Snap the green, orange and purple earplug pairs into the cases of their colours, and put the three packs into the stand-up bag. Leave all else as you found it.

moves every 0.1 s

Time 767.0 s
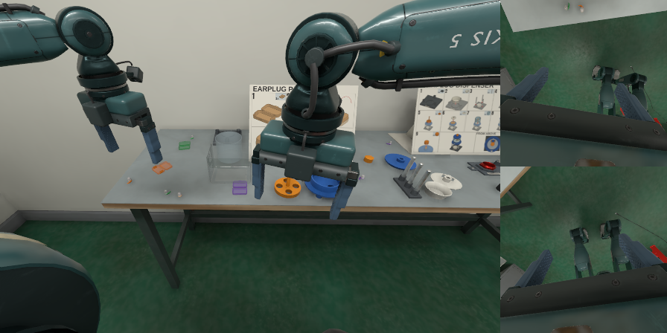C537 R518564306501600500593499464110e583499270 L439562339500600500593500464110e385512286

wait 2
L499500500
L498500500500499500500
L496500500
L495500499500498499500e497502496
L494500499500498499500e496501494
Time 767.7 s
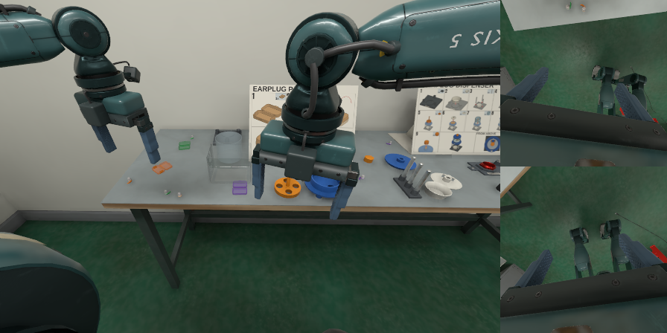C537 R518564306501600500593499464110e583499270 L437562339501600500594499466110e385512285

L493500499500497499500e496502494
L492500499500497499500e495503493
L491501498500497498500e495504492
L490501498500496498500e494505492
L490502498500496498500e494506492
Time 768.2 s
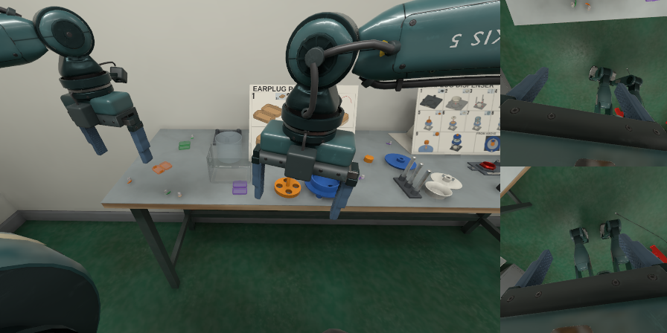C537 R518563306501600500593500464110e583499270 L433562338504600500596496471110e382514282

L490502498500496498500e494507492
L490503497500496497500e493509491
L490503497499496497500e493510492
L491505497499496497500e494510493
L493506497499497496500
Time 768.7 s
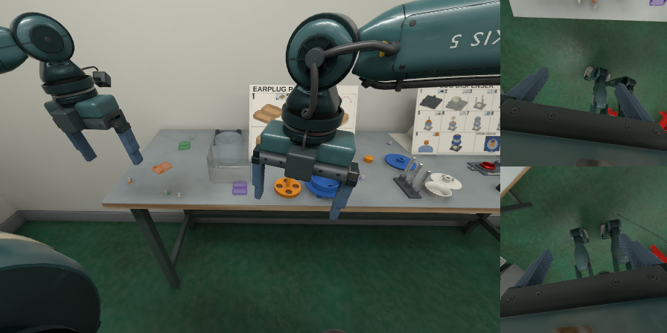C537 R518564306500600500593500464110e583499270 L428564337509600499597491479110e378519277

L494506496499497496500
L496507496499497496500e495513495
L497508497499498496500e495517497
L499508498498498495500e495518498
L501508498498499495500e497517501
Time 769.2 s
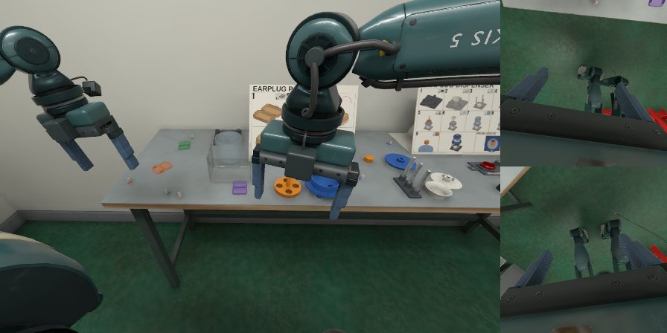C537 R518563306500600500593500464110e583499270 L426567335517598498597482483110e376527275

L503509498498500495500e497517501
L505509498498501495500e498516502
L508508499498501496500e499515504
L510507500499501496500e500515506
L511506500499502496500e501514508
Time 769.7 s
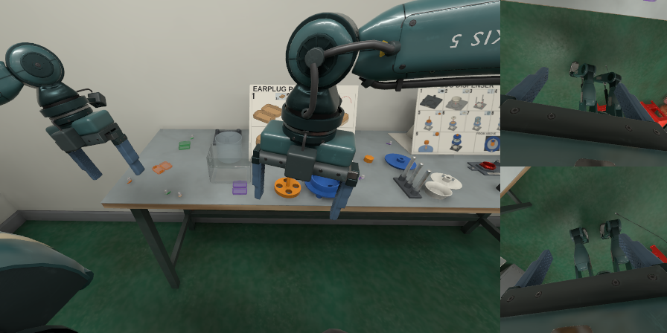C537 R518563306501600500593499464110e583499270 L429572335526597495595474483110e375535276

L511505501499503497500e501512509
L513505501499504498500e502509511
L514504501499504498500e503507511
L513502501499504499500e504506512
L513501502499504500500
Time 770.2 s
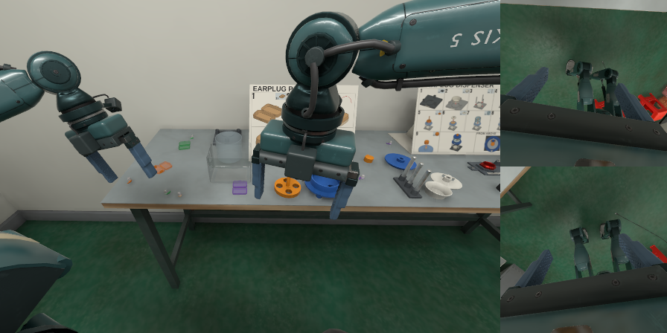C537 R518563306501600500593499464110e583499270 L436573335529595491592470477110e376540281

L513500502500505500500
L513499502501505501500e505501511
L511498502501505502500e506500512
L510497502501504502500e506501512
Re500500499 L508496502501504503500e505492509
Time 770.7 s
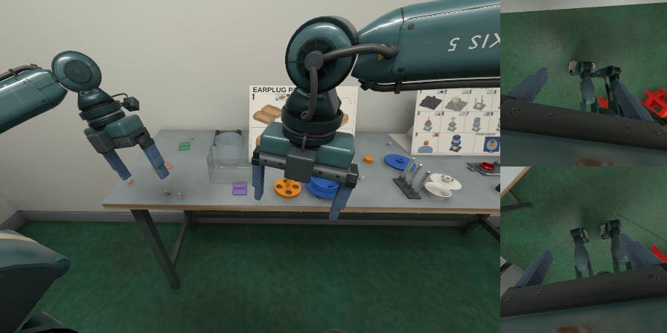C537 R518564306501600500593500464110e583499270 L442574336526596490591472469110e379542288

L507495502501503503500e505488507
Re500499499 L506492502502504504500e505484508
L505491503502503506500e506483507
L502491503503503506500e506484507
L500491503503502506500e505484505
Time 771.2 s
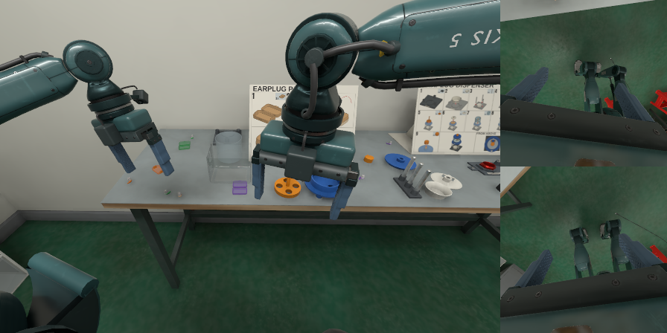C537 R518564306501600500593499464110e583498270 L445570337519598491591479464110e382536291

L499492502502501505500e504485503
L498494502502501505500e503488502
L497493502502500505500e502487500
L496493502502500505500e502488500
L495493502502500504500e501489498
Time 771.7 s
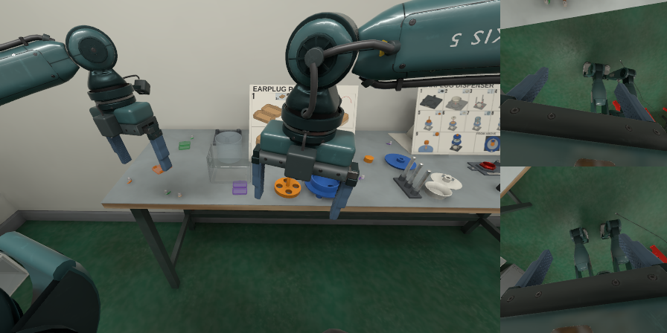C537 R518564306501600500593499464110e583498270 L443566338509599495592489462110e383529292

L495494502502500504500e501490498
L495494501502499503500e501492498
L495494500501499503500e501494499
L495495500501499503500e501492498
L495496501501499503500e500493497
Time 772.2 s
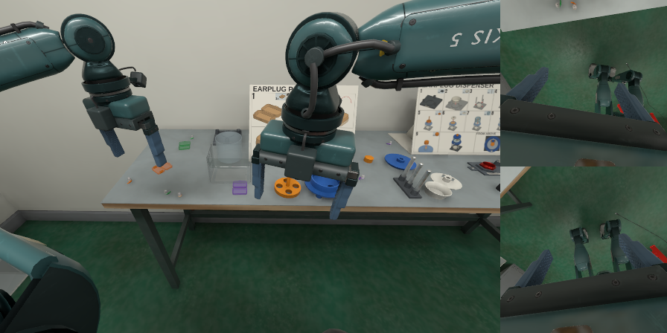C537 R518563306501600500593499464110e583498270 L440563339503600498593496463110e383524291

L496496501501499502500e500494497
L496497501501499502500e500496498
L497498500e500496498
L498498500
L499499500
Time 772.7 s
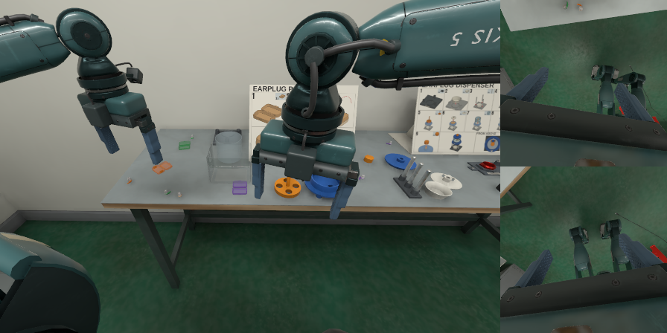C537 R518563306501600500593500464110e583498270 L439562339501600499593499464110e383522290

hold
hold
hold
B502503502
B505508506
B508513509
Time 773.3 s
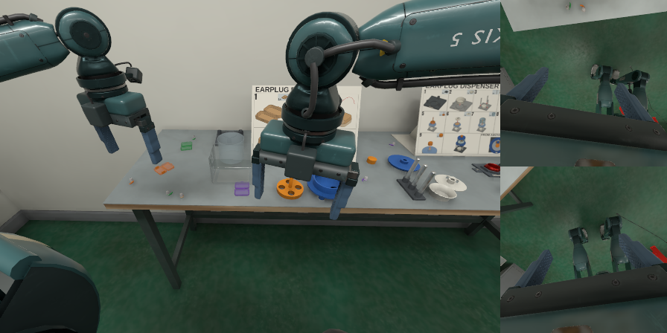C537 R518563306500600500593500464110e583498269 L438561339500600499593499464110e384522290

B511517511
B514521514
B516525517
B518528519
B519531521
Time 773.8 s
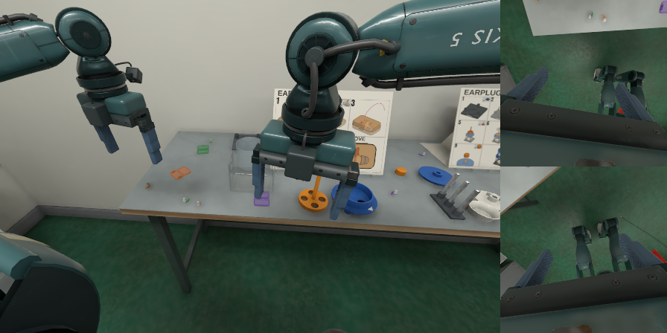C537 R518563306501600500593499464110e584498268 L439562339501600499593499464110e385522289

B521534523
B522536525
B523538526
B524539526
B525540526
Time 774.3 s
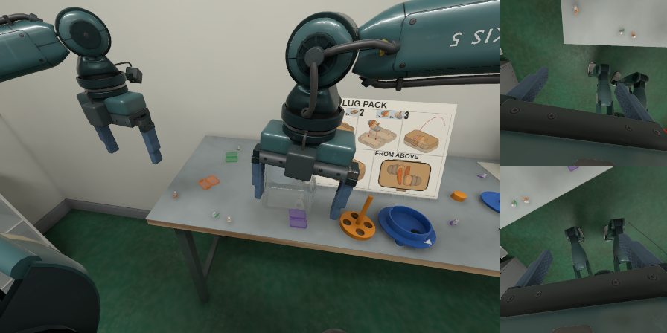C537 R518563306501600500593499464110e585498267 L438562339501600499593499464110e385522289

L500500500500500501500 B525540527
B524539527
B524538526
B523537525
B522536524
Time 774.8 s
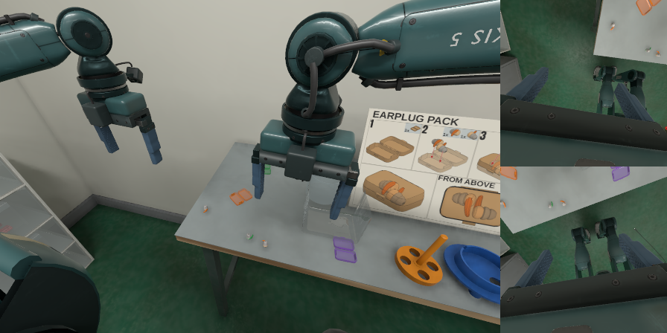C537 R518563306501600500593499464110e585498267 L438562339500600499593500464110e385522289

B520533523
B519530521
B517527518
B515523515
B512519513
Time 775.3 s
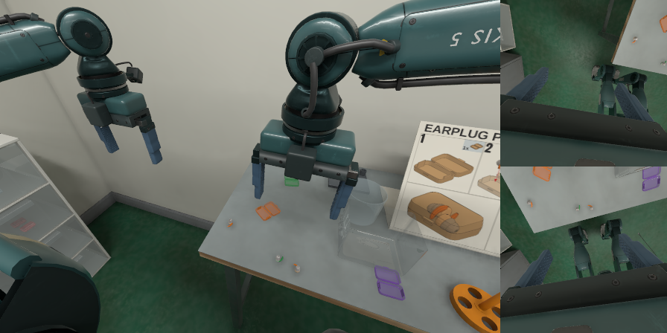C537 R518563306501600500593499464110e584498268 L439562339500600499593500464110e385522290

B510515511
B507511508
B504506504
hold
hold
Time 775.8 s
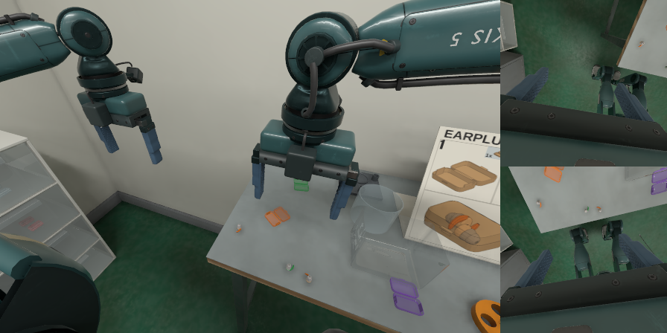C537 R518563306501600500593499464110e583498270 L439562339500600499593500464110e384522290

hold
hold
R514507496501500499485 L516501498500500500485e507494508
R529514491503499499470 L534502496500500500470e515487516
R540521488504499499500 L548502494e522484523
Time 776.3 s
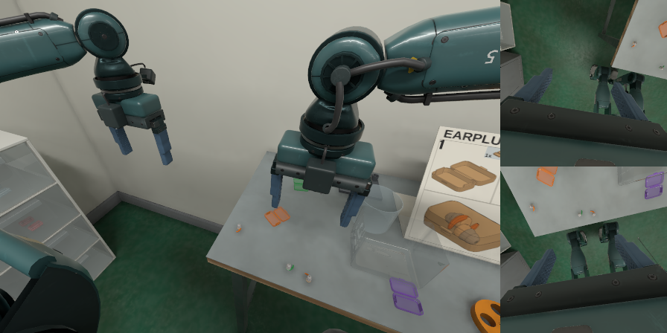C537 R526567304502600503594500465093e588499267 L448562338499600499593500464093e386519293

R543524487504499499466 L553502494500500500467e527485527
R544526487504499498500 L554503494
R544528487505498498500 L555504494500500499470
R543530487505498498500 L556505494
R542531487504499498500e532514475 L555506494500500499474
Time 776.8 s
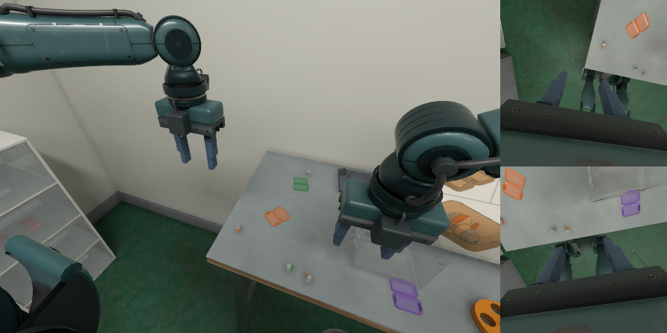C537 R548582297504599511595500468064e607505256 L476564335499600499593500464048e404509307

R541532488504499498500e528514475 L554508494
R540533488505499499500e528519473 L554509494
R539534488505499499500e526522473 L555510494
R539535489504498498500e525525473 L555511494
R538536489504498498500e525535471 L554511495
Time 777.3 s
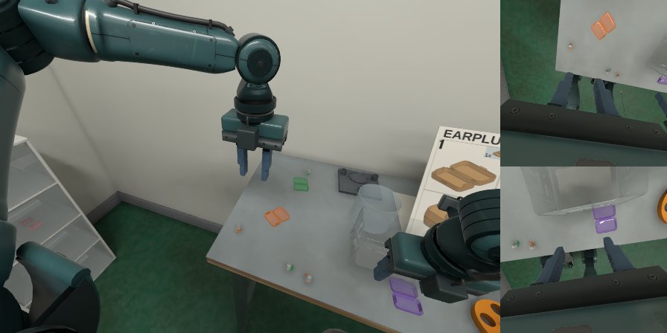C537 R569600291506598519596500470064e622515242 L505570331500600499593500464036e429503317

R536536490505499498500e525542467 L554511495
R530531491504499498500e521541468 L554512494
R523523493503499499500e514533472 L554514494
R513513496e507519483 L553515495
L552516495
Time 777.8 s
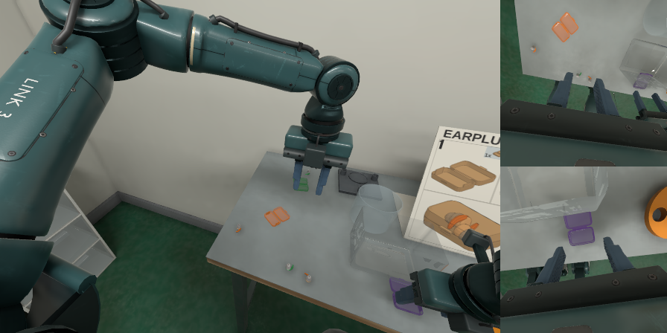C537 R581612287507597525596500472064e631533227 L533577328500600499593500464036e457505320

L552517495
L552518495e551516492
L552519495
L549519496
L542516497
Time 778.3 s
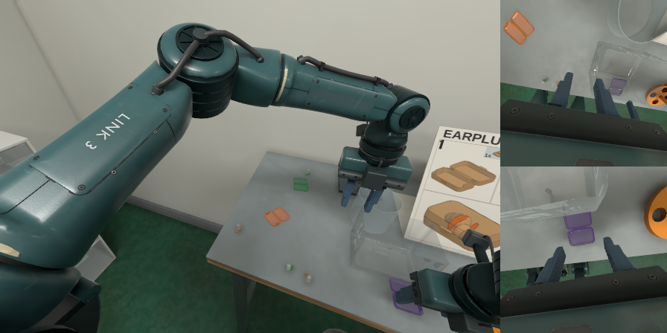C537 R581612287507597525596500472064e631533227 L560587325500600499593500464036e484515316

L532512498
L518506499
hold
L500500502501500500500
hold
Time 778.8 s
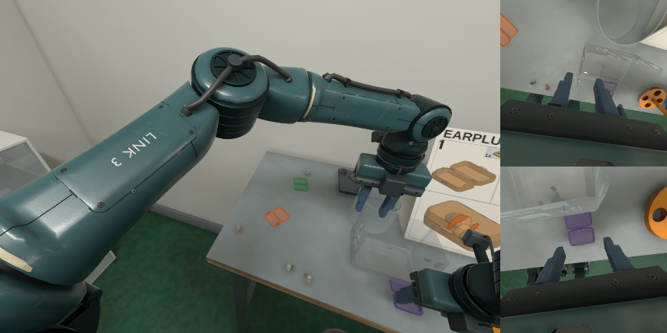C537 R581612287507597525596500472064e631533227 L566589324500600500593500464036e493521312

hold
R500511504500502500500 L500510500500499500495
R499521508500503500496 L499519501e501506501
R500523509500502500500 L499525501500499500497
R501517506 L499524501
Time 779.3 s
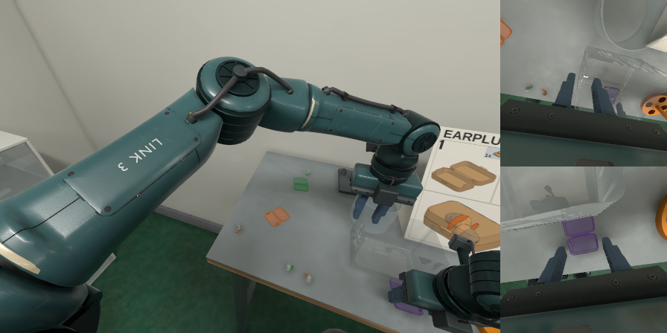C537 R581620290508597524595500469060e630536232 L566597324500600500594500465029e494523312

R500510503500501500500 L498523500
R500504501 L499520501
L499513500500499500500
hold
L500500500
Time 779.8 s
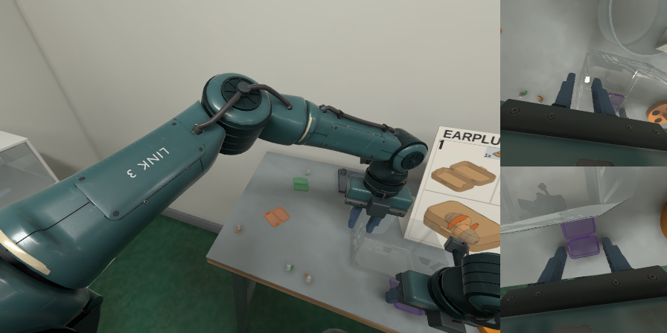C537 R581622291508597524595500468060e630537234 L566604324500600500594500466029e494528314

R500500500500500500495 L500499501500500500495
hold
R500500500500500500495 L500500500500500500495
R500500500500500500495 L500500499500500500495
R500500500500500500495 L500500500500500500495
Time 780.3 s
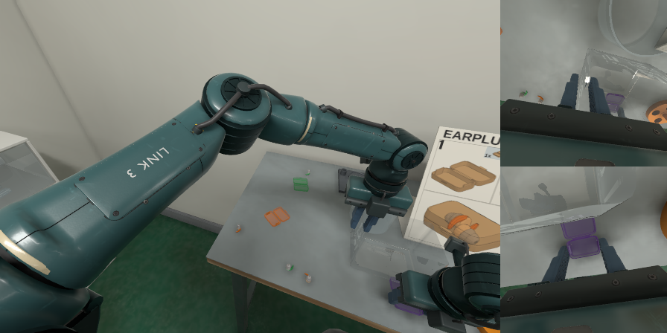C537 R581622291508597524595500468050e630537234 L566604324500600500594500466016e494528314

L500500500500500500495
R500500500500500500495 L500500500500500500495
R500500500500500500495 L500500500500500500496
R500500500500500500504 L500500500500500500497
L500500500500500500497
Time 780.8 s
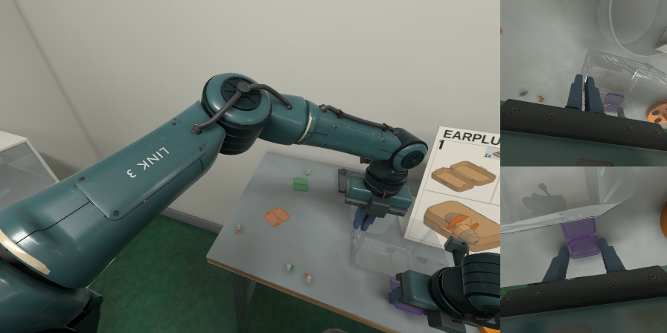C537 R581622291508597524595500468049e630537234 L566604325500600500594500466003e494528314

hold
L500500500500500500497
hold
hold
L500500500500500500504
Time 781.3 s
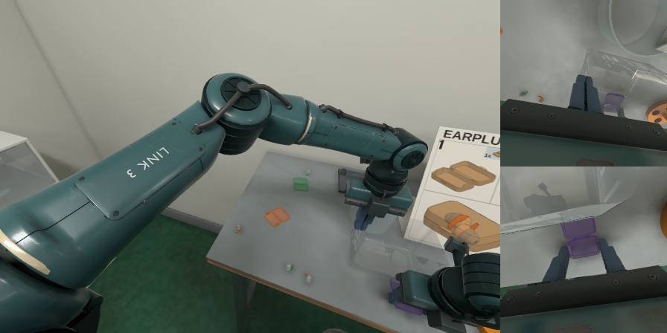C537 R581622291508597524595500468049e630537234 L566604325500600500594500466002e494528314

hold
hold
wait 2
L500496500
L500492500
L500493500
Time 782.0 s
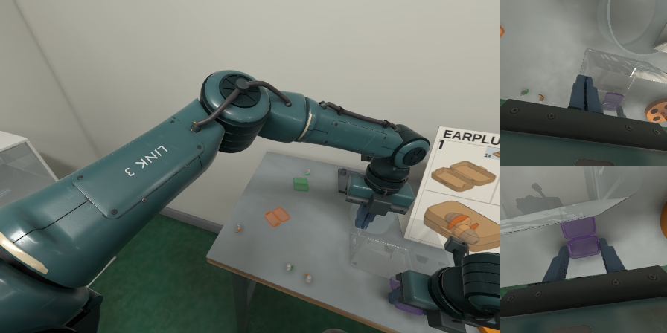C537 R581622291508597524595500468049e630537234 L566602325500600500594500466002e494527314

R500500499
R498500495
R497499491
R496499489
R496500488
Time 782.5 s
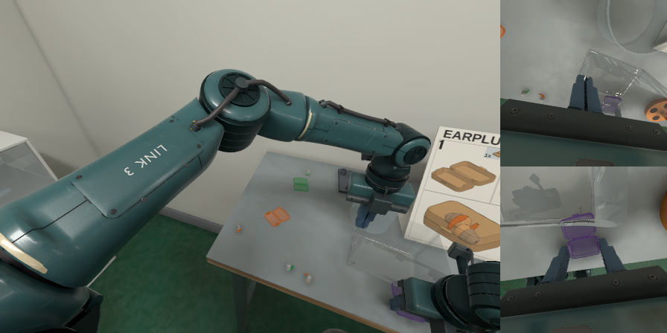C537 R580621287508597524595500468049e630537232 L566602325500600500594500466002e494527314

R496500488
R496500488 L500501500
R496500488 L500505500
R496500489 L500508500
R497500493 L500506500
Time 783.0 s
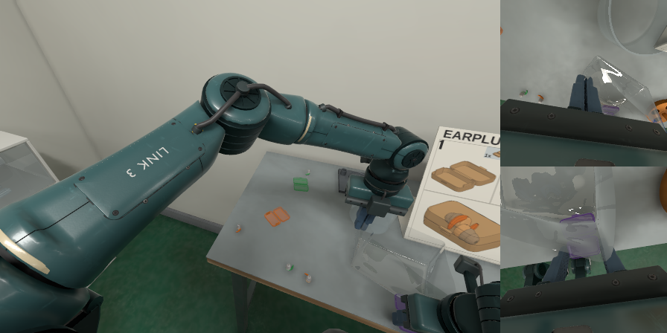C537 R578621281508597524595500468049e631538229 L566604324500600499594500466002e494528314

hold
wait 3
R501500500 L500499501
R503500499 L499498501
R505500498 L499496502
R506500497 L499496502501500500500
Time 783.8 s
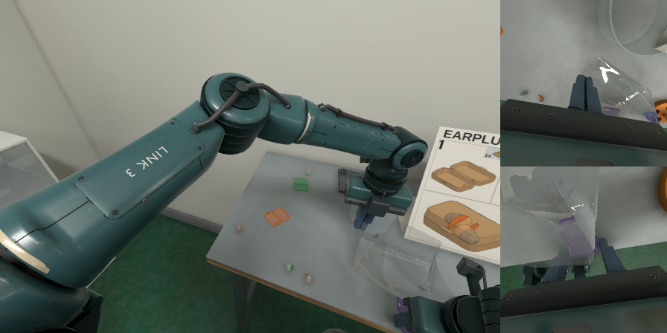C537 R579621280508597524595500468049e631539227 L565603325500600500594500466002e494528314

R506500497 L499496502
R506500498 L498496501e499494499
R506500498 L498496502e499494499
R506501497 L499496503
R506501496e502506489 L499496503
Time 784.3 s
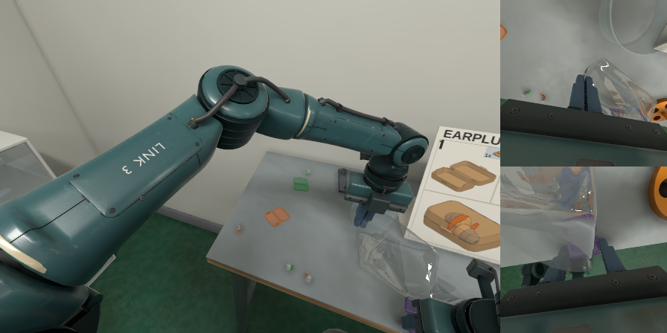C537 R582621280508597525595501469049e632539223 L565601325500600500594500466002e493526314

R506501496 L498495503
R506501496 L498495503
R506500497 L498495503
R505500498 L499496501
R504500498
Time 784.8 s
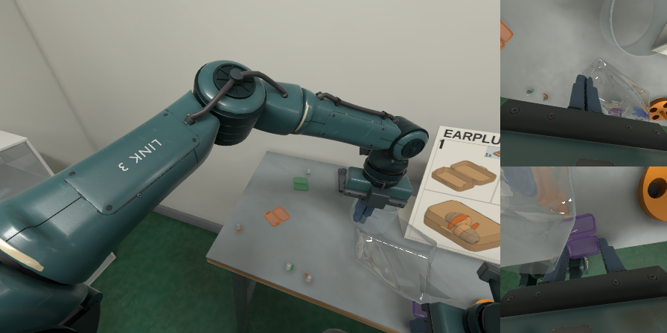C537 R585621278508597524595500468049e633540218 L564599326500600500594500466002e492524314

L500499500
hold
hold
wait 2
R501500500
R504500499
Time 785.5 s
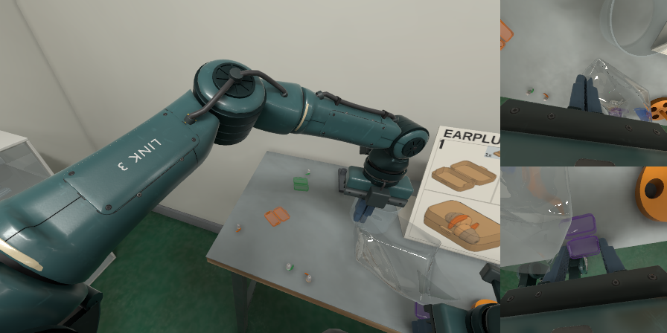C537 R585621278508597524595500468049e633540217 L564598326500600500594500466002e492524314

R505500497
R506500497
R505500497
R505500497
R505500497
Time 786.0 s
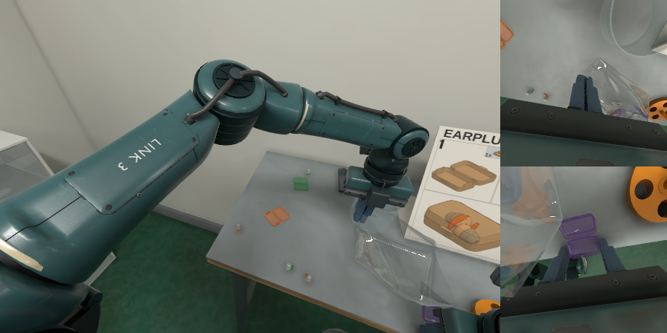C537 R588621276508597524595500468049e633541213 L564598326500600500594500466002e492524314

R506500497
R506500498
R506500498
R505500497
R504500497
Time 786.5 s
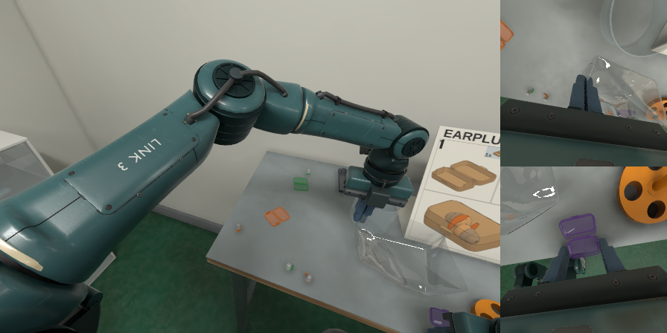C537 R591621275508597524595500468049e633541208 L564598326500600500594500466002e492524314

R502500499
hold
hold
hold
hold
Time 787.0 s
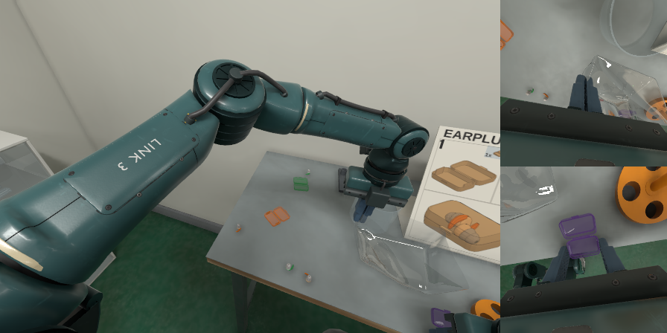C537 R591621275508597524595500468049e633541208 L564598326500600500594500466002e492524314

hold
hold
L501505498
L503510497
L504512496
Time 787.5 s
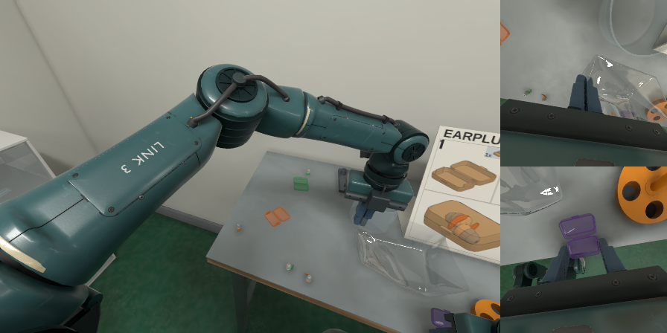C537 R591621275508597524595500468049e633541208 L565601325500600500594500466002e493525314

L503511497500500500520
L502507498
hold
hold
hold
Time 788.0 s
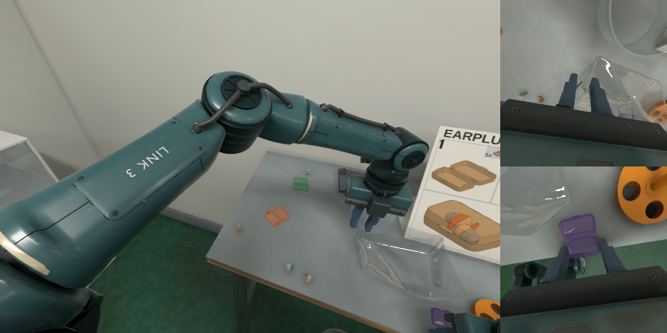C537 R591621275508597524595500468049e633541208 L566603325500600500594500466022e494527313

hold
hold
hold
hold
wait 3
L500483500500500500518
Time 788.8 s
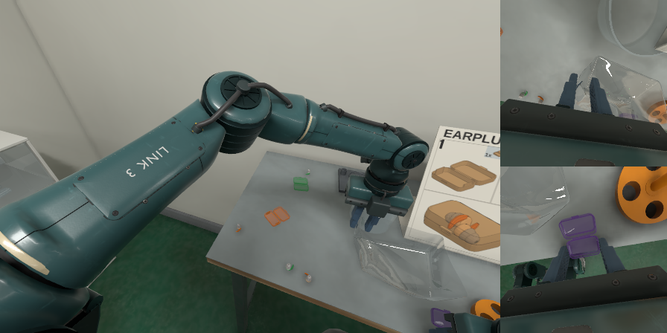C537 R591621275508597524595500468049e633541208 L565603325500600500594500466022e494527313

L500465500e496480497
L500459500e496477496
L500466499e497482496
L500480500499500500500
L500492500
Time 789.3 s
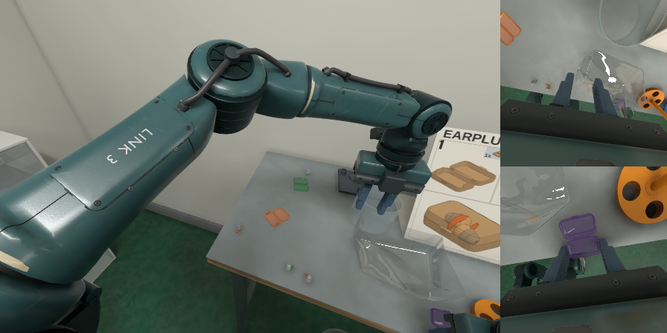C537 R591621275508597524595500468049e633541208 L566587325500600500594500466037e492519312

L500499500
hold
hold
hold
hold
hold
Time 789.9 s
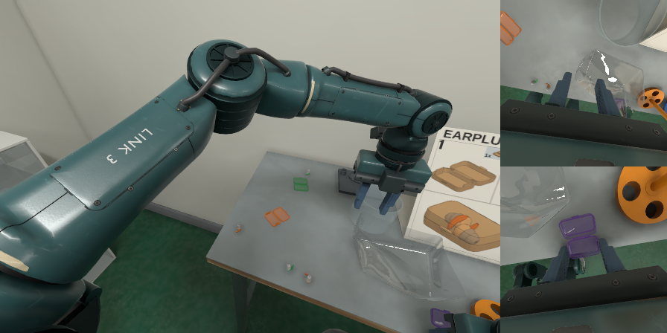C537 R591621275508597524595500468049e633541208 L566587325500600500594500466040e492519312

hold
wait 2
L503501497500491500495
L507502494500481500500
L510503491500473500495
L511504489500469500495e512499490
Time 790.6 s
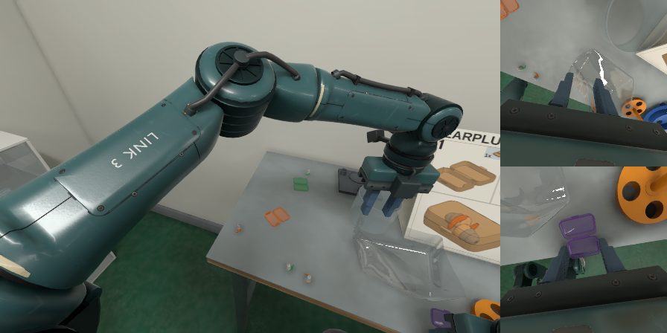C537 R591621275508597524595500468049e633541208 L569588322500600500600500495030e495519310

L511504489500468500500e511502491
L512504489500468500495e510506493
L512504489500467500500e511507493
L511504489500468500495e509509495
L509503491500474500500
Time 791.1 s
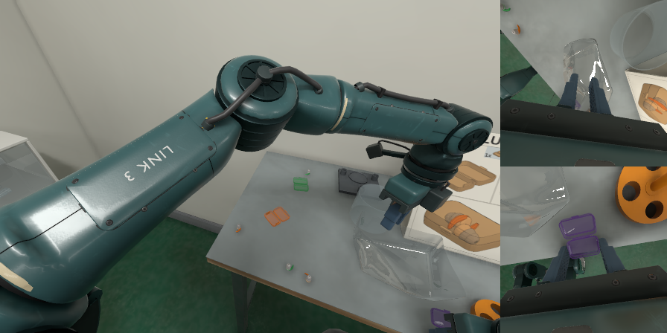C537 R591621275508597524595500468049e633541208 L574590316500600500586500550020e501522306

L507503494500480500495
L504501497500489500500
L501501498500496500495
hold
hold
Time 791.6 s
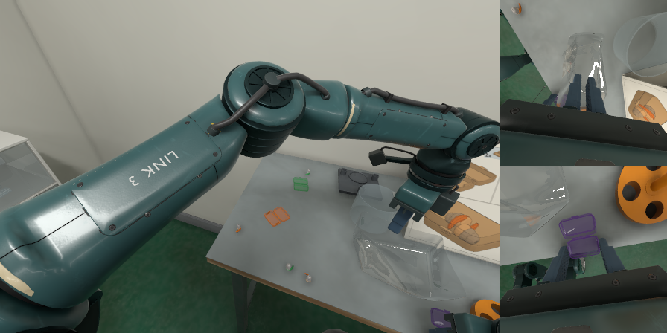C537 R591621275508597524595500468049e633541208 L576591315500600500579500562010e502523305

L500510501
L500520501
L501526501e501519504
L501525500500501500514e501520504
L500519500e501513502
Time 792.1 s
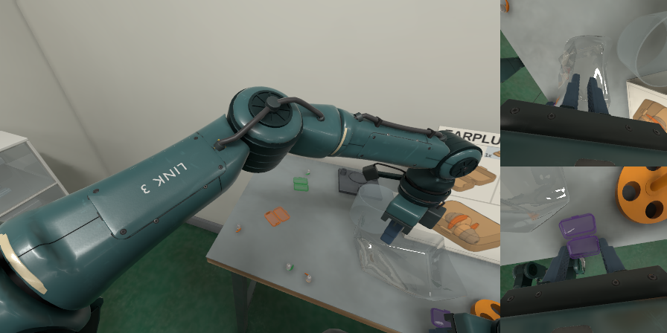C537 R591621275508597524595500468049e633541208 L576601315500600500579500561019e503530306

L500511501500500500523
L500506500
L500503500500500499513
L500502500
L500502500
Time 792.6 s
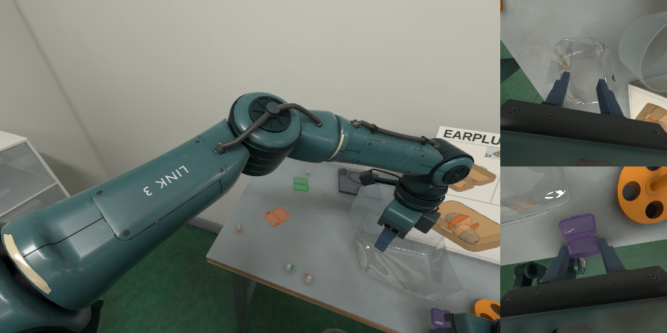C537 R591621275508597524595500468049e633541208 L576604315501600500579500561045e503532307

hold
L499502500
L499502499
L499502499500500500515
L498501499
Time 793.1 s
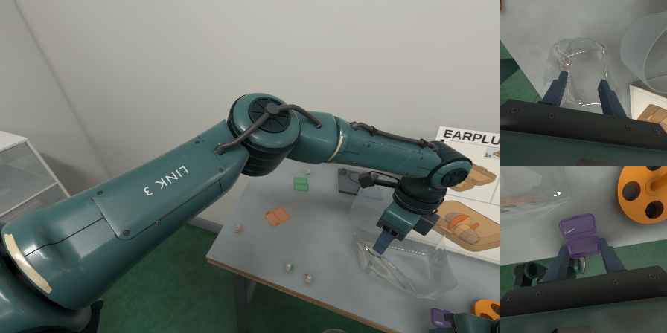C537 R591621275508597524595500468049e633541208 L576605315500600500579500561056e503532307

L498500499500500500539
L498499499
L499500498
hold
hold
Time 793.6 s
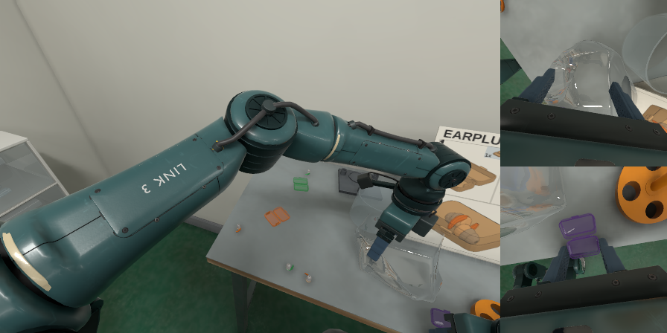C537 R591621275508597524595500468049e633541208 L575605314500600500579500561090e502531308

hold
hold
L502500501500500500495
L504500503
L505500504500500500495
L504500504
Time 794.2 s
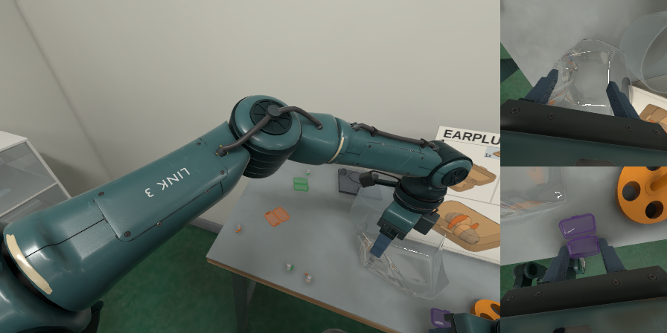C537 R591621275508597524595500468049e633541208 L576605315500600500579500561080e503532307

L503500502500500500495
hold
L500500500500500500495
hold
L500500501500500500495
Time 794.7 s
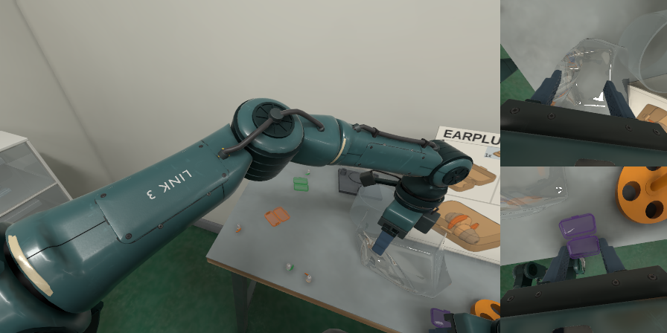C537 R591621275508597524595500468049e633541208 L577605316500600500579500561066e504533306

hold
L500500500500500500495
L501500500
L504500503500500500495
L507501506e505516496
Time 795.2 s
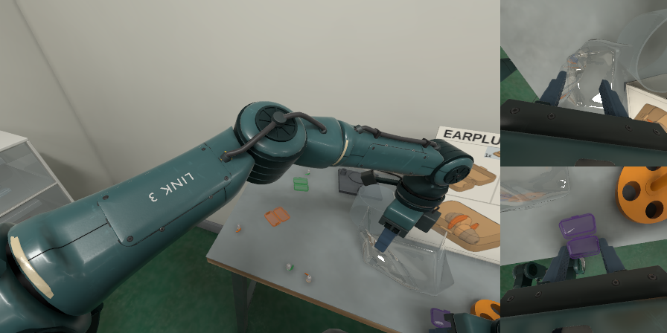C537 R591621275508597524595500468049e633541208 L578605316500600500579500561055e505534305

L506500507500500500495e505521498
L503501506e503521500
Re501500500 L501501503501500500495e501514500
hold
L500500500500500500495
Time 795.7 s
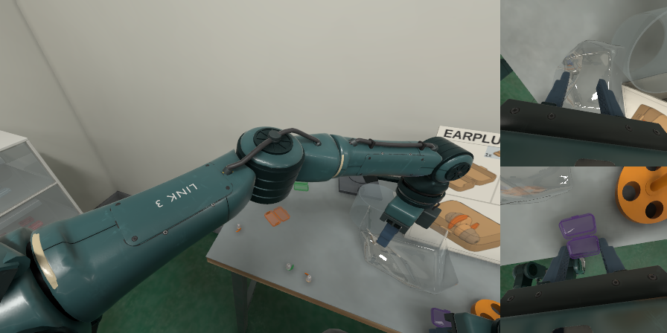C537 R591621275508597524595500468049e633541208 L579605318500600500579500561041e506542305

hold
L500500500500500500495
hold
R499500501500499500500 L498500501500499500495 B500499498
R496500504 L495500503 B500498495
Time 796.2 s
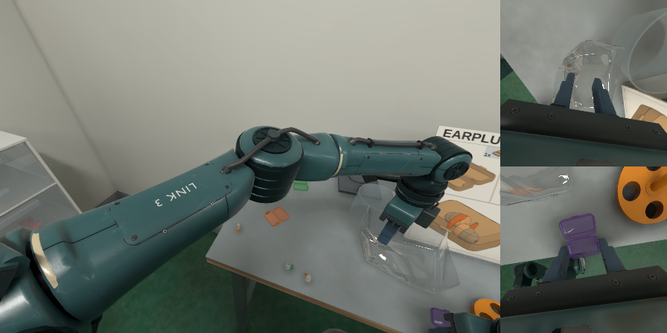C537 R591621275508597524595500469049e633541208 L579604319500600500579500562030e505542305

R494500506500498500500 L491500506500498500495 B501498491
R491500508500497500500 L487500508500497500500 B502497487
R489500510500496500500 L484500509500497500495 B502496484
R487500511500496500500 L482500509500496500500 B502495482
R486500512501496500500 L480500509500496500495 B502495480
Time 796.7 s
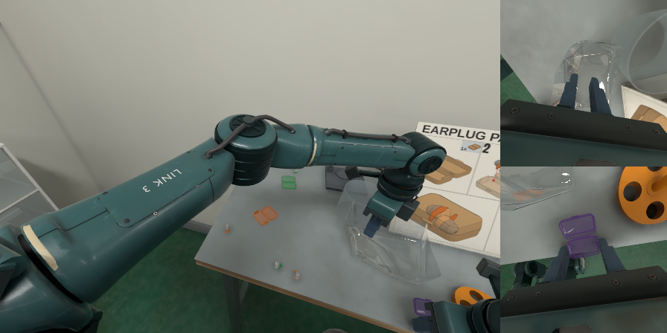C537 R585621280507597525597500475049e633540218 L571604323500600500575500566016e497540312

R485500513501496500500 L478500510500496500500 B503495478
R485500513500496500500 L478500511500495500495 B503495478
R485500512500496500500 L478500510500495500500e480495514 B503495478
R485500511500496500500 L479500509499496500500e481495512 B502495479
R486500510500496500500 L481500507499497500500e483496510 B502495481
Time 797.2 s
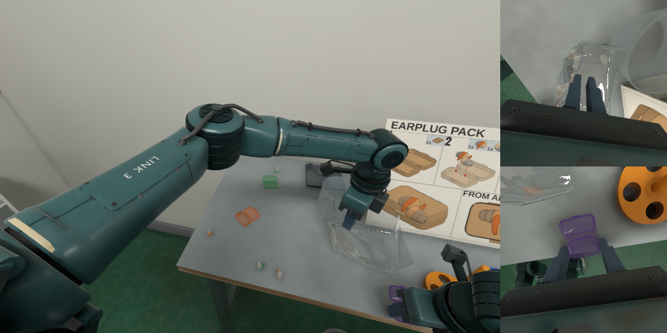C537 R578622286505597525598500482049e631540230 L560606328501600500570500572011e485539320

R489500508500497500500 L484501506500497501500e485498507 B502496484
R491499507500497500500 L487499505500497501500e489496505 B502497488
R493500505 L491499503500498500503e492498504 B501498491
L495499502500499500503
L498501501500500500496
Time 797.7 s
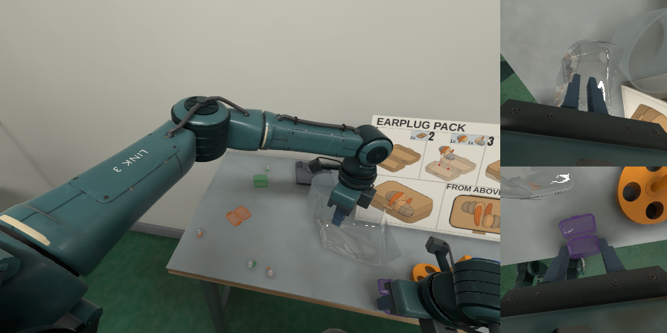C537 R574621289504597526599500485049e629540235 L555605330500600500567500574014e481537323

R500500500
hold
hold
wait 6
L503506502
L505512504
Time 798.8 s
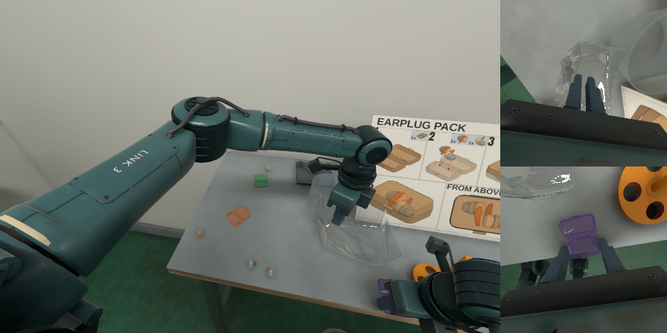C537 R574621289504597526599500485049e629540235 L555606330500600500567500574009e481538323

L505516504
L503516503
L501516501
L500514500500500500510
L499509499
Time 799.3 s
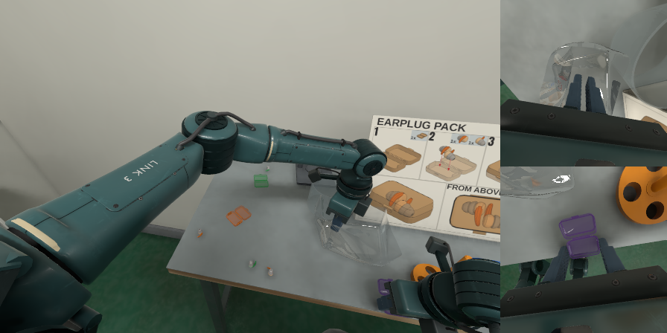C537 R574621289504597526599500485049e629540235 L556614331500600500567500574013e483543322

L499504498500500500517
L498500498
L498500498500500500513
L498500498
L499500498500500500513
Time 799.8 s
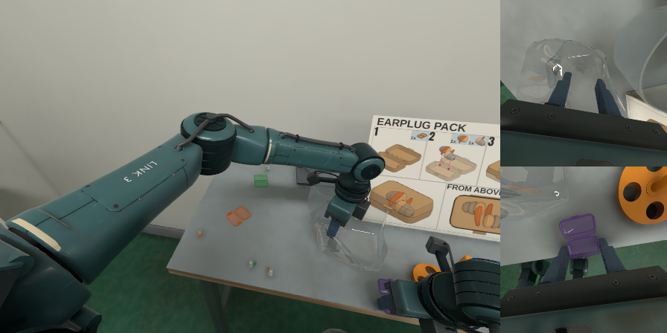C537 R574621289504597526599500485049e629540235 L556615330500600500567500574040e482544322

L499500497
L498500497500500500513
L498500498
L498500498500500500513
L498500498
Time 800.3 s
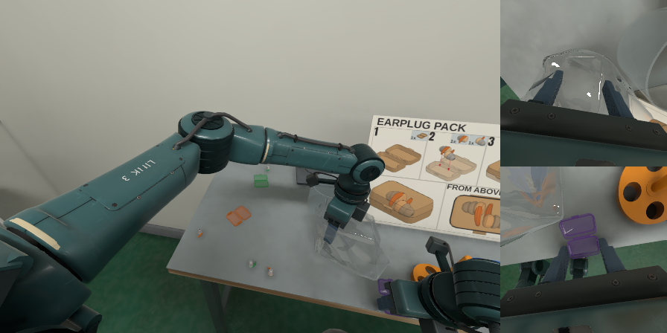C537 R574621289504597526599500485049e629540235 L555614329500600500567500574071e481543323

L498500498500500500514
L498500498
L499500498
hold
hold
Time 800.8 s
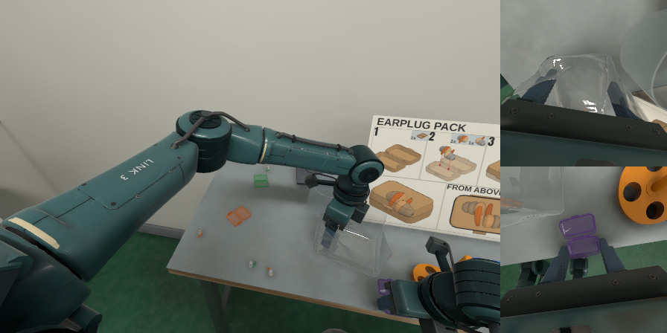C537 R574621289504597526599500485049e629540235 L554614328500600500567500574085e480543323

hold
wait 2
L497500500500497500500
L494500500500493500500
L492500501500491500500
L492500502500491500500e493496504
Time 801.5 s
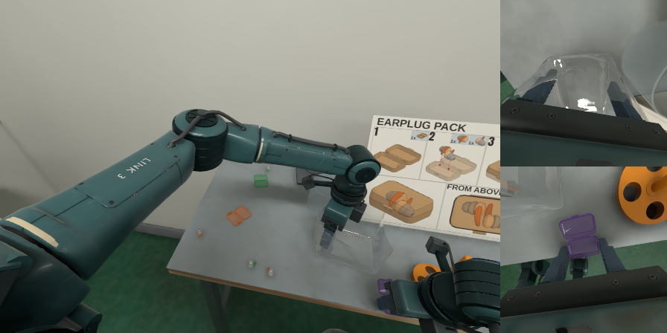C537 R574621289504597526599500485049e629540235 L552614328500600500561500579085e479543324

L492500502500491500500e493496503
L493500501500492500500e495496502
L493500501500492500500
L493499501500492500500
L496499500500495500500
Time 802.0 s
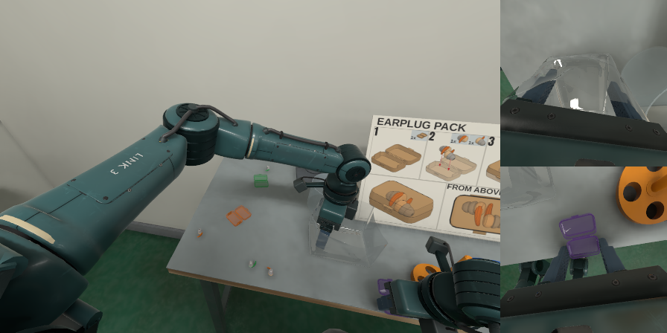C537 R574621289504597526599500485049e629540235 L548614329500600500548500588085e475541325

L499500500
hold
L500500500500500500495
hold
L500500500500500500495
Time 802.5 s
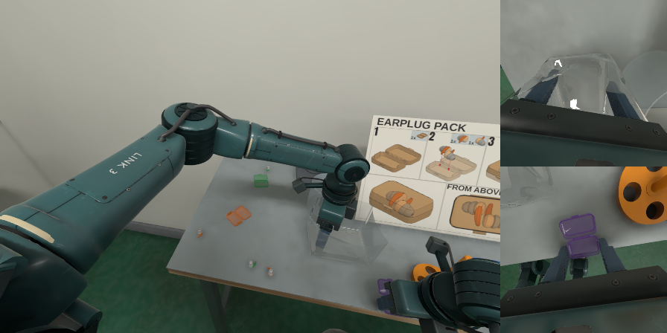C537 R574621289504597526599500485049e629540235 L548614329500600500547500588080e475541326

hold
L500500500500500500495
hold
L500500500500500500495
hold
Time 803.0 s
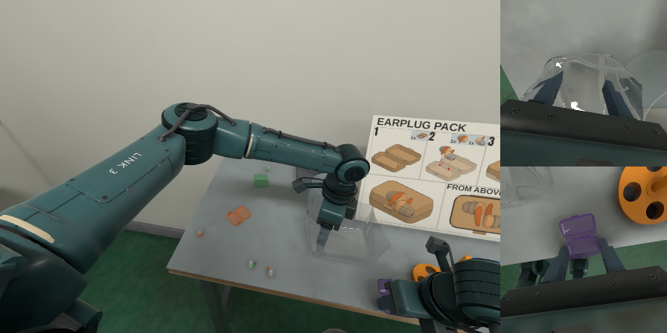C537 R574621289504597526599500485049e629540235 L548614329500600500547500588065e475541326

L500500500500500500495
hold
L500500500500500500495
hold
L500500500500500500495
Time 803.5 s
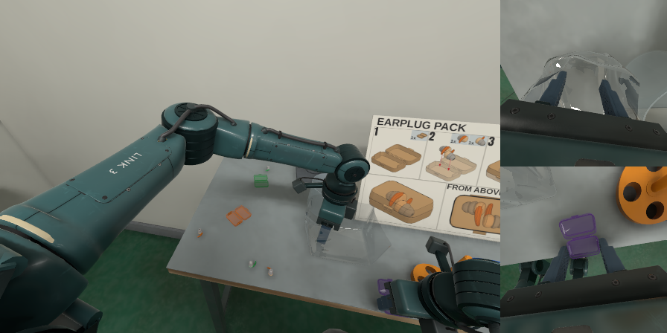C537 R574621289504597526599500485049e629540235 L548614329500600500547500588055e475541326

hold
L500500500500500500495
hold
L500498500
L500485500
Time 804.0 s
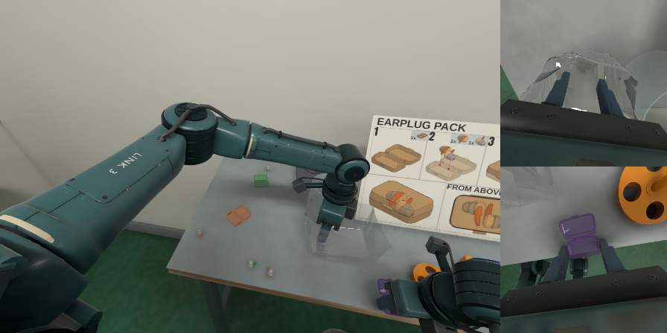C537 R574621289504597526599500485049e629540235 L548614329500600500547500588045e475541325

L500469500
L501456500
L503452499
L505458498e502477496
L505468498
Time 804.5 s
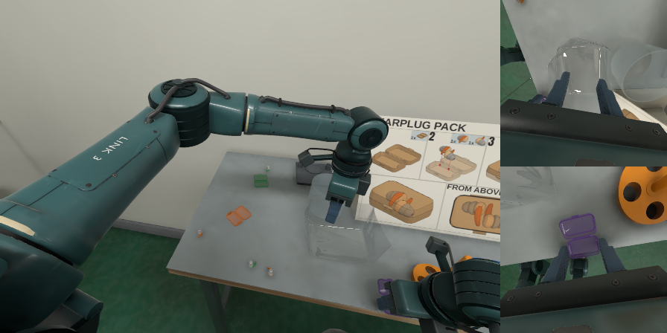C537 R574621289504597526599500485049e629540235 L549594329500600500547499588045e474531325

L503483499
L501494500
hold
hold
L485496500500499500500
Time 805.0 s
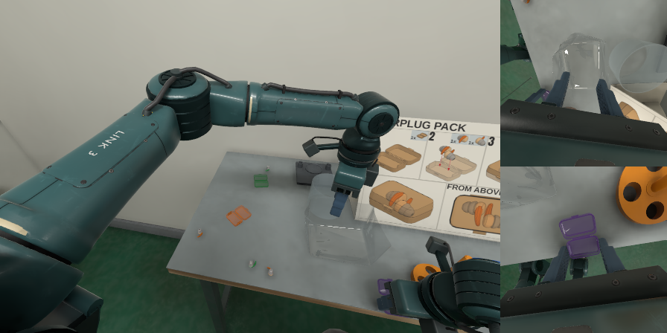C537 R574621289504597526599500485049e629540235 L549589328500600500547500588045e474528324

R498498500 L469491500500498500500
R488487502 L456487501500497500500
R475478505 L451486501499496500500e451490507
R461480509 L449486501499496500500e449488503
R451488511 L448487500499496500500
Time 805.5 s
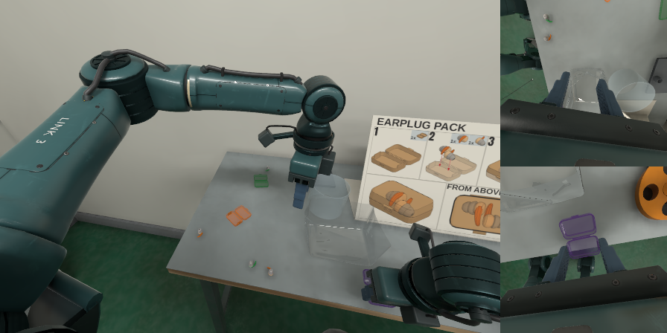C537 R562614292504597526599500485049e626537244 L526582329501600500541500591045e452523328

R446495512 L447489500500496501500
R444497512 L446490501500496501500
R444498513 L447492501500496501500
R445498514e453501545 L447493500499496500500
R447499518 L446495500499496500500
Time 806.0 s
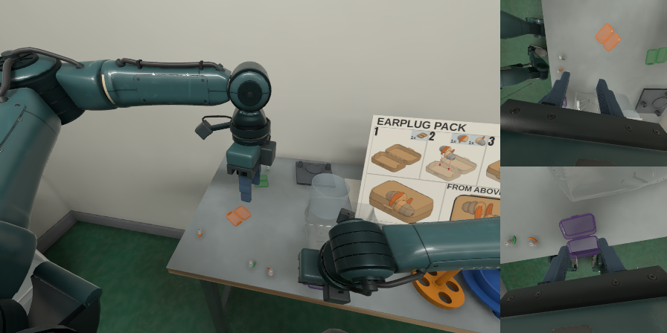C537 R533612298504597525599499485049e605538272 L498578329501600500534500594045e425523324

R451499525 L446496500500496501500
R460501536 L447497501500496501500
R471502545 L447498501500496501500e454508473
R482503551 L446501501499497501500e454510469
R491504551 L447502500499497500500
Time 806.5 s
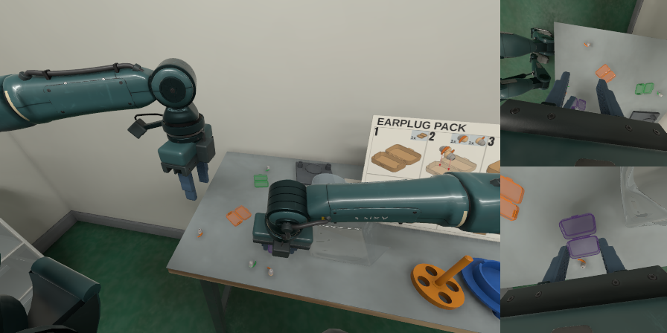C537 R516613320504597525599499485049e585541284 L469577329500600500528500596045e399527311

R497509539 L447504500500496500500
R499514524 L449504500500496501500
R501518511 L456504500500497501500
R501518504500500500511 L467504500500498501500
R501512501 L482502500
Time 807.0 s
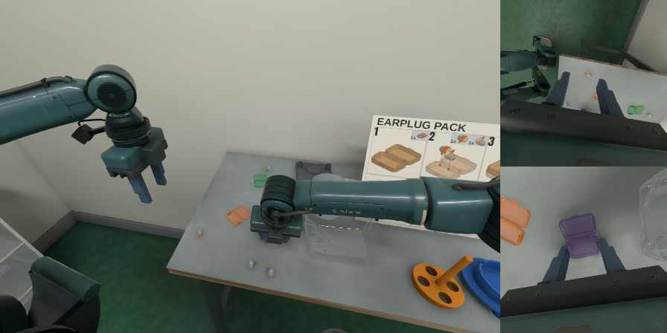C537 R515621329504597525599500485053e579546286 L447579329500600500523500597045e383537293

L494500500
L500500501
hold
hold
L500500500
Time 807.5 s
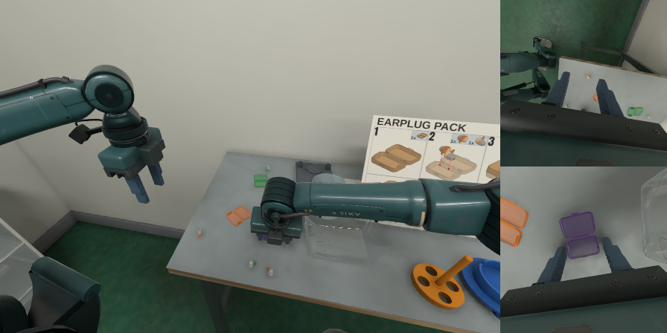C537 R515621329504597525599500485060e579546286 L447579329500600500523500597045e382537293

hold
hold
hold
hold
hold
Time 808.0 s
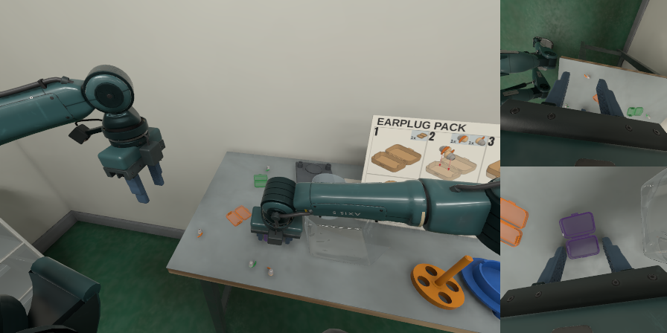C537 R515621329504597525599500485060e579546286 L447579329500600500523500597045e382537293

hold
hold
hold
hold
hold
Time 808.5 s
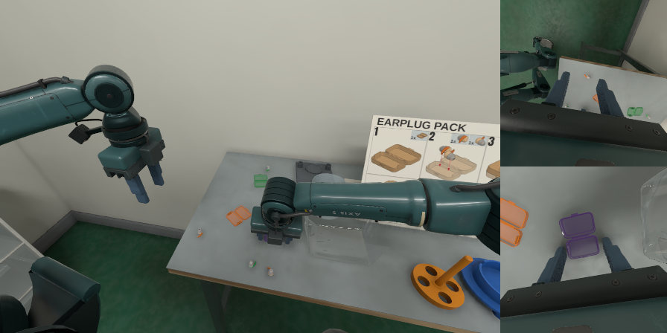C537 R515621329504597525599500485060e579546286 L447579329500600500523500597045e382537293

R501485494500501500500 L515502493500502500495
R503470487499503500500 L530504487500506501500
R509460479499507500500 L539505483501518503495
R514459472498510501500 L539506483502529504495e524485529
R517458469497511501500 L534507485503535504500e525486526
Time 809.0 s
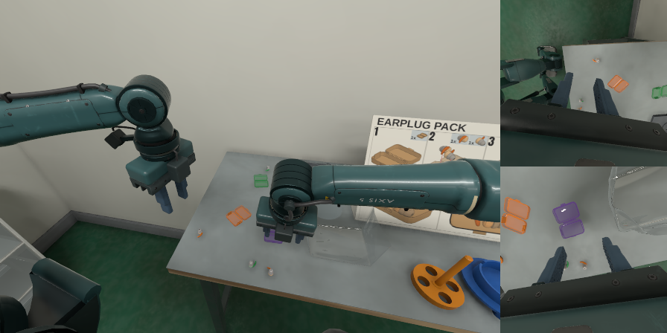C537 R520604319506597523597500474060e585537283 L463581322496600503551500586035e390532303

R517458469496512501500 L527506488503537504495e522488521
R516458469496512501500 L521506491503537504500
R516458469497512501500 L519505493504537503494
R519459468497512501500 L517505494505538502500
R522462467496512501500 L516505495505538502500
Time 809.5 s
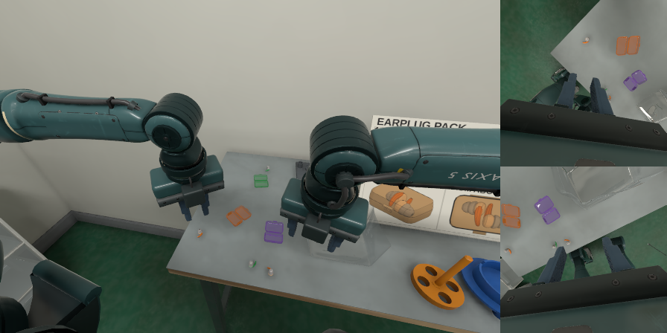C537 R529583303508598517589501454060e596525276 L473585318495599514594500534024e400529312

R527467466496513501500 L515505496505537501500
R533474466496514502500 L515505496505537500500
R539483467497513502500 L516505495506537500500e504500503
R543491468497513502500 L518506494506538499500e503500502
R545497469497512502500 L520507493505538498500e503503502
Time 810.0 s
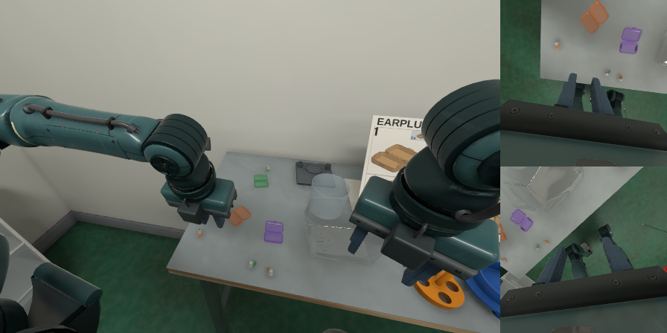C537 R548573286507599510576501435060e614521259 L482587315508597523594500467024e403529314

R546500470497512502500 L521509492505537498500e503504503
R548502473497512502500 L525511491505537497500
R549503476497512502500e528513440 L530514488504537497500
R550504480497512502500 L536519484503532497500
R551505483498513502500 L540523481502525497500
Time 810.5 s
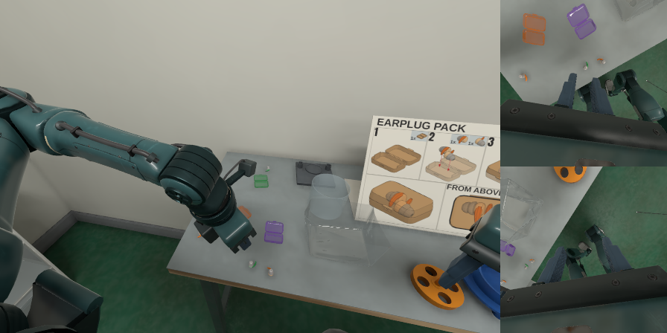C537 R574574273505600504560501420060e630528229 L498595309527595519556500417024e409533319

R553507487498512502500 L536523483501515498500
R553508491498512502500 L527518487
R553508493498512502500 L515510493
R551508495498512502500
R544507496499510501500
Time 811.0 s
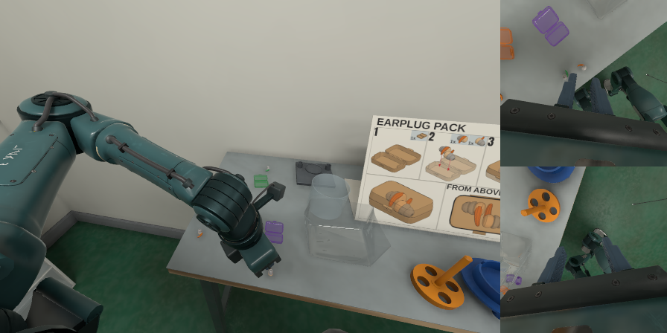C537 R601578269500600500541500409060e632537203 L507602304530594517549500413024e424537326

R533506497499507501500
R519503498500504500500
hold
hold
hold
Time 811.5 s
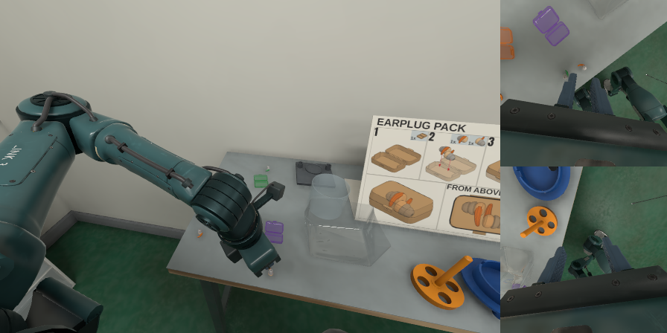C537 R608579268500600500536500407060e632539198 L507602304530594517549500413024e423537326

hold
L503514500
L505529501
L506538501
L507537501e513521503
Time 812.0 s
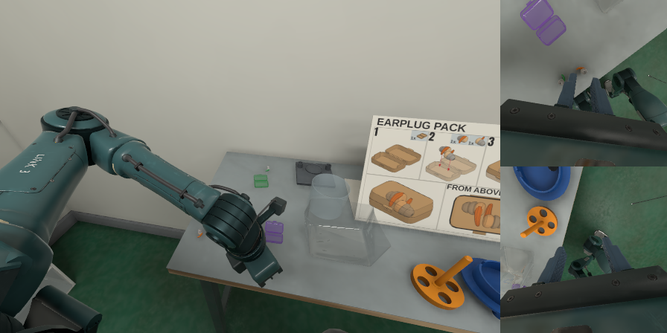C537 R608579268500600500537500407060e632539198 L510613304530594516549500413024e426543327

L506529502e510515502
L505520503
L503510502
hold
hold
L499500499500500500497
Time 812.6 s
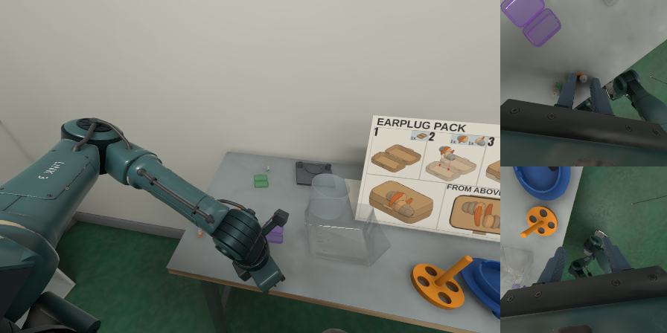C537 R608579268500600500537500407060e632539198 L511621305530594516549500413024e430548328

hold
L500500500
L500500500500500500497
hold
L500500500500500500497
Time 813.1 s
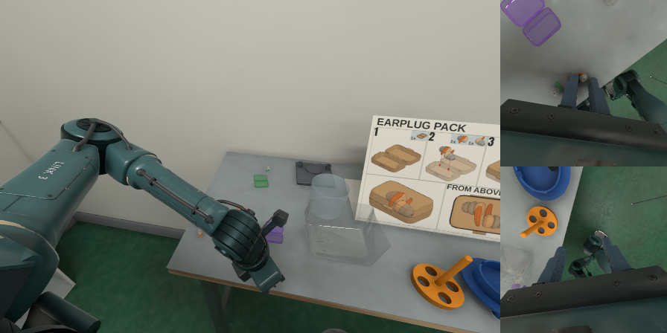C537 R608579268500600500537500407060e632539198 L511621305530594516549500413018e429548328

hold
L500500500500500500497
hold
L500500500500500500497
hold
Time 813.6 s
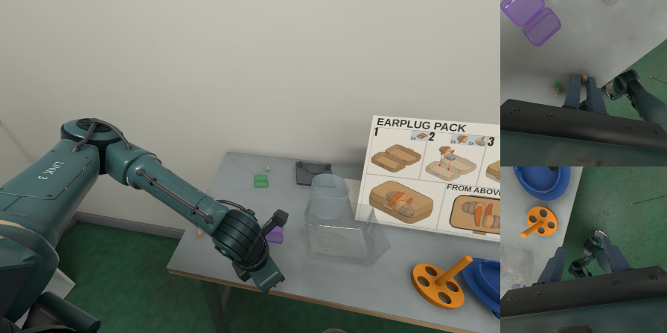C537 R608579268500600500537500407060e632539198 L511621305530594516549500413011e429548328

hold
hold
hold
L497485506500500500497
L492472514
L484470528499496502500
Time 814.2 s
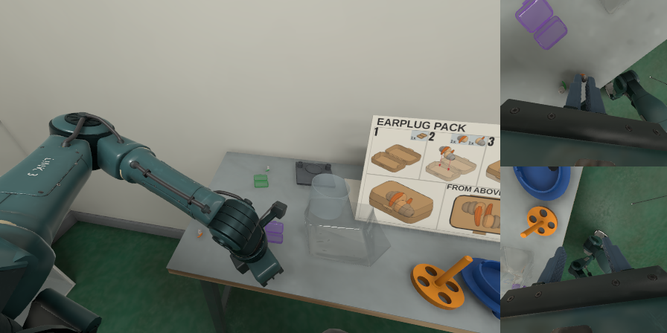C537 R608579268500600500537500407060e632539198 L510615308530594517549500413009e426544327

L477478537496490505500
L476486535492480510500e488483495
L479492527488472514500e505487501
L483496520485468515500e513490504
L486497515483468513500
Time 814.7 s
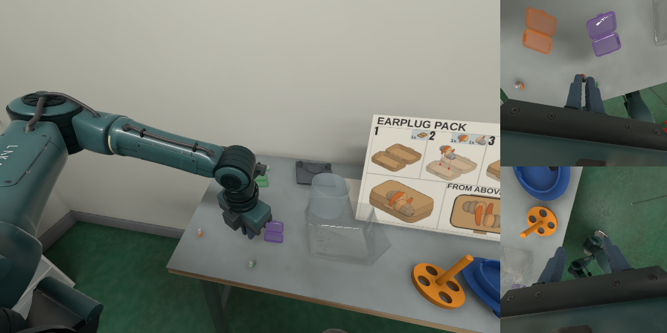C537 R608578268500600500536500407060e632539198 L499607324507599507578499438008e421536325

L488498512481467511500
L490499509480467509500
L491500509480468506500
L492499509479468504500
L493500510479468501500
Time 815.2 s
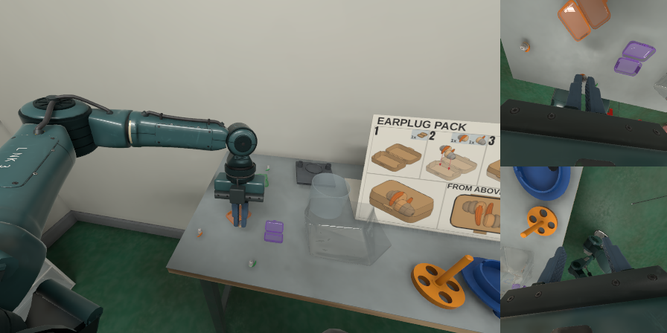C537 R608578268500600500537500407060e632539198 L493607329498596471600500493008e423539326

L494500512479468498500e487511496
L493500516479468496500e485512494
L491502522480468494500e484514493
L487506530482469492500e485516493
L484508537485472491500
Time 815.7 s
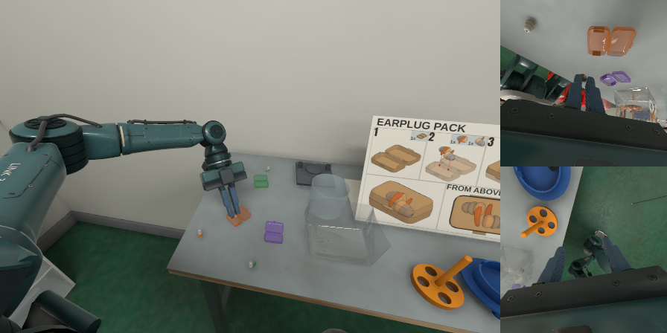C537 R608579268500600500537500407060e632539198 L489608339531578446587500550008e415547323

L483509536491482493500
L485510529496492497500
L492506515
L497503505
hold
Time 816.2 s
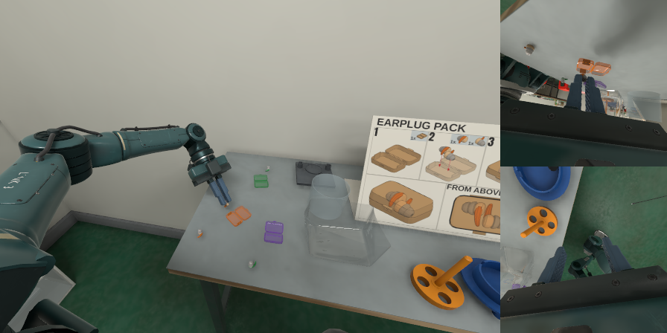C537 R608579268500600500537500407060e632539198 L483612351545571445577500564008e416551323

L500500500
L502500498
L510504491
L518509484
L520512482500499500500
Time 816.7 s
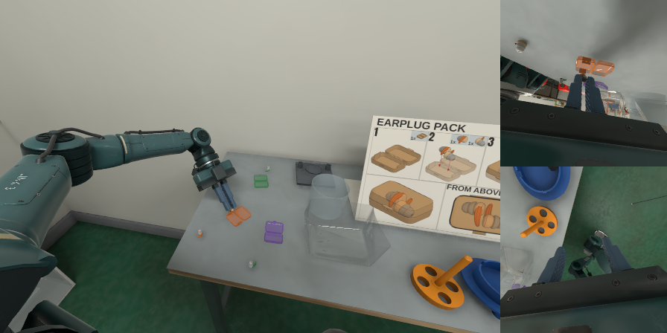C537 R608579268500600500537500407060e632539198 L488614347545571445577500564008e416552322

L517511485
L511511489
L507510493500500500509
L503507497
hold
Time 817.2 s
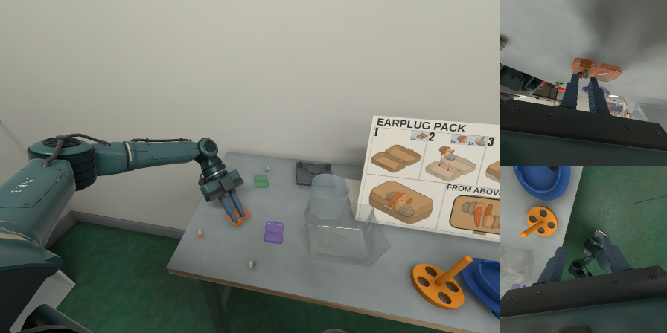C537 R608579268500600500537500407060e632539198 L492619343545571446577500564017e417555322

hold
hold
hold
hold
L495487502502504501507e500491502
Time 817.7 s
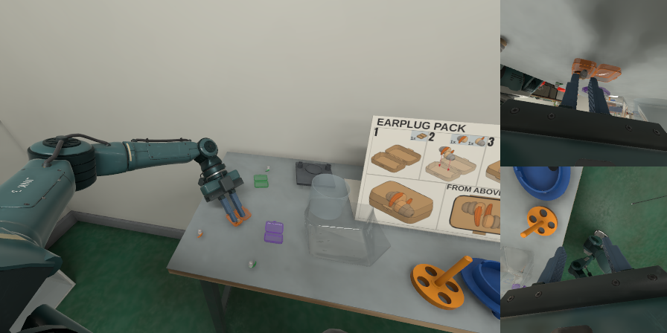C537 R608579268500600500537500407060e632539198 L492619343545571445577500564018e417555322

L490476503504510502500e499483502
L485479500508520504500e505482505
Re500498500 L482491496511530507500e511485506
L481497495514535507500e512486506
L482499496515535505500e505487502
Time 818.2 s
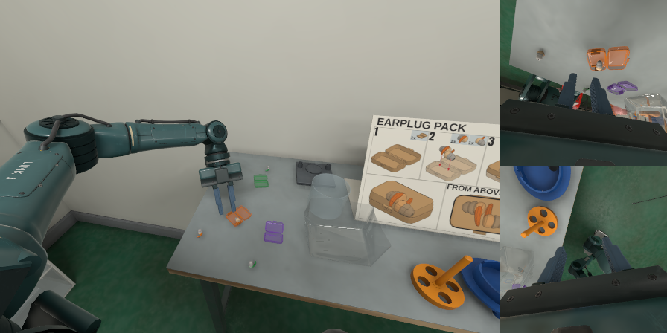C537 R608579268500600500537500407060e632538198 L484611342513584447597499523024e420546325

L482500496516535502500e500488501
L483500497516535500500
L484501498515535499500
L485500499515535497500
L486500499515535495500
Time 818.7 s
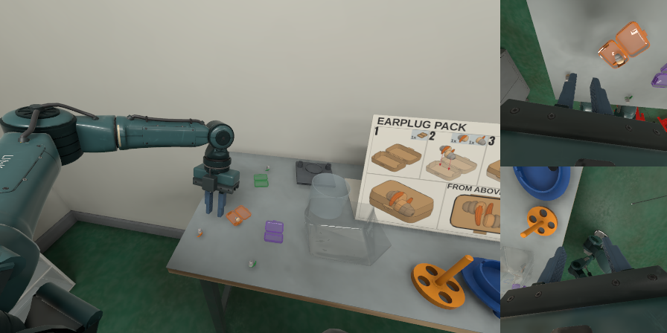C537 R608578268500600500536500407060e632539198 L475611341489596474591500459024e416541323

L486501498514535493500
L488502498512535491500e473495485
L489502498511534489500
L490502497510534488500
L490502496508535487500
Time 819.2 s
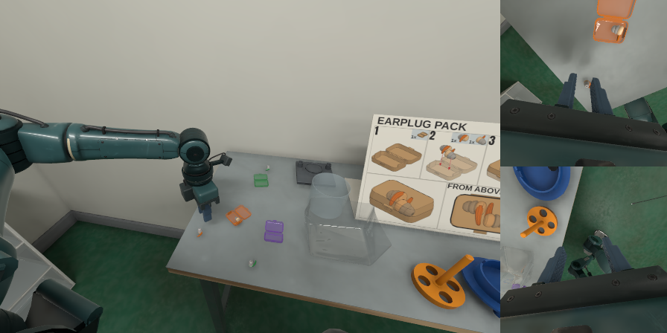C537 R608578268500600500537500407060e632539198 L469611339500600500549500413024e402540315

L491502495506535486500
L491503494505535485500
L491503494503535484500
L491502493501534485500
L493502494499529487500e487500484
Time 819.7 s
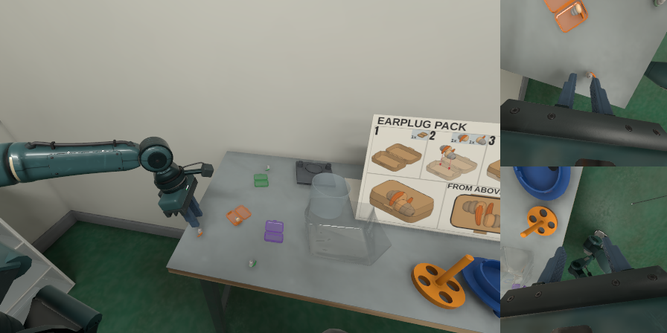C537 R608578268500600500537500407060e632539198 L464613336527596497489500401024e387543300

L495502495499523490500
L497501497499513494500
L498501498500505498500
hold
L500500500
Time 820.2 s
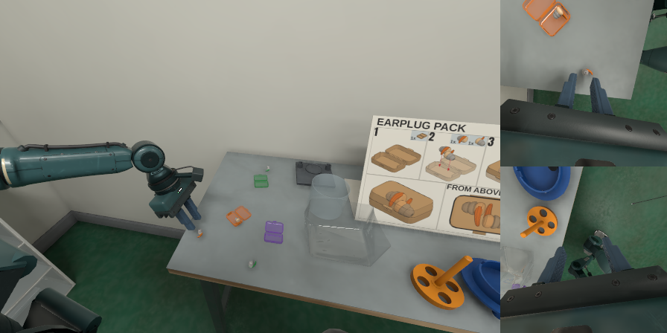C537 R608579268500600500537500407060e632539198 L463614335533594491473500404024e385544298

L501501500
L502508498500504500500
L503516496500508500500
L504517496500507500500
L505514497
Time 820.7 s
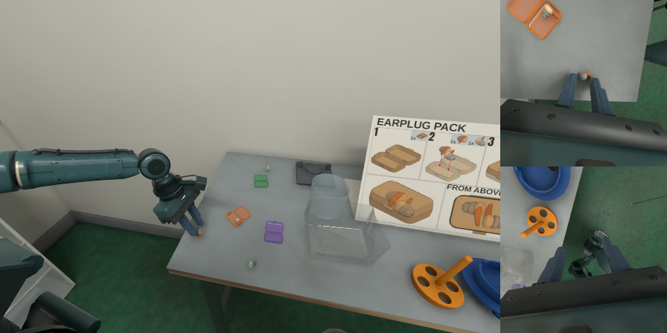C537 R608579268500600500537500407060e632539198 L465620334532594488465500406024e387545300

L503508499500501500500
hold
hold
L500500500500500500497
hold
hold
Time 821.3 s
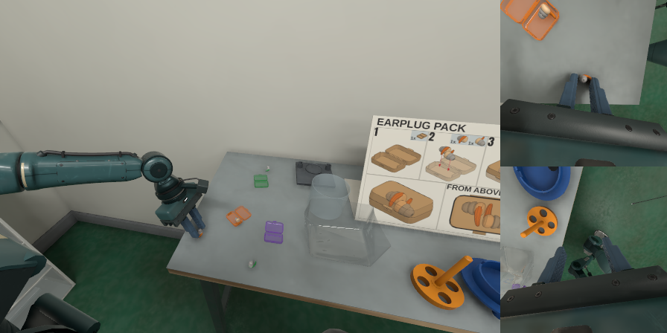C537 R608579268500600500537500407060e632539198 L465621334532594488464500407021e388545301

L500500500500500500497
hold
L500500500500500500497
hold
L500500500500500500497
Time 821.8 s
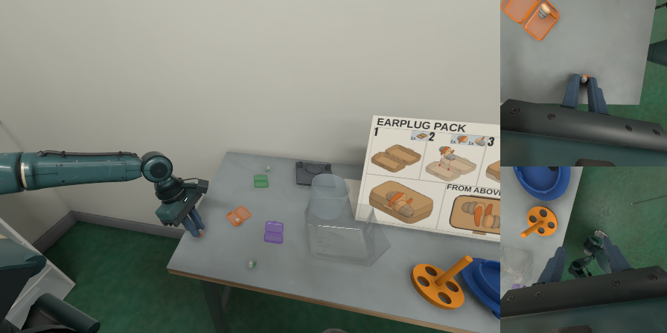C537 R608579268500600500537500407060e632539198 L465621334532594488464500407015e388545301

hold
L500500500500500500497
hold
hold
hold
hold
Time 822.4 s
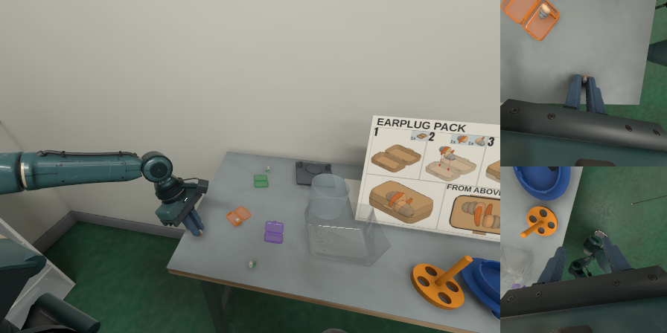C537 R608579268500600500537500407060e632539198 L465621334532594488464500407010e388545301

L504488500502502505500
L509478500504504510500
L517479501508509518500e525489529
L523487502511512525500e542486541
L527492503514514528500
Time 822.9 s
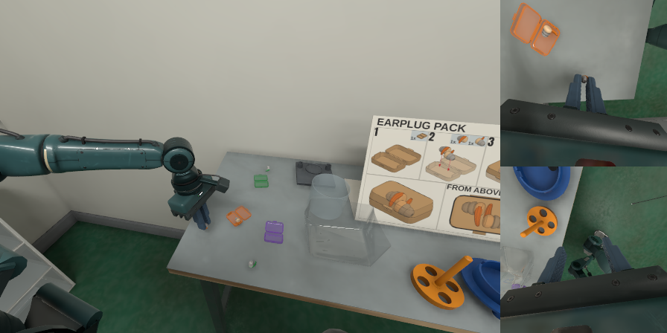C537 R608579268500600500537500407060e632539198 L471613334508600496454500411010e398541312

L528494503516514527500
L529496504518514526500
L529497505519514525500
L530499505521514524500
L530500505521513523500e579497512
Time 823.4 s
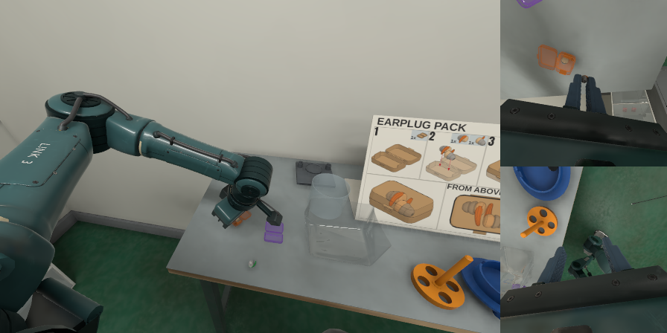C537 R608579268500600500537500407060e632539198 L486611336466588532432501426010e435537329

L526501504518511519500
L520500503514509513500
L510501501508505507500
L504500500
hold
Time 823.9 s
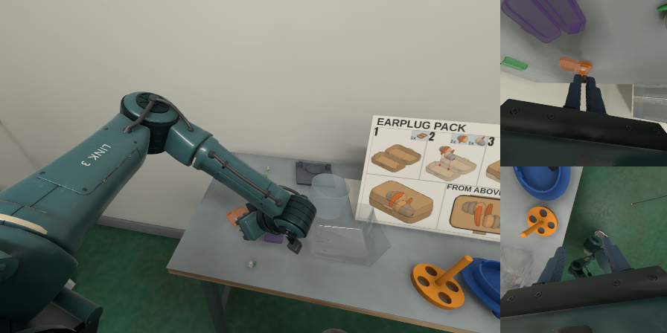C537 R608579268500600500537500407060e632539198 L495612338454570554424500436010e457538330

L500500500
L498501502
L491504512
L484507521
L482510524
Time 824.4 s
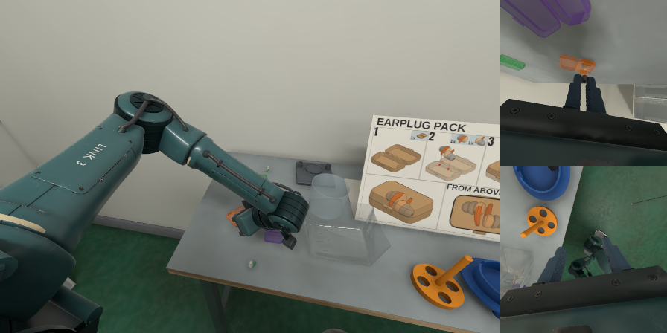C537 R608579268500600500537500407060e632539198 L492613342454571554424500435010e453538330

L485510521
L489511514
L493511508500500500507
L497507503
L499503501
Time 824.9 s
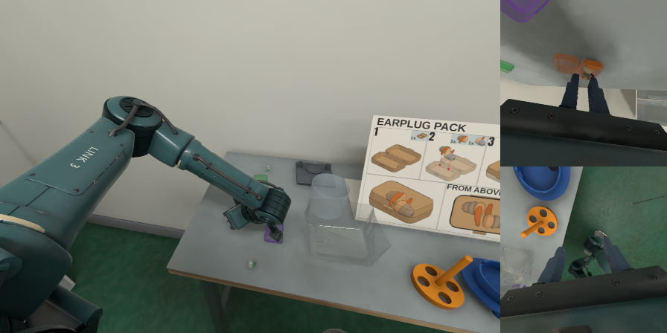C537 R608579268500600500537500407060e632539198 L486618349454571554424500435017e448540330

hold
hold
hold
hold
L503487497499496499515
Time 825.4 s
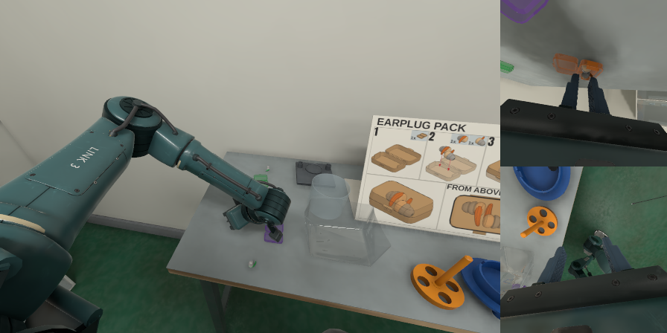C537 R608579268500600500537500407060e632539198 L486618349454571554424500435017e448540330

L505476495498490498530
L506479497496479495500e503493500
Re500500500 L504491500495469493534e506501500
L504498501495464492500
L505501501495464491500
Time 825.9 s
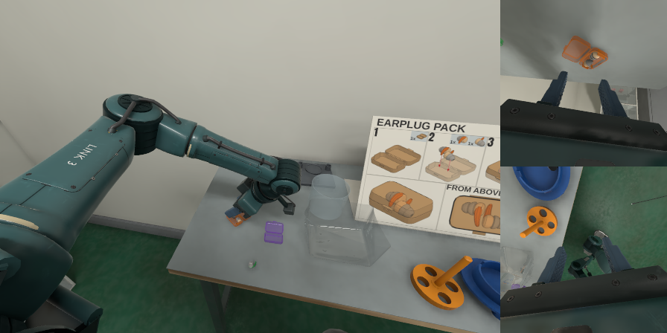C537 R608579268500600500537500407060e632539198 L489611348444578527456500410057e450539330

L506500502497464490500
L506502503498463490500
L507502504500464490500
L508503504501464490500e495506500
L509503504503464490500e493504500
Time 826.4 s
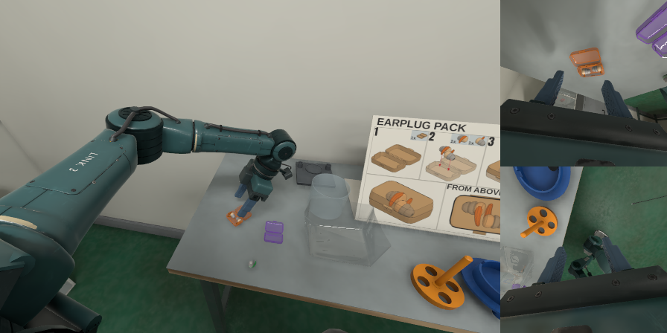C537 R608579268500600500537500407060e632539198 L492612349454588490522500402064e449544330

L509502505504465490500e490504500
L507502505504470492500
L505503505503477494500
L504502503502487497500
hold
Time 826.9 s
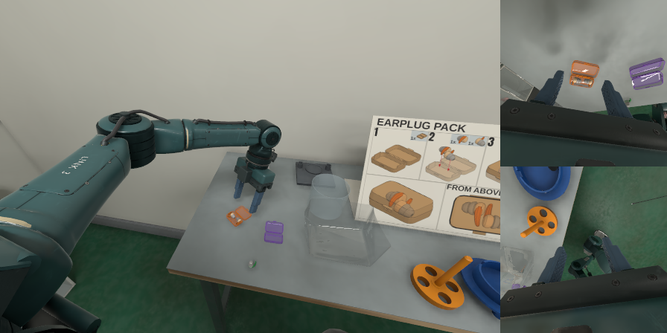C537 R608579268500600500537500407060e632539198 L496613352474594478564500423064e445547330

hold
hold
L499501499504500496500
L498501499507500492500
L497500498508500490500
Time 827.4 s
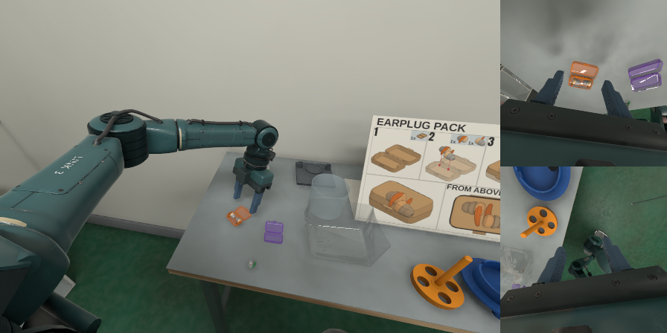C537 R608579268500600500537500407060e632539198 L496614352479596483565500424064e440546330

L498501499507500492500
L500501499504500495500
hold
L500500500
hold
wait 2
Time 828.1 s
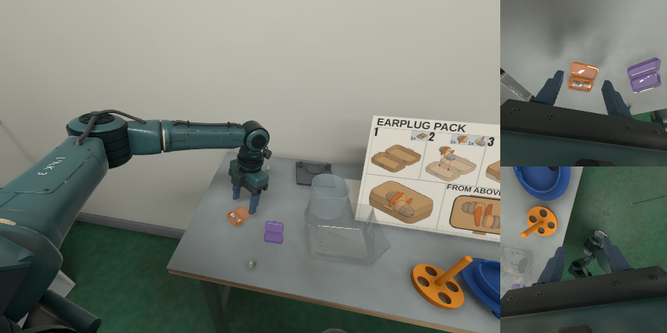C537 R608579268500600500537500407060e632539198 L495614351487599489564500424064e434546329

L500510499500501500500
L500519499500501500495
L500521499
L499515499
L499509499
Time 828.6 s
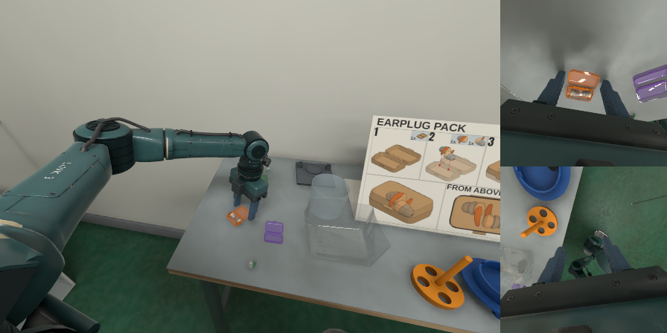C537 R608579268500600500537500407060e632539198 L495621351487599489564500423059e435550328

L500503499
hold
L500500500500500500495
hold
L500500500500500500495
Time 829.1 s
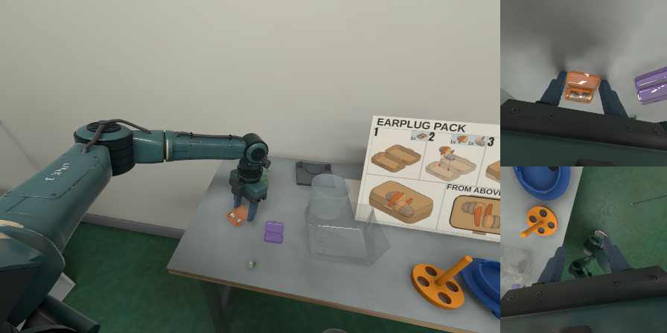C537 R608579268500600500537500407060e632539198 L495622351487599489564500423054e434550328

L500500500500500500495e502496501
hold
L500499500500500500495
hold
L500500500500500500495
L500500500500500500504
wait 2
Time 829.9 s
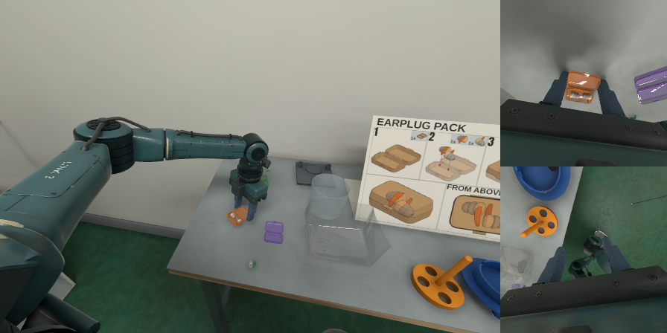C537 R608579268500600500537500407060e632539198 L495622350487599489564500423049e435549329

L501500501505500494500
L501500502511500488500
L500499502515500483500
L501499502516500481500
L501500502517500479500
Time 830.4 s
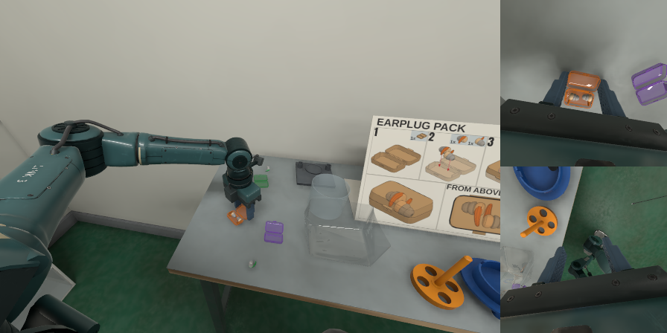C537 R608579268500600500537500407060e632539198 L496621351509599508564500423049e421549325

L500500501517500479500
L500500501517500479500
L500500501517500480500
L499501501517500480500
L499501500517500481500
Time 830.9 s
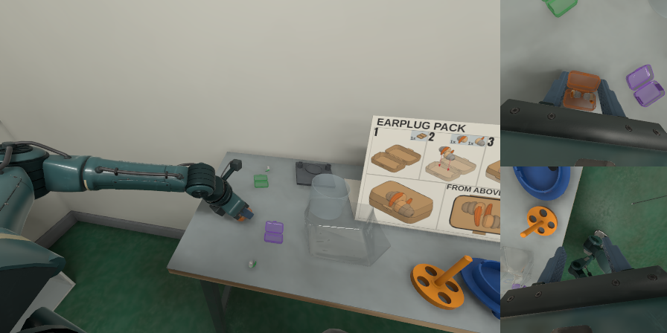C537 R608579268500600500537500407060e632539198 L496619352545581537564500423049e401554313

L498502499514500484500
L498502498511500488510
L499502499506500494500
L499503499
L500500501500501500500
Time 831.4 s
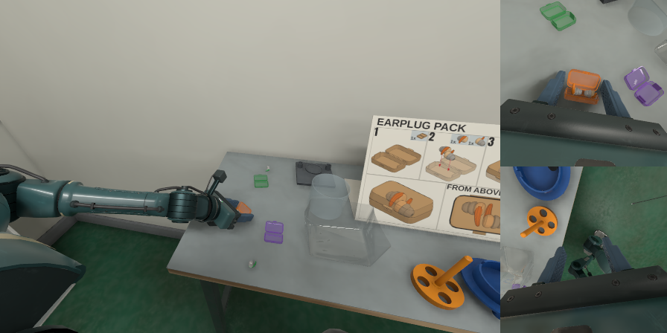C537 R608579268500600500536500407060e632539198 L496619351559564549564500423059e395559306

hold
L500500500500500500500
L500500500
hold
hold
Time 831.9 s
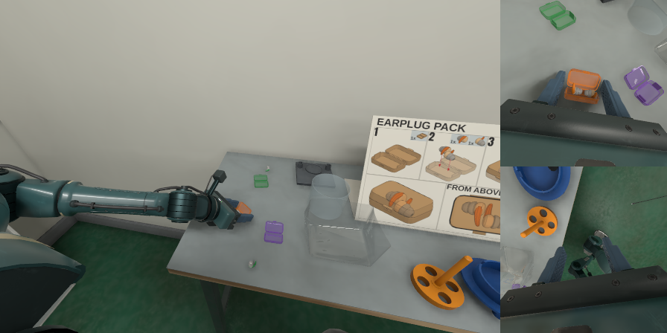C537 R608579268500600500537500407060e632539198 L496619351559564549564500423059e395559306

L501485501500500500506
L502471502499498501500
L501474503495488505500e508489511
L499489504490476509500e521496521
L497498503486469510500e531501526
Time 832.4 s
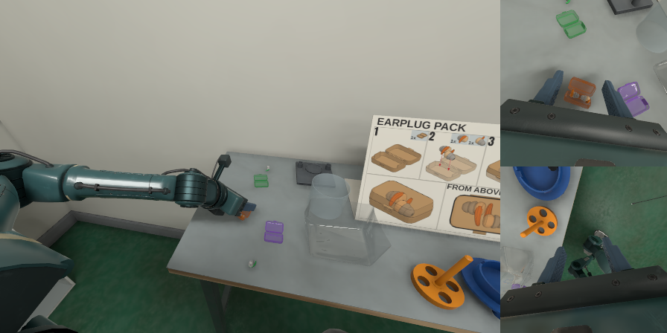C537 R608579268500600500537500407060e632539198 L496610352542573554579499439065e398555310

L495500501485467509500
L495501499483467508500
L496502498482467507500
L496502497482467504500
L496501496482467502500e526501512
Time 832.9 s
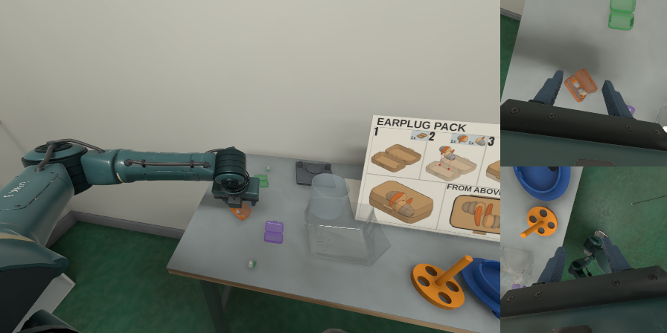C537 R608579268500600500537500407060e632539198 L493611352503592540600499495065e415557321

L497501496481467499500e521500509
L499500496482467497500e515501506
L500500495482468495500
L501500495483469494500
L502501496487473493500
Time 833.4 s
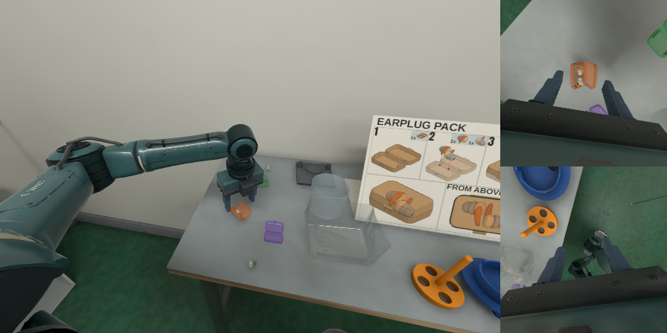C537 R608579268500600500537500407060e632539198 L493611349496600507586500552065e423558324

L502501498491479494500
L500500499495488496500
L500500500
hold
hold
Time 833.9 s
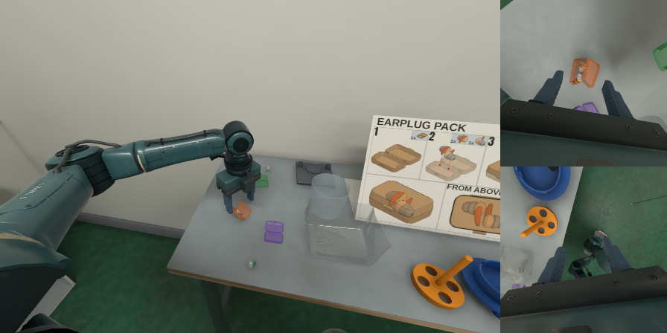C537 R608579268500600500537500407060e632539198 L493611349500600500577500564065e422559324

L501508501500501500500
L501516502500502500500
L500520501
L500517501
L500510500
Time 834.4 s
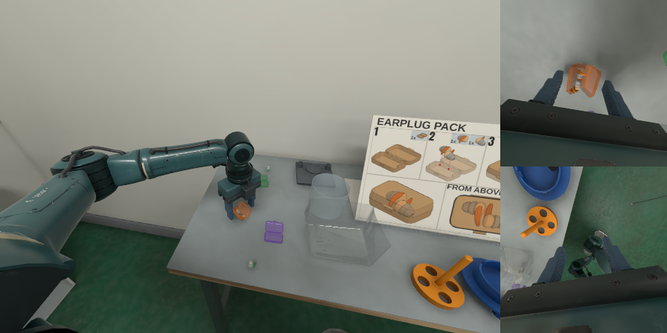C537 R608579268500600500537500407060e632539198 L494619350500600500578500563065e423562323

hold
hold
L500500500500500500483
hold
hold
hold
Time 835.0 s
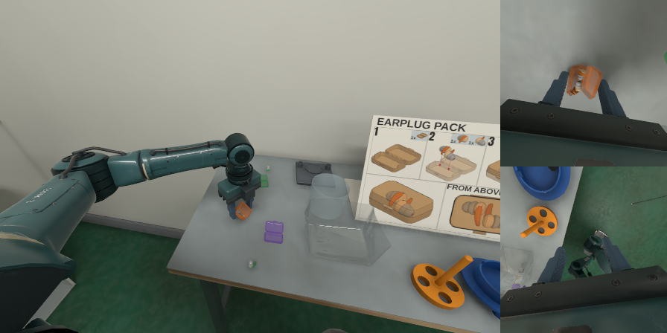C537 R608579268500600500537500407060e632539198 L494619349500600500578500563048e423563323

L500500500500500500485
L500499500
L500498500500500500490
L500498500500500500486
L500498500500500500480
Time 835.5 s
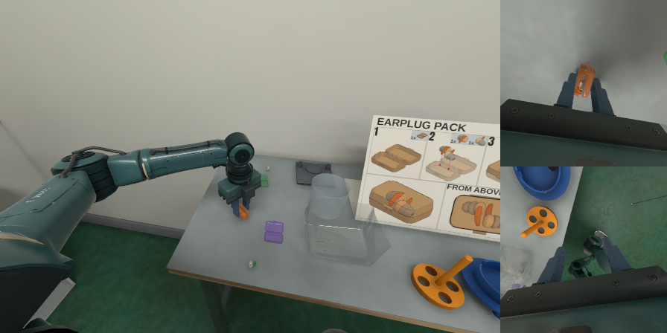C537 R608579268500600500537500407060e632539198 L494618349500600500578500563022e423563323

L500498500
L500498500
hold
hold
L500500500500500500492
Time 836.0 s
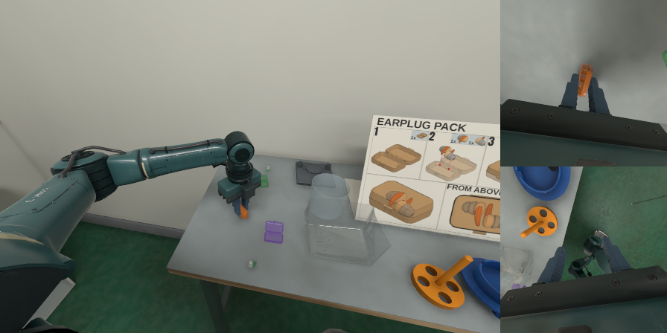C537 R608579268500600500537500407060e632539198 L494618349500600500578500563017e423562323

hold
hold
hold
L503482499500502500500
L507464497500504500500e505483506
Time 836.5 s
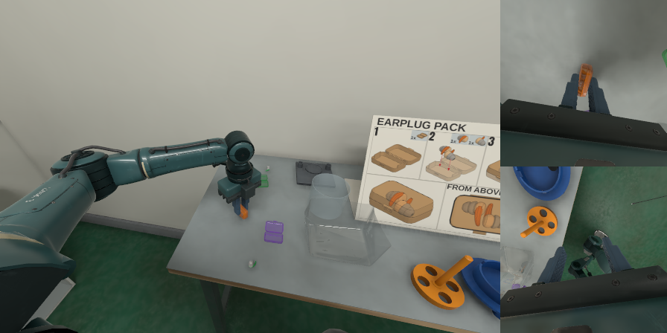C537 R608579268500600500537500407060e632539198 L494615349500600500579500562017e423561323

L516453494500509500500
L524452491500514500500
L529451489500517500500
L531452489500517500500e530476510
L535457487499517500500e534468509
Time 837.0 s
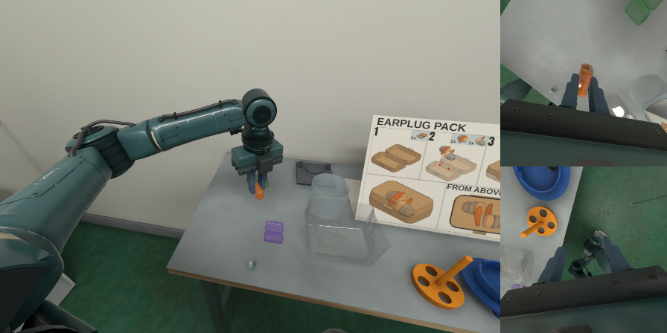C537 R608579268500600500537500407060e632539198 L506590345500600500591499541017e434550328

L541464485500518500500e539468507
L547475483500518500500e542470503
L551486481500518500500e548479500
L553496480500517500500e550491497
Re500500500 L554504480500517499500e551498493
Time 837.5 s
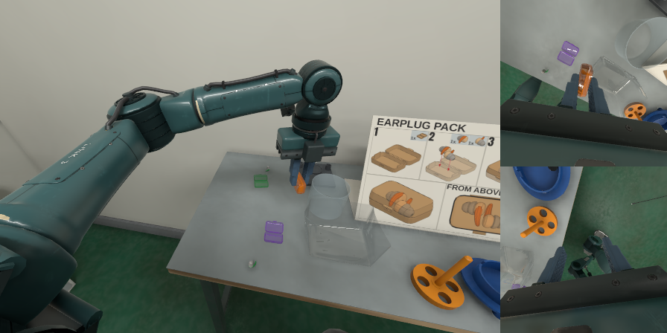C537 R608580268500600500537500407060e632539198 L531579336499600500600501510017e457538329

L554509481500517499500
L552512481500516499500
L544511484501514499500
L534511487501511499500
L519507493500506499500
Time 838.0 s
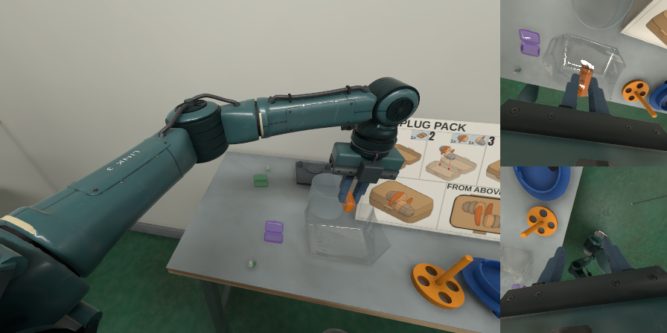C537 R608579268500600500537500407060e632538198 L555584326500600500599500483017e481539323

L507503498500502500500
L500500501
hold
hold
hold
L492515503
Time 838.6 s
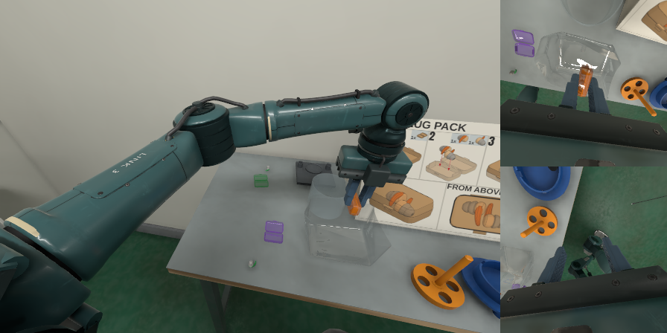C537 R608579268500600500537500407060e632538198 L557584326500600500598500481017e482539322

L485532506
L484546507e483523507
L488551505e486523504
L492545503
L495536502
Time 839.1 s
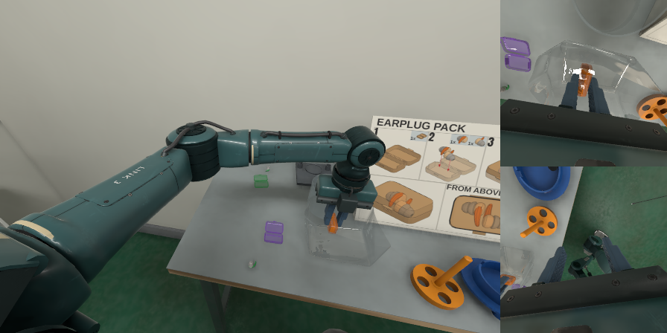C537 R608579268500600500537500407060e632539198 L551606328500600500598500481017e475551325

L498527501
L498522501500500500510
L499513501500500500508
hold
hold
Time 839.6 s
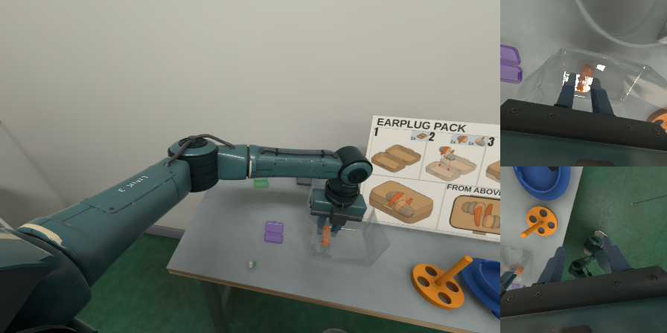C537 R608579268500600500537500407060e632539198 L550616329500600500598500481025e475556324

hold
hold
hold
hold
hold
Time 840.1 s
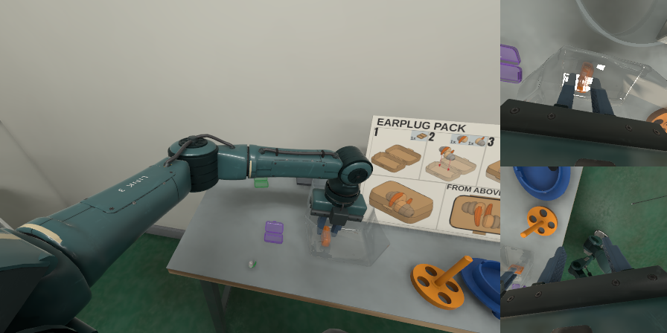C537 R608579268500600500537500407060e632539198 L550616329500600500598500481025e475556324

L502484499
L503467499
L504454498e503476502
L505451497501499500500e505471501
L509451492504495499500
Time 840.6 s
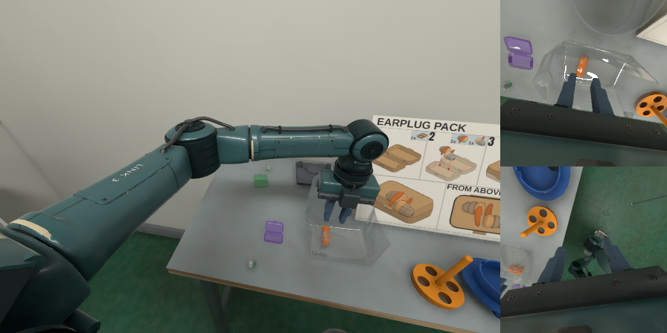C537 R608579268500600500537500407060e632538198 L551598328500600501598500482025e476546325

L514456486508490499500
L522468477515482500500
L527481470520477500500
L525492470519478501500
L519497477515482501500
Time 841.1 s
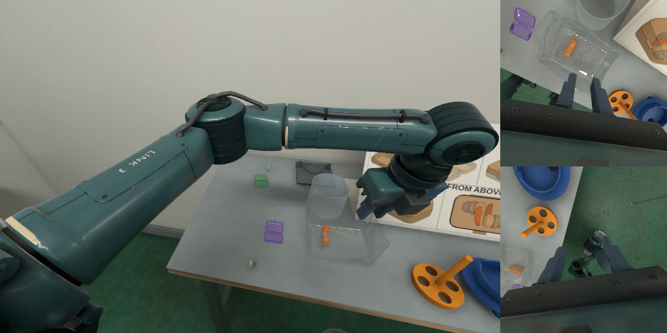C537 R608579268500600500537500407060e632538198 L562584316496596526599500512025e490535318

L510499488509490501500
hold
L500500500
hold
hold
B501498499
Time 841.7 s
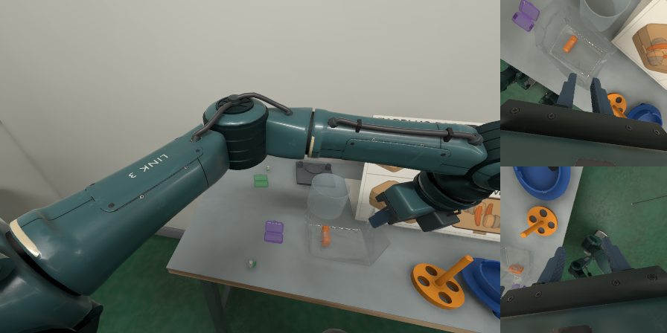C537 R608579268500600500537500407060e632538198 L565583313493594534598500521025e496534314

B502495499
B504491498
B506487496
B507483495
B509480494
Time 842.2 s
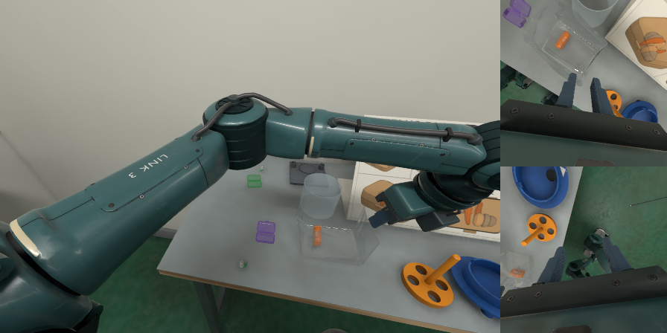C537 R608579268500600500536500407060e632538198 L565583313493594533598500521025e496534314

B510476493
B512473492
B512471491
B514469491
B515466490
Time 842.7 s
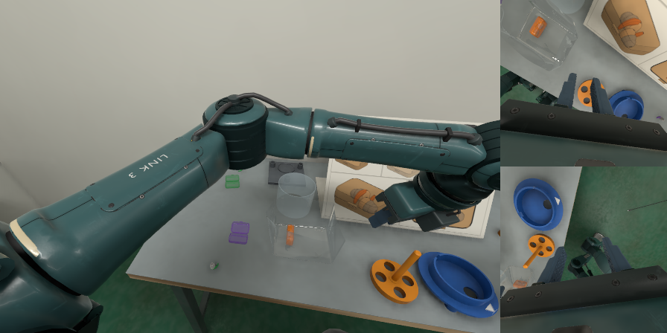C537 R608579268500600500537500407060e632538198 L565583313493594534598500521025e496534314

B515464490
B516462489
B516461488
B517461488
B517460488
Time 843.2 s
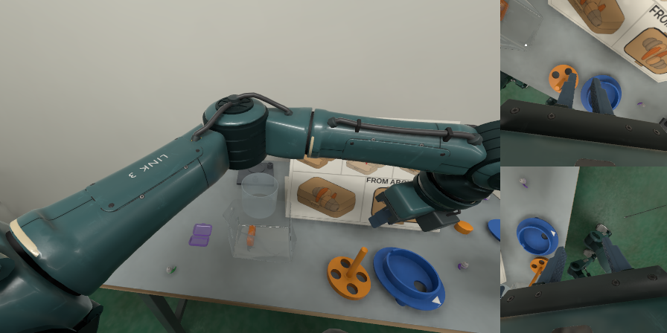C537 R608579268500600500537500407060e632538198 L565583313493594534598500521025e495534314

B517460488
B517460488
B517461489
B517462489
B516463489
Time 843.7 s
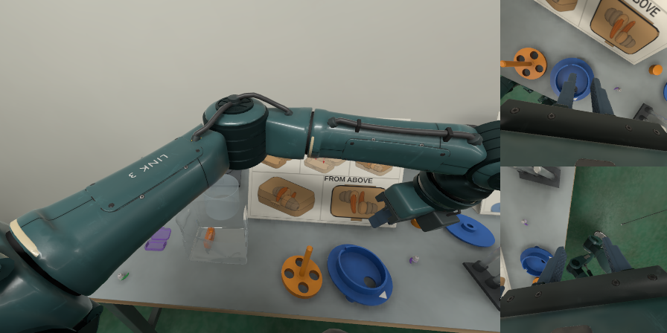C537 R608579268500600500537500407060e632538198 L565583313493594534598500521025e495534314

B515465490
B514467491
B513470491
B512472491
B510475492
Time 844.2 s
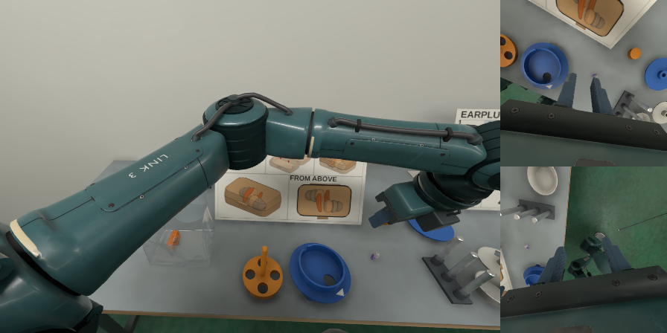C537 R608579268500600500537500407060e632538198 L565583313493594534598500521025e495534314

B509478494
B508482495
B507485496
B505489497
B503493498
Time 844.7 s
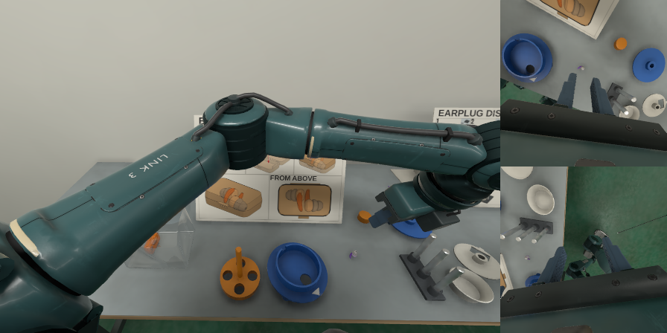C537 R608579268500600500537500407060e631538198 L565583313493594534598500521025e495534314

hold
hold
hold
hold
hold
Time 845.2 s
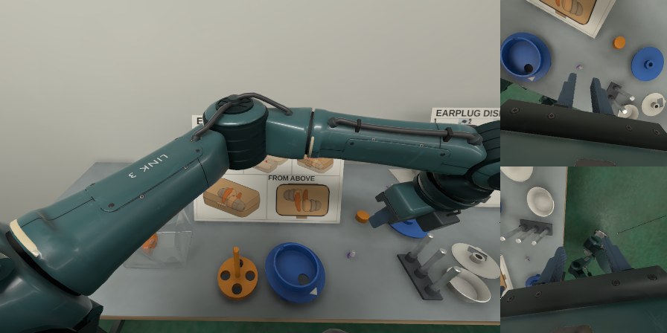C537 R608579268500600500536500407060e632538198 L565583313493594534598500521025e495534314

L500513501
L500526501500499500500
L500537502500498500500
L501542502
L501544502500498500500
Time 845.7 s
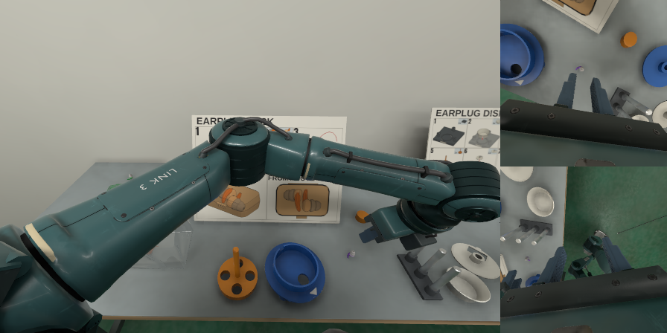C537 R608579268500600500537500407060e632538198 L565600314492594533597500523025e496542314

L500542502e504521497
L500535502500499500500e503516497
L500526501500499500500e503512497
L500514500
hold
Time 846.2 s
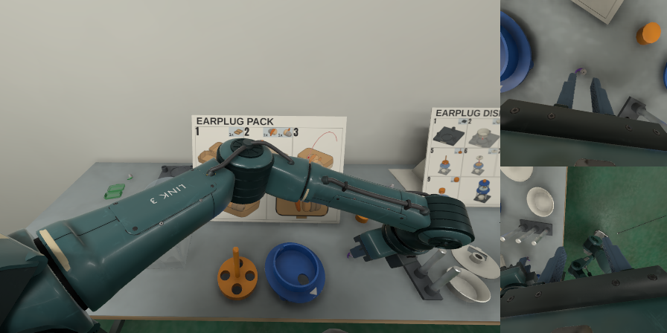C537 R608579268500600500537500407060e632538198 L565614314491594533597500525025e497550312

L500500500
hold
L500501501
L499508503
L498515504
L498517505
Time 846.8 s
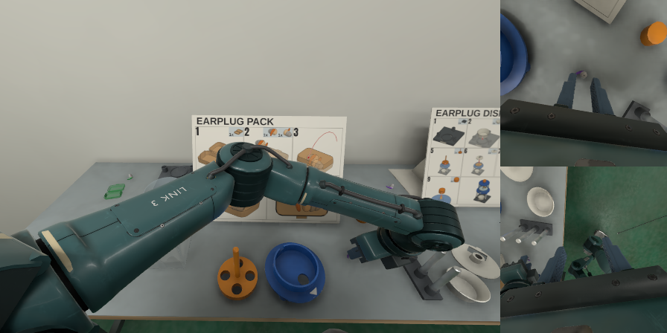C537 R608579268500600500537500407060e632538198 L565618316491594533597500525025e497552312

L499514504
L500508503
hold
hold
L500500499500500500497
hold
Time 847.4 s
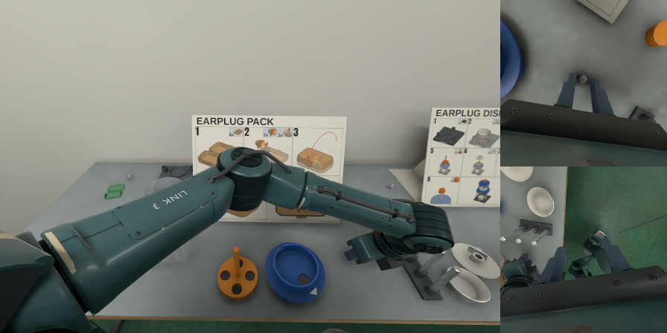C537 R608579268500600500537500407060e632538198 L564621317491594533597500525024e497554312

hold
L500500500500500500497
hold
L500500500500500500497
hold
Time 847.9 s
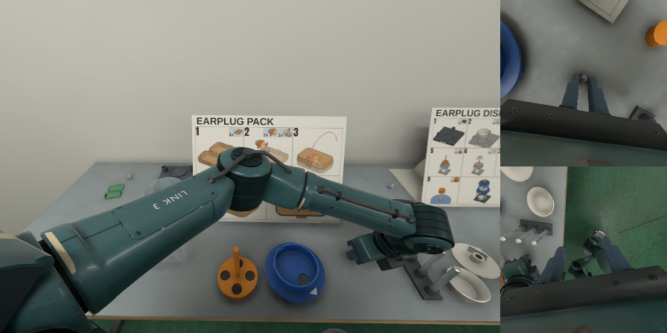C537 R608579268500600500537500407060e632538198 L564621317491594533597500525016e497554312

L500500500500500500497
hold
L500500500500500500497
hold
hold
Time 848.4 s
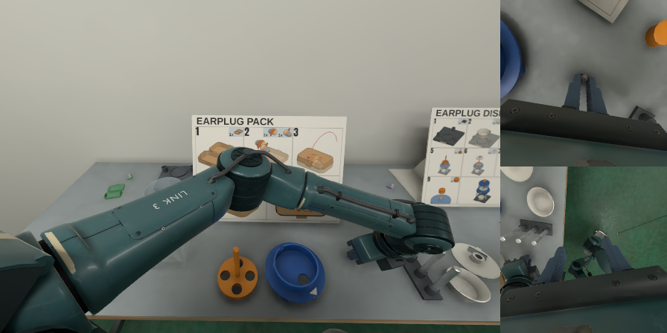C537 R608579268500600500537500407060e632538198 L564620317491594533597500525011e497554312

L500500500500500500497
hold
hold
hold
L496485500498499500500
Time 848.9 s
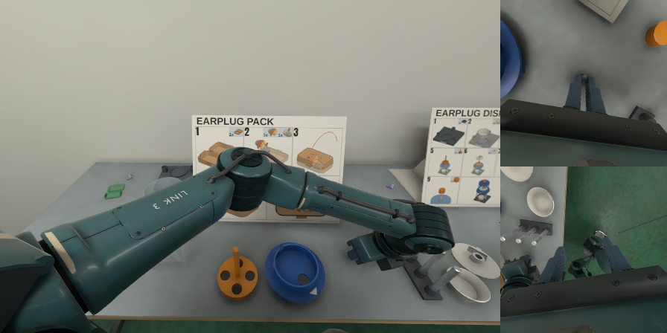C537 R608579268500600500537500407060e632538198 L564620317491594533597500525009e497554312

L490469500496497499500
L480460500493493497500e475479520
L470460499489489496500
L466460499487488495500
L465460499486488495500
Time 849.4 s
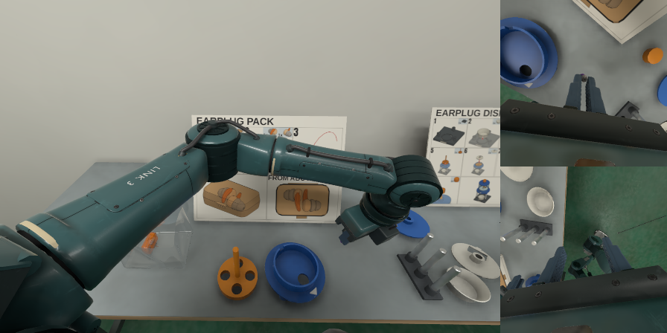C537 R608579268500600500537500407060e632538198 L553602316494598518593499538009e483546322

L465459499487487495500
L465460500487487494500
L462464500487487493500
Re500500501 L458469500487487492500e445497510
L454476500487486491500
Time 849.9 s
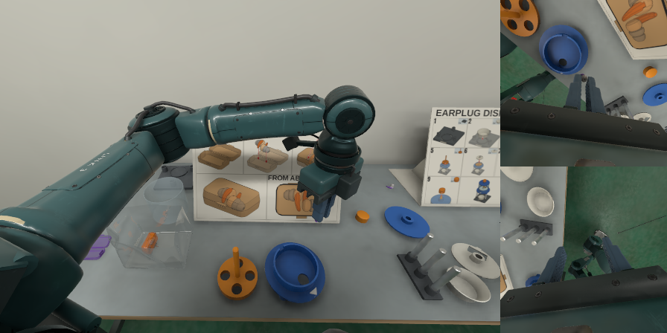C537 R608579268500600500537500407060e632539198 L533582316505600495581499558009e458543329

L451482501487486491500
L449490501488487491500
L449496502489488490500
L449499502490488490500
L449500503490487490500
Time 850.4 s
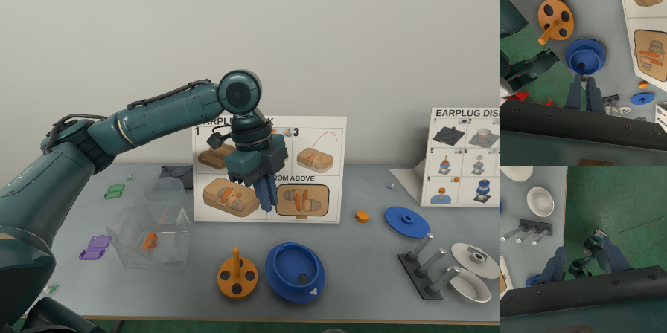C537 R608579268500600500537500407060e632539198 L507577317526594479565499576009e422549325

L449502503491487489500
L449503503492488489500
L449504503492488489500
L450505504493488488500
L450507505494488488500
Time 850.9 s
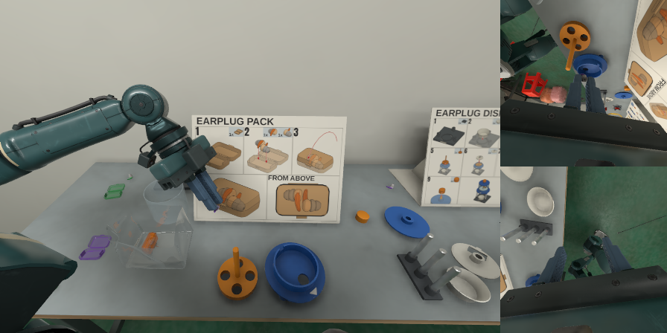C537 R608579268500600500537500407060e632539198 L481578319551582474546499589009e387549300

L451507505494488488500
L458506504495490490500
L467505503497492492500
L482503502
hold
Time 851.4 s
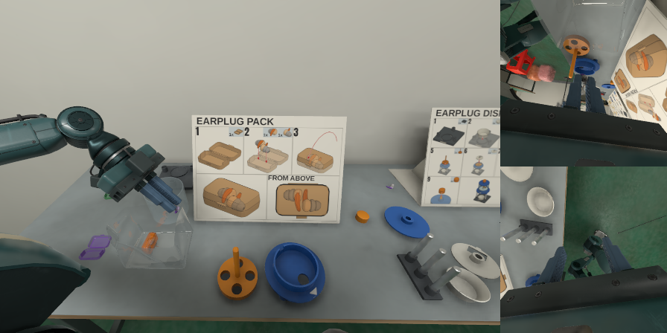C537 R608579268500600500536500407060e632539198 L462581320567571478531499595009e375537276

L500501500
L500500500500500500500
L500500500
hold
B501504504
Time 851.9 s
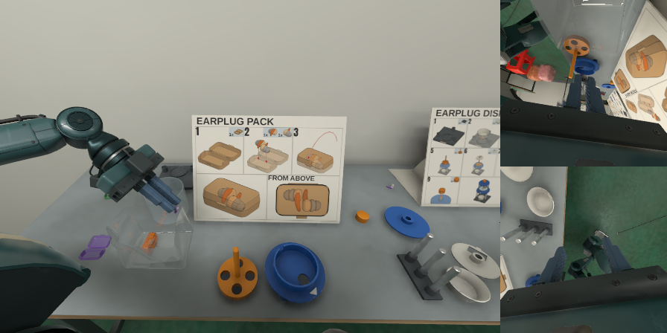C537 R608579268500600500537500407060e632539198 L462581320567571478531500595009e375537276

B502509511
B502516520
B503522527
B504527533
B505531538
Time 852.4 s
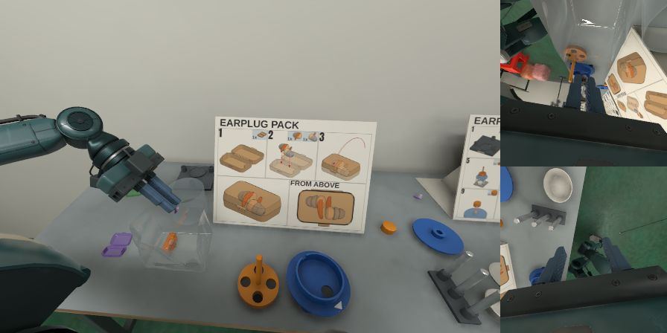C537 R608579268500600500537500407060e632539198 L462581320567571478531500595009e375537276

B505534542
B506535544
B506536544
B505535543
B505533540
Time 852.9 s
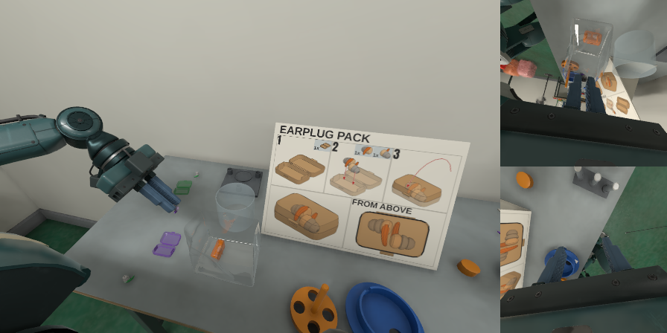C537 R608579268500600500537500407060e632539198 L462581320567571478531500595009e375537276

B504529537
B504525531
B503520525
B502513517
B501507509
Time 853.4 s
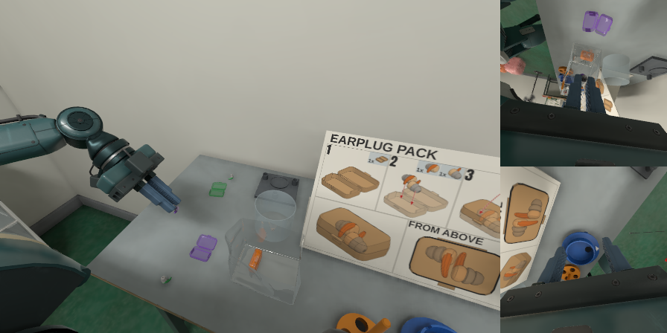C537 R608579268500600500536500407060e632539198 L462581320567571478531500595009e375537276

hold
hold
hold
hold
hold
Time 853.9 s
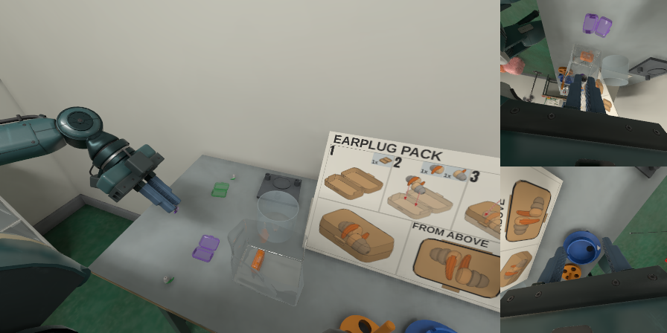C537 R608579268500600500537500407060e632539198 L462581320567571478531500595009e375537276

L500513500
L500526500
L499537500
L499542500
L499545500
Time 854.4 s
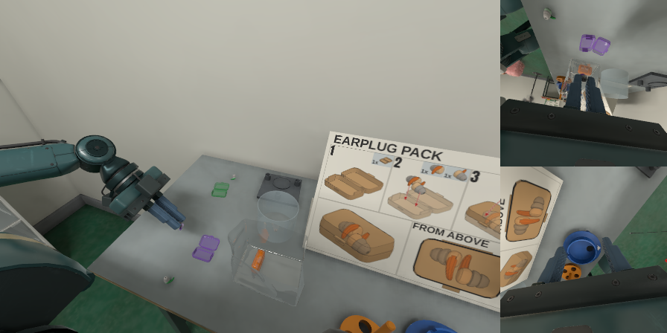C537 R608579268500600500537500407060e632539198 L461598320567571478532500595009e375538278

L499543500
L500535500
L499526500
L500514500
hold
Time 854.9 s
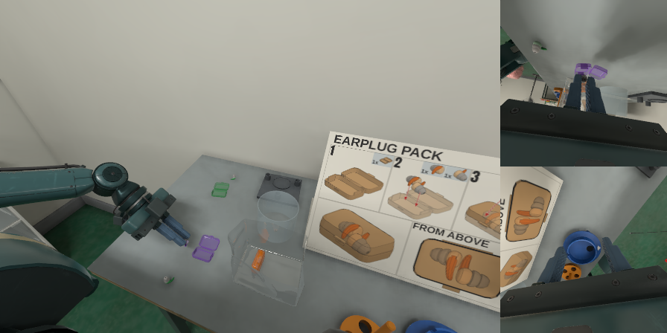C537 R608579268500600500537500407060e632539198 L461611320567571478531500595009e377542282

L500500500
hold
L502500500
L514504497
L528508493500499500500
L532510492
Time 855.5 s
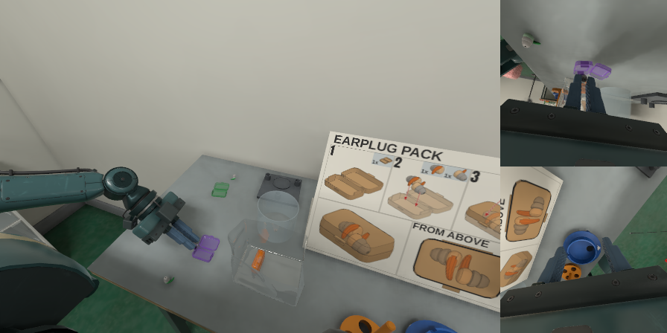C537 R608579268500600500537500407060e632539198 L469614318567571478531500595009e378545285

L527509493
L518511495
L511511496500500500508
L505507498
hold
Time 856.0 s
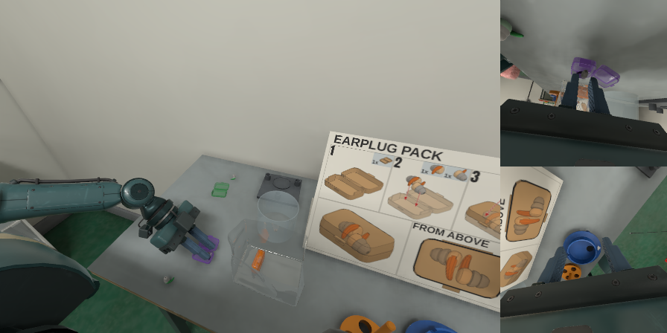C537 R608579268500600500537500407060e632539198 L476618316567571479531500595017e381551289

hold
hold
hold
hold
L495488501500501500500
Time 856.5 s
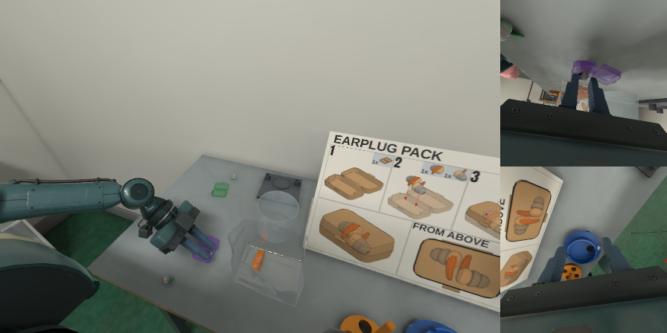C537 R608579268500600500537500407060e632539198 L476618316567571478531500595017e381551289

L490477500500504501507
L481479494501515504500
L474489487503525507500
L470497484504531507500
L469503483505532507500
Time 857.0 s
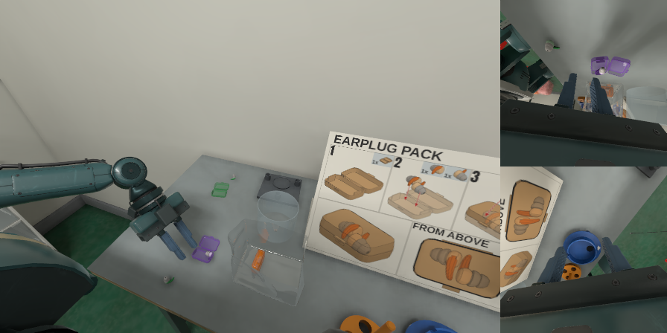C537 R608579268500600500537500407060e632539198 L464611311549577461563500578024e379547288

L469506485506532506500
L471507486506531506500
L476507489505526505500
L482506492504519503500
L490504495502510502500
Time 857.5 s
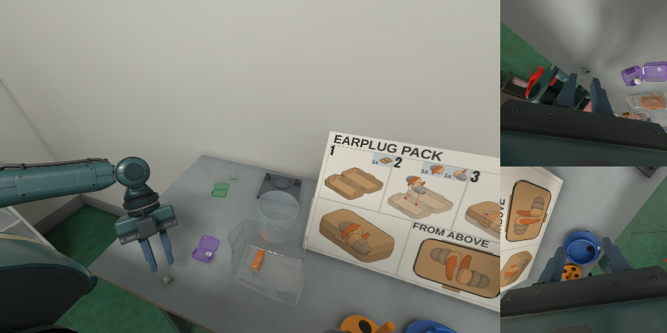C537 R608579268500600500537500407060e632539198 L451614306523585452590500543024e380548289

hold
hold
hold
L503508497
L505515494
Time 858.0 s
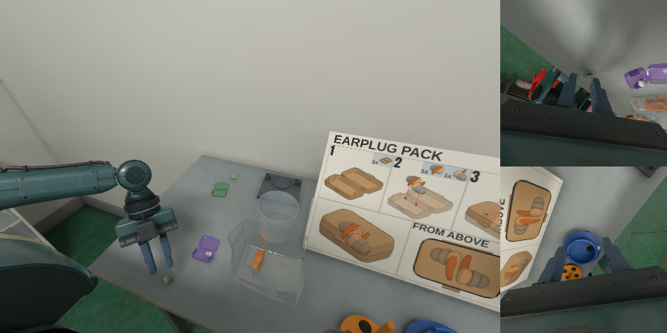C537 R608579268500600500537500407060e632539198 L452616305522585452591500542024e380548289

L506516492
L504512493
L502507496
hold
hold
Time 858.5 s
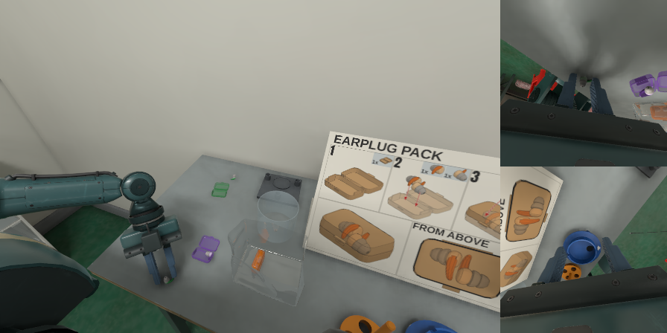C537 R608579268500600500537500407060e632539198 L453620302522585452591500542024e381550290

L500500500500500500497
hold
L500500500500500500497
hold
L500500500500500500497
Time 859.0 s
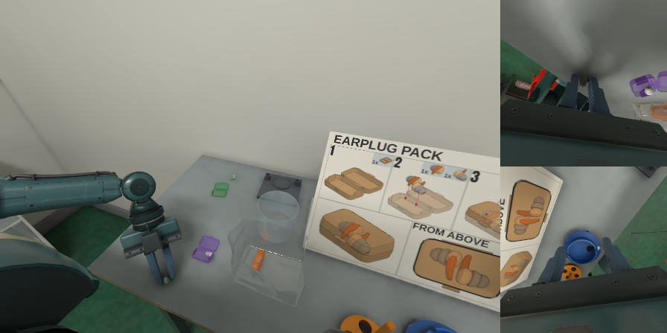C537 R608579268500600500537500407060e632539198 L453620302522585452591500542015e381550290

hold
L500500500500500500497
hold
L500500500500500500497
hold
hold
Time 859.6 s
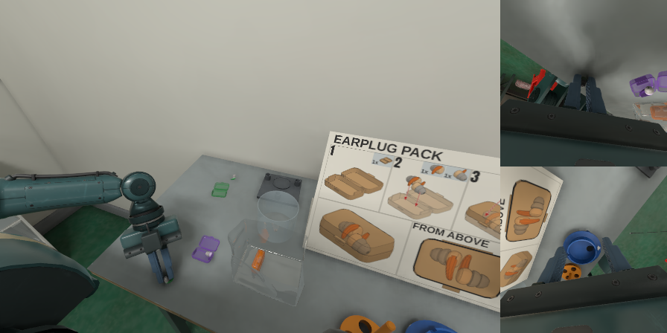C537 R608579268500600500537500407060e632539198 L453620302522585452591500542010e381550290

hold
L501488507503507501500
L502476516506515502500
L503477527510524502500e514507521
L504485535513532503500e520511528
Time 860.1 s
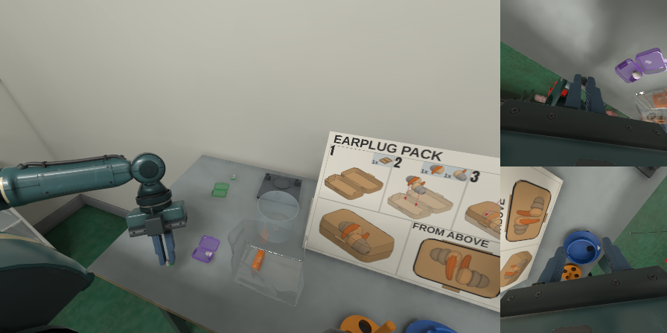C537 R608579268500600500537500407060e632539198 L454613311508590458598499517009e384552294

L506490541516536502500e523511529
L507492542516536500500
L508493542516536497500
L509495543515536495500
L510497544515537493500
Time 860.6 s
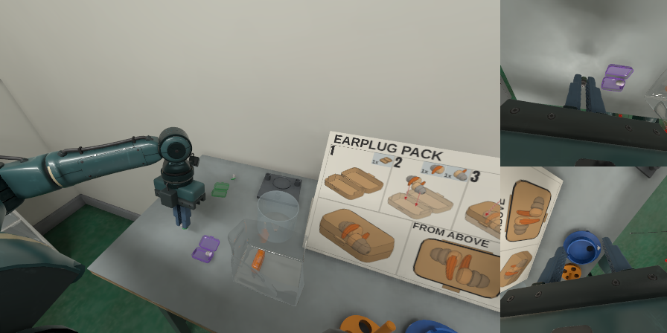C537 R608579268500600500537500407060e632539198 L458609333493599486588499453010e394556306

L511498544514537491500
L512499543513536489500
L513500542511536488500
L514502541509537487500
L514503540508536485500
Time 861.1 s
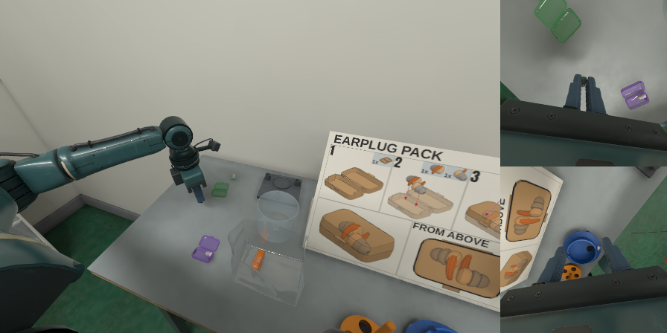C537 R608579268500600500537500407060e632539198 L465609355512599504539499408010e397557308

L514505538506536484500
L513505536504535484500e513505510
L512505531502531486500
L509504524501524489500
L505503512500514493500
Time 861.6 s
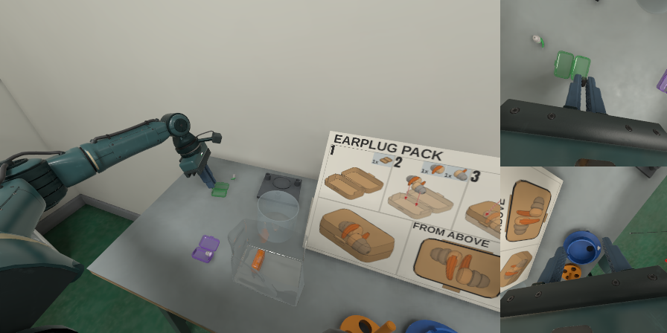C537 R608579268500600500536500407060e632539198 L471611371536593495487500401010e404560313

L502501504
hold
hold
L507505501499499493500
L515510502498499487500
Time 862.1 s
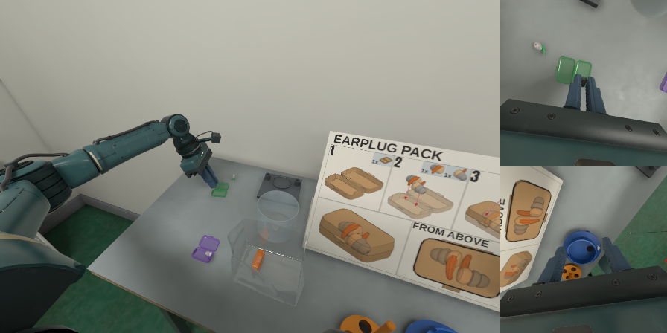C537 R608579268500600500537500407060e632539198 L473613372543590494486500401010e405562314

L517512502498499487500
L514510501499500490500
L510510500
L506510500500500498508
L503506499
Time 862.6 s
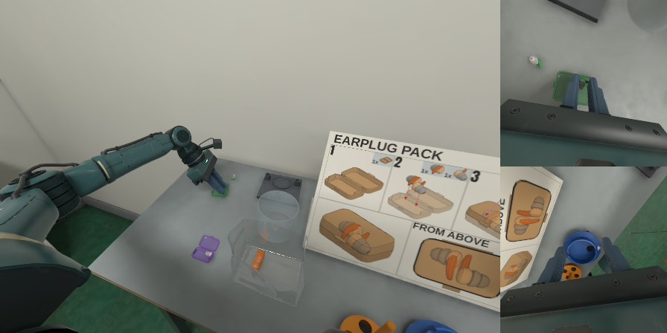C537 R608579268500600500537500407060e632539198 L479618372554584492486500401018e407567314

L501502500
hold
hold
hold
L499486501500496500500
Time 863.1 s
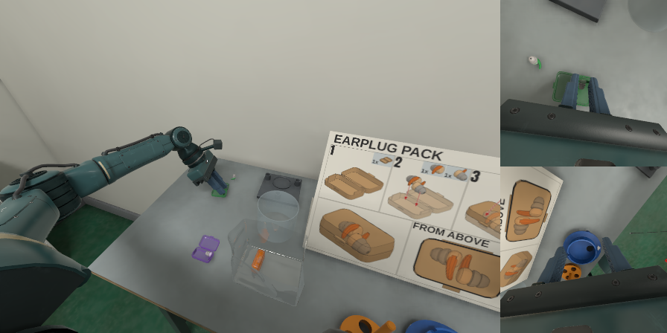C537 R608579268500600500537500407060e632539198 L479618372554584493486500401018e407567314

L498475504500490501507
L500478508500479502500
L503489511500469503500
L506496513499464503500
L507498513499463503500e499493501
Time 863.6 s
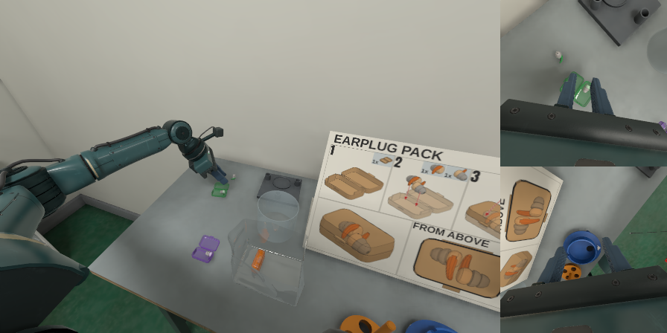C537 R608579268500600500537500407060e632539198 L480610377547586517534500406025e403563312

L507500512498463503500
L505500511498462503500
L505501510498462502500
L505501510498463502500
L505502510497463502500
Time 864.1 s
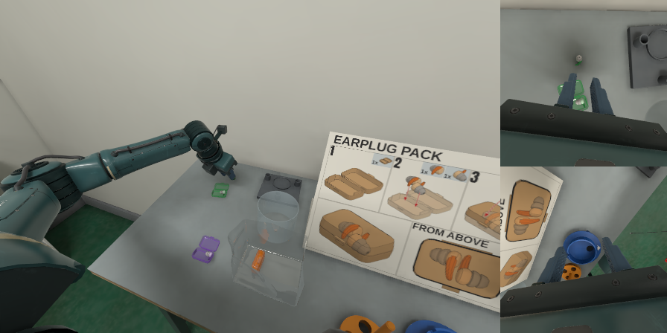C537 R608579268500600500537500407060e632539198 L483611383523589538585500447025e408563316

L504501510496462501500
L504502508496462501500
L505503507497462501500
L505503507497463500500e533502513
L505503506497463499500e534500512
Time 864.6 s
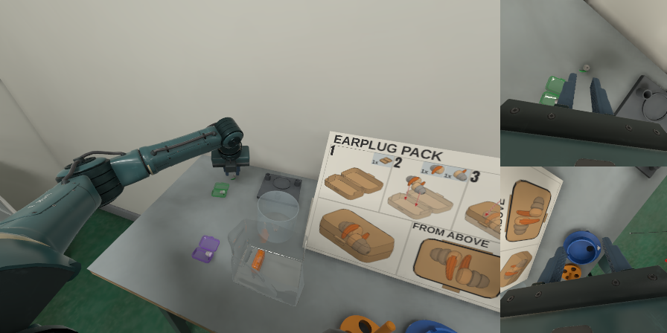C537 R608579268500600500537500407060e632538198 L485612387495592539599500513025e424565322

L505504506496463499500
L505504505497464499500
L505504504497469499500
L504502503498476499500
L502501501499487499500
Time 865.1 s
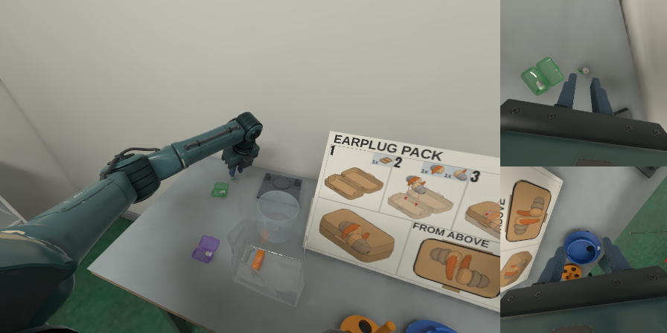C537 R608579268500600500537500407060e632539198 L488613389478594526578500563025e441566326

hold
hold
hold
L499508504
L498516508
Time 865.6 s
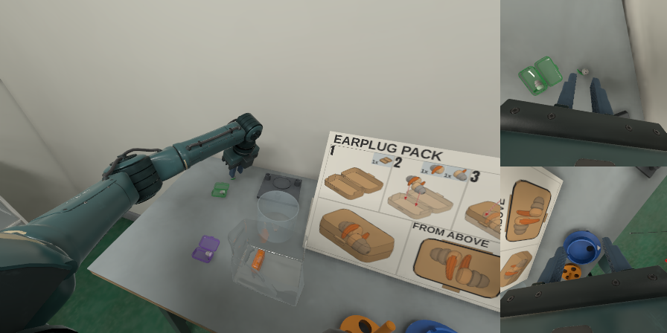C537 R608579268500600500537500407060e632539198 L487616390478594526577500564025e442566326

L497518508
L498514506
L498508503
hold
hold
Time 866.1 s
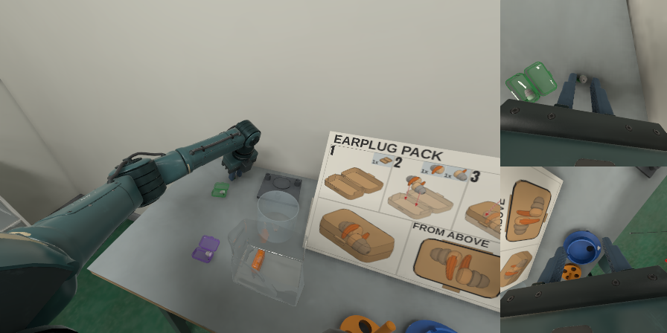C537 R608579268500600500537500407060e632539198 L487621392478594526577500563025e444568326

L500500500500500500497
hold
L500500500500500500497
hold
L500500500500500500497
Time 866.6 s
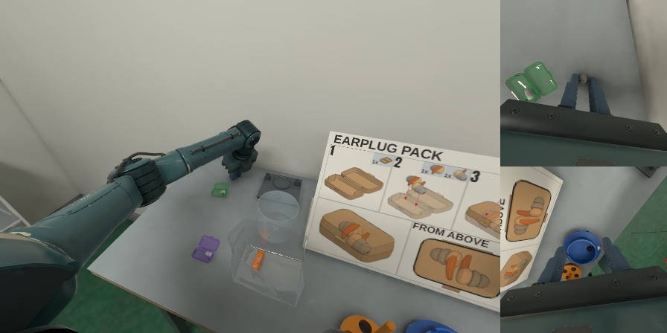C537 R608579268500600500537500407060e632539198 L487621392478594526577500563015e444568326

hold
L500500500500500500497
hold
L500500500500500500497
hold
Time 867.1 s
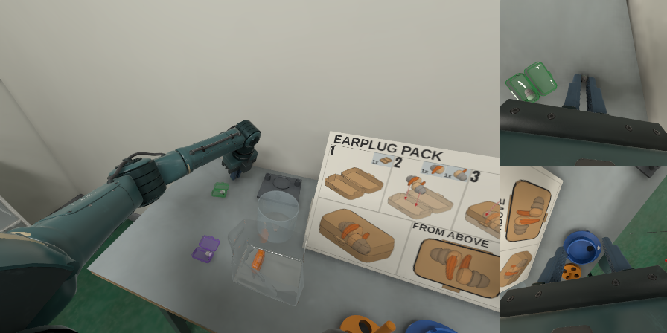C537 R608579268500600500537500407060e632539198 L487621392478594526577500563011e444568326

hold
hold
L494487497
L488476492499499499497
L481477486494493493500e474492500
L478488482487487487500
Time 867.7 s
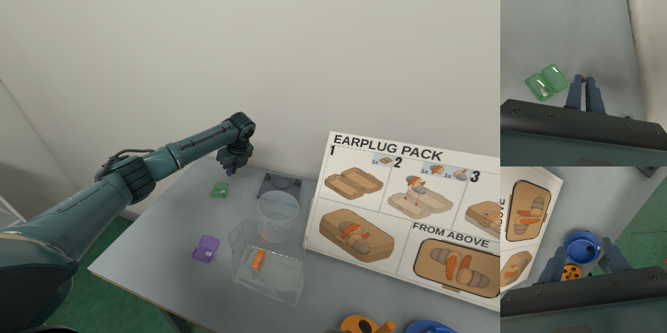C537 R608579268500600500537500407060e632539198 L482614389481596522575499566009e437566326

L481495483482483481500
L488498485480481477500
L493498487481481475500
L495498489483481474500
L495498491485481473500
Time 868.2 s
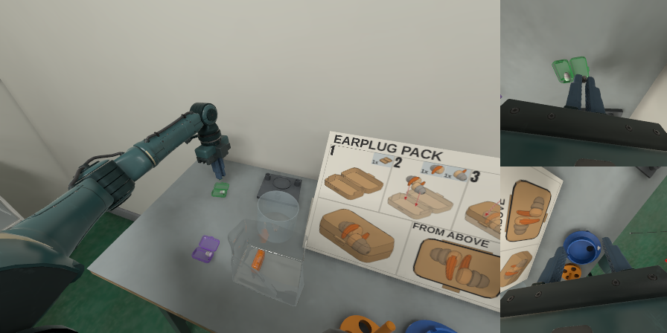C537 R608579268500600500537500407060e632539198 L476612381520597490549499587008e428569322

L493498491487480472500
L490498490490480471500
L485498488492481472500e461519472
L480499487495487479500
L479501488497492488500
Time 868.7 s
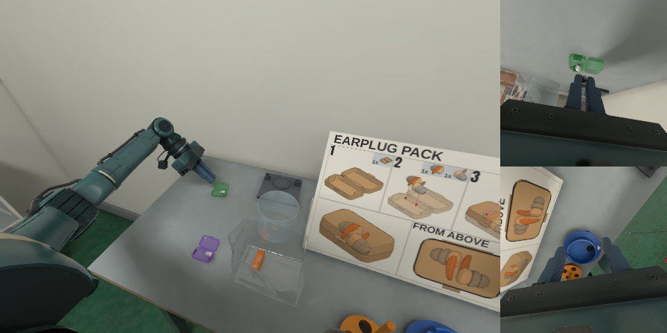C537 R608579268500600500537500407060e632539198 L469611376566574488517500598008e411577310

L487502492499497495500
L495501497
hold
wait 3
L500501500
hold
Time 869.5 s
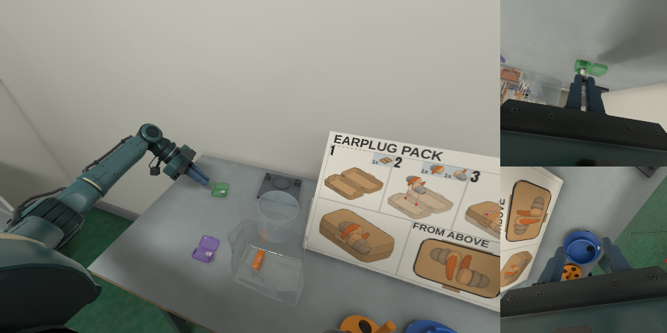C537 R608579268500600500537500407060e632539198 L466611374570571490515500599008e407578307

L500501499
hold
L500500500
L502501500
L510505500
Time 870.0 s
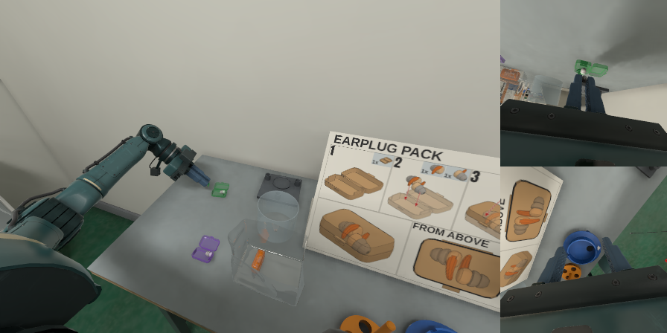C537 R608579268500600500537500407060e632539198 L466612373570571490515500599008e407578307

L517510499
L518511499
L514511499
L509510499
L506510499500499500509
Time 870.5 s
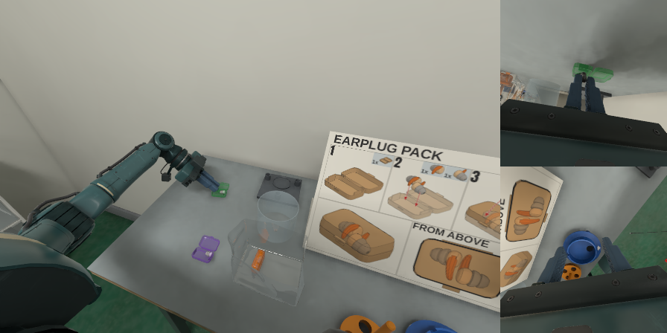C537 R608579268500600500537500407060e632539198 L474617373570571490515500599008e410582308

hold
L502502500
hold
L500500500
hold
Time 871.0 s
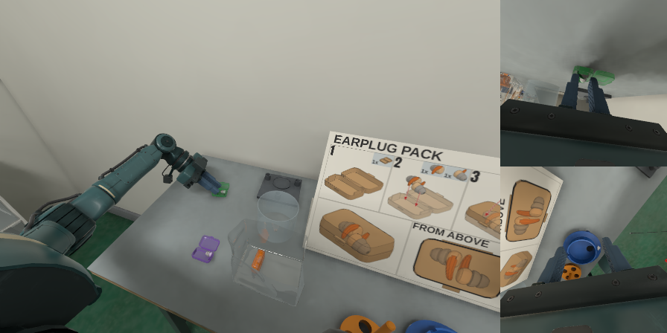C537 R608579268500600500537500407060e632539198 L474618373570571490514500599017e411582307

hold
hold
hold
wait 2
L496487501500505501515
L494476501501511504530
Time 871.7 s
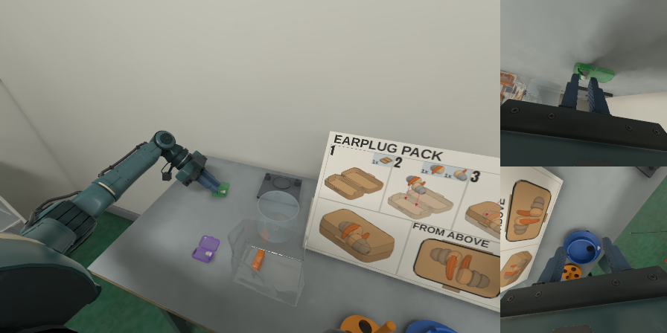C537 R608579268500600500537500407060e632539198 L473615373569572487519500598017e411581308

L497479502503521508500
L501492502504531511540
L503498503506536512540
L503500503508537512536
L502501504510536511500
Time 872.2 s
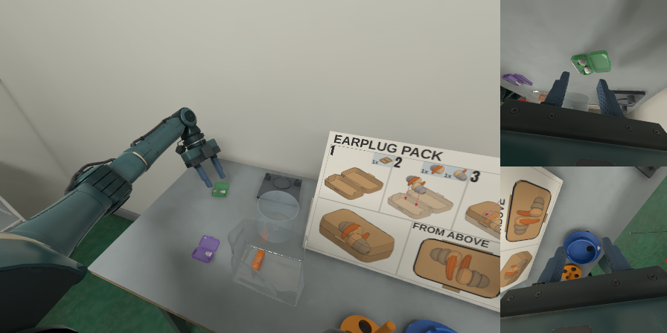C537 R608579268500600500537500407060e632539198 L474611374538585464569499572051e427570322

L502502506511536510500
L503502507512536509500
L503502508513536507500
L503503509514536504500
L504504509514535503500
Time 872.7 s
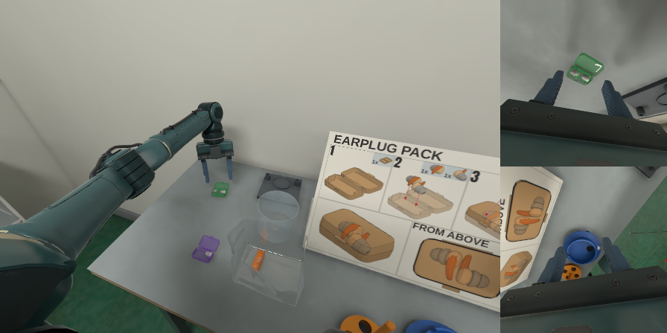C537 R608579268500600500537500407060e632539198 L475613379505596472599499514065e439564326

L504503508512530501500e498497502
L504502507509524500500
L502501504505513500500
hold
hold
hold
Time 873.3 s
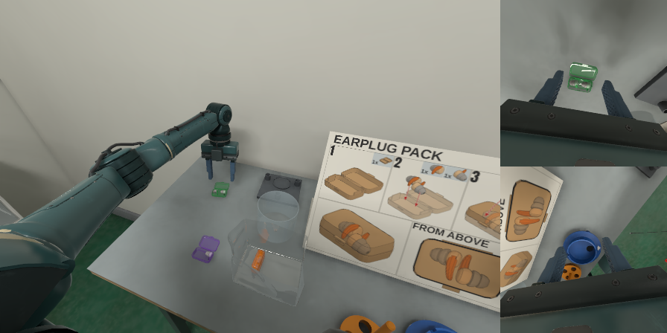C537 R608579268500600500537500407060e632539198 L476614381497598483599500486065e438563326

L500509500
L500518500500500500495
L500520499
L499516498
L499509498
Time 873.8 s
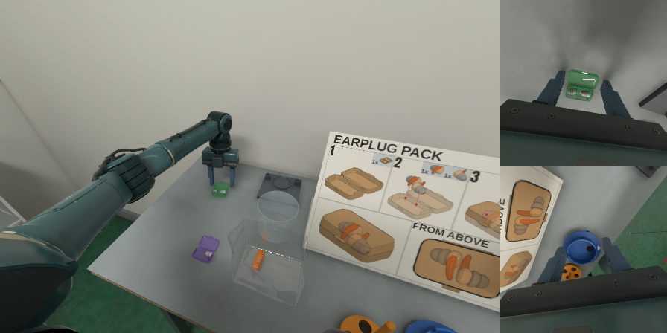C537 R608579268500600500537500407060e632539198 L476621380497598482599500486060e438566326

hold
hold
L500500500500499500495
hold
L500500500500500500495
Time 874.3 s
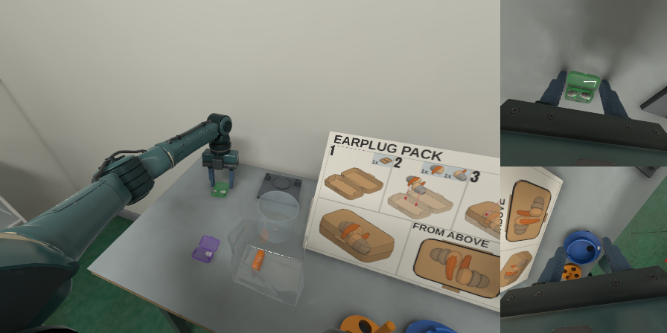C537 R608579268500600500537500407060e632539198 L476621380497598483599500487051e438567325

hold
L500500500500500500495
hold
L500500500500500500495
L500500500500500500504
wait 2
L500500501508500499500
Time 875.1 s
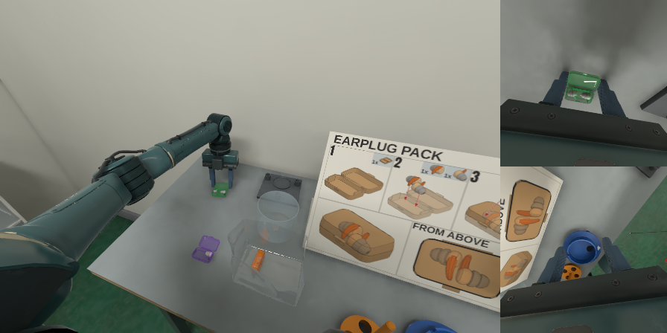C537 R608579268500600500537500407060e632539198 L476621380497599484599500487049e438567325

L500500502517500498500
L499499503523500497500
L499500503525500497500
L499500502526500496500
L500500502527500496500
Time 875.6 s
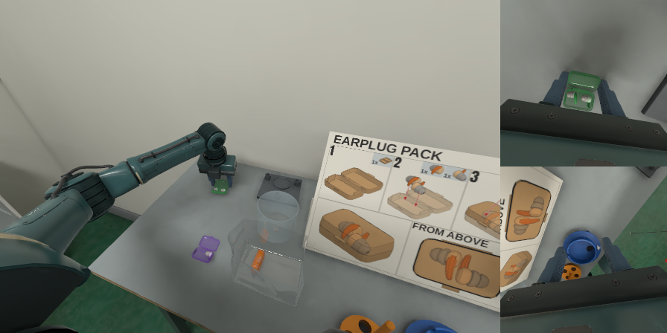C537 R608579268500600500537500407060e632539198 L476620381504596527599500487049e419571318

L500500502527500497500
L500500501527500497500e473503483
L499501500527500497500
L499501500526500497500
L499501499522500497500
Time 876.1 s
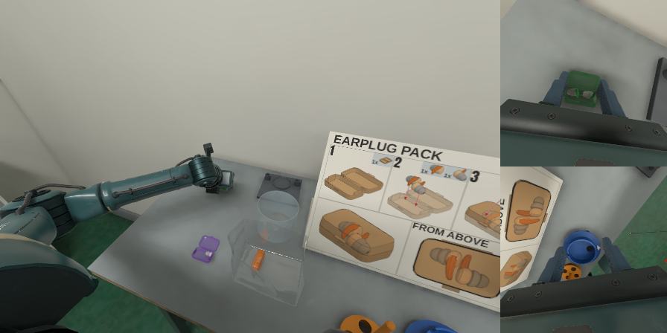C537 R608579268500600500536500407060e632539198 L476619382509572568599500487049e406574309

L500501499516501498510
L500502499509501500500
hold
L500500500500500500500
hold
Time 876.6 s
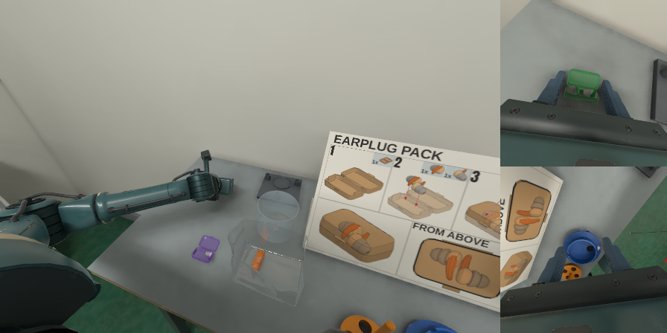C537 R608579268500600500537500407060e632539198 L476619381511564576599500486059e403576306

hold
hold
L500484501500500500506
L500470503499498500500
L498475503493488500500
L497490502487476500500
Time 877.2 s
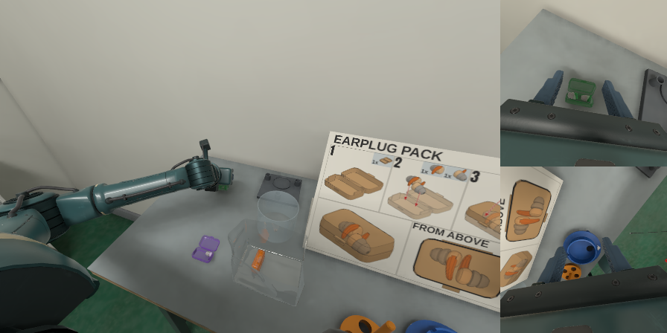C537 R608579268500600500537500407060e632539198 L476611382505567574600500493065e405574308

L496498499483469499500
L496500497482467497500e539504520
L497502495482467494500e536501517
L498502495483467492500e533500514
L499502494484467491500
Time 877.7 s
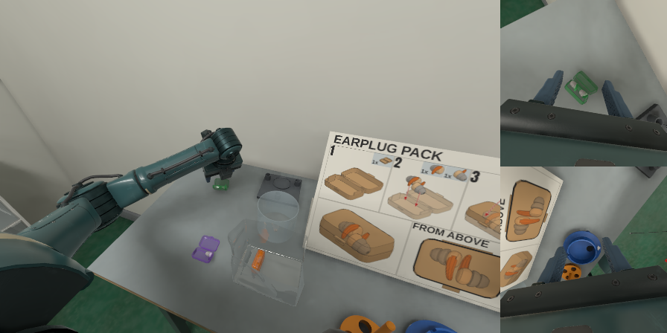C537 R608579268500600500537500407060e632539198 L474611381477587543587499549065e424576318

L500501495486468489500
L502501495487468487500
L502500496489467486500
L503500496490467485500e508498503
L504500497492469484500e496492503
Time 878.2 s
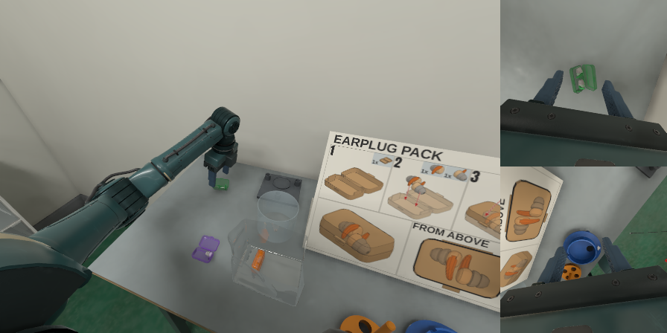C537 R608579268500600500537500407060e632539198 L475611378484598508544500590065e434577321

L503499499495473486500e491493501
L502499500498479489500
L502500500499488493500
hold
hold
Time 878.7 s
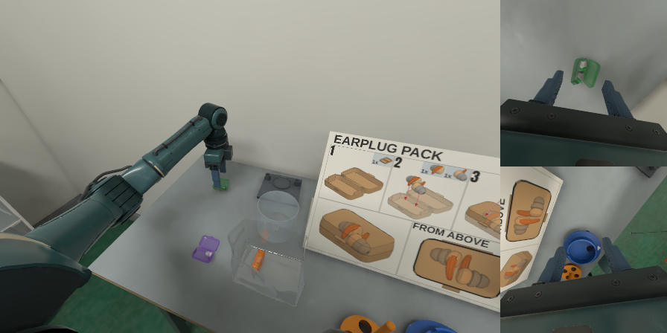C537 R608579268500600500537500407060e632539198 L476611378500600500513500599065e431576320

hold
L499509502
L499517503500501500500
L499520502
L500517501
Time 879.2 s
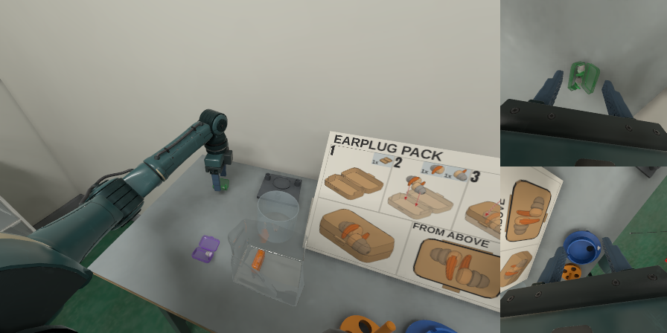C537 R608579268500600500537500407060e632539198 L476616379500600500514500599065e432577320

L500510500
L501504500
hold
L500500500500500500483
L500499500
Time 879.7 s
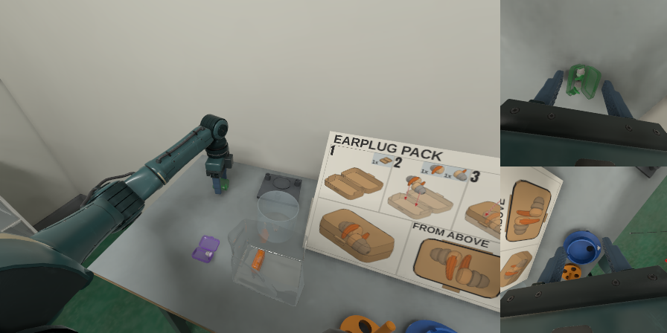C537 R608579268500600500537500407060e632539198 L476619379500600500514500599060e432578319

hold
hold
L500500500500501500485
L500499500
L500498500500500500480
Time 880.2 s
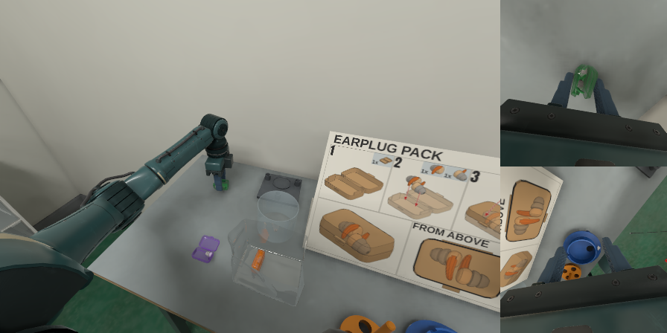C537 R608579268500600500537500407060e632539198 L476619379500600500515500599033e432578319

L500498500
L500498500500500500485
L500498500
L500498500500500500491
L500499500500500500491
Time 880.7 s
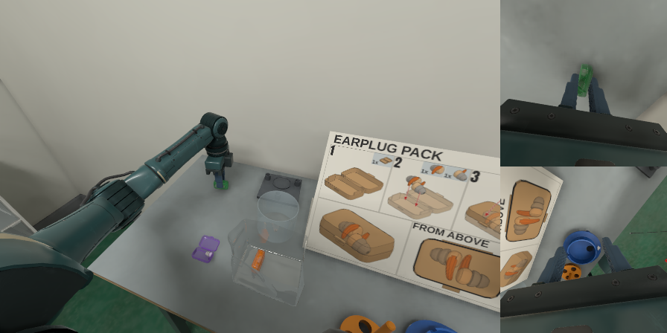C537 R608579268500600500537500407060e632539198 L476617379500600500515500599018e432578319

L500500500500500500491
hold
hold
hold
hold
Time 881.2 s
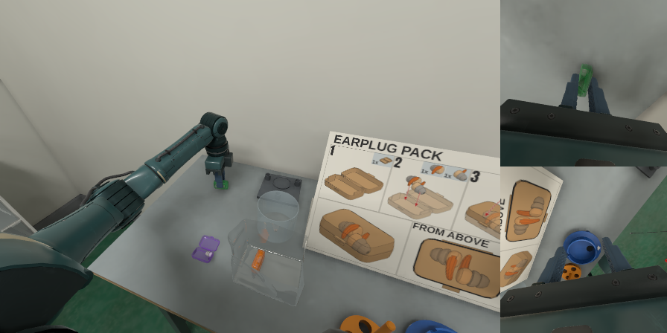C537 R608579268500600500537500407060e632539198 L476617379500600500515500599017e432578319

L501483497500503500500
L504466492500508500500e492483506
L508455484501516500500e486473509
L512454475500524500500e483468509
L515453470499529500500e485466508
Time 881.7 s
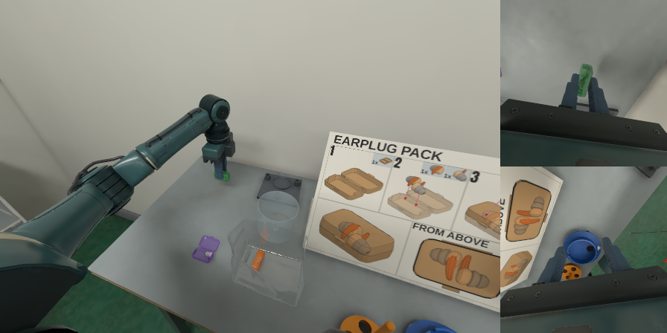C537 R608579268500600500537500407060e632539198 L479601372500600501536499593017e427569322

L516454468499531500500e489463508
L517457466499532500500e491463506
L519463462499533500500e494464505
L522472456499533500500e497467504
L524481452499533500500e499469503
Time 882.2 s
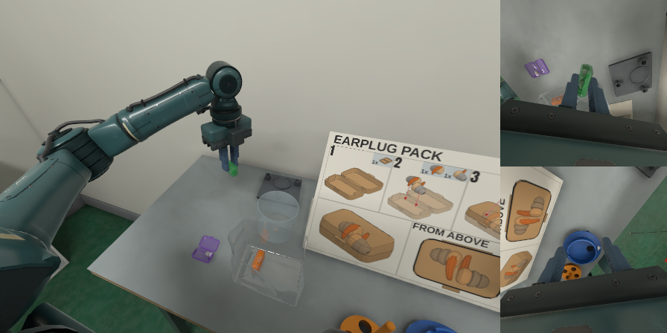C537 R608579268500600500537500407060e632539198 L488581353500600501581500558017e422550325

L525490450499532500500e503473503
Re500500499 L526497449499531499500e507474503
L527503449499531499500e513482504
L527506448500531500500e520491506
L526509449500531500500e525500506
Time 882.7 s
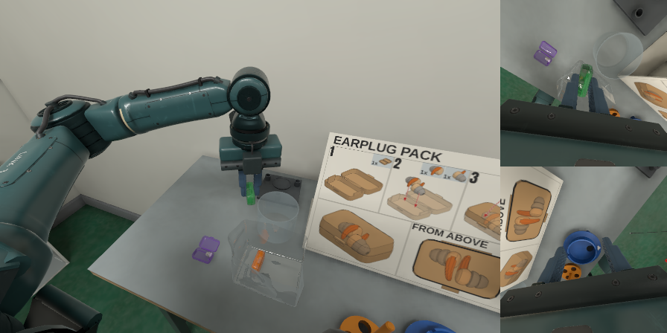C537 R608580268500600500537500407060e632539198 L501581327500600501600500505017e428540327

Re500503500 L525511451499530500500e528504506
L521511458499525500500
L517508467500520499500
L509506482500511499500
L503502494499504500500
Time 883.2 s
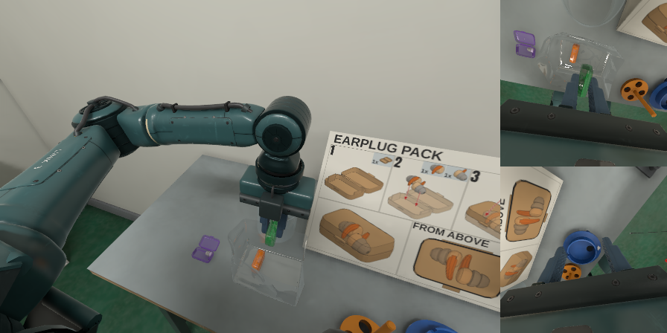C537 R608579268500600500537500407060e632538198 L511584307500600501594500465017e440541330

hold
L500500500
L502502500
L509515499
L515531498
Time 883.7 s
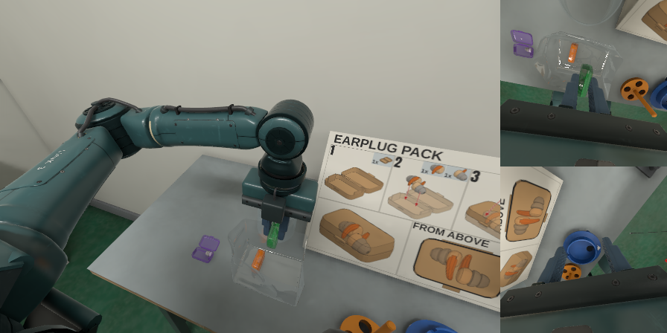C537 R608578268500600500537500407060e632538198 L512587307500600500594500465017e441542330

L516545498
L513550498
L508545499
L505536499
L503527500
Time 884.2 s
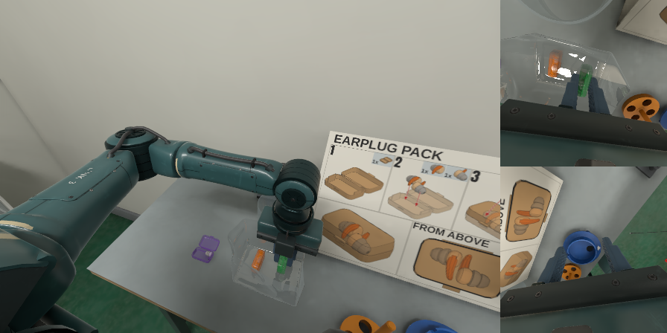C537 R608579268500600500537500407060e632538198 L518609306500600500594500465017e446555329

L501522500501500500510e500507499
L500513500501500500508
hold
hold
hold
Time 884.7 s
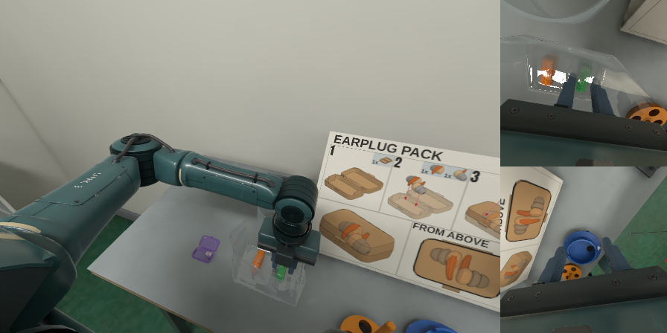C537 R608579268500600500537500407060e632538198 L519615306500600501594500465025e447557329

hold
R516503505501499497495 L499482500
R533506511502498494500 L497464500
R546509514503497493495 L496450501
R551511516504497492495 L493447501499499500500
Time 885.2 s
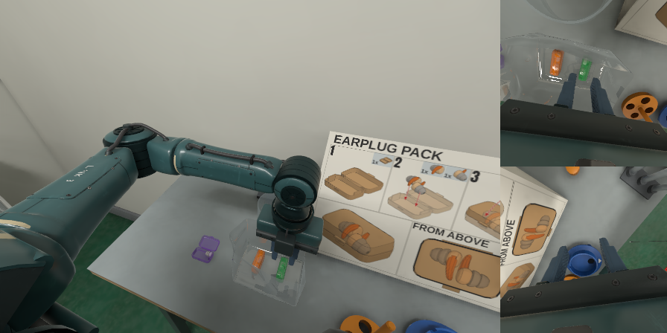C537 R619581272507600503539500408052e632539198 L518603306500600501594500465025e446551330

R553513517504497491495 L484450505499496500500
R553514518504497490495 L472458509500491500500
R552515518505497490495 L459468513500487500500
R552517517505497490495 L452477515500484500500e447488490
R551519516505497491495 L448483517499483501500e444489484
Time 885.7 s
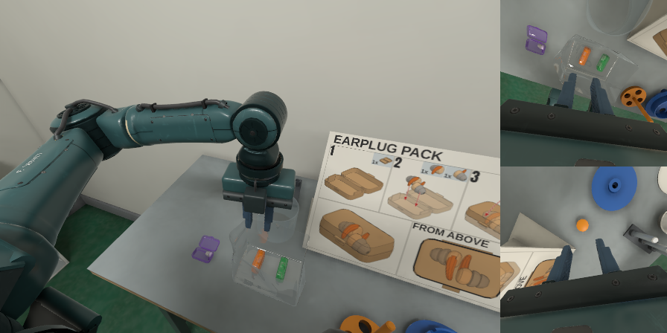C537 R647589281522597511544500410040e632540200 L501583311501600500598499482025e428542328

R551520517505496491495e501504509 L447487518499483501500
R550522517505496491495 L447490517500483501500
R549522517505497490495 L447491518500483500500
R549526516505497490495 L446496518500483500500
R548526517506497491494 L445498518500482501500
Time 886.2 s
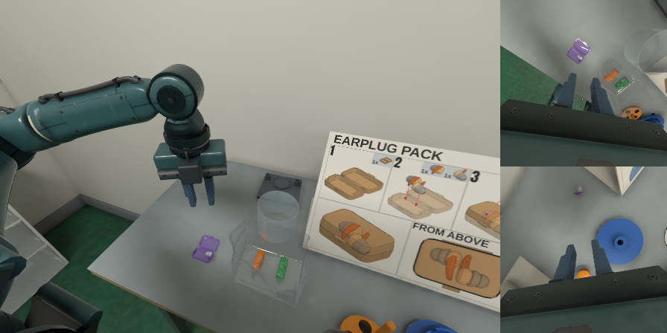C537 R673601289536591520549499413027e633542206 L473577321501600500599499513025e400539313

R546526516506497491500 L445501518500483501500
R545526515506497491500 L447503518500483501500
R539523514505497492500 L454504515500486501500
R529518511504498494500 L465504511500489500500
R516510506 L481503506500494500500
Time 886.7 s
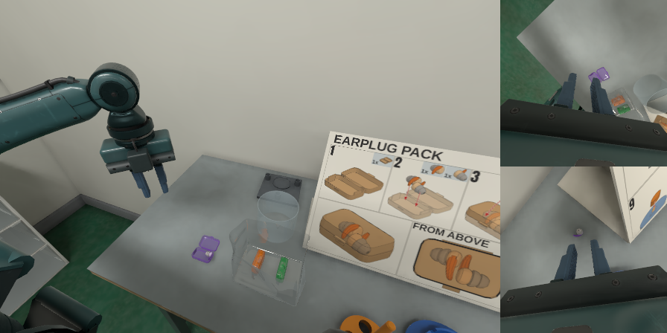C537 R694613296546584529553500415024e633547217 L448578329500600500592500539025e383541295

L493501503
R501500501
hold
hold
hold
hold
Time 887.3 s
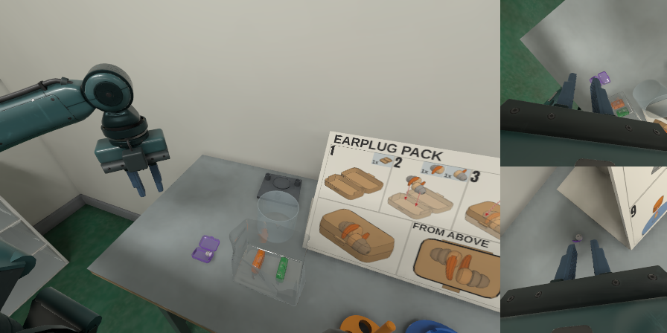C537 R695614297547583530554500416024e633548218 L447579330500600500591500541025e382541294

R502507506
R504514510
R506516510
R506512506500500499500
R504507503
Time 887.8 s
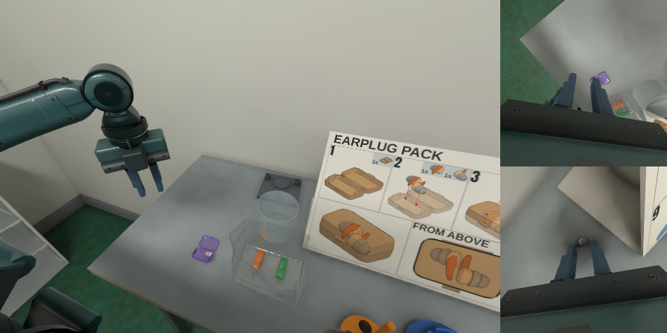C537 R698620300547583530554500416024e631551224 L447579330500600500591500541025e382541294

hold
hold
R500500500500500500497
hold
hold
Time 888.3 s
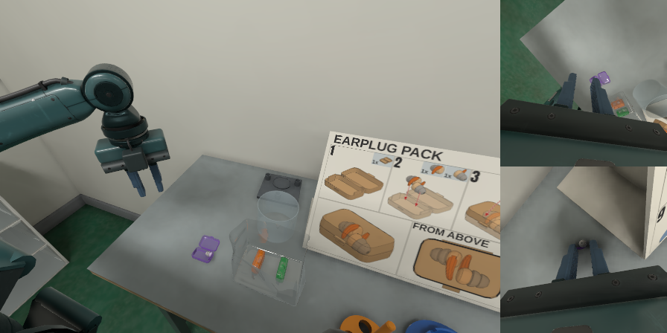C537 R698621301547583530554500416021e631551225 L447579330500600500591500541025e382541294

R500500500500500500497
hold
R500500500500500500497
hold
R500500500500500500497
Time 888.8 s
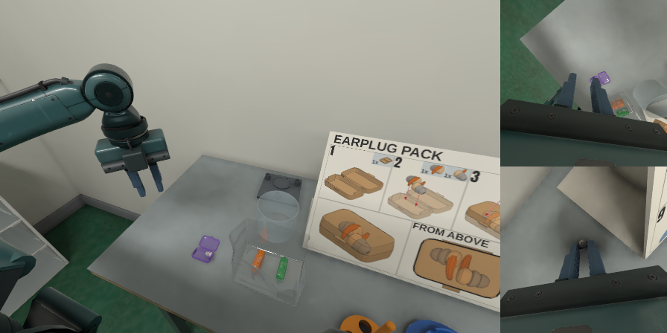C537 R698621301547583530554500416012e631551225 L447579330500600500591500541025e382541294

hold
R500500500500500500497
hold
R500500500500500500497
hold
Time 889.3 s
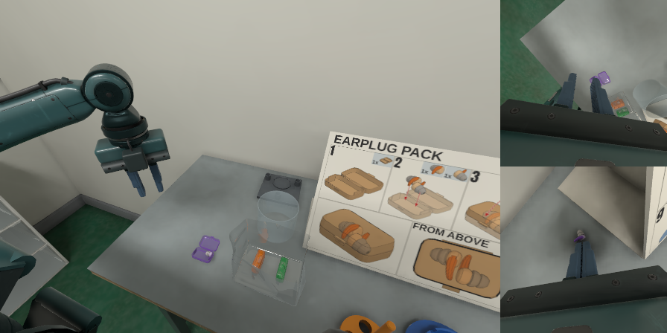C537 R698620301547583530554500416001e632551225 L447579330500600500591500541025e383541294

hold
hold
hold
R495490497500500500514
R491480494500500500525
R491475494
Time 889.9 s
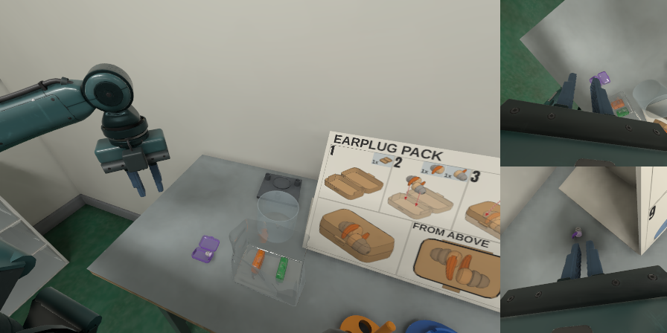C537 R696616299547583530554500416015e632549221 L447579330500600500591500541025e382541294

R493479496
R497488498
hold
hold
hold
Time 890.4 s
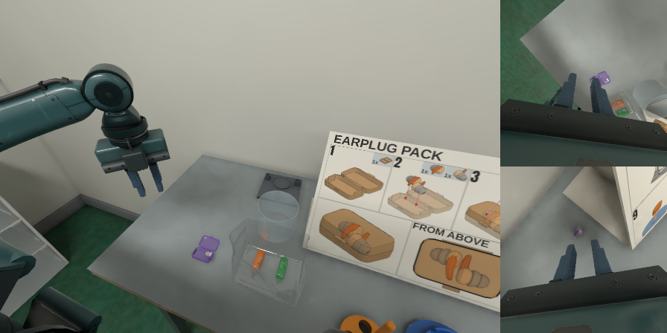C537 R695611298547583530554500416026e633547218 L447579330500600500591500541025e382541294

R495501497498511505500
R490502494496523509500e498494517
R486502493496531512500 L500500500
R485502491496535514500
R483502492498536516500
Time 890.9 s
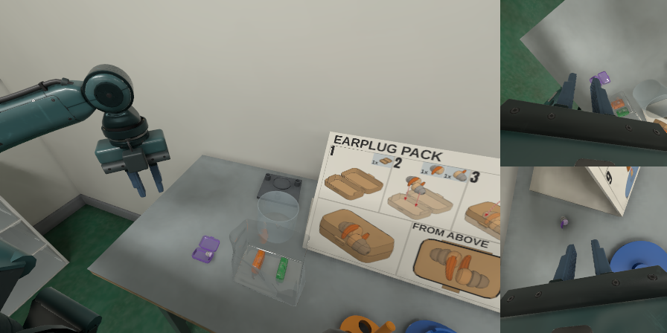C537 R689612295539592504509501400026e632546227 L447579330500600500591500541025e382541294

R483502493500536516500
R483502494502536516500
R483502496504537515500
R484502497506537514500
R486502499507536514500
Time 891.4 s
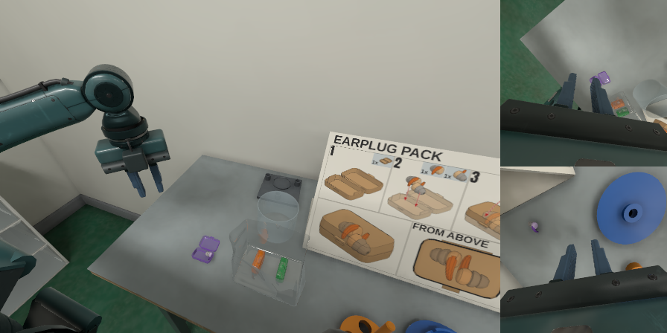C537 R680613292510599494444501417026e629547236 L447579330500600500591500541025e382541293

R490502502509536513500
R495503506511536511500
R503503508512537509500
R510502509513537507500
R513501511515536505500
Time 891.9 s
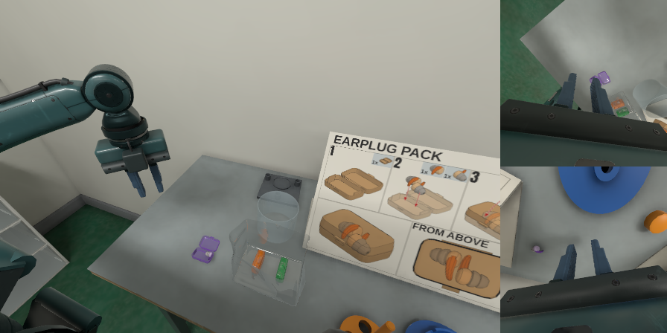C537 R680614296495599515405500470026e628550237 L447579330500600500591500541025e382541293

R515501511515536503500
R516500510515537501500
R516500510515537499500
R517500509515537497500
R518499509515537495500
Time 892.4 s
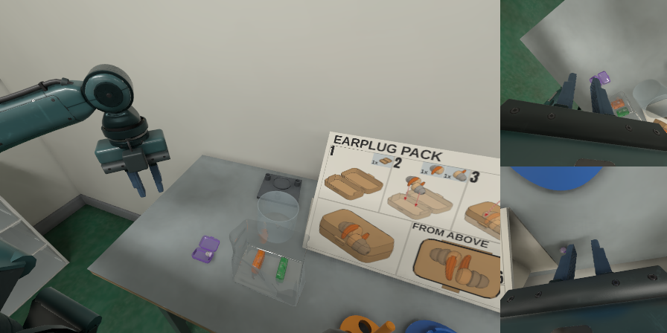C537 R689615301516591539407501536026e631552225 L447579330500600500591500541025e382541294

R519500507514536493500
R518499506513535492500
R517499505511534491500
R517499504510533491500
R516499503508530491500
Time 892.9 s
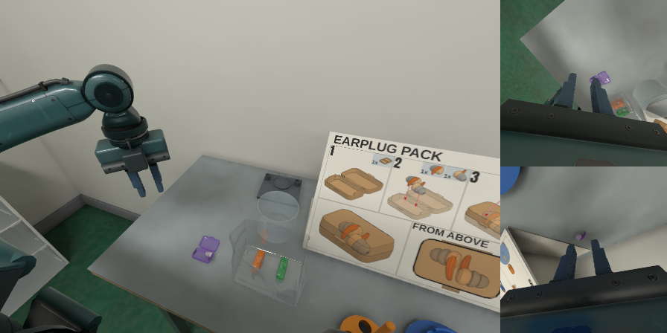C537 R698614304553577536444500583026e632551221 L447579330500600500591500541025e382541294

R514499501506526491500
R509499500504518493500
R504500500502509497500
R502500499500503499500
hold
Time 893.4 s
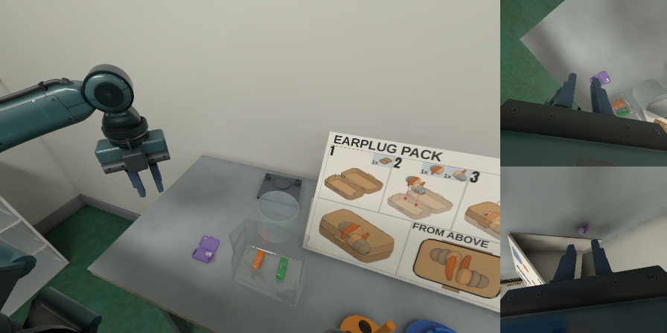C537 R701614304566571526463500593026e631553226 L447579330500600500591500541025e382541294

R500500500500500500503
R500505502500496500500
R501512504500491500500
R503517503500491500500
R504517503500495500500
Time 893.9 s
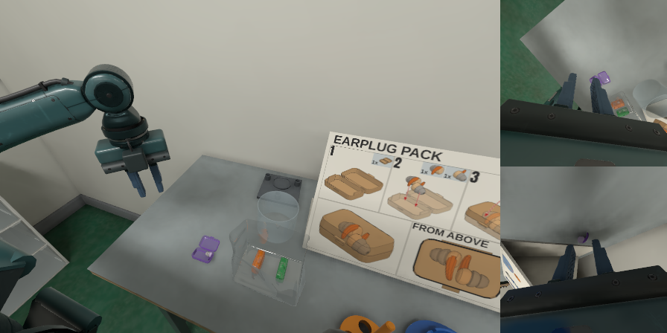C537 R702619305563571532454500589029e631555226 L447579330500600500591500541025e382541294

R503511502
R501505501
hold
R500500500500500500497
hold
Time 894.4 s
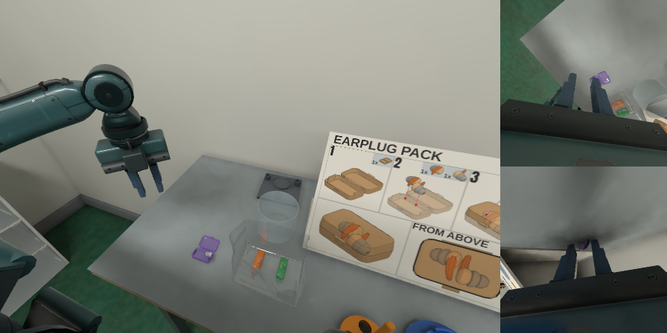C537 R702621306563571533454500589026e630556228 L447579330500600500591500541025e382541294

R500500500500500500497
hold
R500500500500500500497
hold
R500500500500500500497
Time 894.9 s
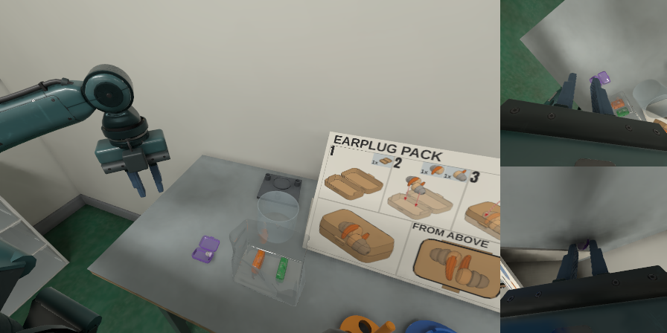C537 R702621306563571533454500589018e630556228 L447579330500600500591500541025e382541294

hold
R500500500500500500497
hold
hold
R500500500500500500497
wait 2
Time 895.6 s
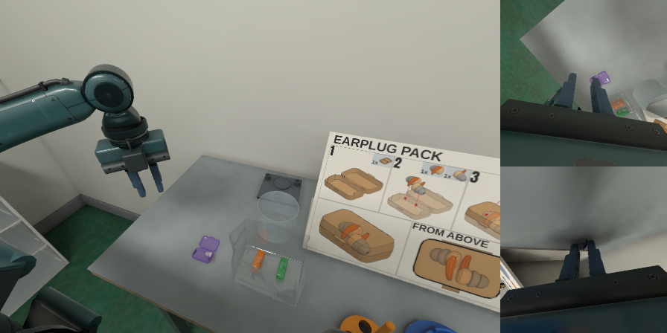C537 R702621306563571533454500589014e630556228 L447579330500600500591500541025e382541294

R499494499
R497488498
R492483496500500500497
R488482495
R487483495
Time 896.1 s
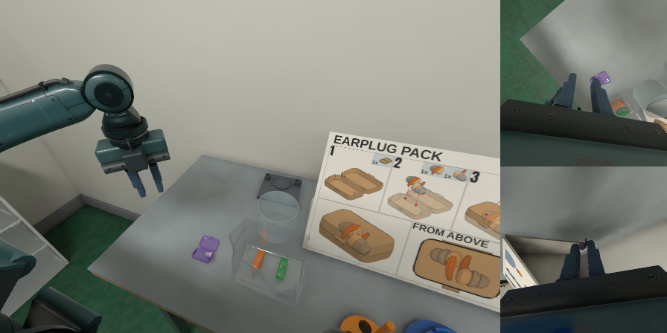C537 R699615304563570533454500589013e632553223 L447579330500600500591500541025e382541294

R488486495
R493492497
hold
hold
R500500500
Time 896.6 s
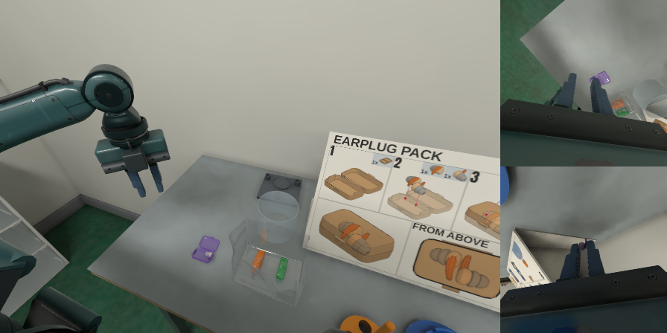C537 R696611303563570533454500589013e632551219 L447579330500600500591500541025e382541294

R499497500
R499482500
R500465500
R500451499
R498446500
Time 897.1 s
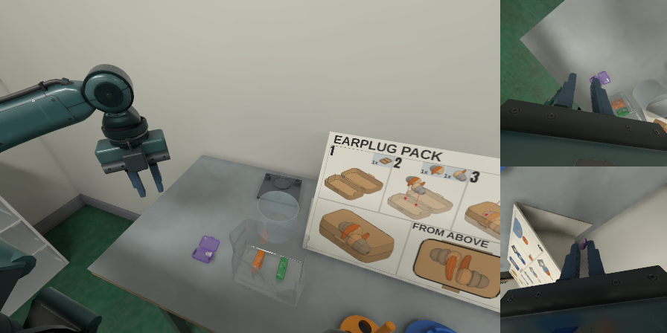C537 R696595303563570533454500589013e633548216 L447579330500600500591500541025e382541294

R489446499
R478451498
R464463496
R452478496
R445491495
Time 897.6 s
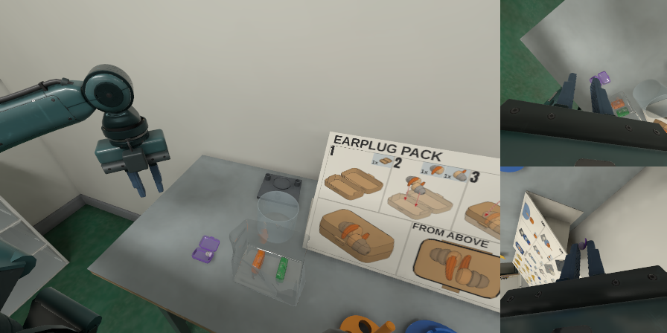C537 R679575302563570533454500589013e633543210 L447579330500600500591500541025e382541294

R443498495
R442501495499500501500e500497494 Le500501500
R442502495e499497499
R442502495e500498503
R442503495
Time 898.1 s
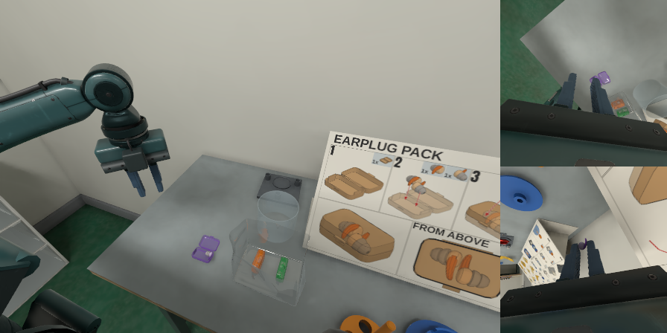C537 R649575298563570533454500589013e633541207 L447579330500600500591500541025e383541294

R442501495
R441502495
R441502496
R441502496
R441502495e495498540
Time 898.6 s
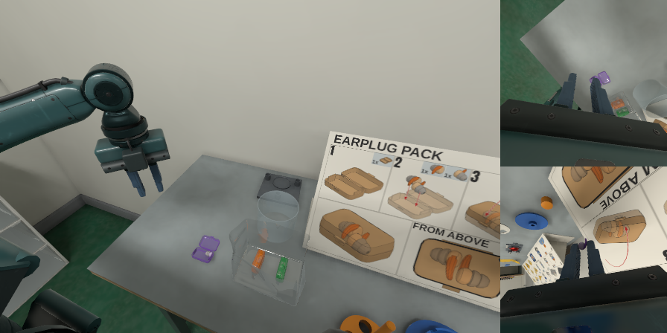C537 R618575296563570533454500589013e633541218 L447579330500600500591500541025e383541294

R441502496e493491545
R441502501e487482554
R441501506e480474560
R442501512e472469562
R445501518e463466560
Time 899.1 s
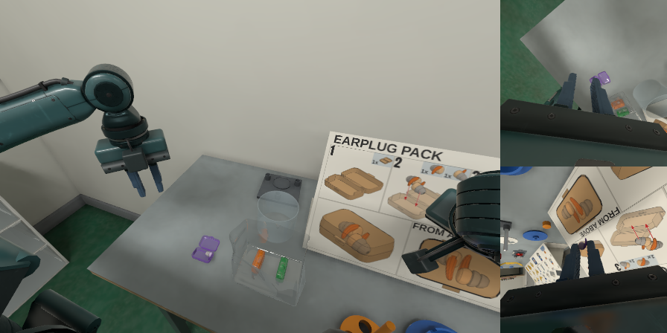C537 R588575298563570533454500589013e624531246 L447579330500600500591500541025e383541294

R448501525e455465555
R450500530e451464547
R451500532e446464540
R452500532e442467533
R452501532500502501500e439470527
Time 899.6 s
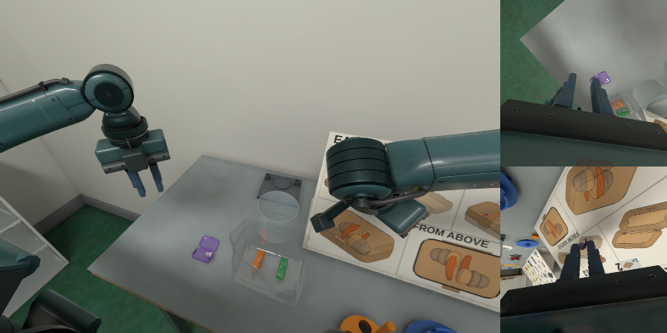C537 R562575314563570532454500589013e597513270 L447579330500600500591500541025e383541294

R453502531500506501500e434476523
R460505526500518500500e433489522
R469508518500530500500e435502521
R479510508500537501500e450514518
R488510501500539501500
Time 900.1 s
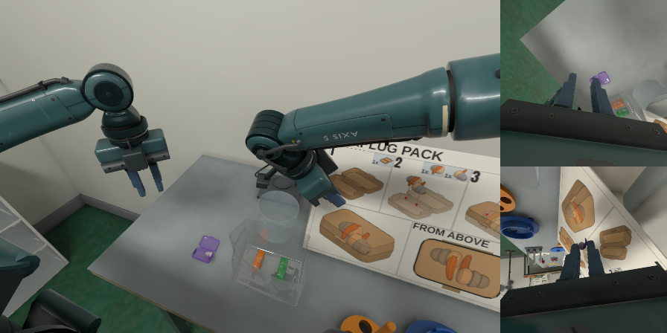C537 R545579323571571500499500600013e565509282 L447579330500600500591500541025e383541294

R495509497500534501500
R498507497500526500500
R499504498500514500500
R500502499
hold
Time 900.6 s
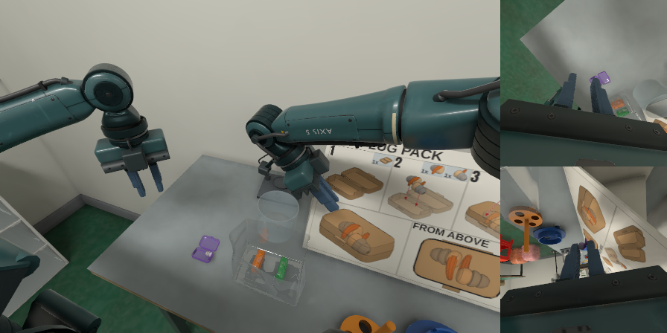C537 R544581322567571478531500595013e559517285 L447579330500600500591500541025e383541294

R501500500501500500500
hold
R500500500500500500500
hold
B499502500
B497505500
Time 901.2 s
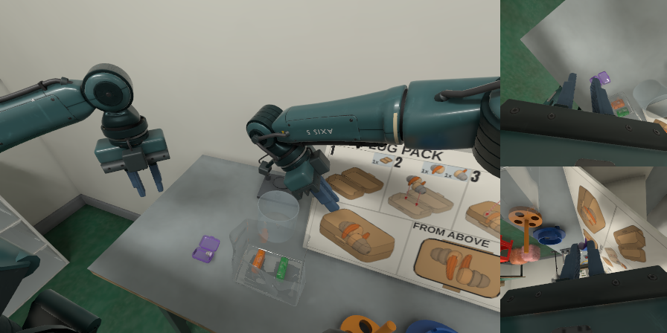C537 R544581322567571478531500595013e559517285 L447579330500600500591500541025e383541294

B496510500
B494515500
B492519500
B490523500
B489526500
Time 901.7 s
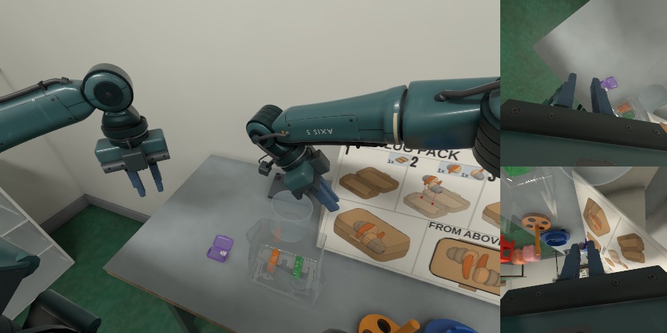C537 R544581322567571478531500595013e561517285 L447578330500600500591500541025e384541294

B488529500
B486531501
B485534501
B485536500
B484538500
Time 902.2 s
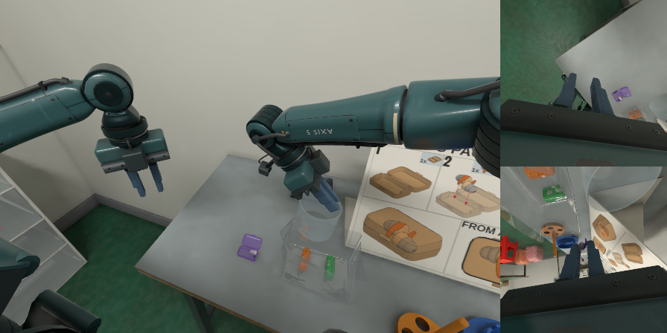C537 R544581322567571478531500595013e561517285 L447579330500600500591500541025e385541294

B483539500
B483539501
B484539501
B484539500
B484538500
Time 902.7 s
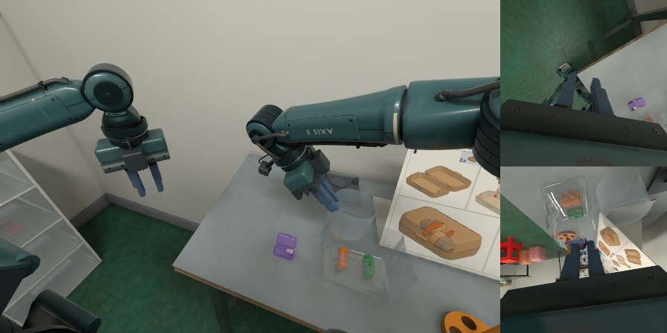C537 R544581322567571478531500595013e561517285 L447579329500600500591500541025e385541294

B484537500
B485535501
B486532500
B487529500
B489526500
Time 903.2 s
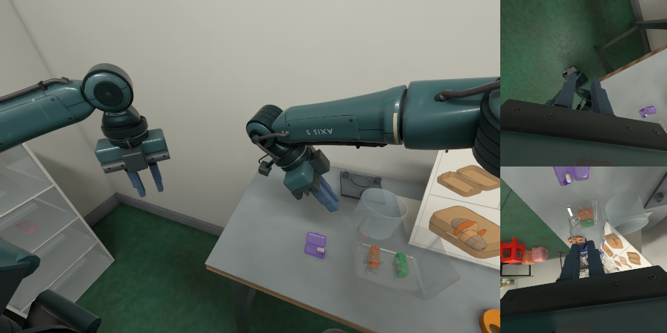C537 R544581322567571478531500595013e561517285 L447579330500600500591500541025e384541294

B490523501
B492520501
B493516500
B495511500
B497507500
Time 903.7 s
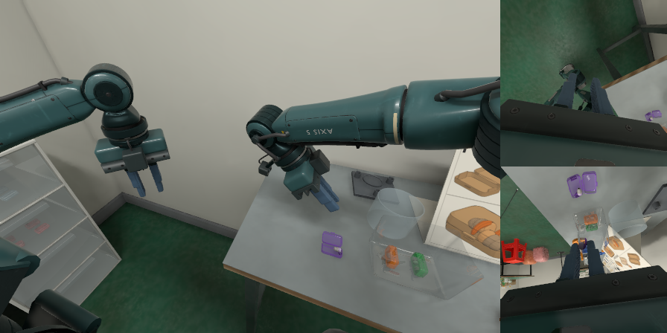C537 R544581322567571478531500595013e560517285 L447579330500600500591500541025e383541294

hold
hold
hold
hold
hold
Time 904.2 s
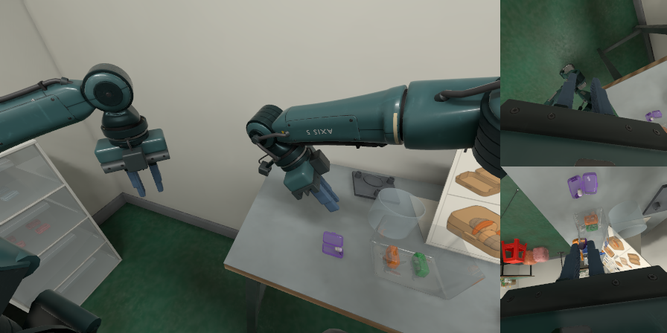C537 R544581322567571478531500595013e559517285 L447579330500600500591500541025e383541294

R500512500
R500526501
R500537501
R499542501
R499544501
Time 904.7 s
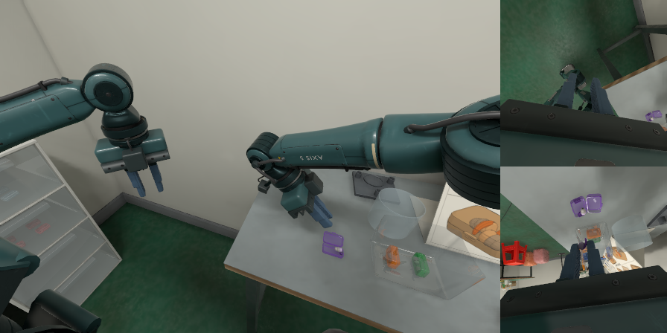C537 R544597323567571478531500595013e558525288 L447579330500600500591500541025e383541294

R500543501
R500535501
R500526500
R500514500
R500505500
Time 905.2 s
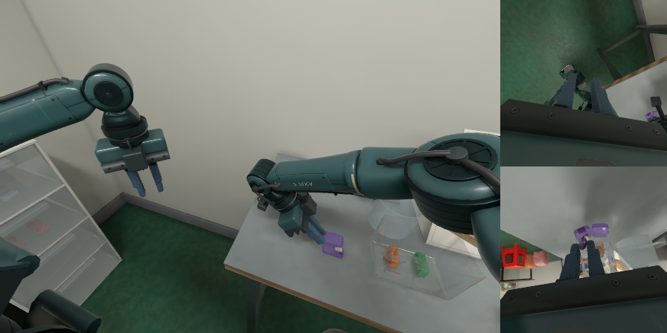C537 R544611323567571478531500595013e555536289 L447579330500600500591500541025e383541294

hold
hold
R508505498
R515510497500501500500
R515512496
R509510497
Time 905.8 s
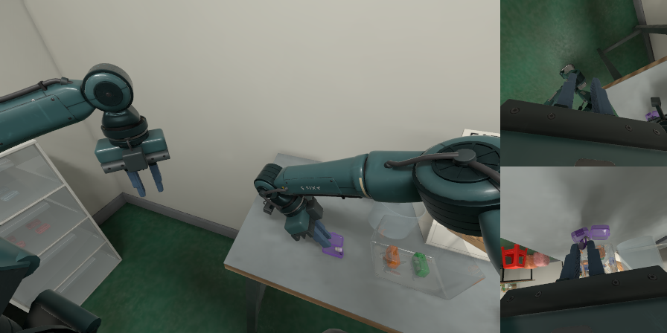C537 R548615322567571478531500595013e559537289 L447579330500600500591500541025e382541294

R506509498
R504509499500500500509
R502506500
hold
R500500500
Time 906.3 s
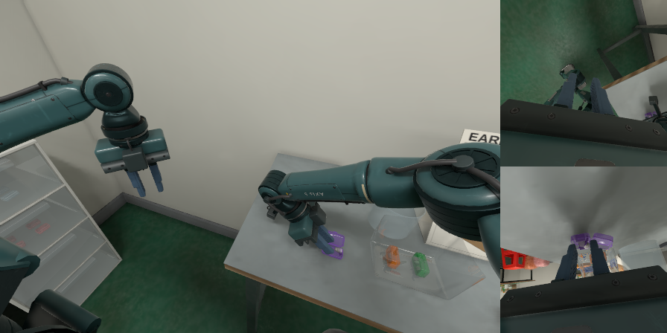C537 R550618321567571478531500595022e560539289 L447579330500600500591500541025e383541294

hold
hold
hold
R497489501
R495480502500497501515
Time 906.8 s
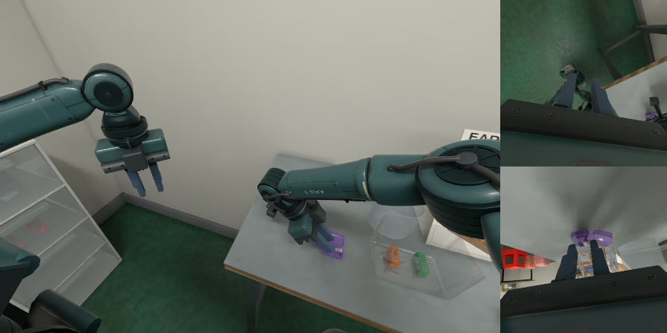C537 R550615321567571478531500595022e560538289 L447579330500600500591500541025e382541294

R497481502501486503500
R501488501501474505528
R503494500501466507500
R503498499500463509522
R503501498498462509500
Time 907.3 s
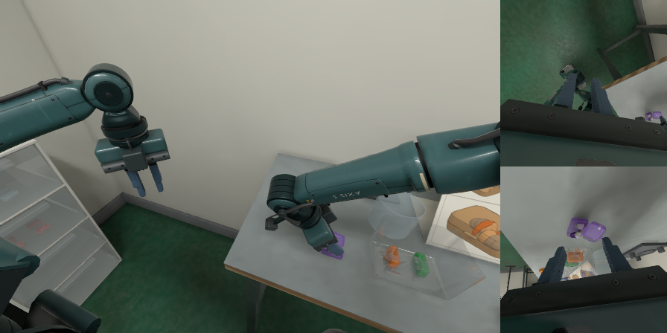C537 R550611322560579513478500598064e569524286 L447579330500600500591500541025e383541294

R503501498497461508500
R502502497496461508500
R502502496495462507500e533486483
R501503495494462506500e534487481
R500503495494463506500
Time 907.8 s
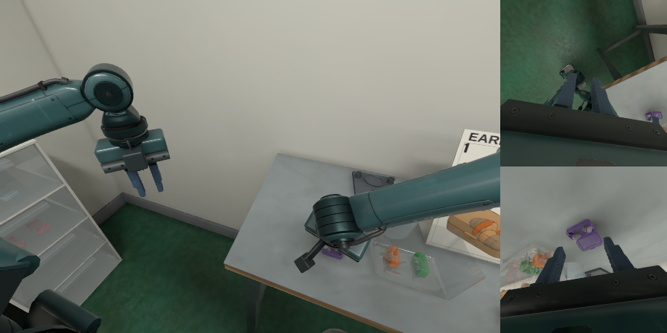C537 R551612320529587539420501560064e587516278 L447579330500600500591500541025e383541294

R501503495494468505500e535503481
R501502496495475503500e530507484
R500501498497486501500e515506492
R500500499499495500500
hold
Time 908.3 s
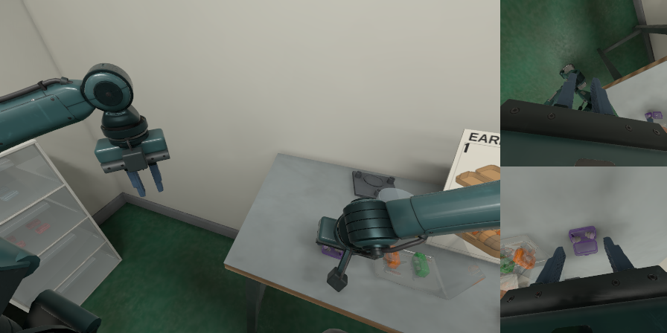C537 R551613318514591540406500533064e599517271 L447579330500600500591500541025e383541294

hold
hold
hold
R499511502500503500500
R499520503500505500495
R500522504500505500500e500522508
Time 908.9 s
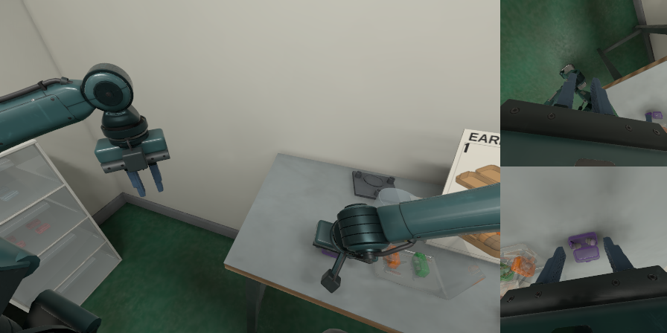C537 R551618319516591539407500537059e597521273 L447579329500600500591500541025e383541294

R502516505e504522504
R502509503e504514501
Re502506500
hold
R500500500500500500495
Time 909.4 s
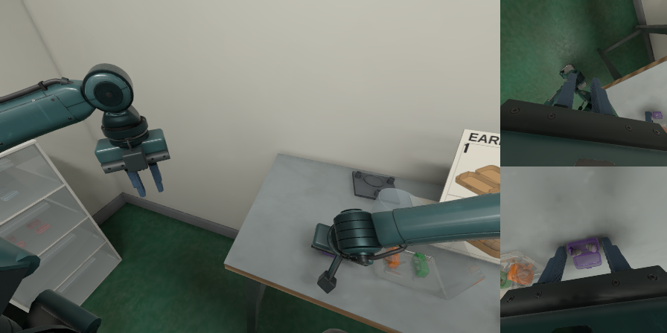C537 R551621320517591539408500539058e599527274 L447579330500600500591500541025e383541294

R500500500
R500500500500500500495
hold
R500500500500500500495
hold
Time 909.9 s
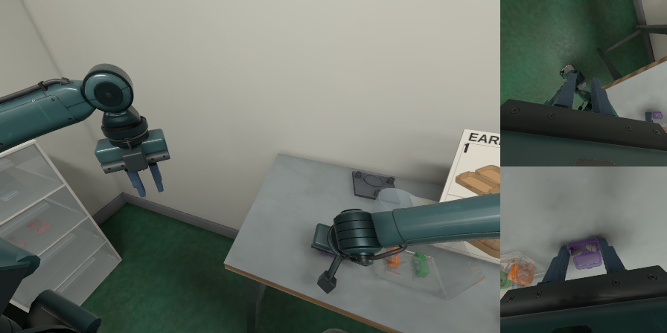C537 R551621320517591539408500539049e599527274 L447579330500600500591500541025e382541294

R500500500500500500495
R500500500500500500504
hold
hold
R500500500492500503500
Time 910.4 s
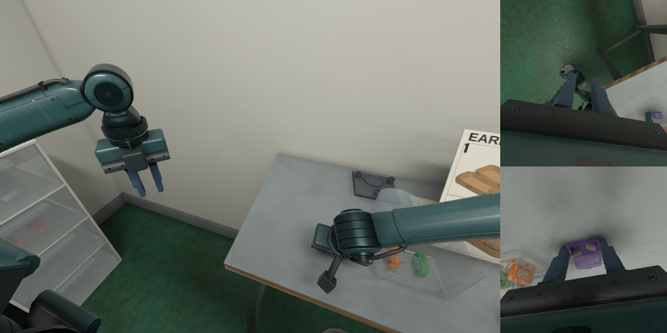C537 R551621320516591538408500539049e599527274 L447579330500600500591500541025e383541294

R499499499485500506500
R499499498479500509500
R499499498477500510500
R499499498476500511500
R499499499475500511500
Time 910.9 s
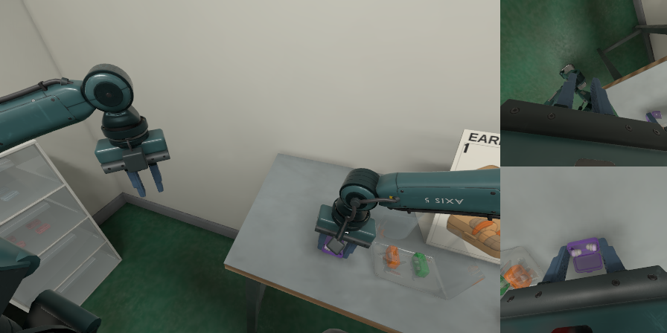C537 R551620319500600500408500539049e601530274 L447579330500600500591500541025e383541294

R500499499475500511500
R500500500475500511500
R500500500475500511500
R500501500476499510500
R500501500480499509500
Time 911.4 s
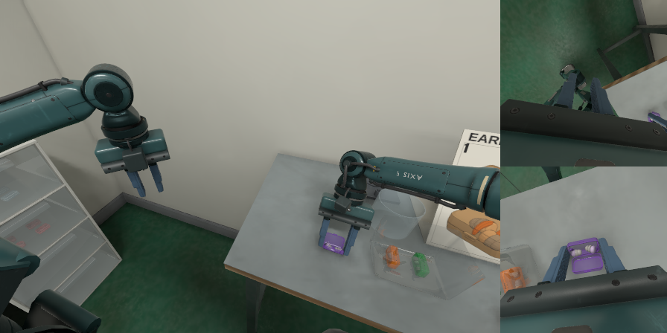C537 R551619320482588456408500539049e594543279 L447579330500600500591500541025e382541294

R500501500485500507510
R500502500492500504500
hold
R500500500
hold
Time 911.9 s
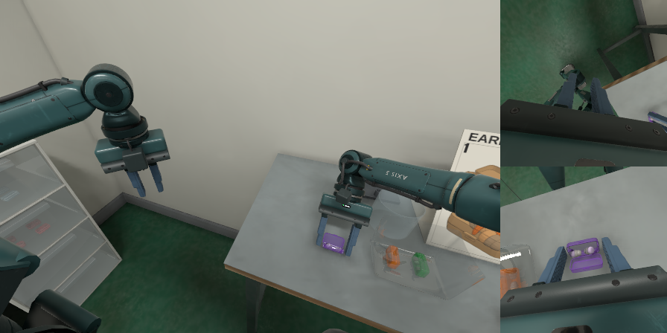C537 R551619320478582447408500538059e588549282 L447579330500600500591500541025e383541294

hold
hold
R501486500501498499506
R501474499502494499500
R502478499507482498500
R504493500511470497500
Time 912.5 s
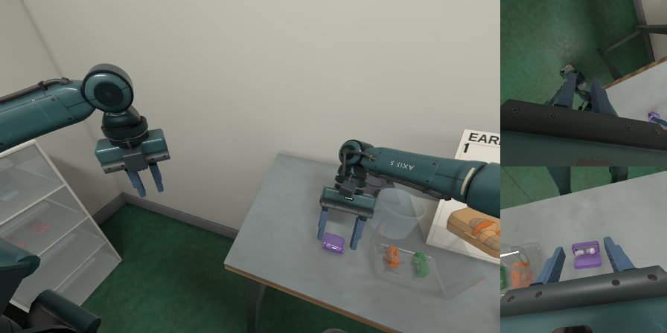C537 R552612320485585449404500527065e589543282 L447579330500600500591500541025e383541294

R504500501514463498500
R504501502515462500500
R503500503515463502500e508483495
R502500504514463504500
R501500504513463506500
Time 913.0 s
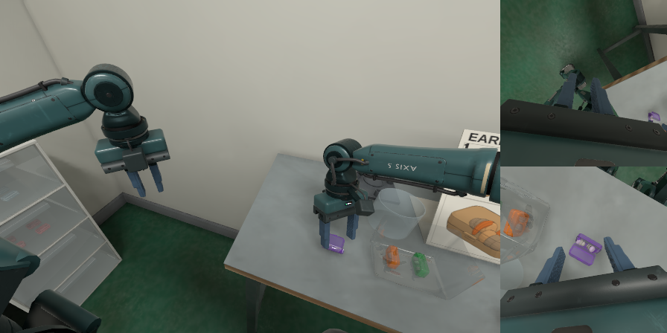C537 R553612321511596473408500461065e592535280 L447579330500600500591500541025e383541294

R500500504512463508500
R499500503511463509500
R498499502510464510500
R498498501508469510500
R498498500505477508500
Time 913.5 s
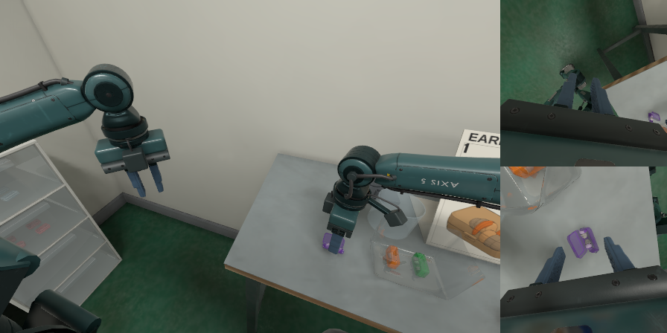C537 R553612322504600498451500413065e602534273 L447579330500600500591500541025e382541294

R498499500502487505500
hold
hold
R500500500500500500500
R500501500
R500508501
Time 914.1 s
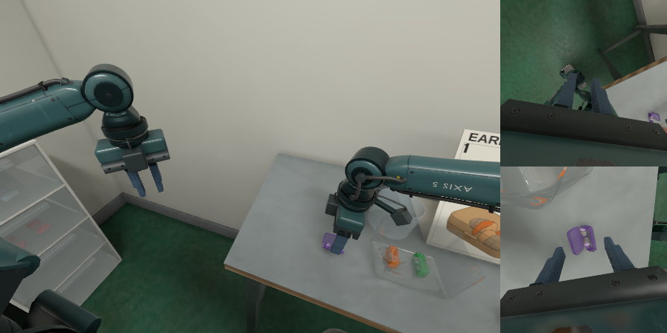C537 R552612322500600500462500408065e604534272 L447579330500600500591500541025e382541294

R501516502e497505503
R501519501
R500517501
R500510500
R500504500
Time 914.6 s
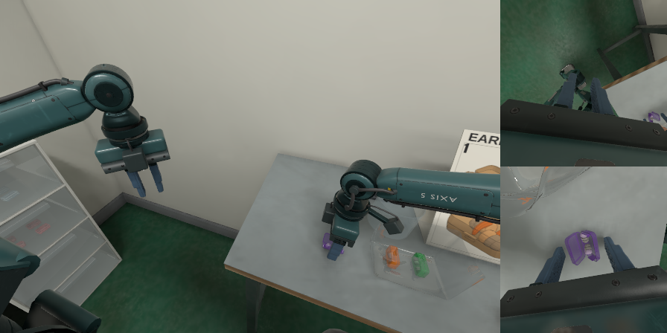C537 R552619323500600500461500408065e603538273 L447579330500600500591500541025e382541294

hold
R500500500500500500483
hold
hold
hold
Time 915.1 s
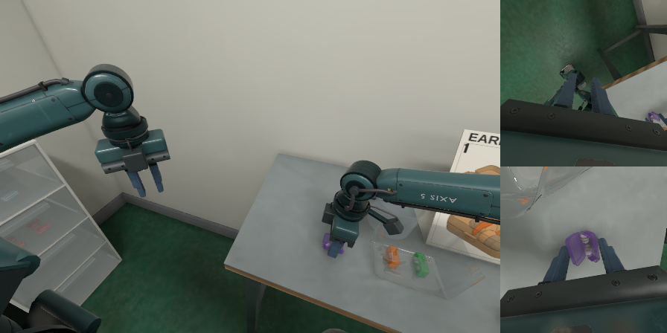C537 R552620323500600500461500408048e603538273 L447579330500600500591500541025e382541294

R500499500500500500485
hold
R500498500500500500480
R500498500
R500498500500500500490
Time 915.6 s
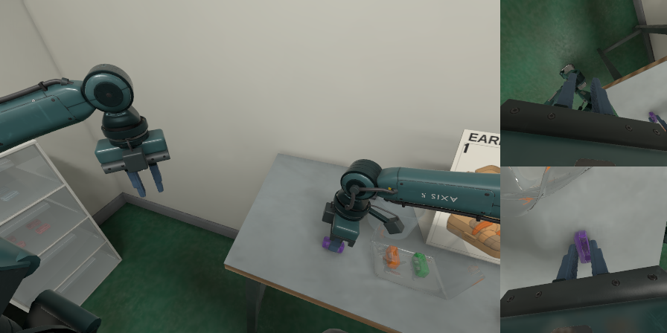C537 R552619323500600500461500408019e603537273 L447579330500600500591500541025e382541294

R500498500500500500490
R500498500500500500491
R500499500500500500491
R500500500500500500492
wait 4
R502484499500503500500
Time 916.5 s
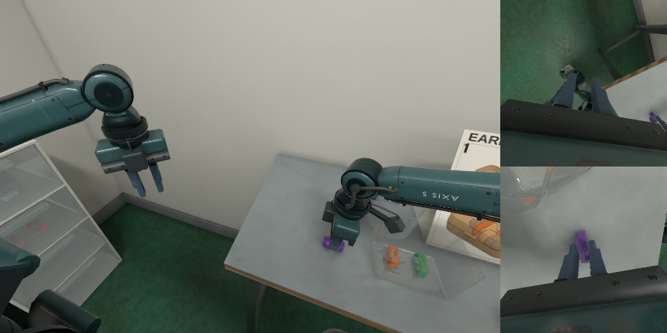C537 R552618323500600500461500408017e603537273 L447579330500600500591500541025e382541294

R504467498500508500500
R509455497500518500500
R514453495499528500500
R518451495499534500500
R519452494500536500500e510472481
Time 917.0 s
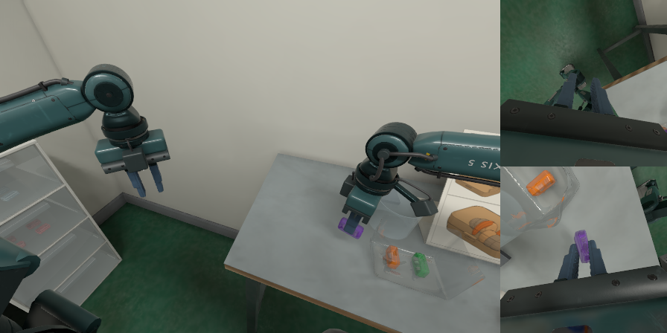C537 R558597321500600500430500429017e608526266 L447579330500600500591500541025e382541294

R522455492500537500500e511474478
R527461491499537500500e512479477
R534474489499537500500
R541487487500537500500
R546501485500536500500
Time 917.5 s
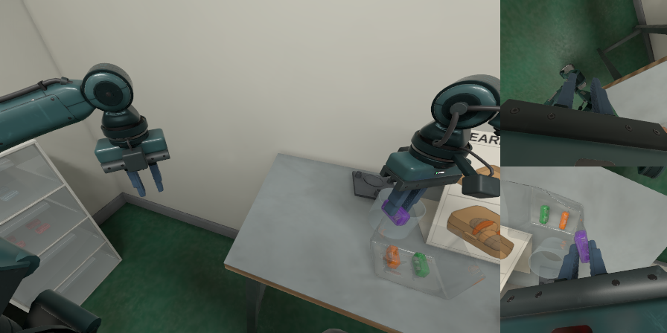C537 R574579316500600500401500489017e616517253 L447579330500600500591500541025e383541294

R547510486500535500500
R540514488499530500500
R529513491499523500500
R516508495500513500500
hold
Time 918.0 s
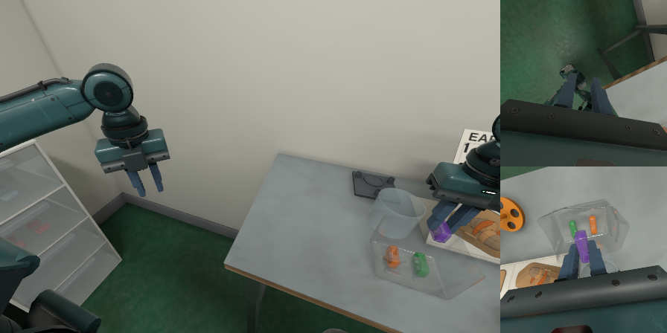C537 R592585310499600500406500535017e623520242 L447579330500600500591500541025e382541294

hold
hold
R500500500
R500503500
R501517502500499500500e499503504
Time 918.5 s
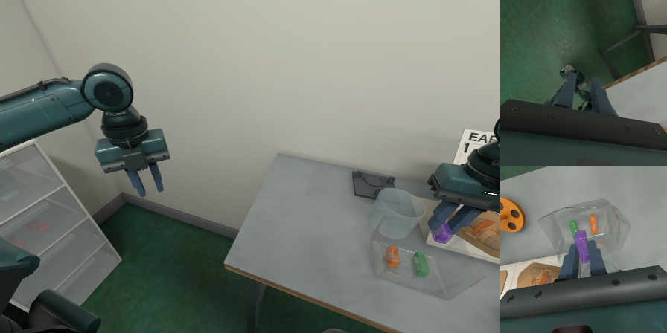C537 R592585310500600500407500535017e624521242 L447579330500600500591500541025e383541294

R502534504500498500500
R502546504
R502550503
R501544502
R500534501
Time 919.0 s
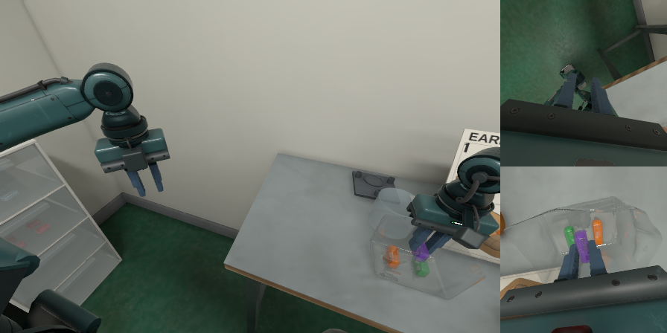C537 R593607312499600500406500534017e624529246 L447578330500600500591500541025e382541294

R500526500500500499500
R500521500500500499510
R500512500500500500508
R500504500
R500502500
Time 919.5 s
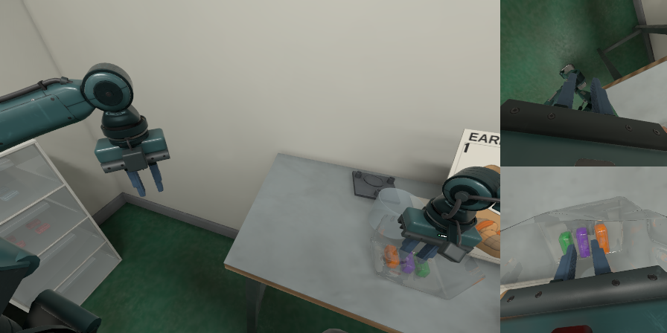C537 R593615312500600500406500534025e623532248 L447578330500600500591500541025e383541294

hold
hold
hold
hold
R500492500500500500490
R500483500
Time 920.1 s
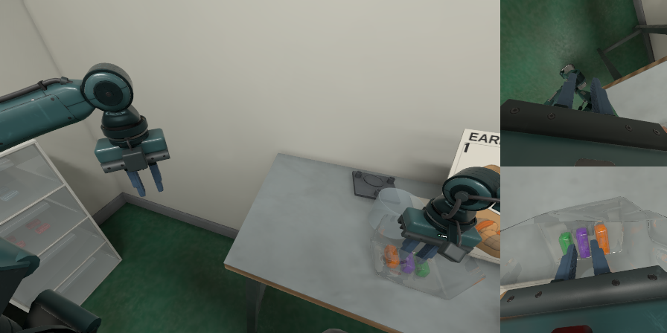C537 R593614312500600500406500534019e623532248 L447578330500600500591500541025e383541294

R500476500500500500506
R499473500
R500465500
R500458500500500500516
R500454500
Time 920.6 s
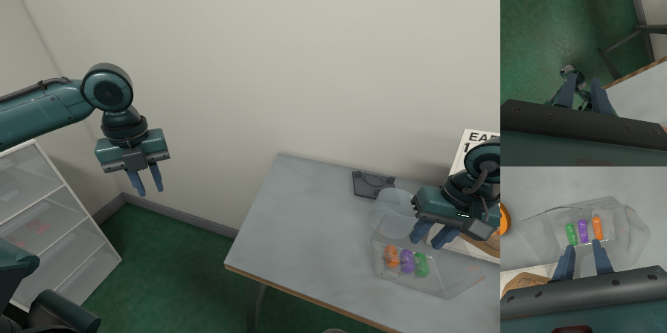C537 R593597312500600500406500534034e624526245 L447578330500600500591500541025e383541294

R499455500500500500511
R499462499e497483496
R500472499e497486497
R500485500
hold
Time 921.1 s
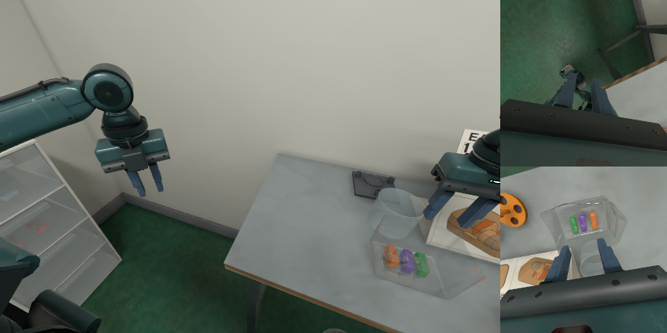C537 R593580312500600500406500534045e623519243 L447579330500600500591500541025e383541294

hold
hold
hold
hold
hold
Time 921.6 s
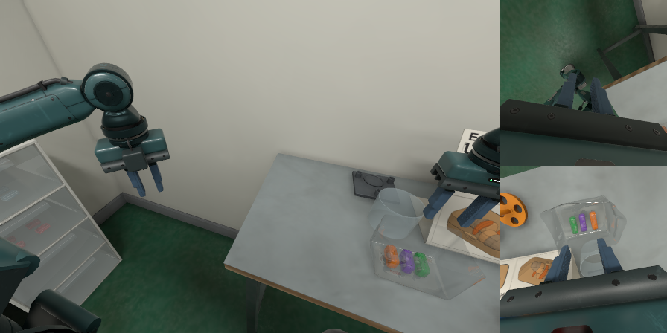C537 R593580312500600500406500534045e623519243 L447578330500600500591500541025e383541294

hold
hold
hold
hold
hold
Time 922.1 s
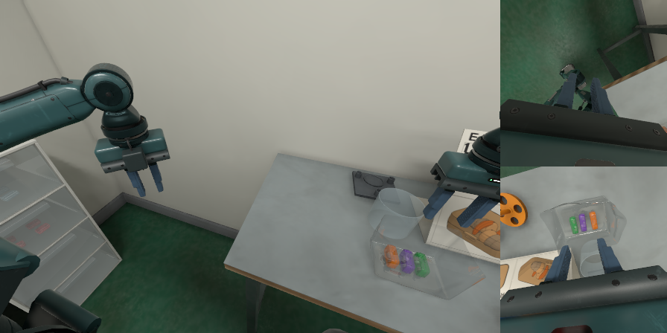C537 R592580312500600500406500534045e623519243 L447578330500600500591500541025e383541294

done
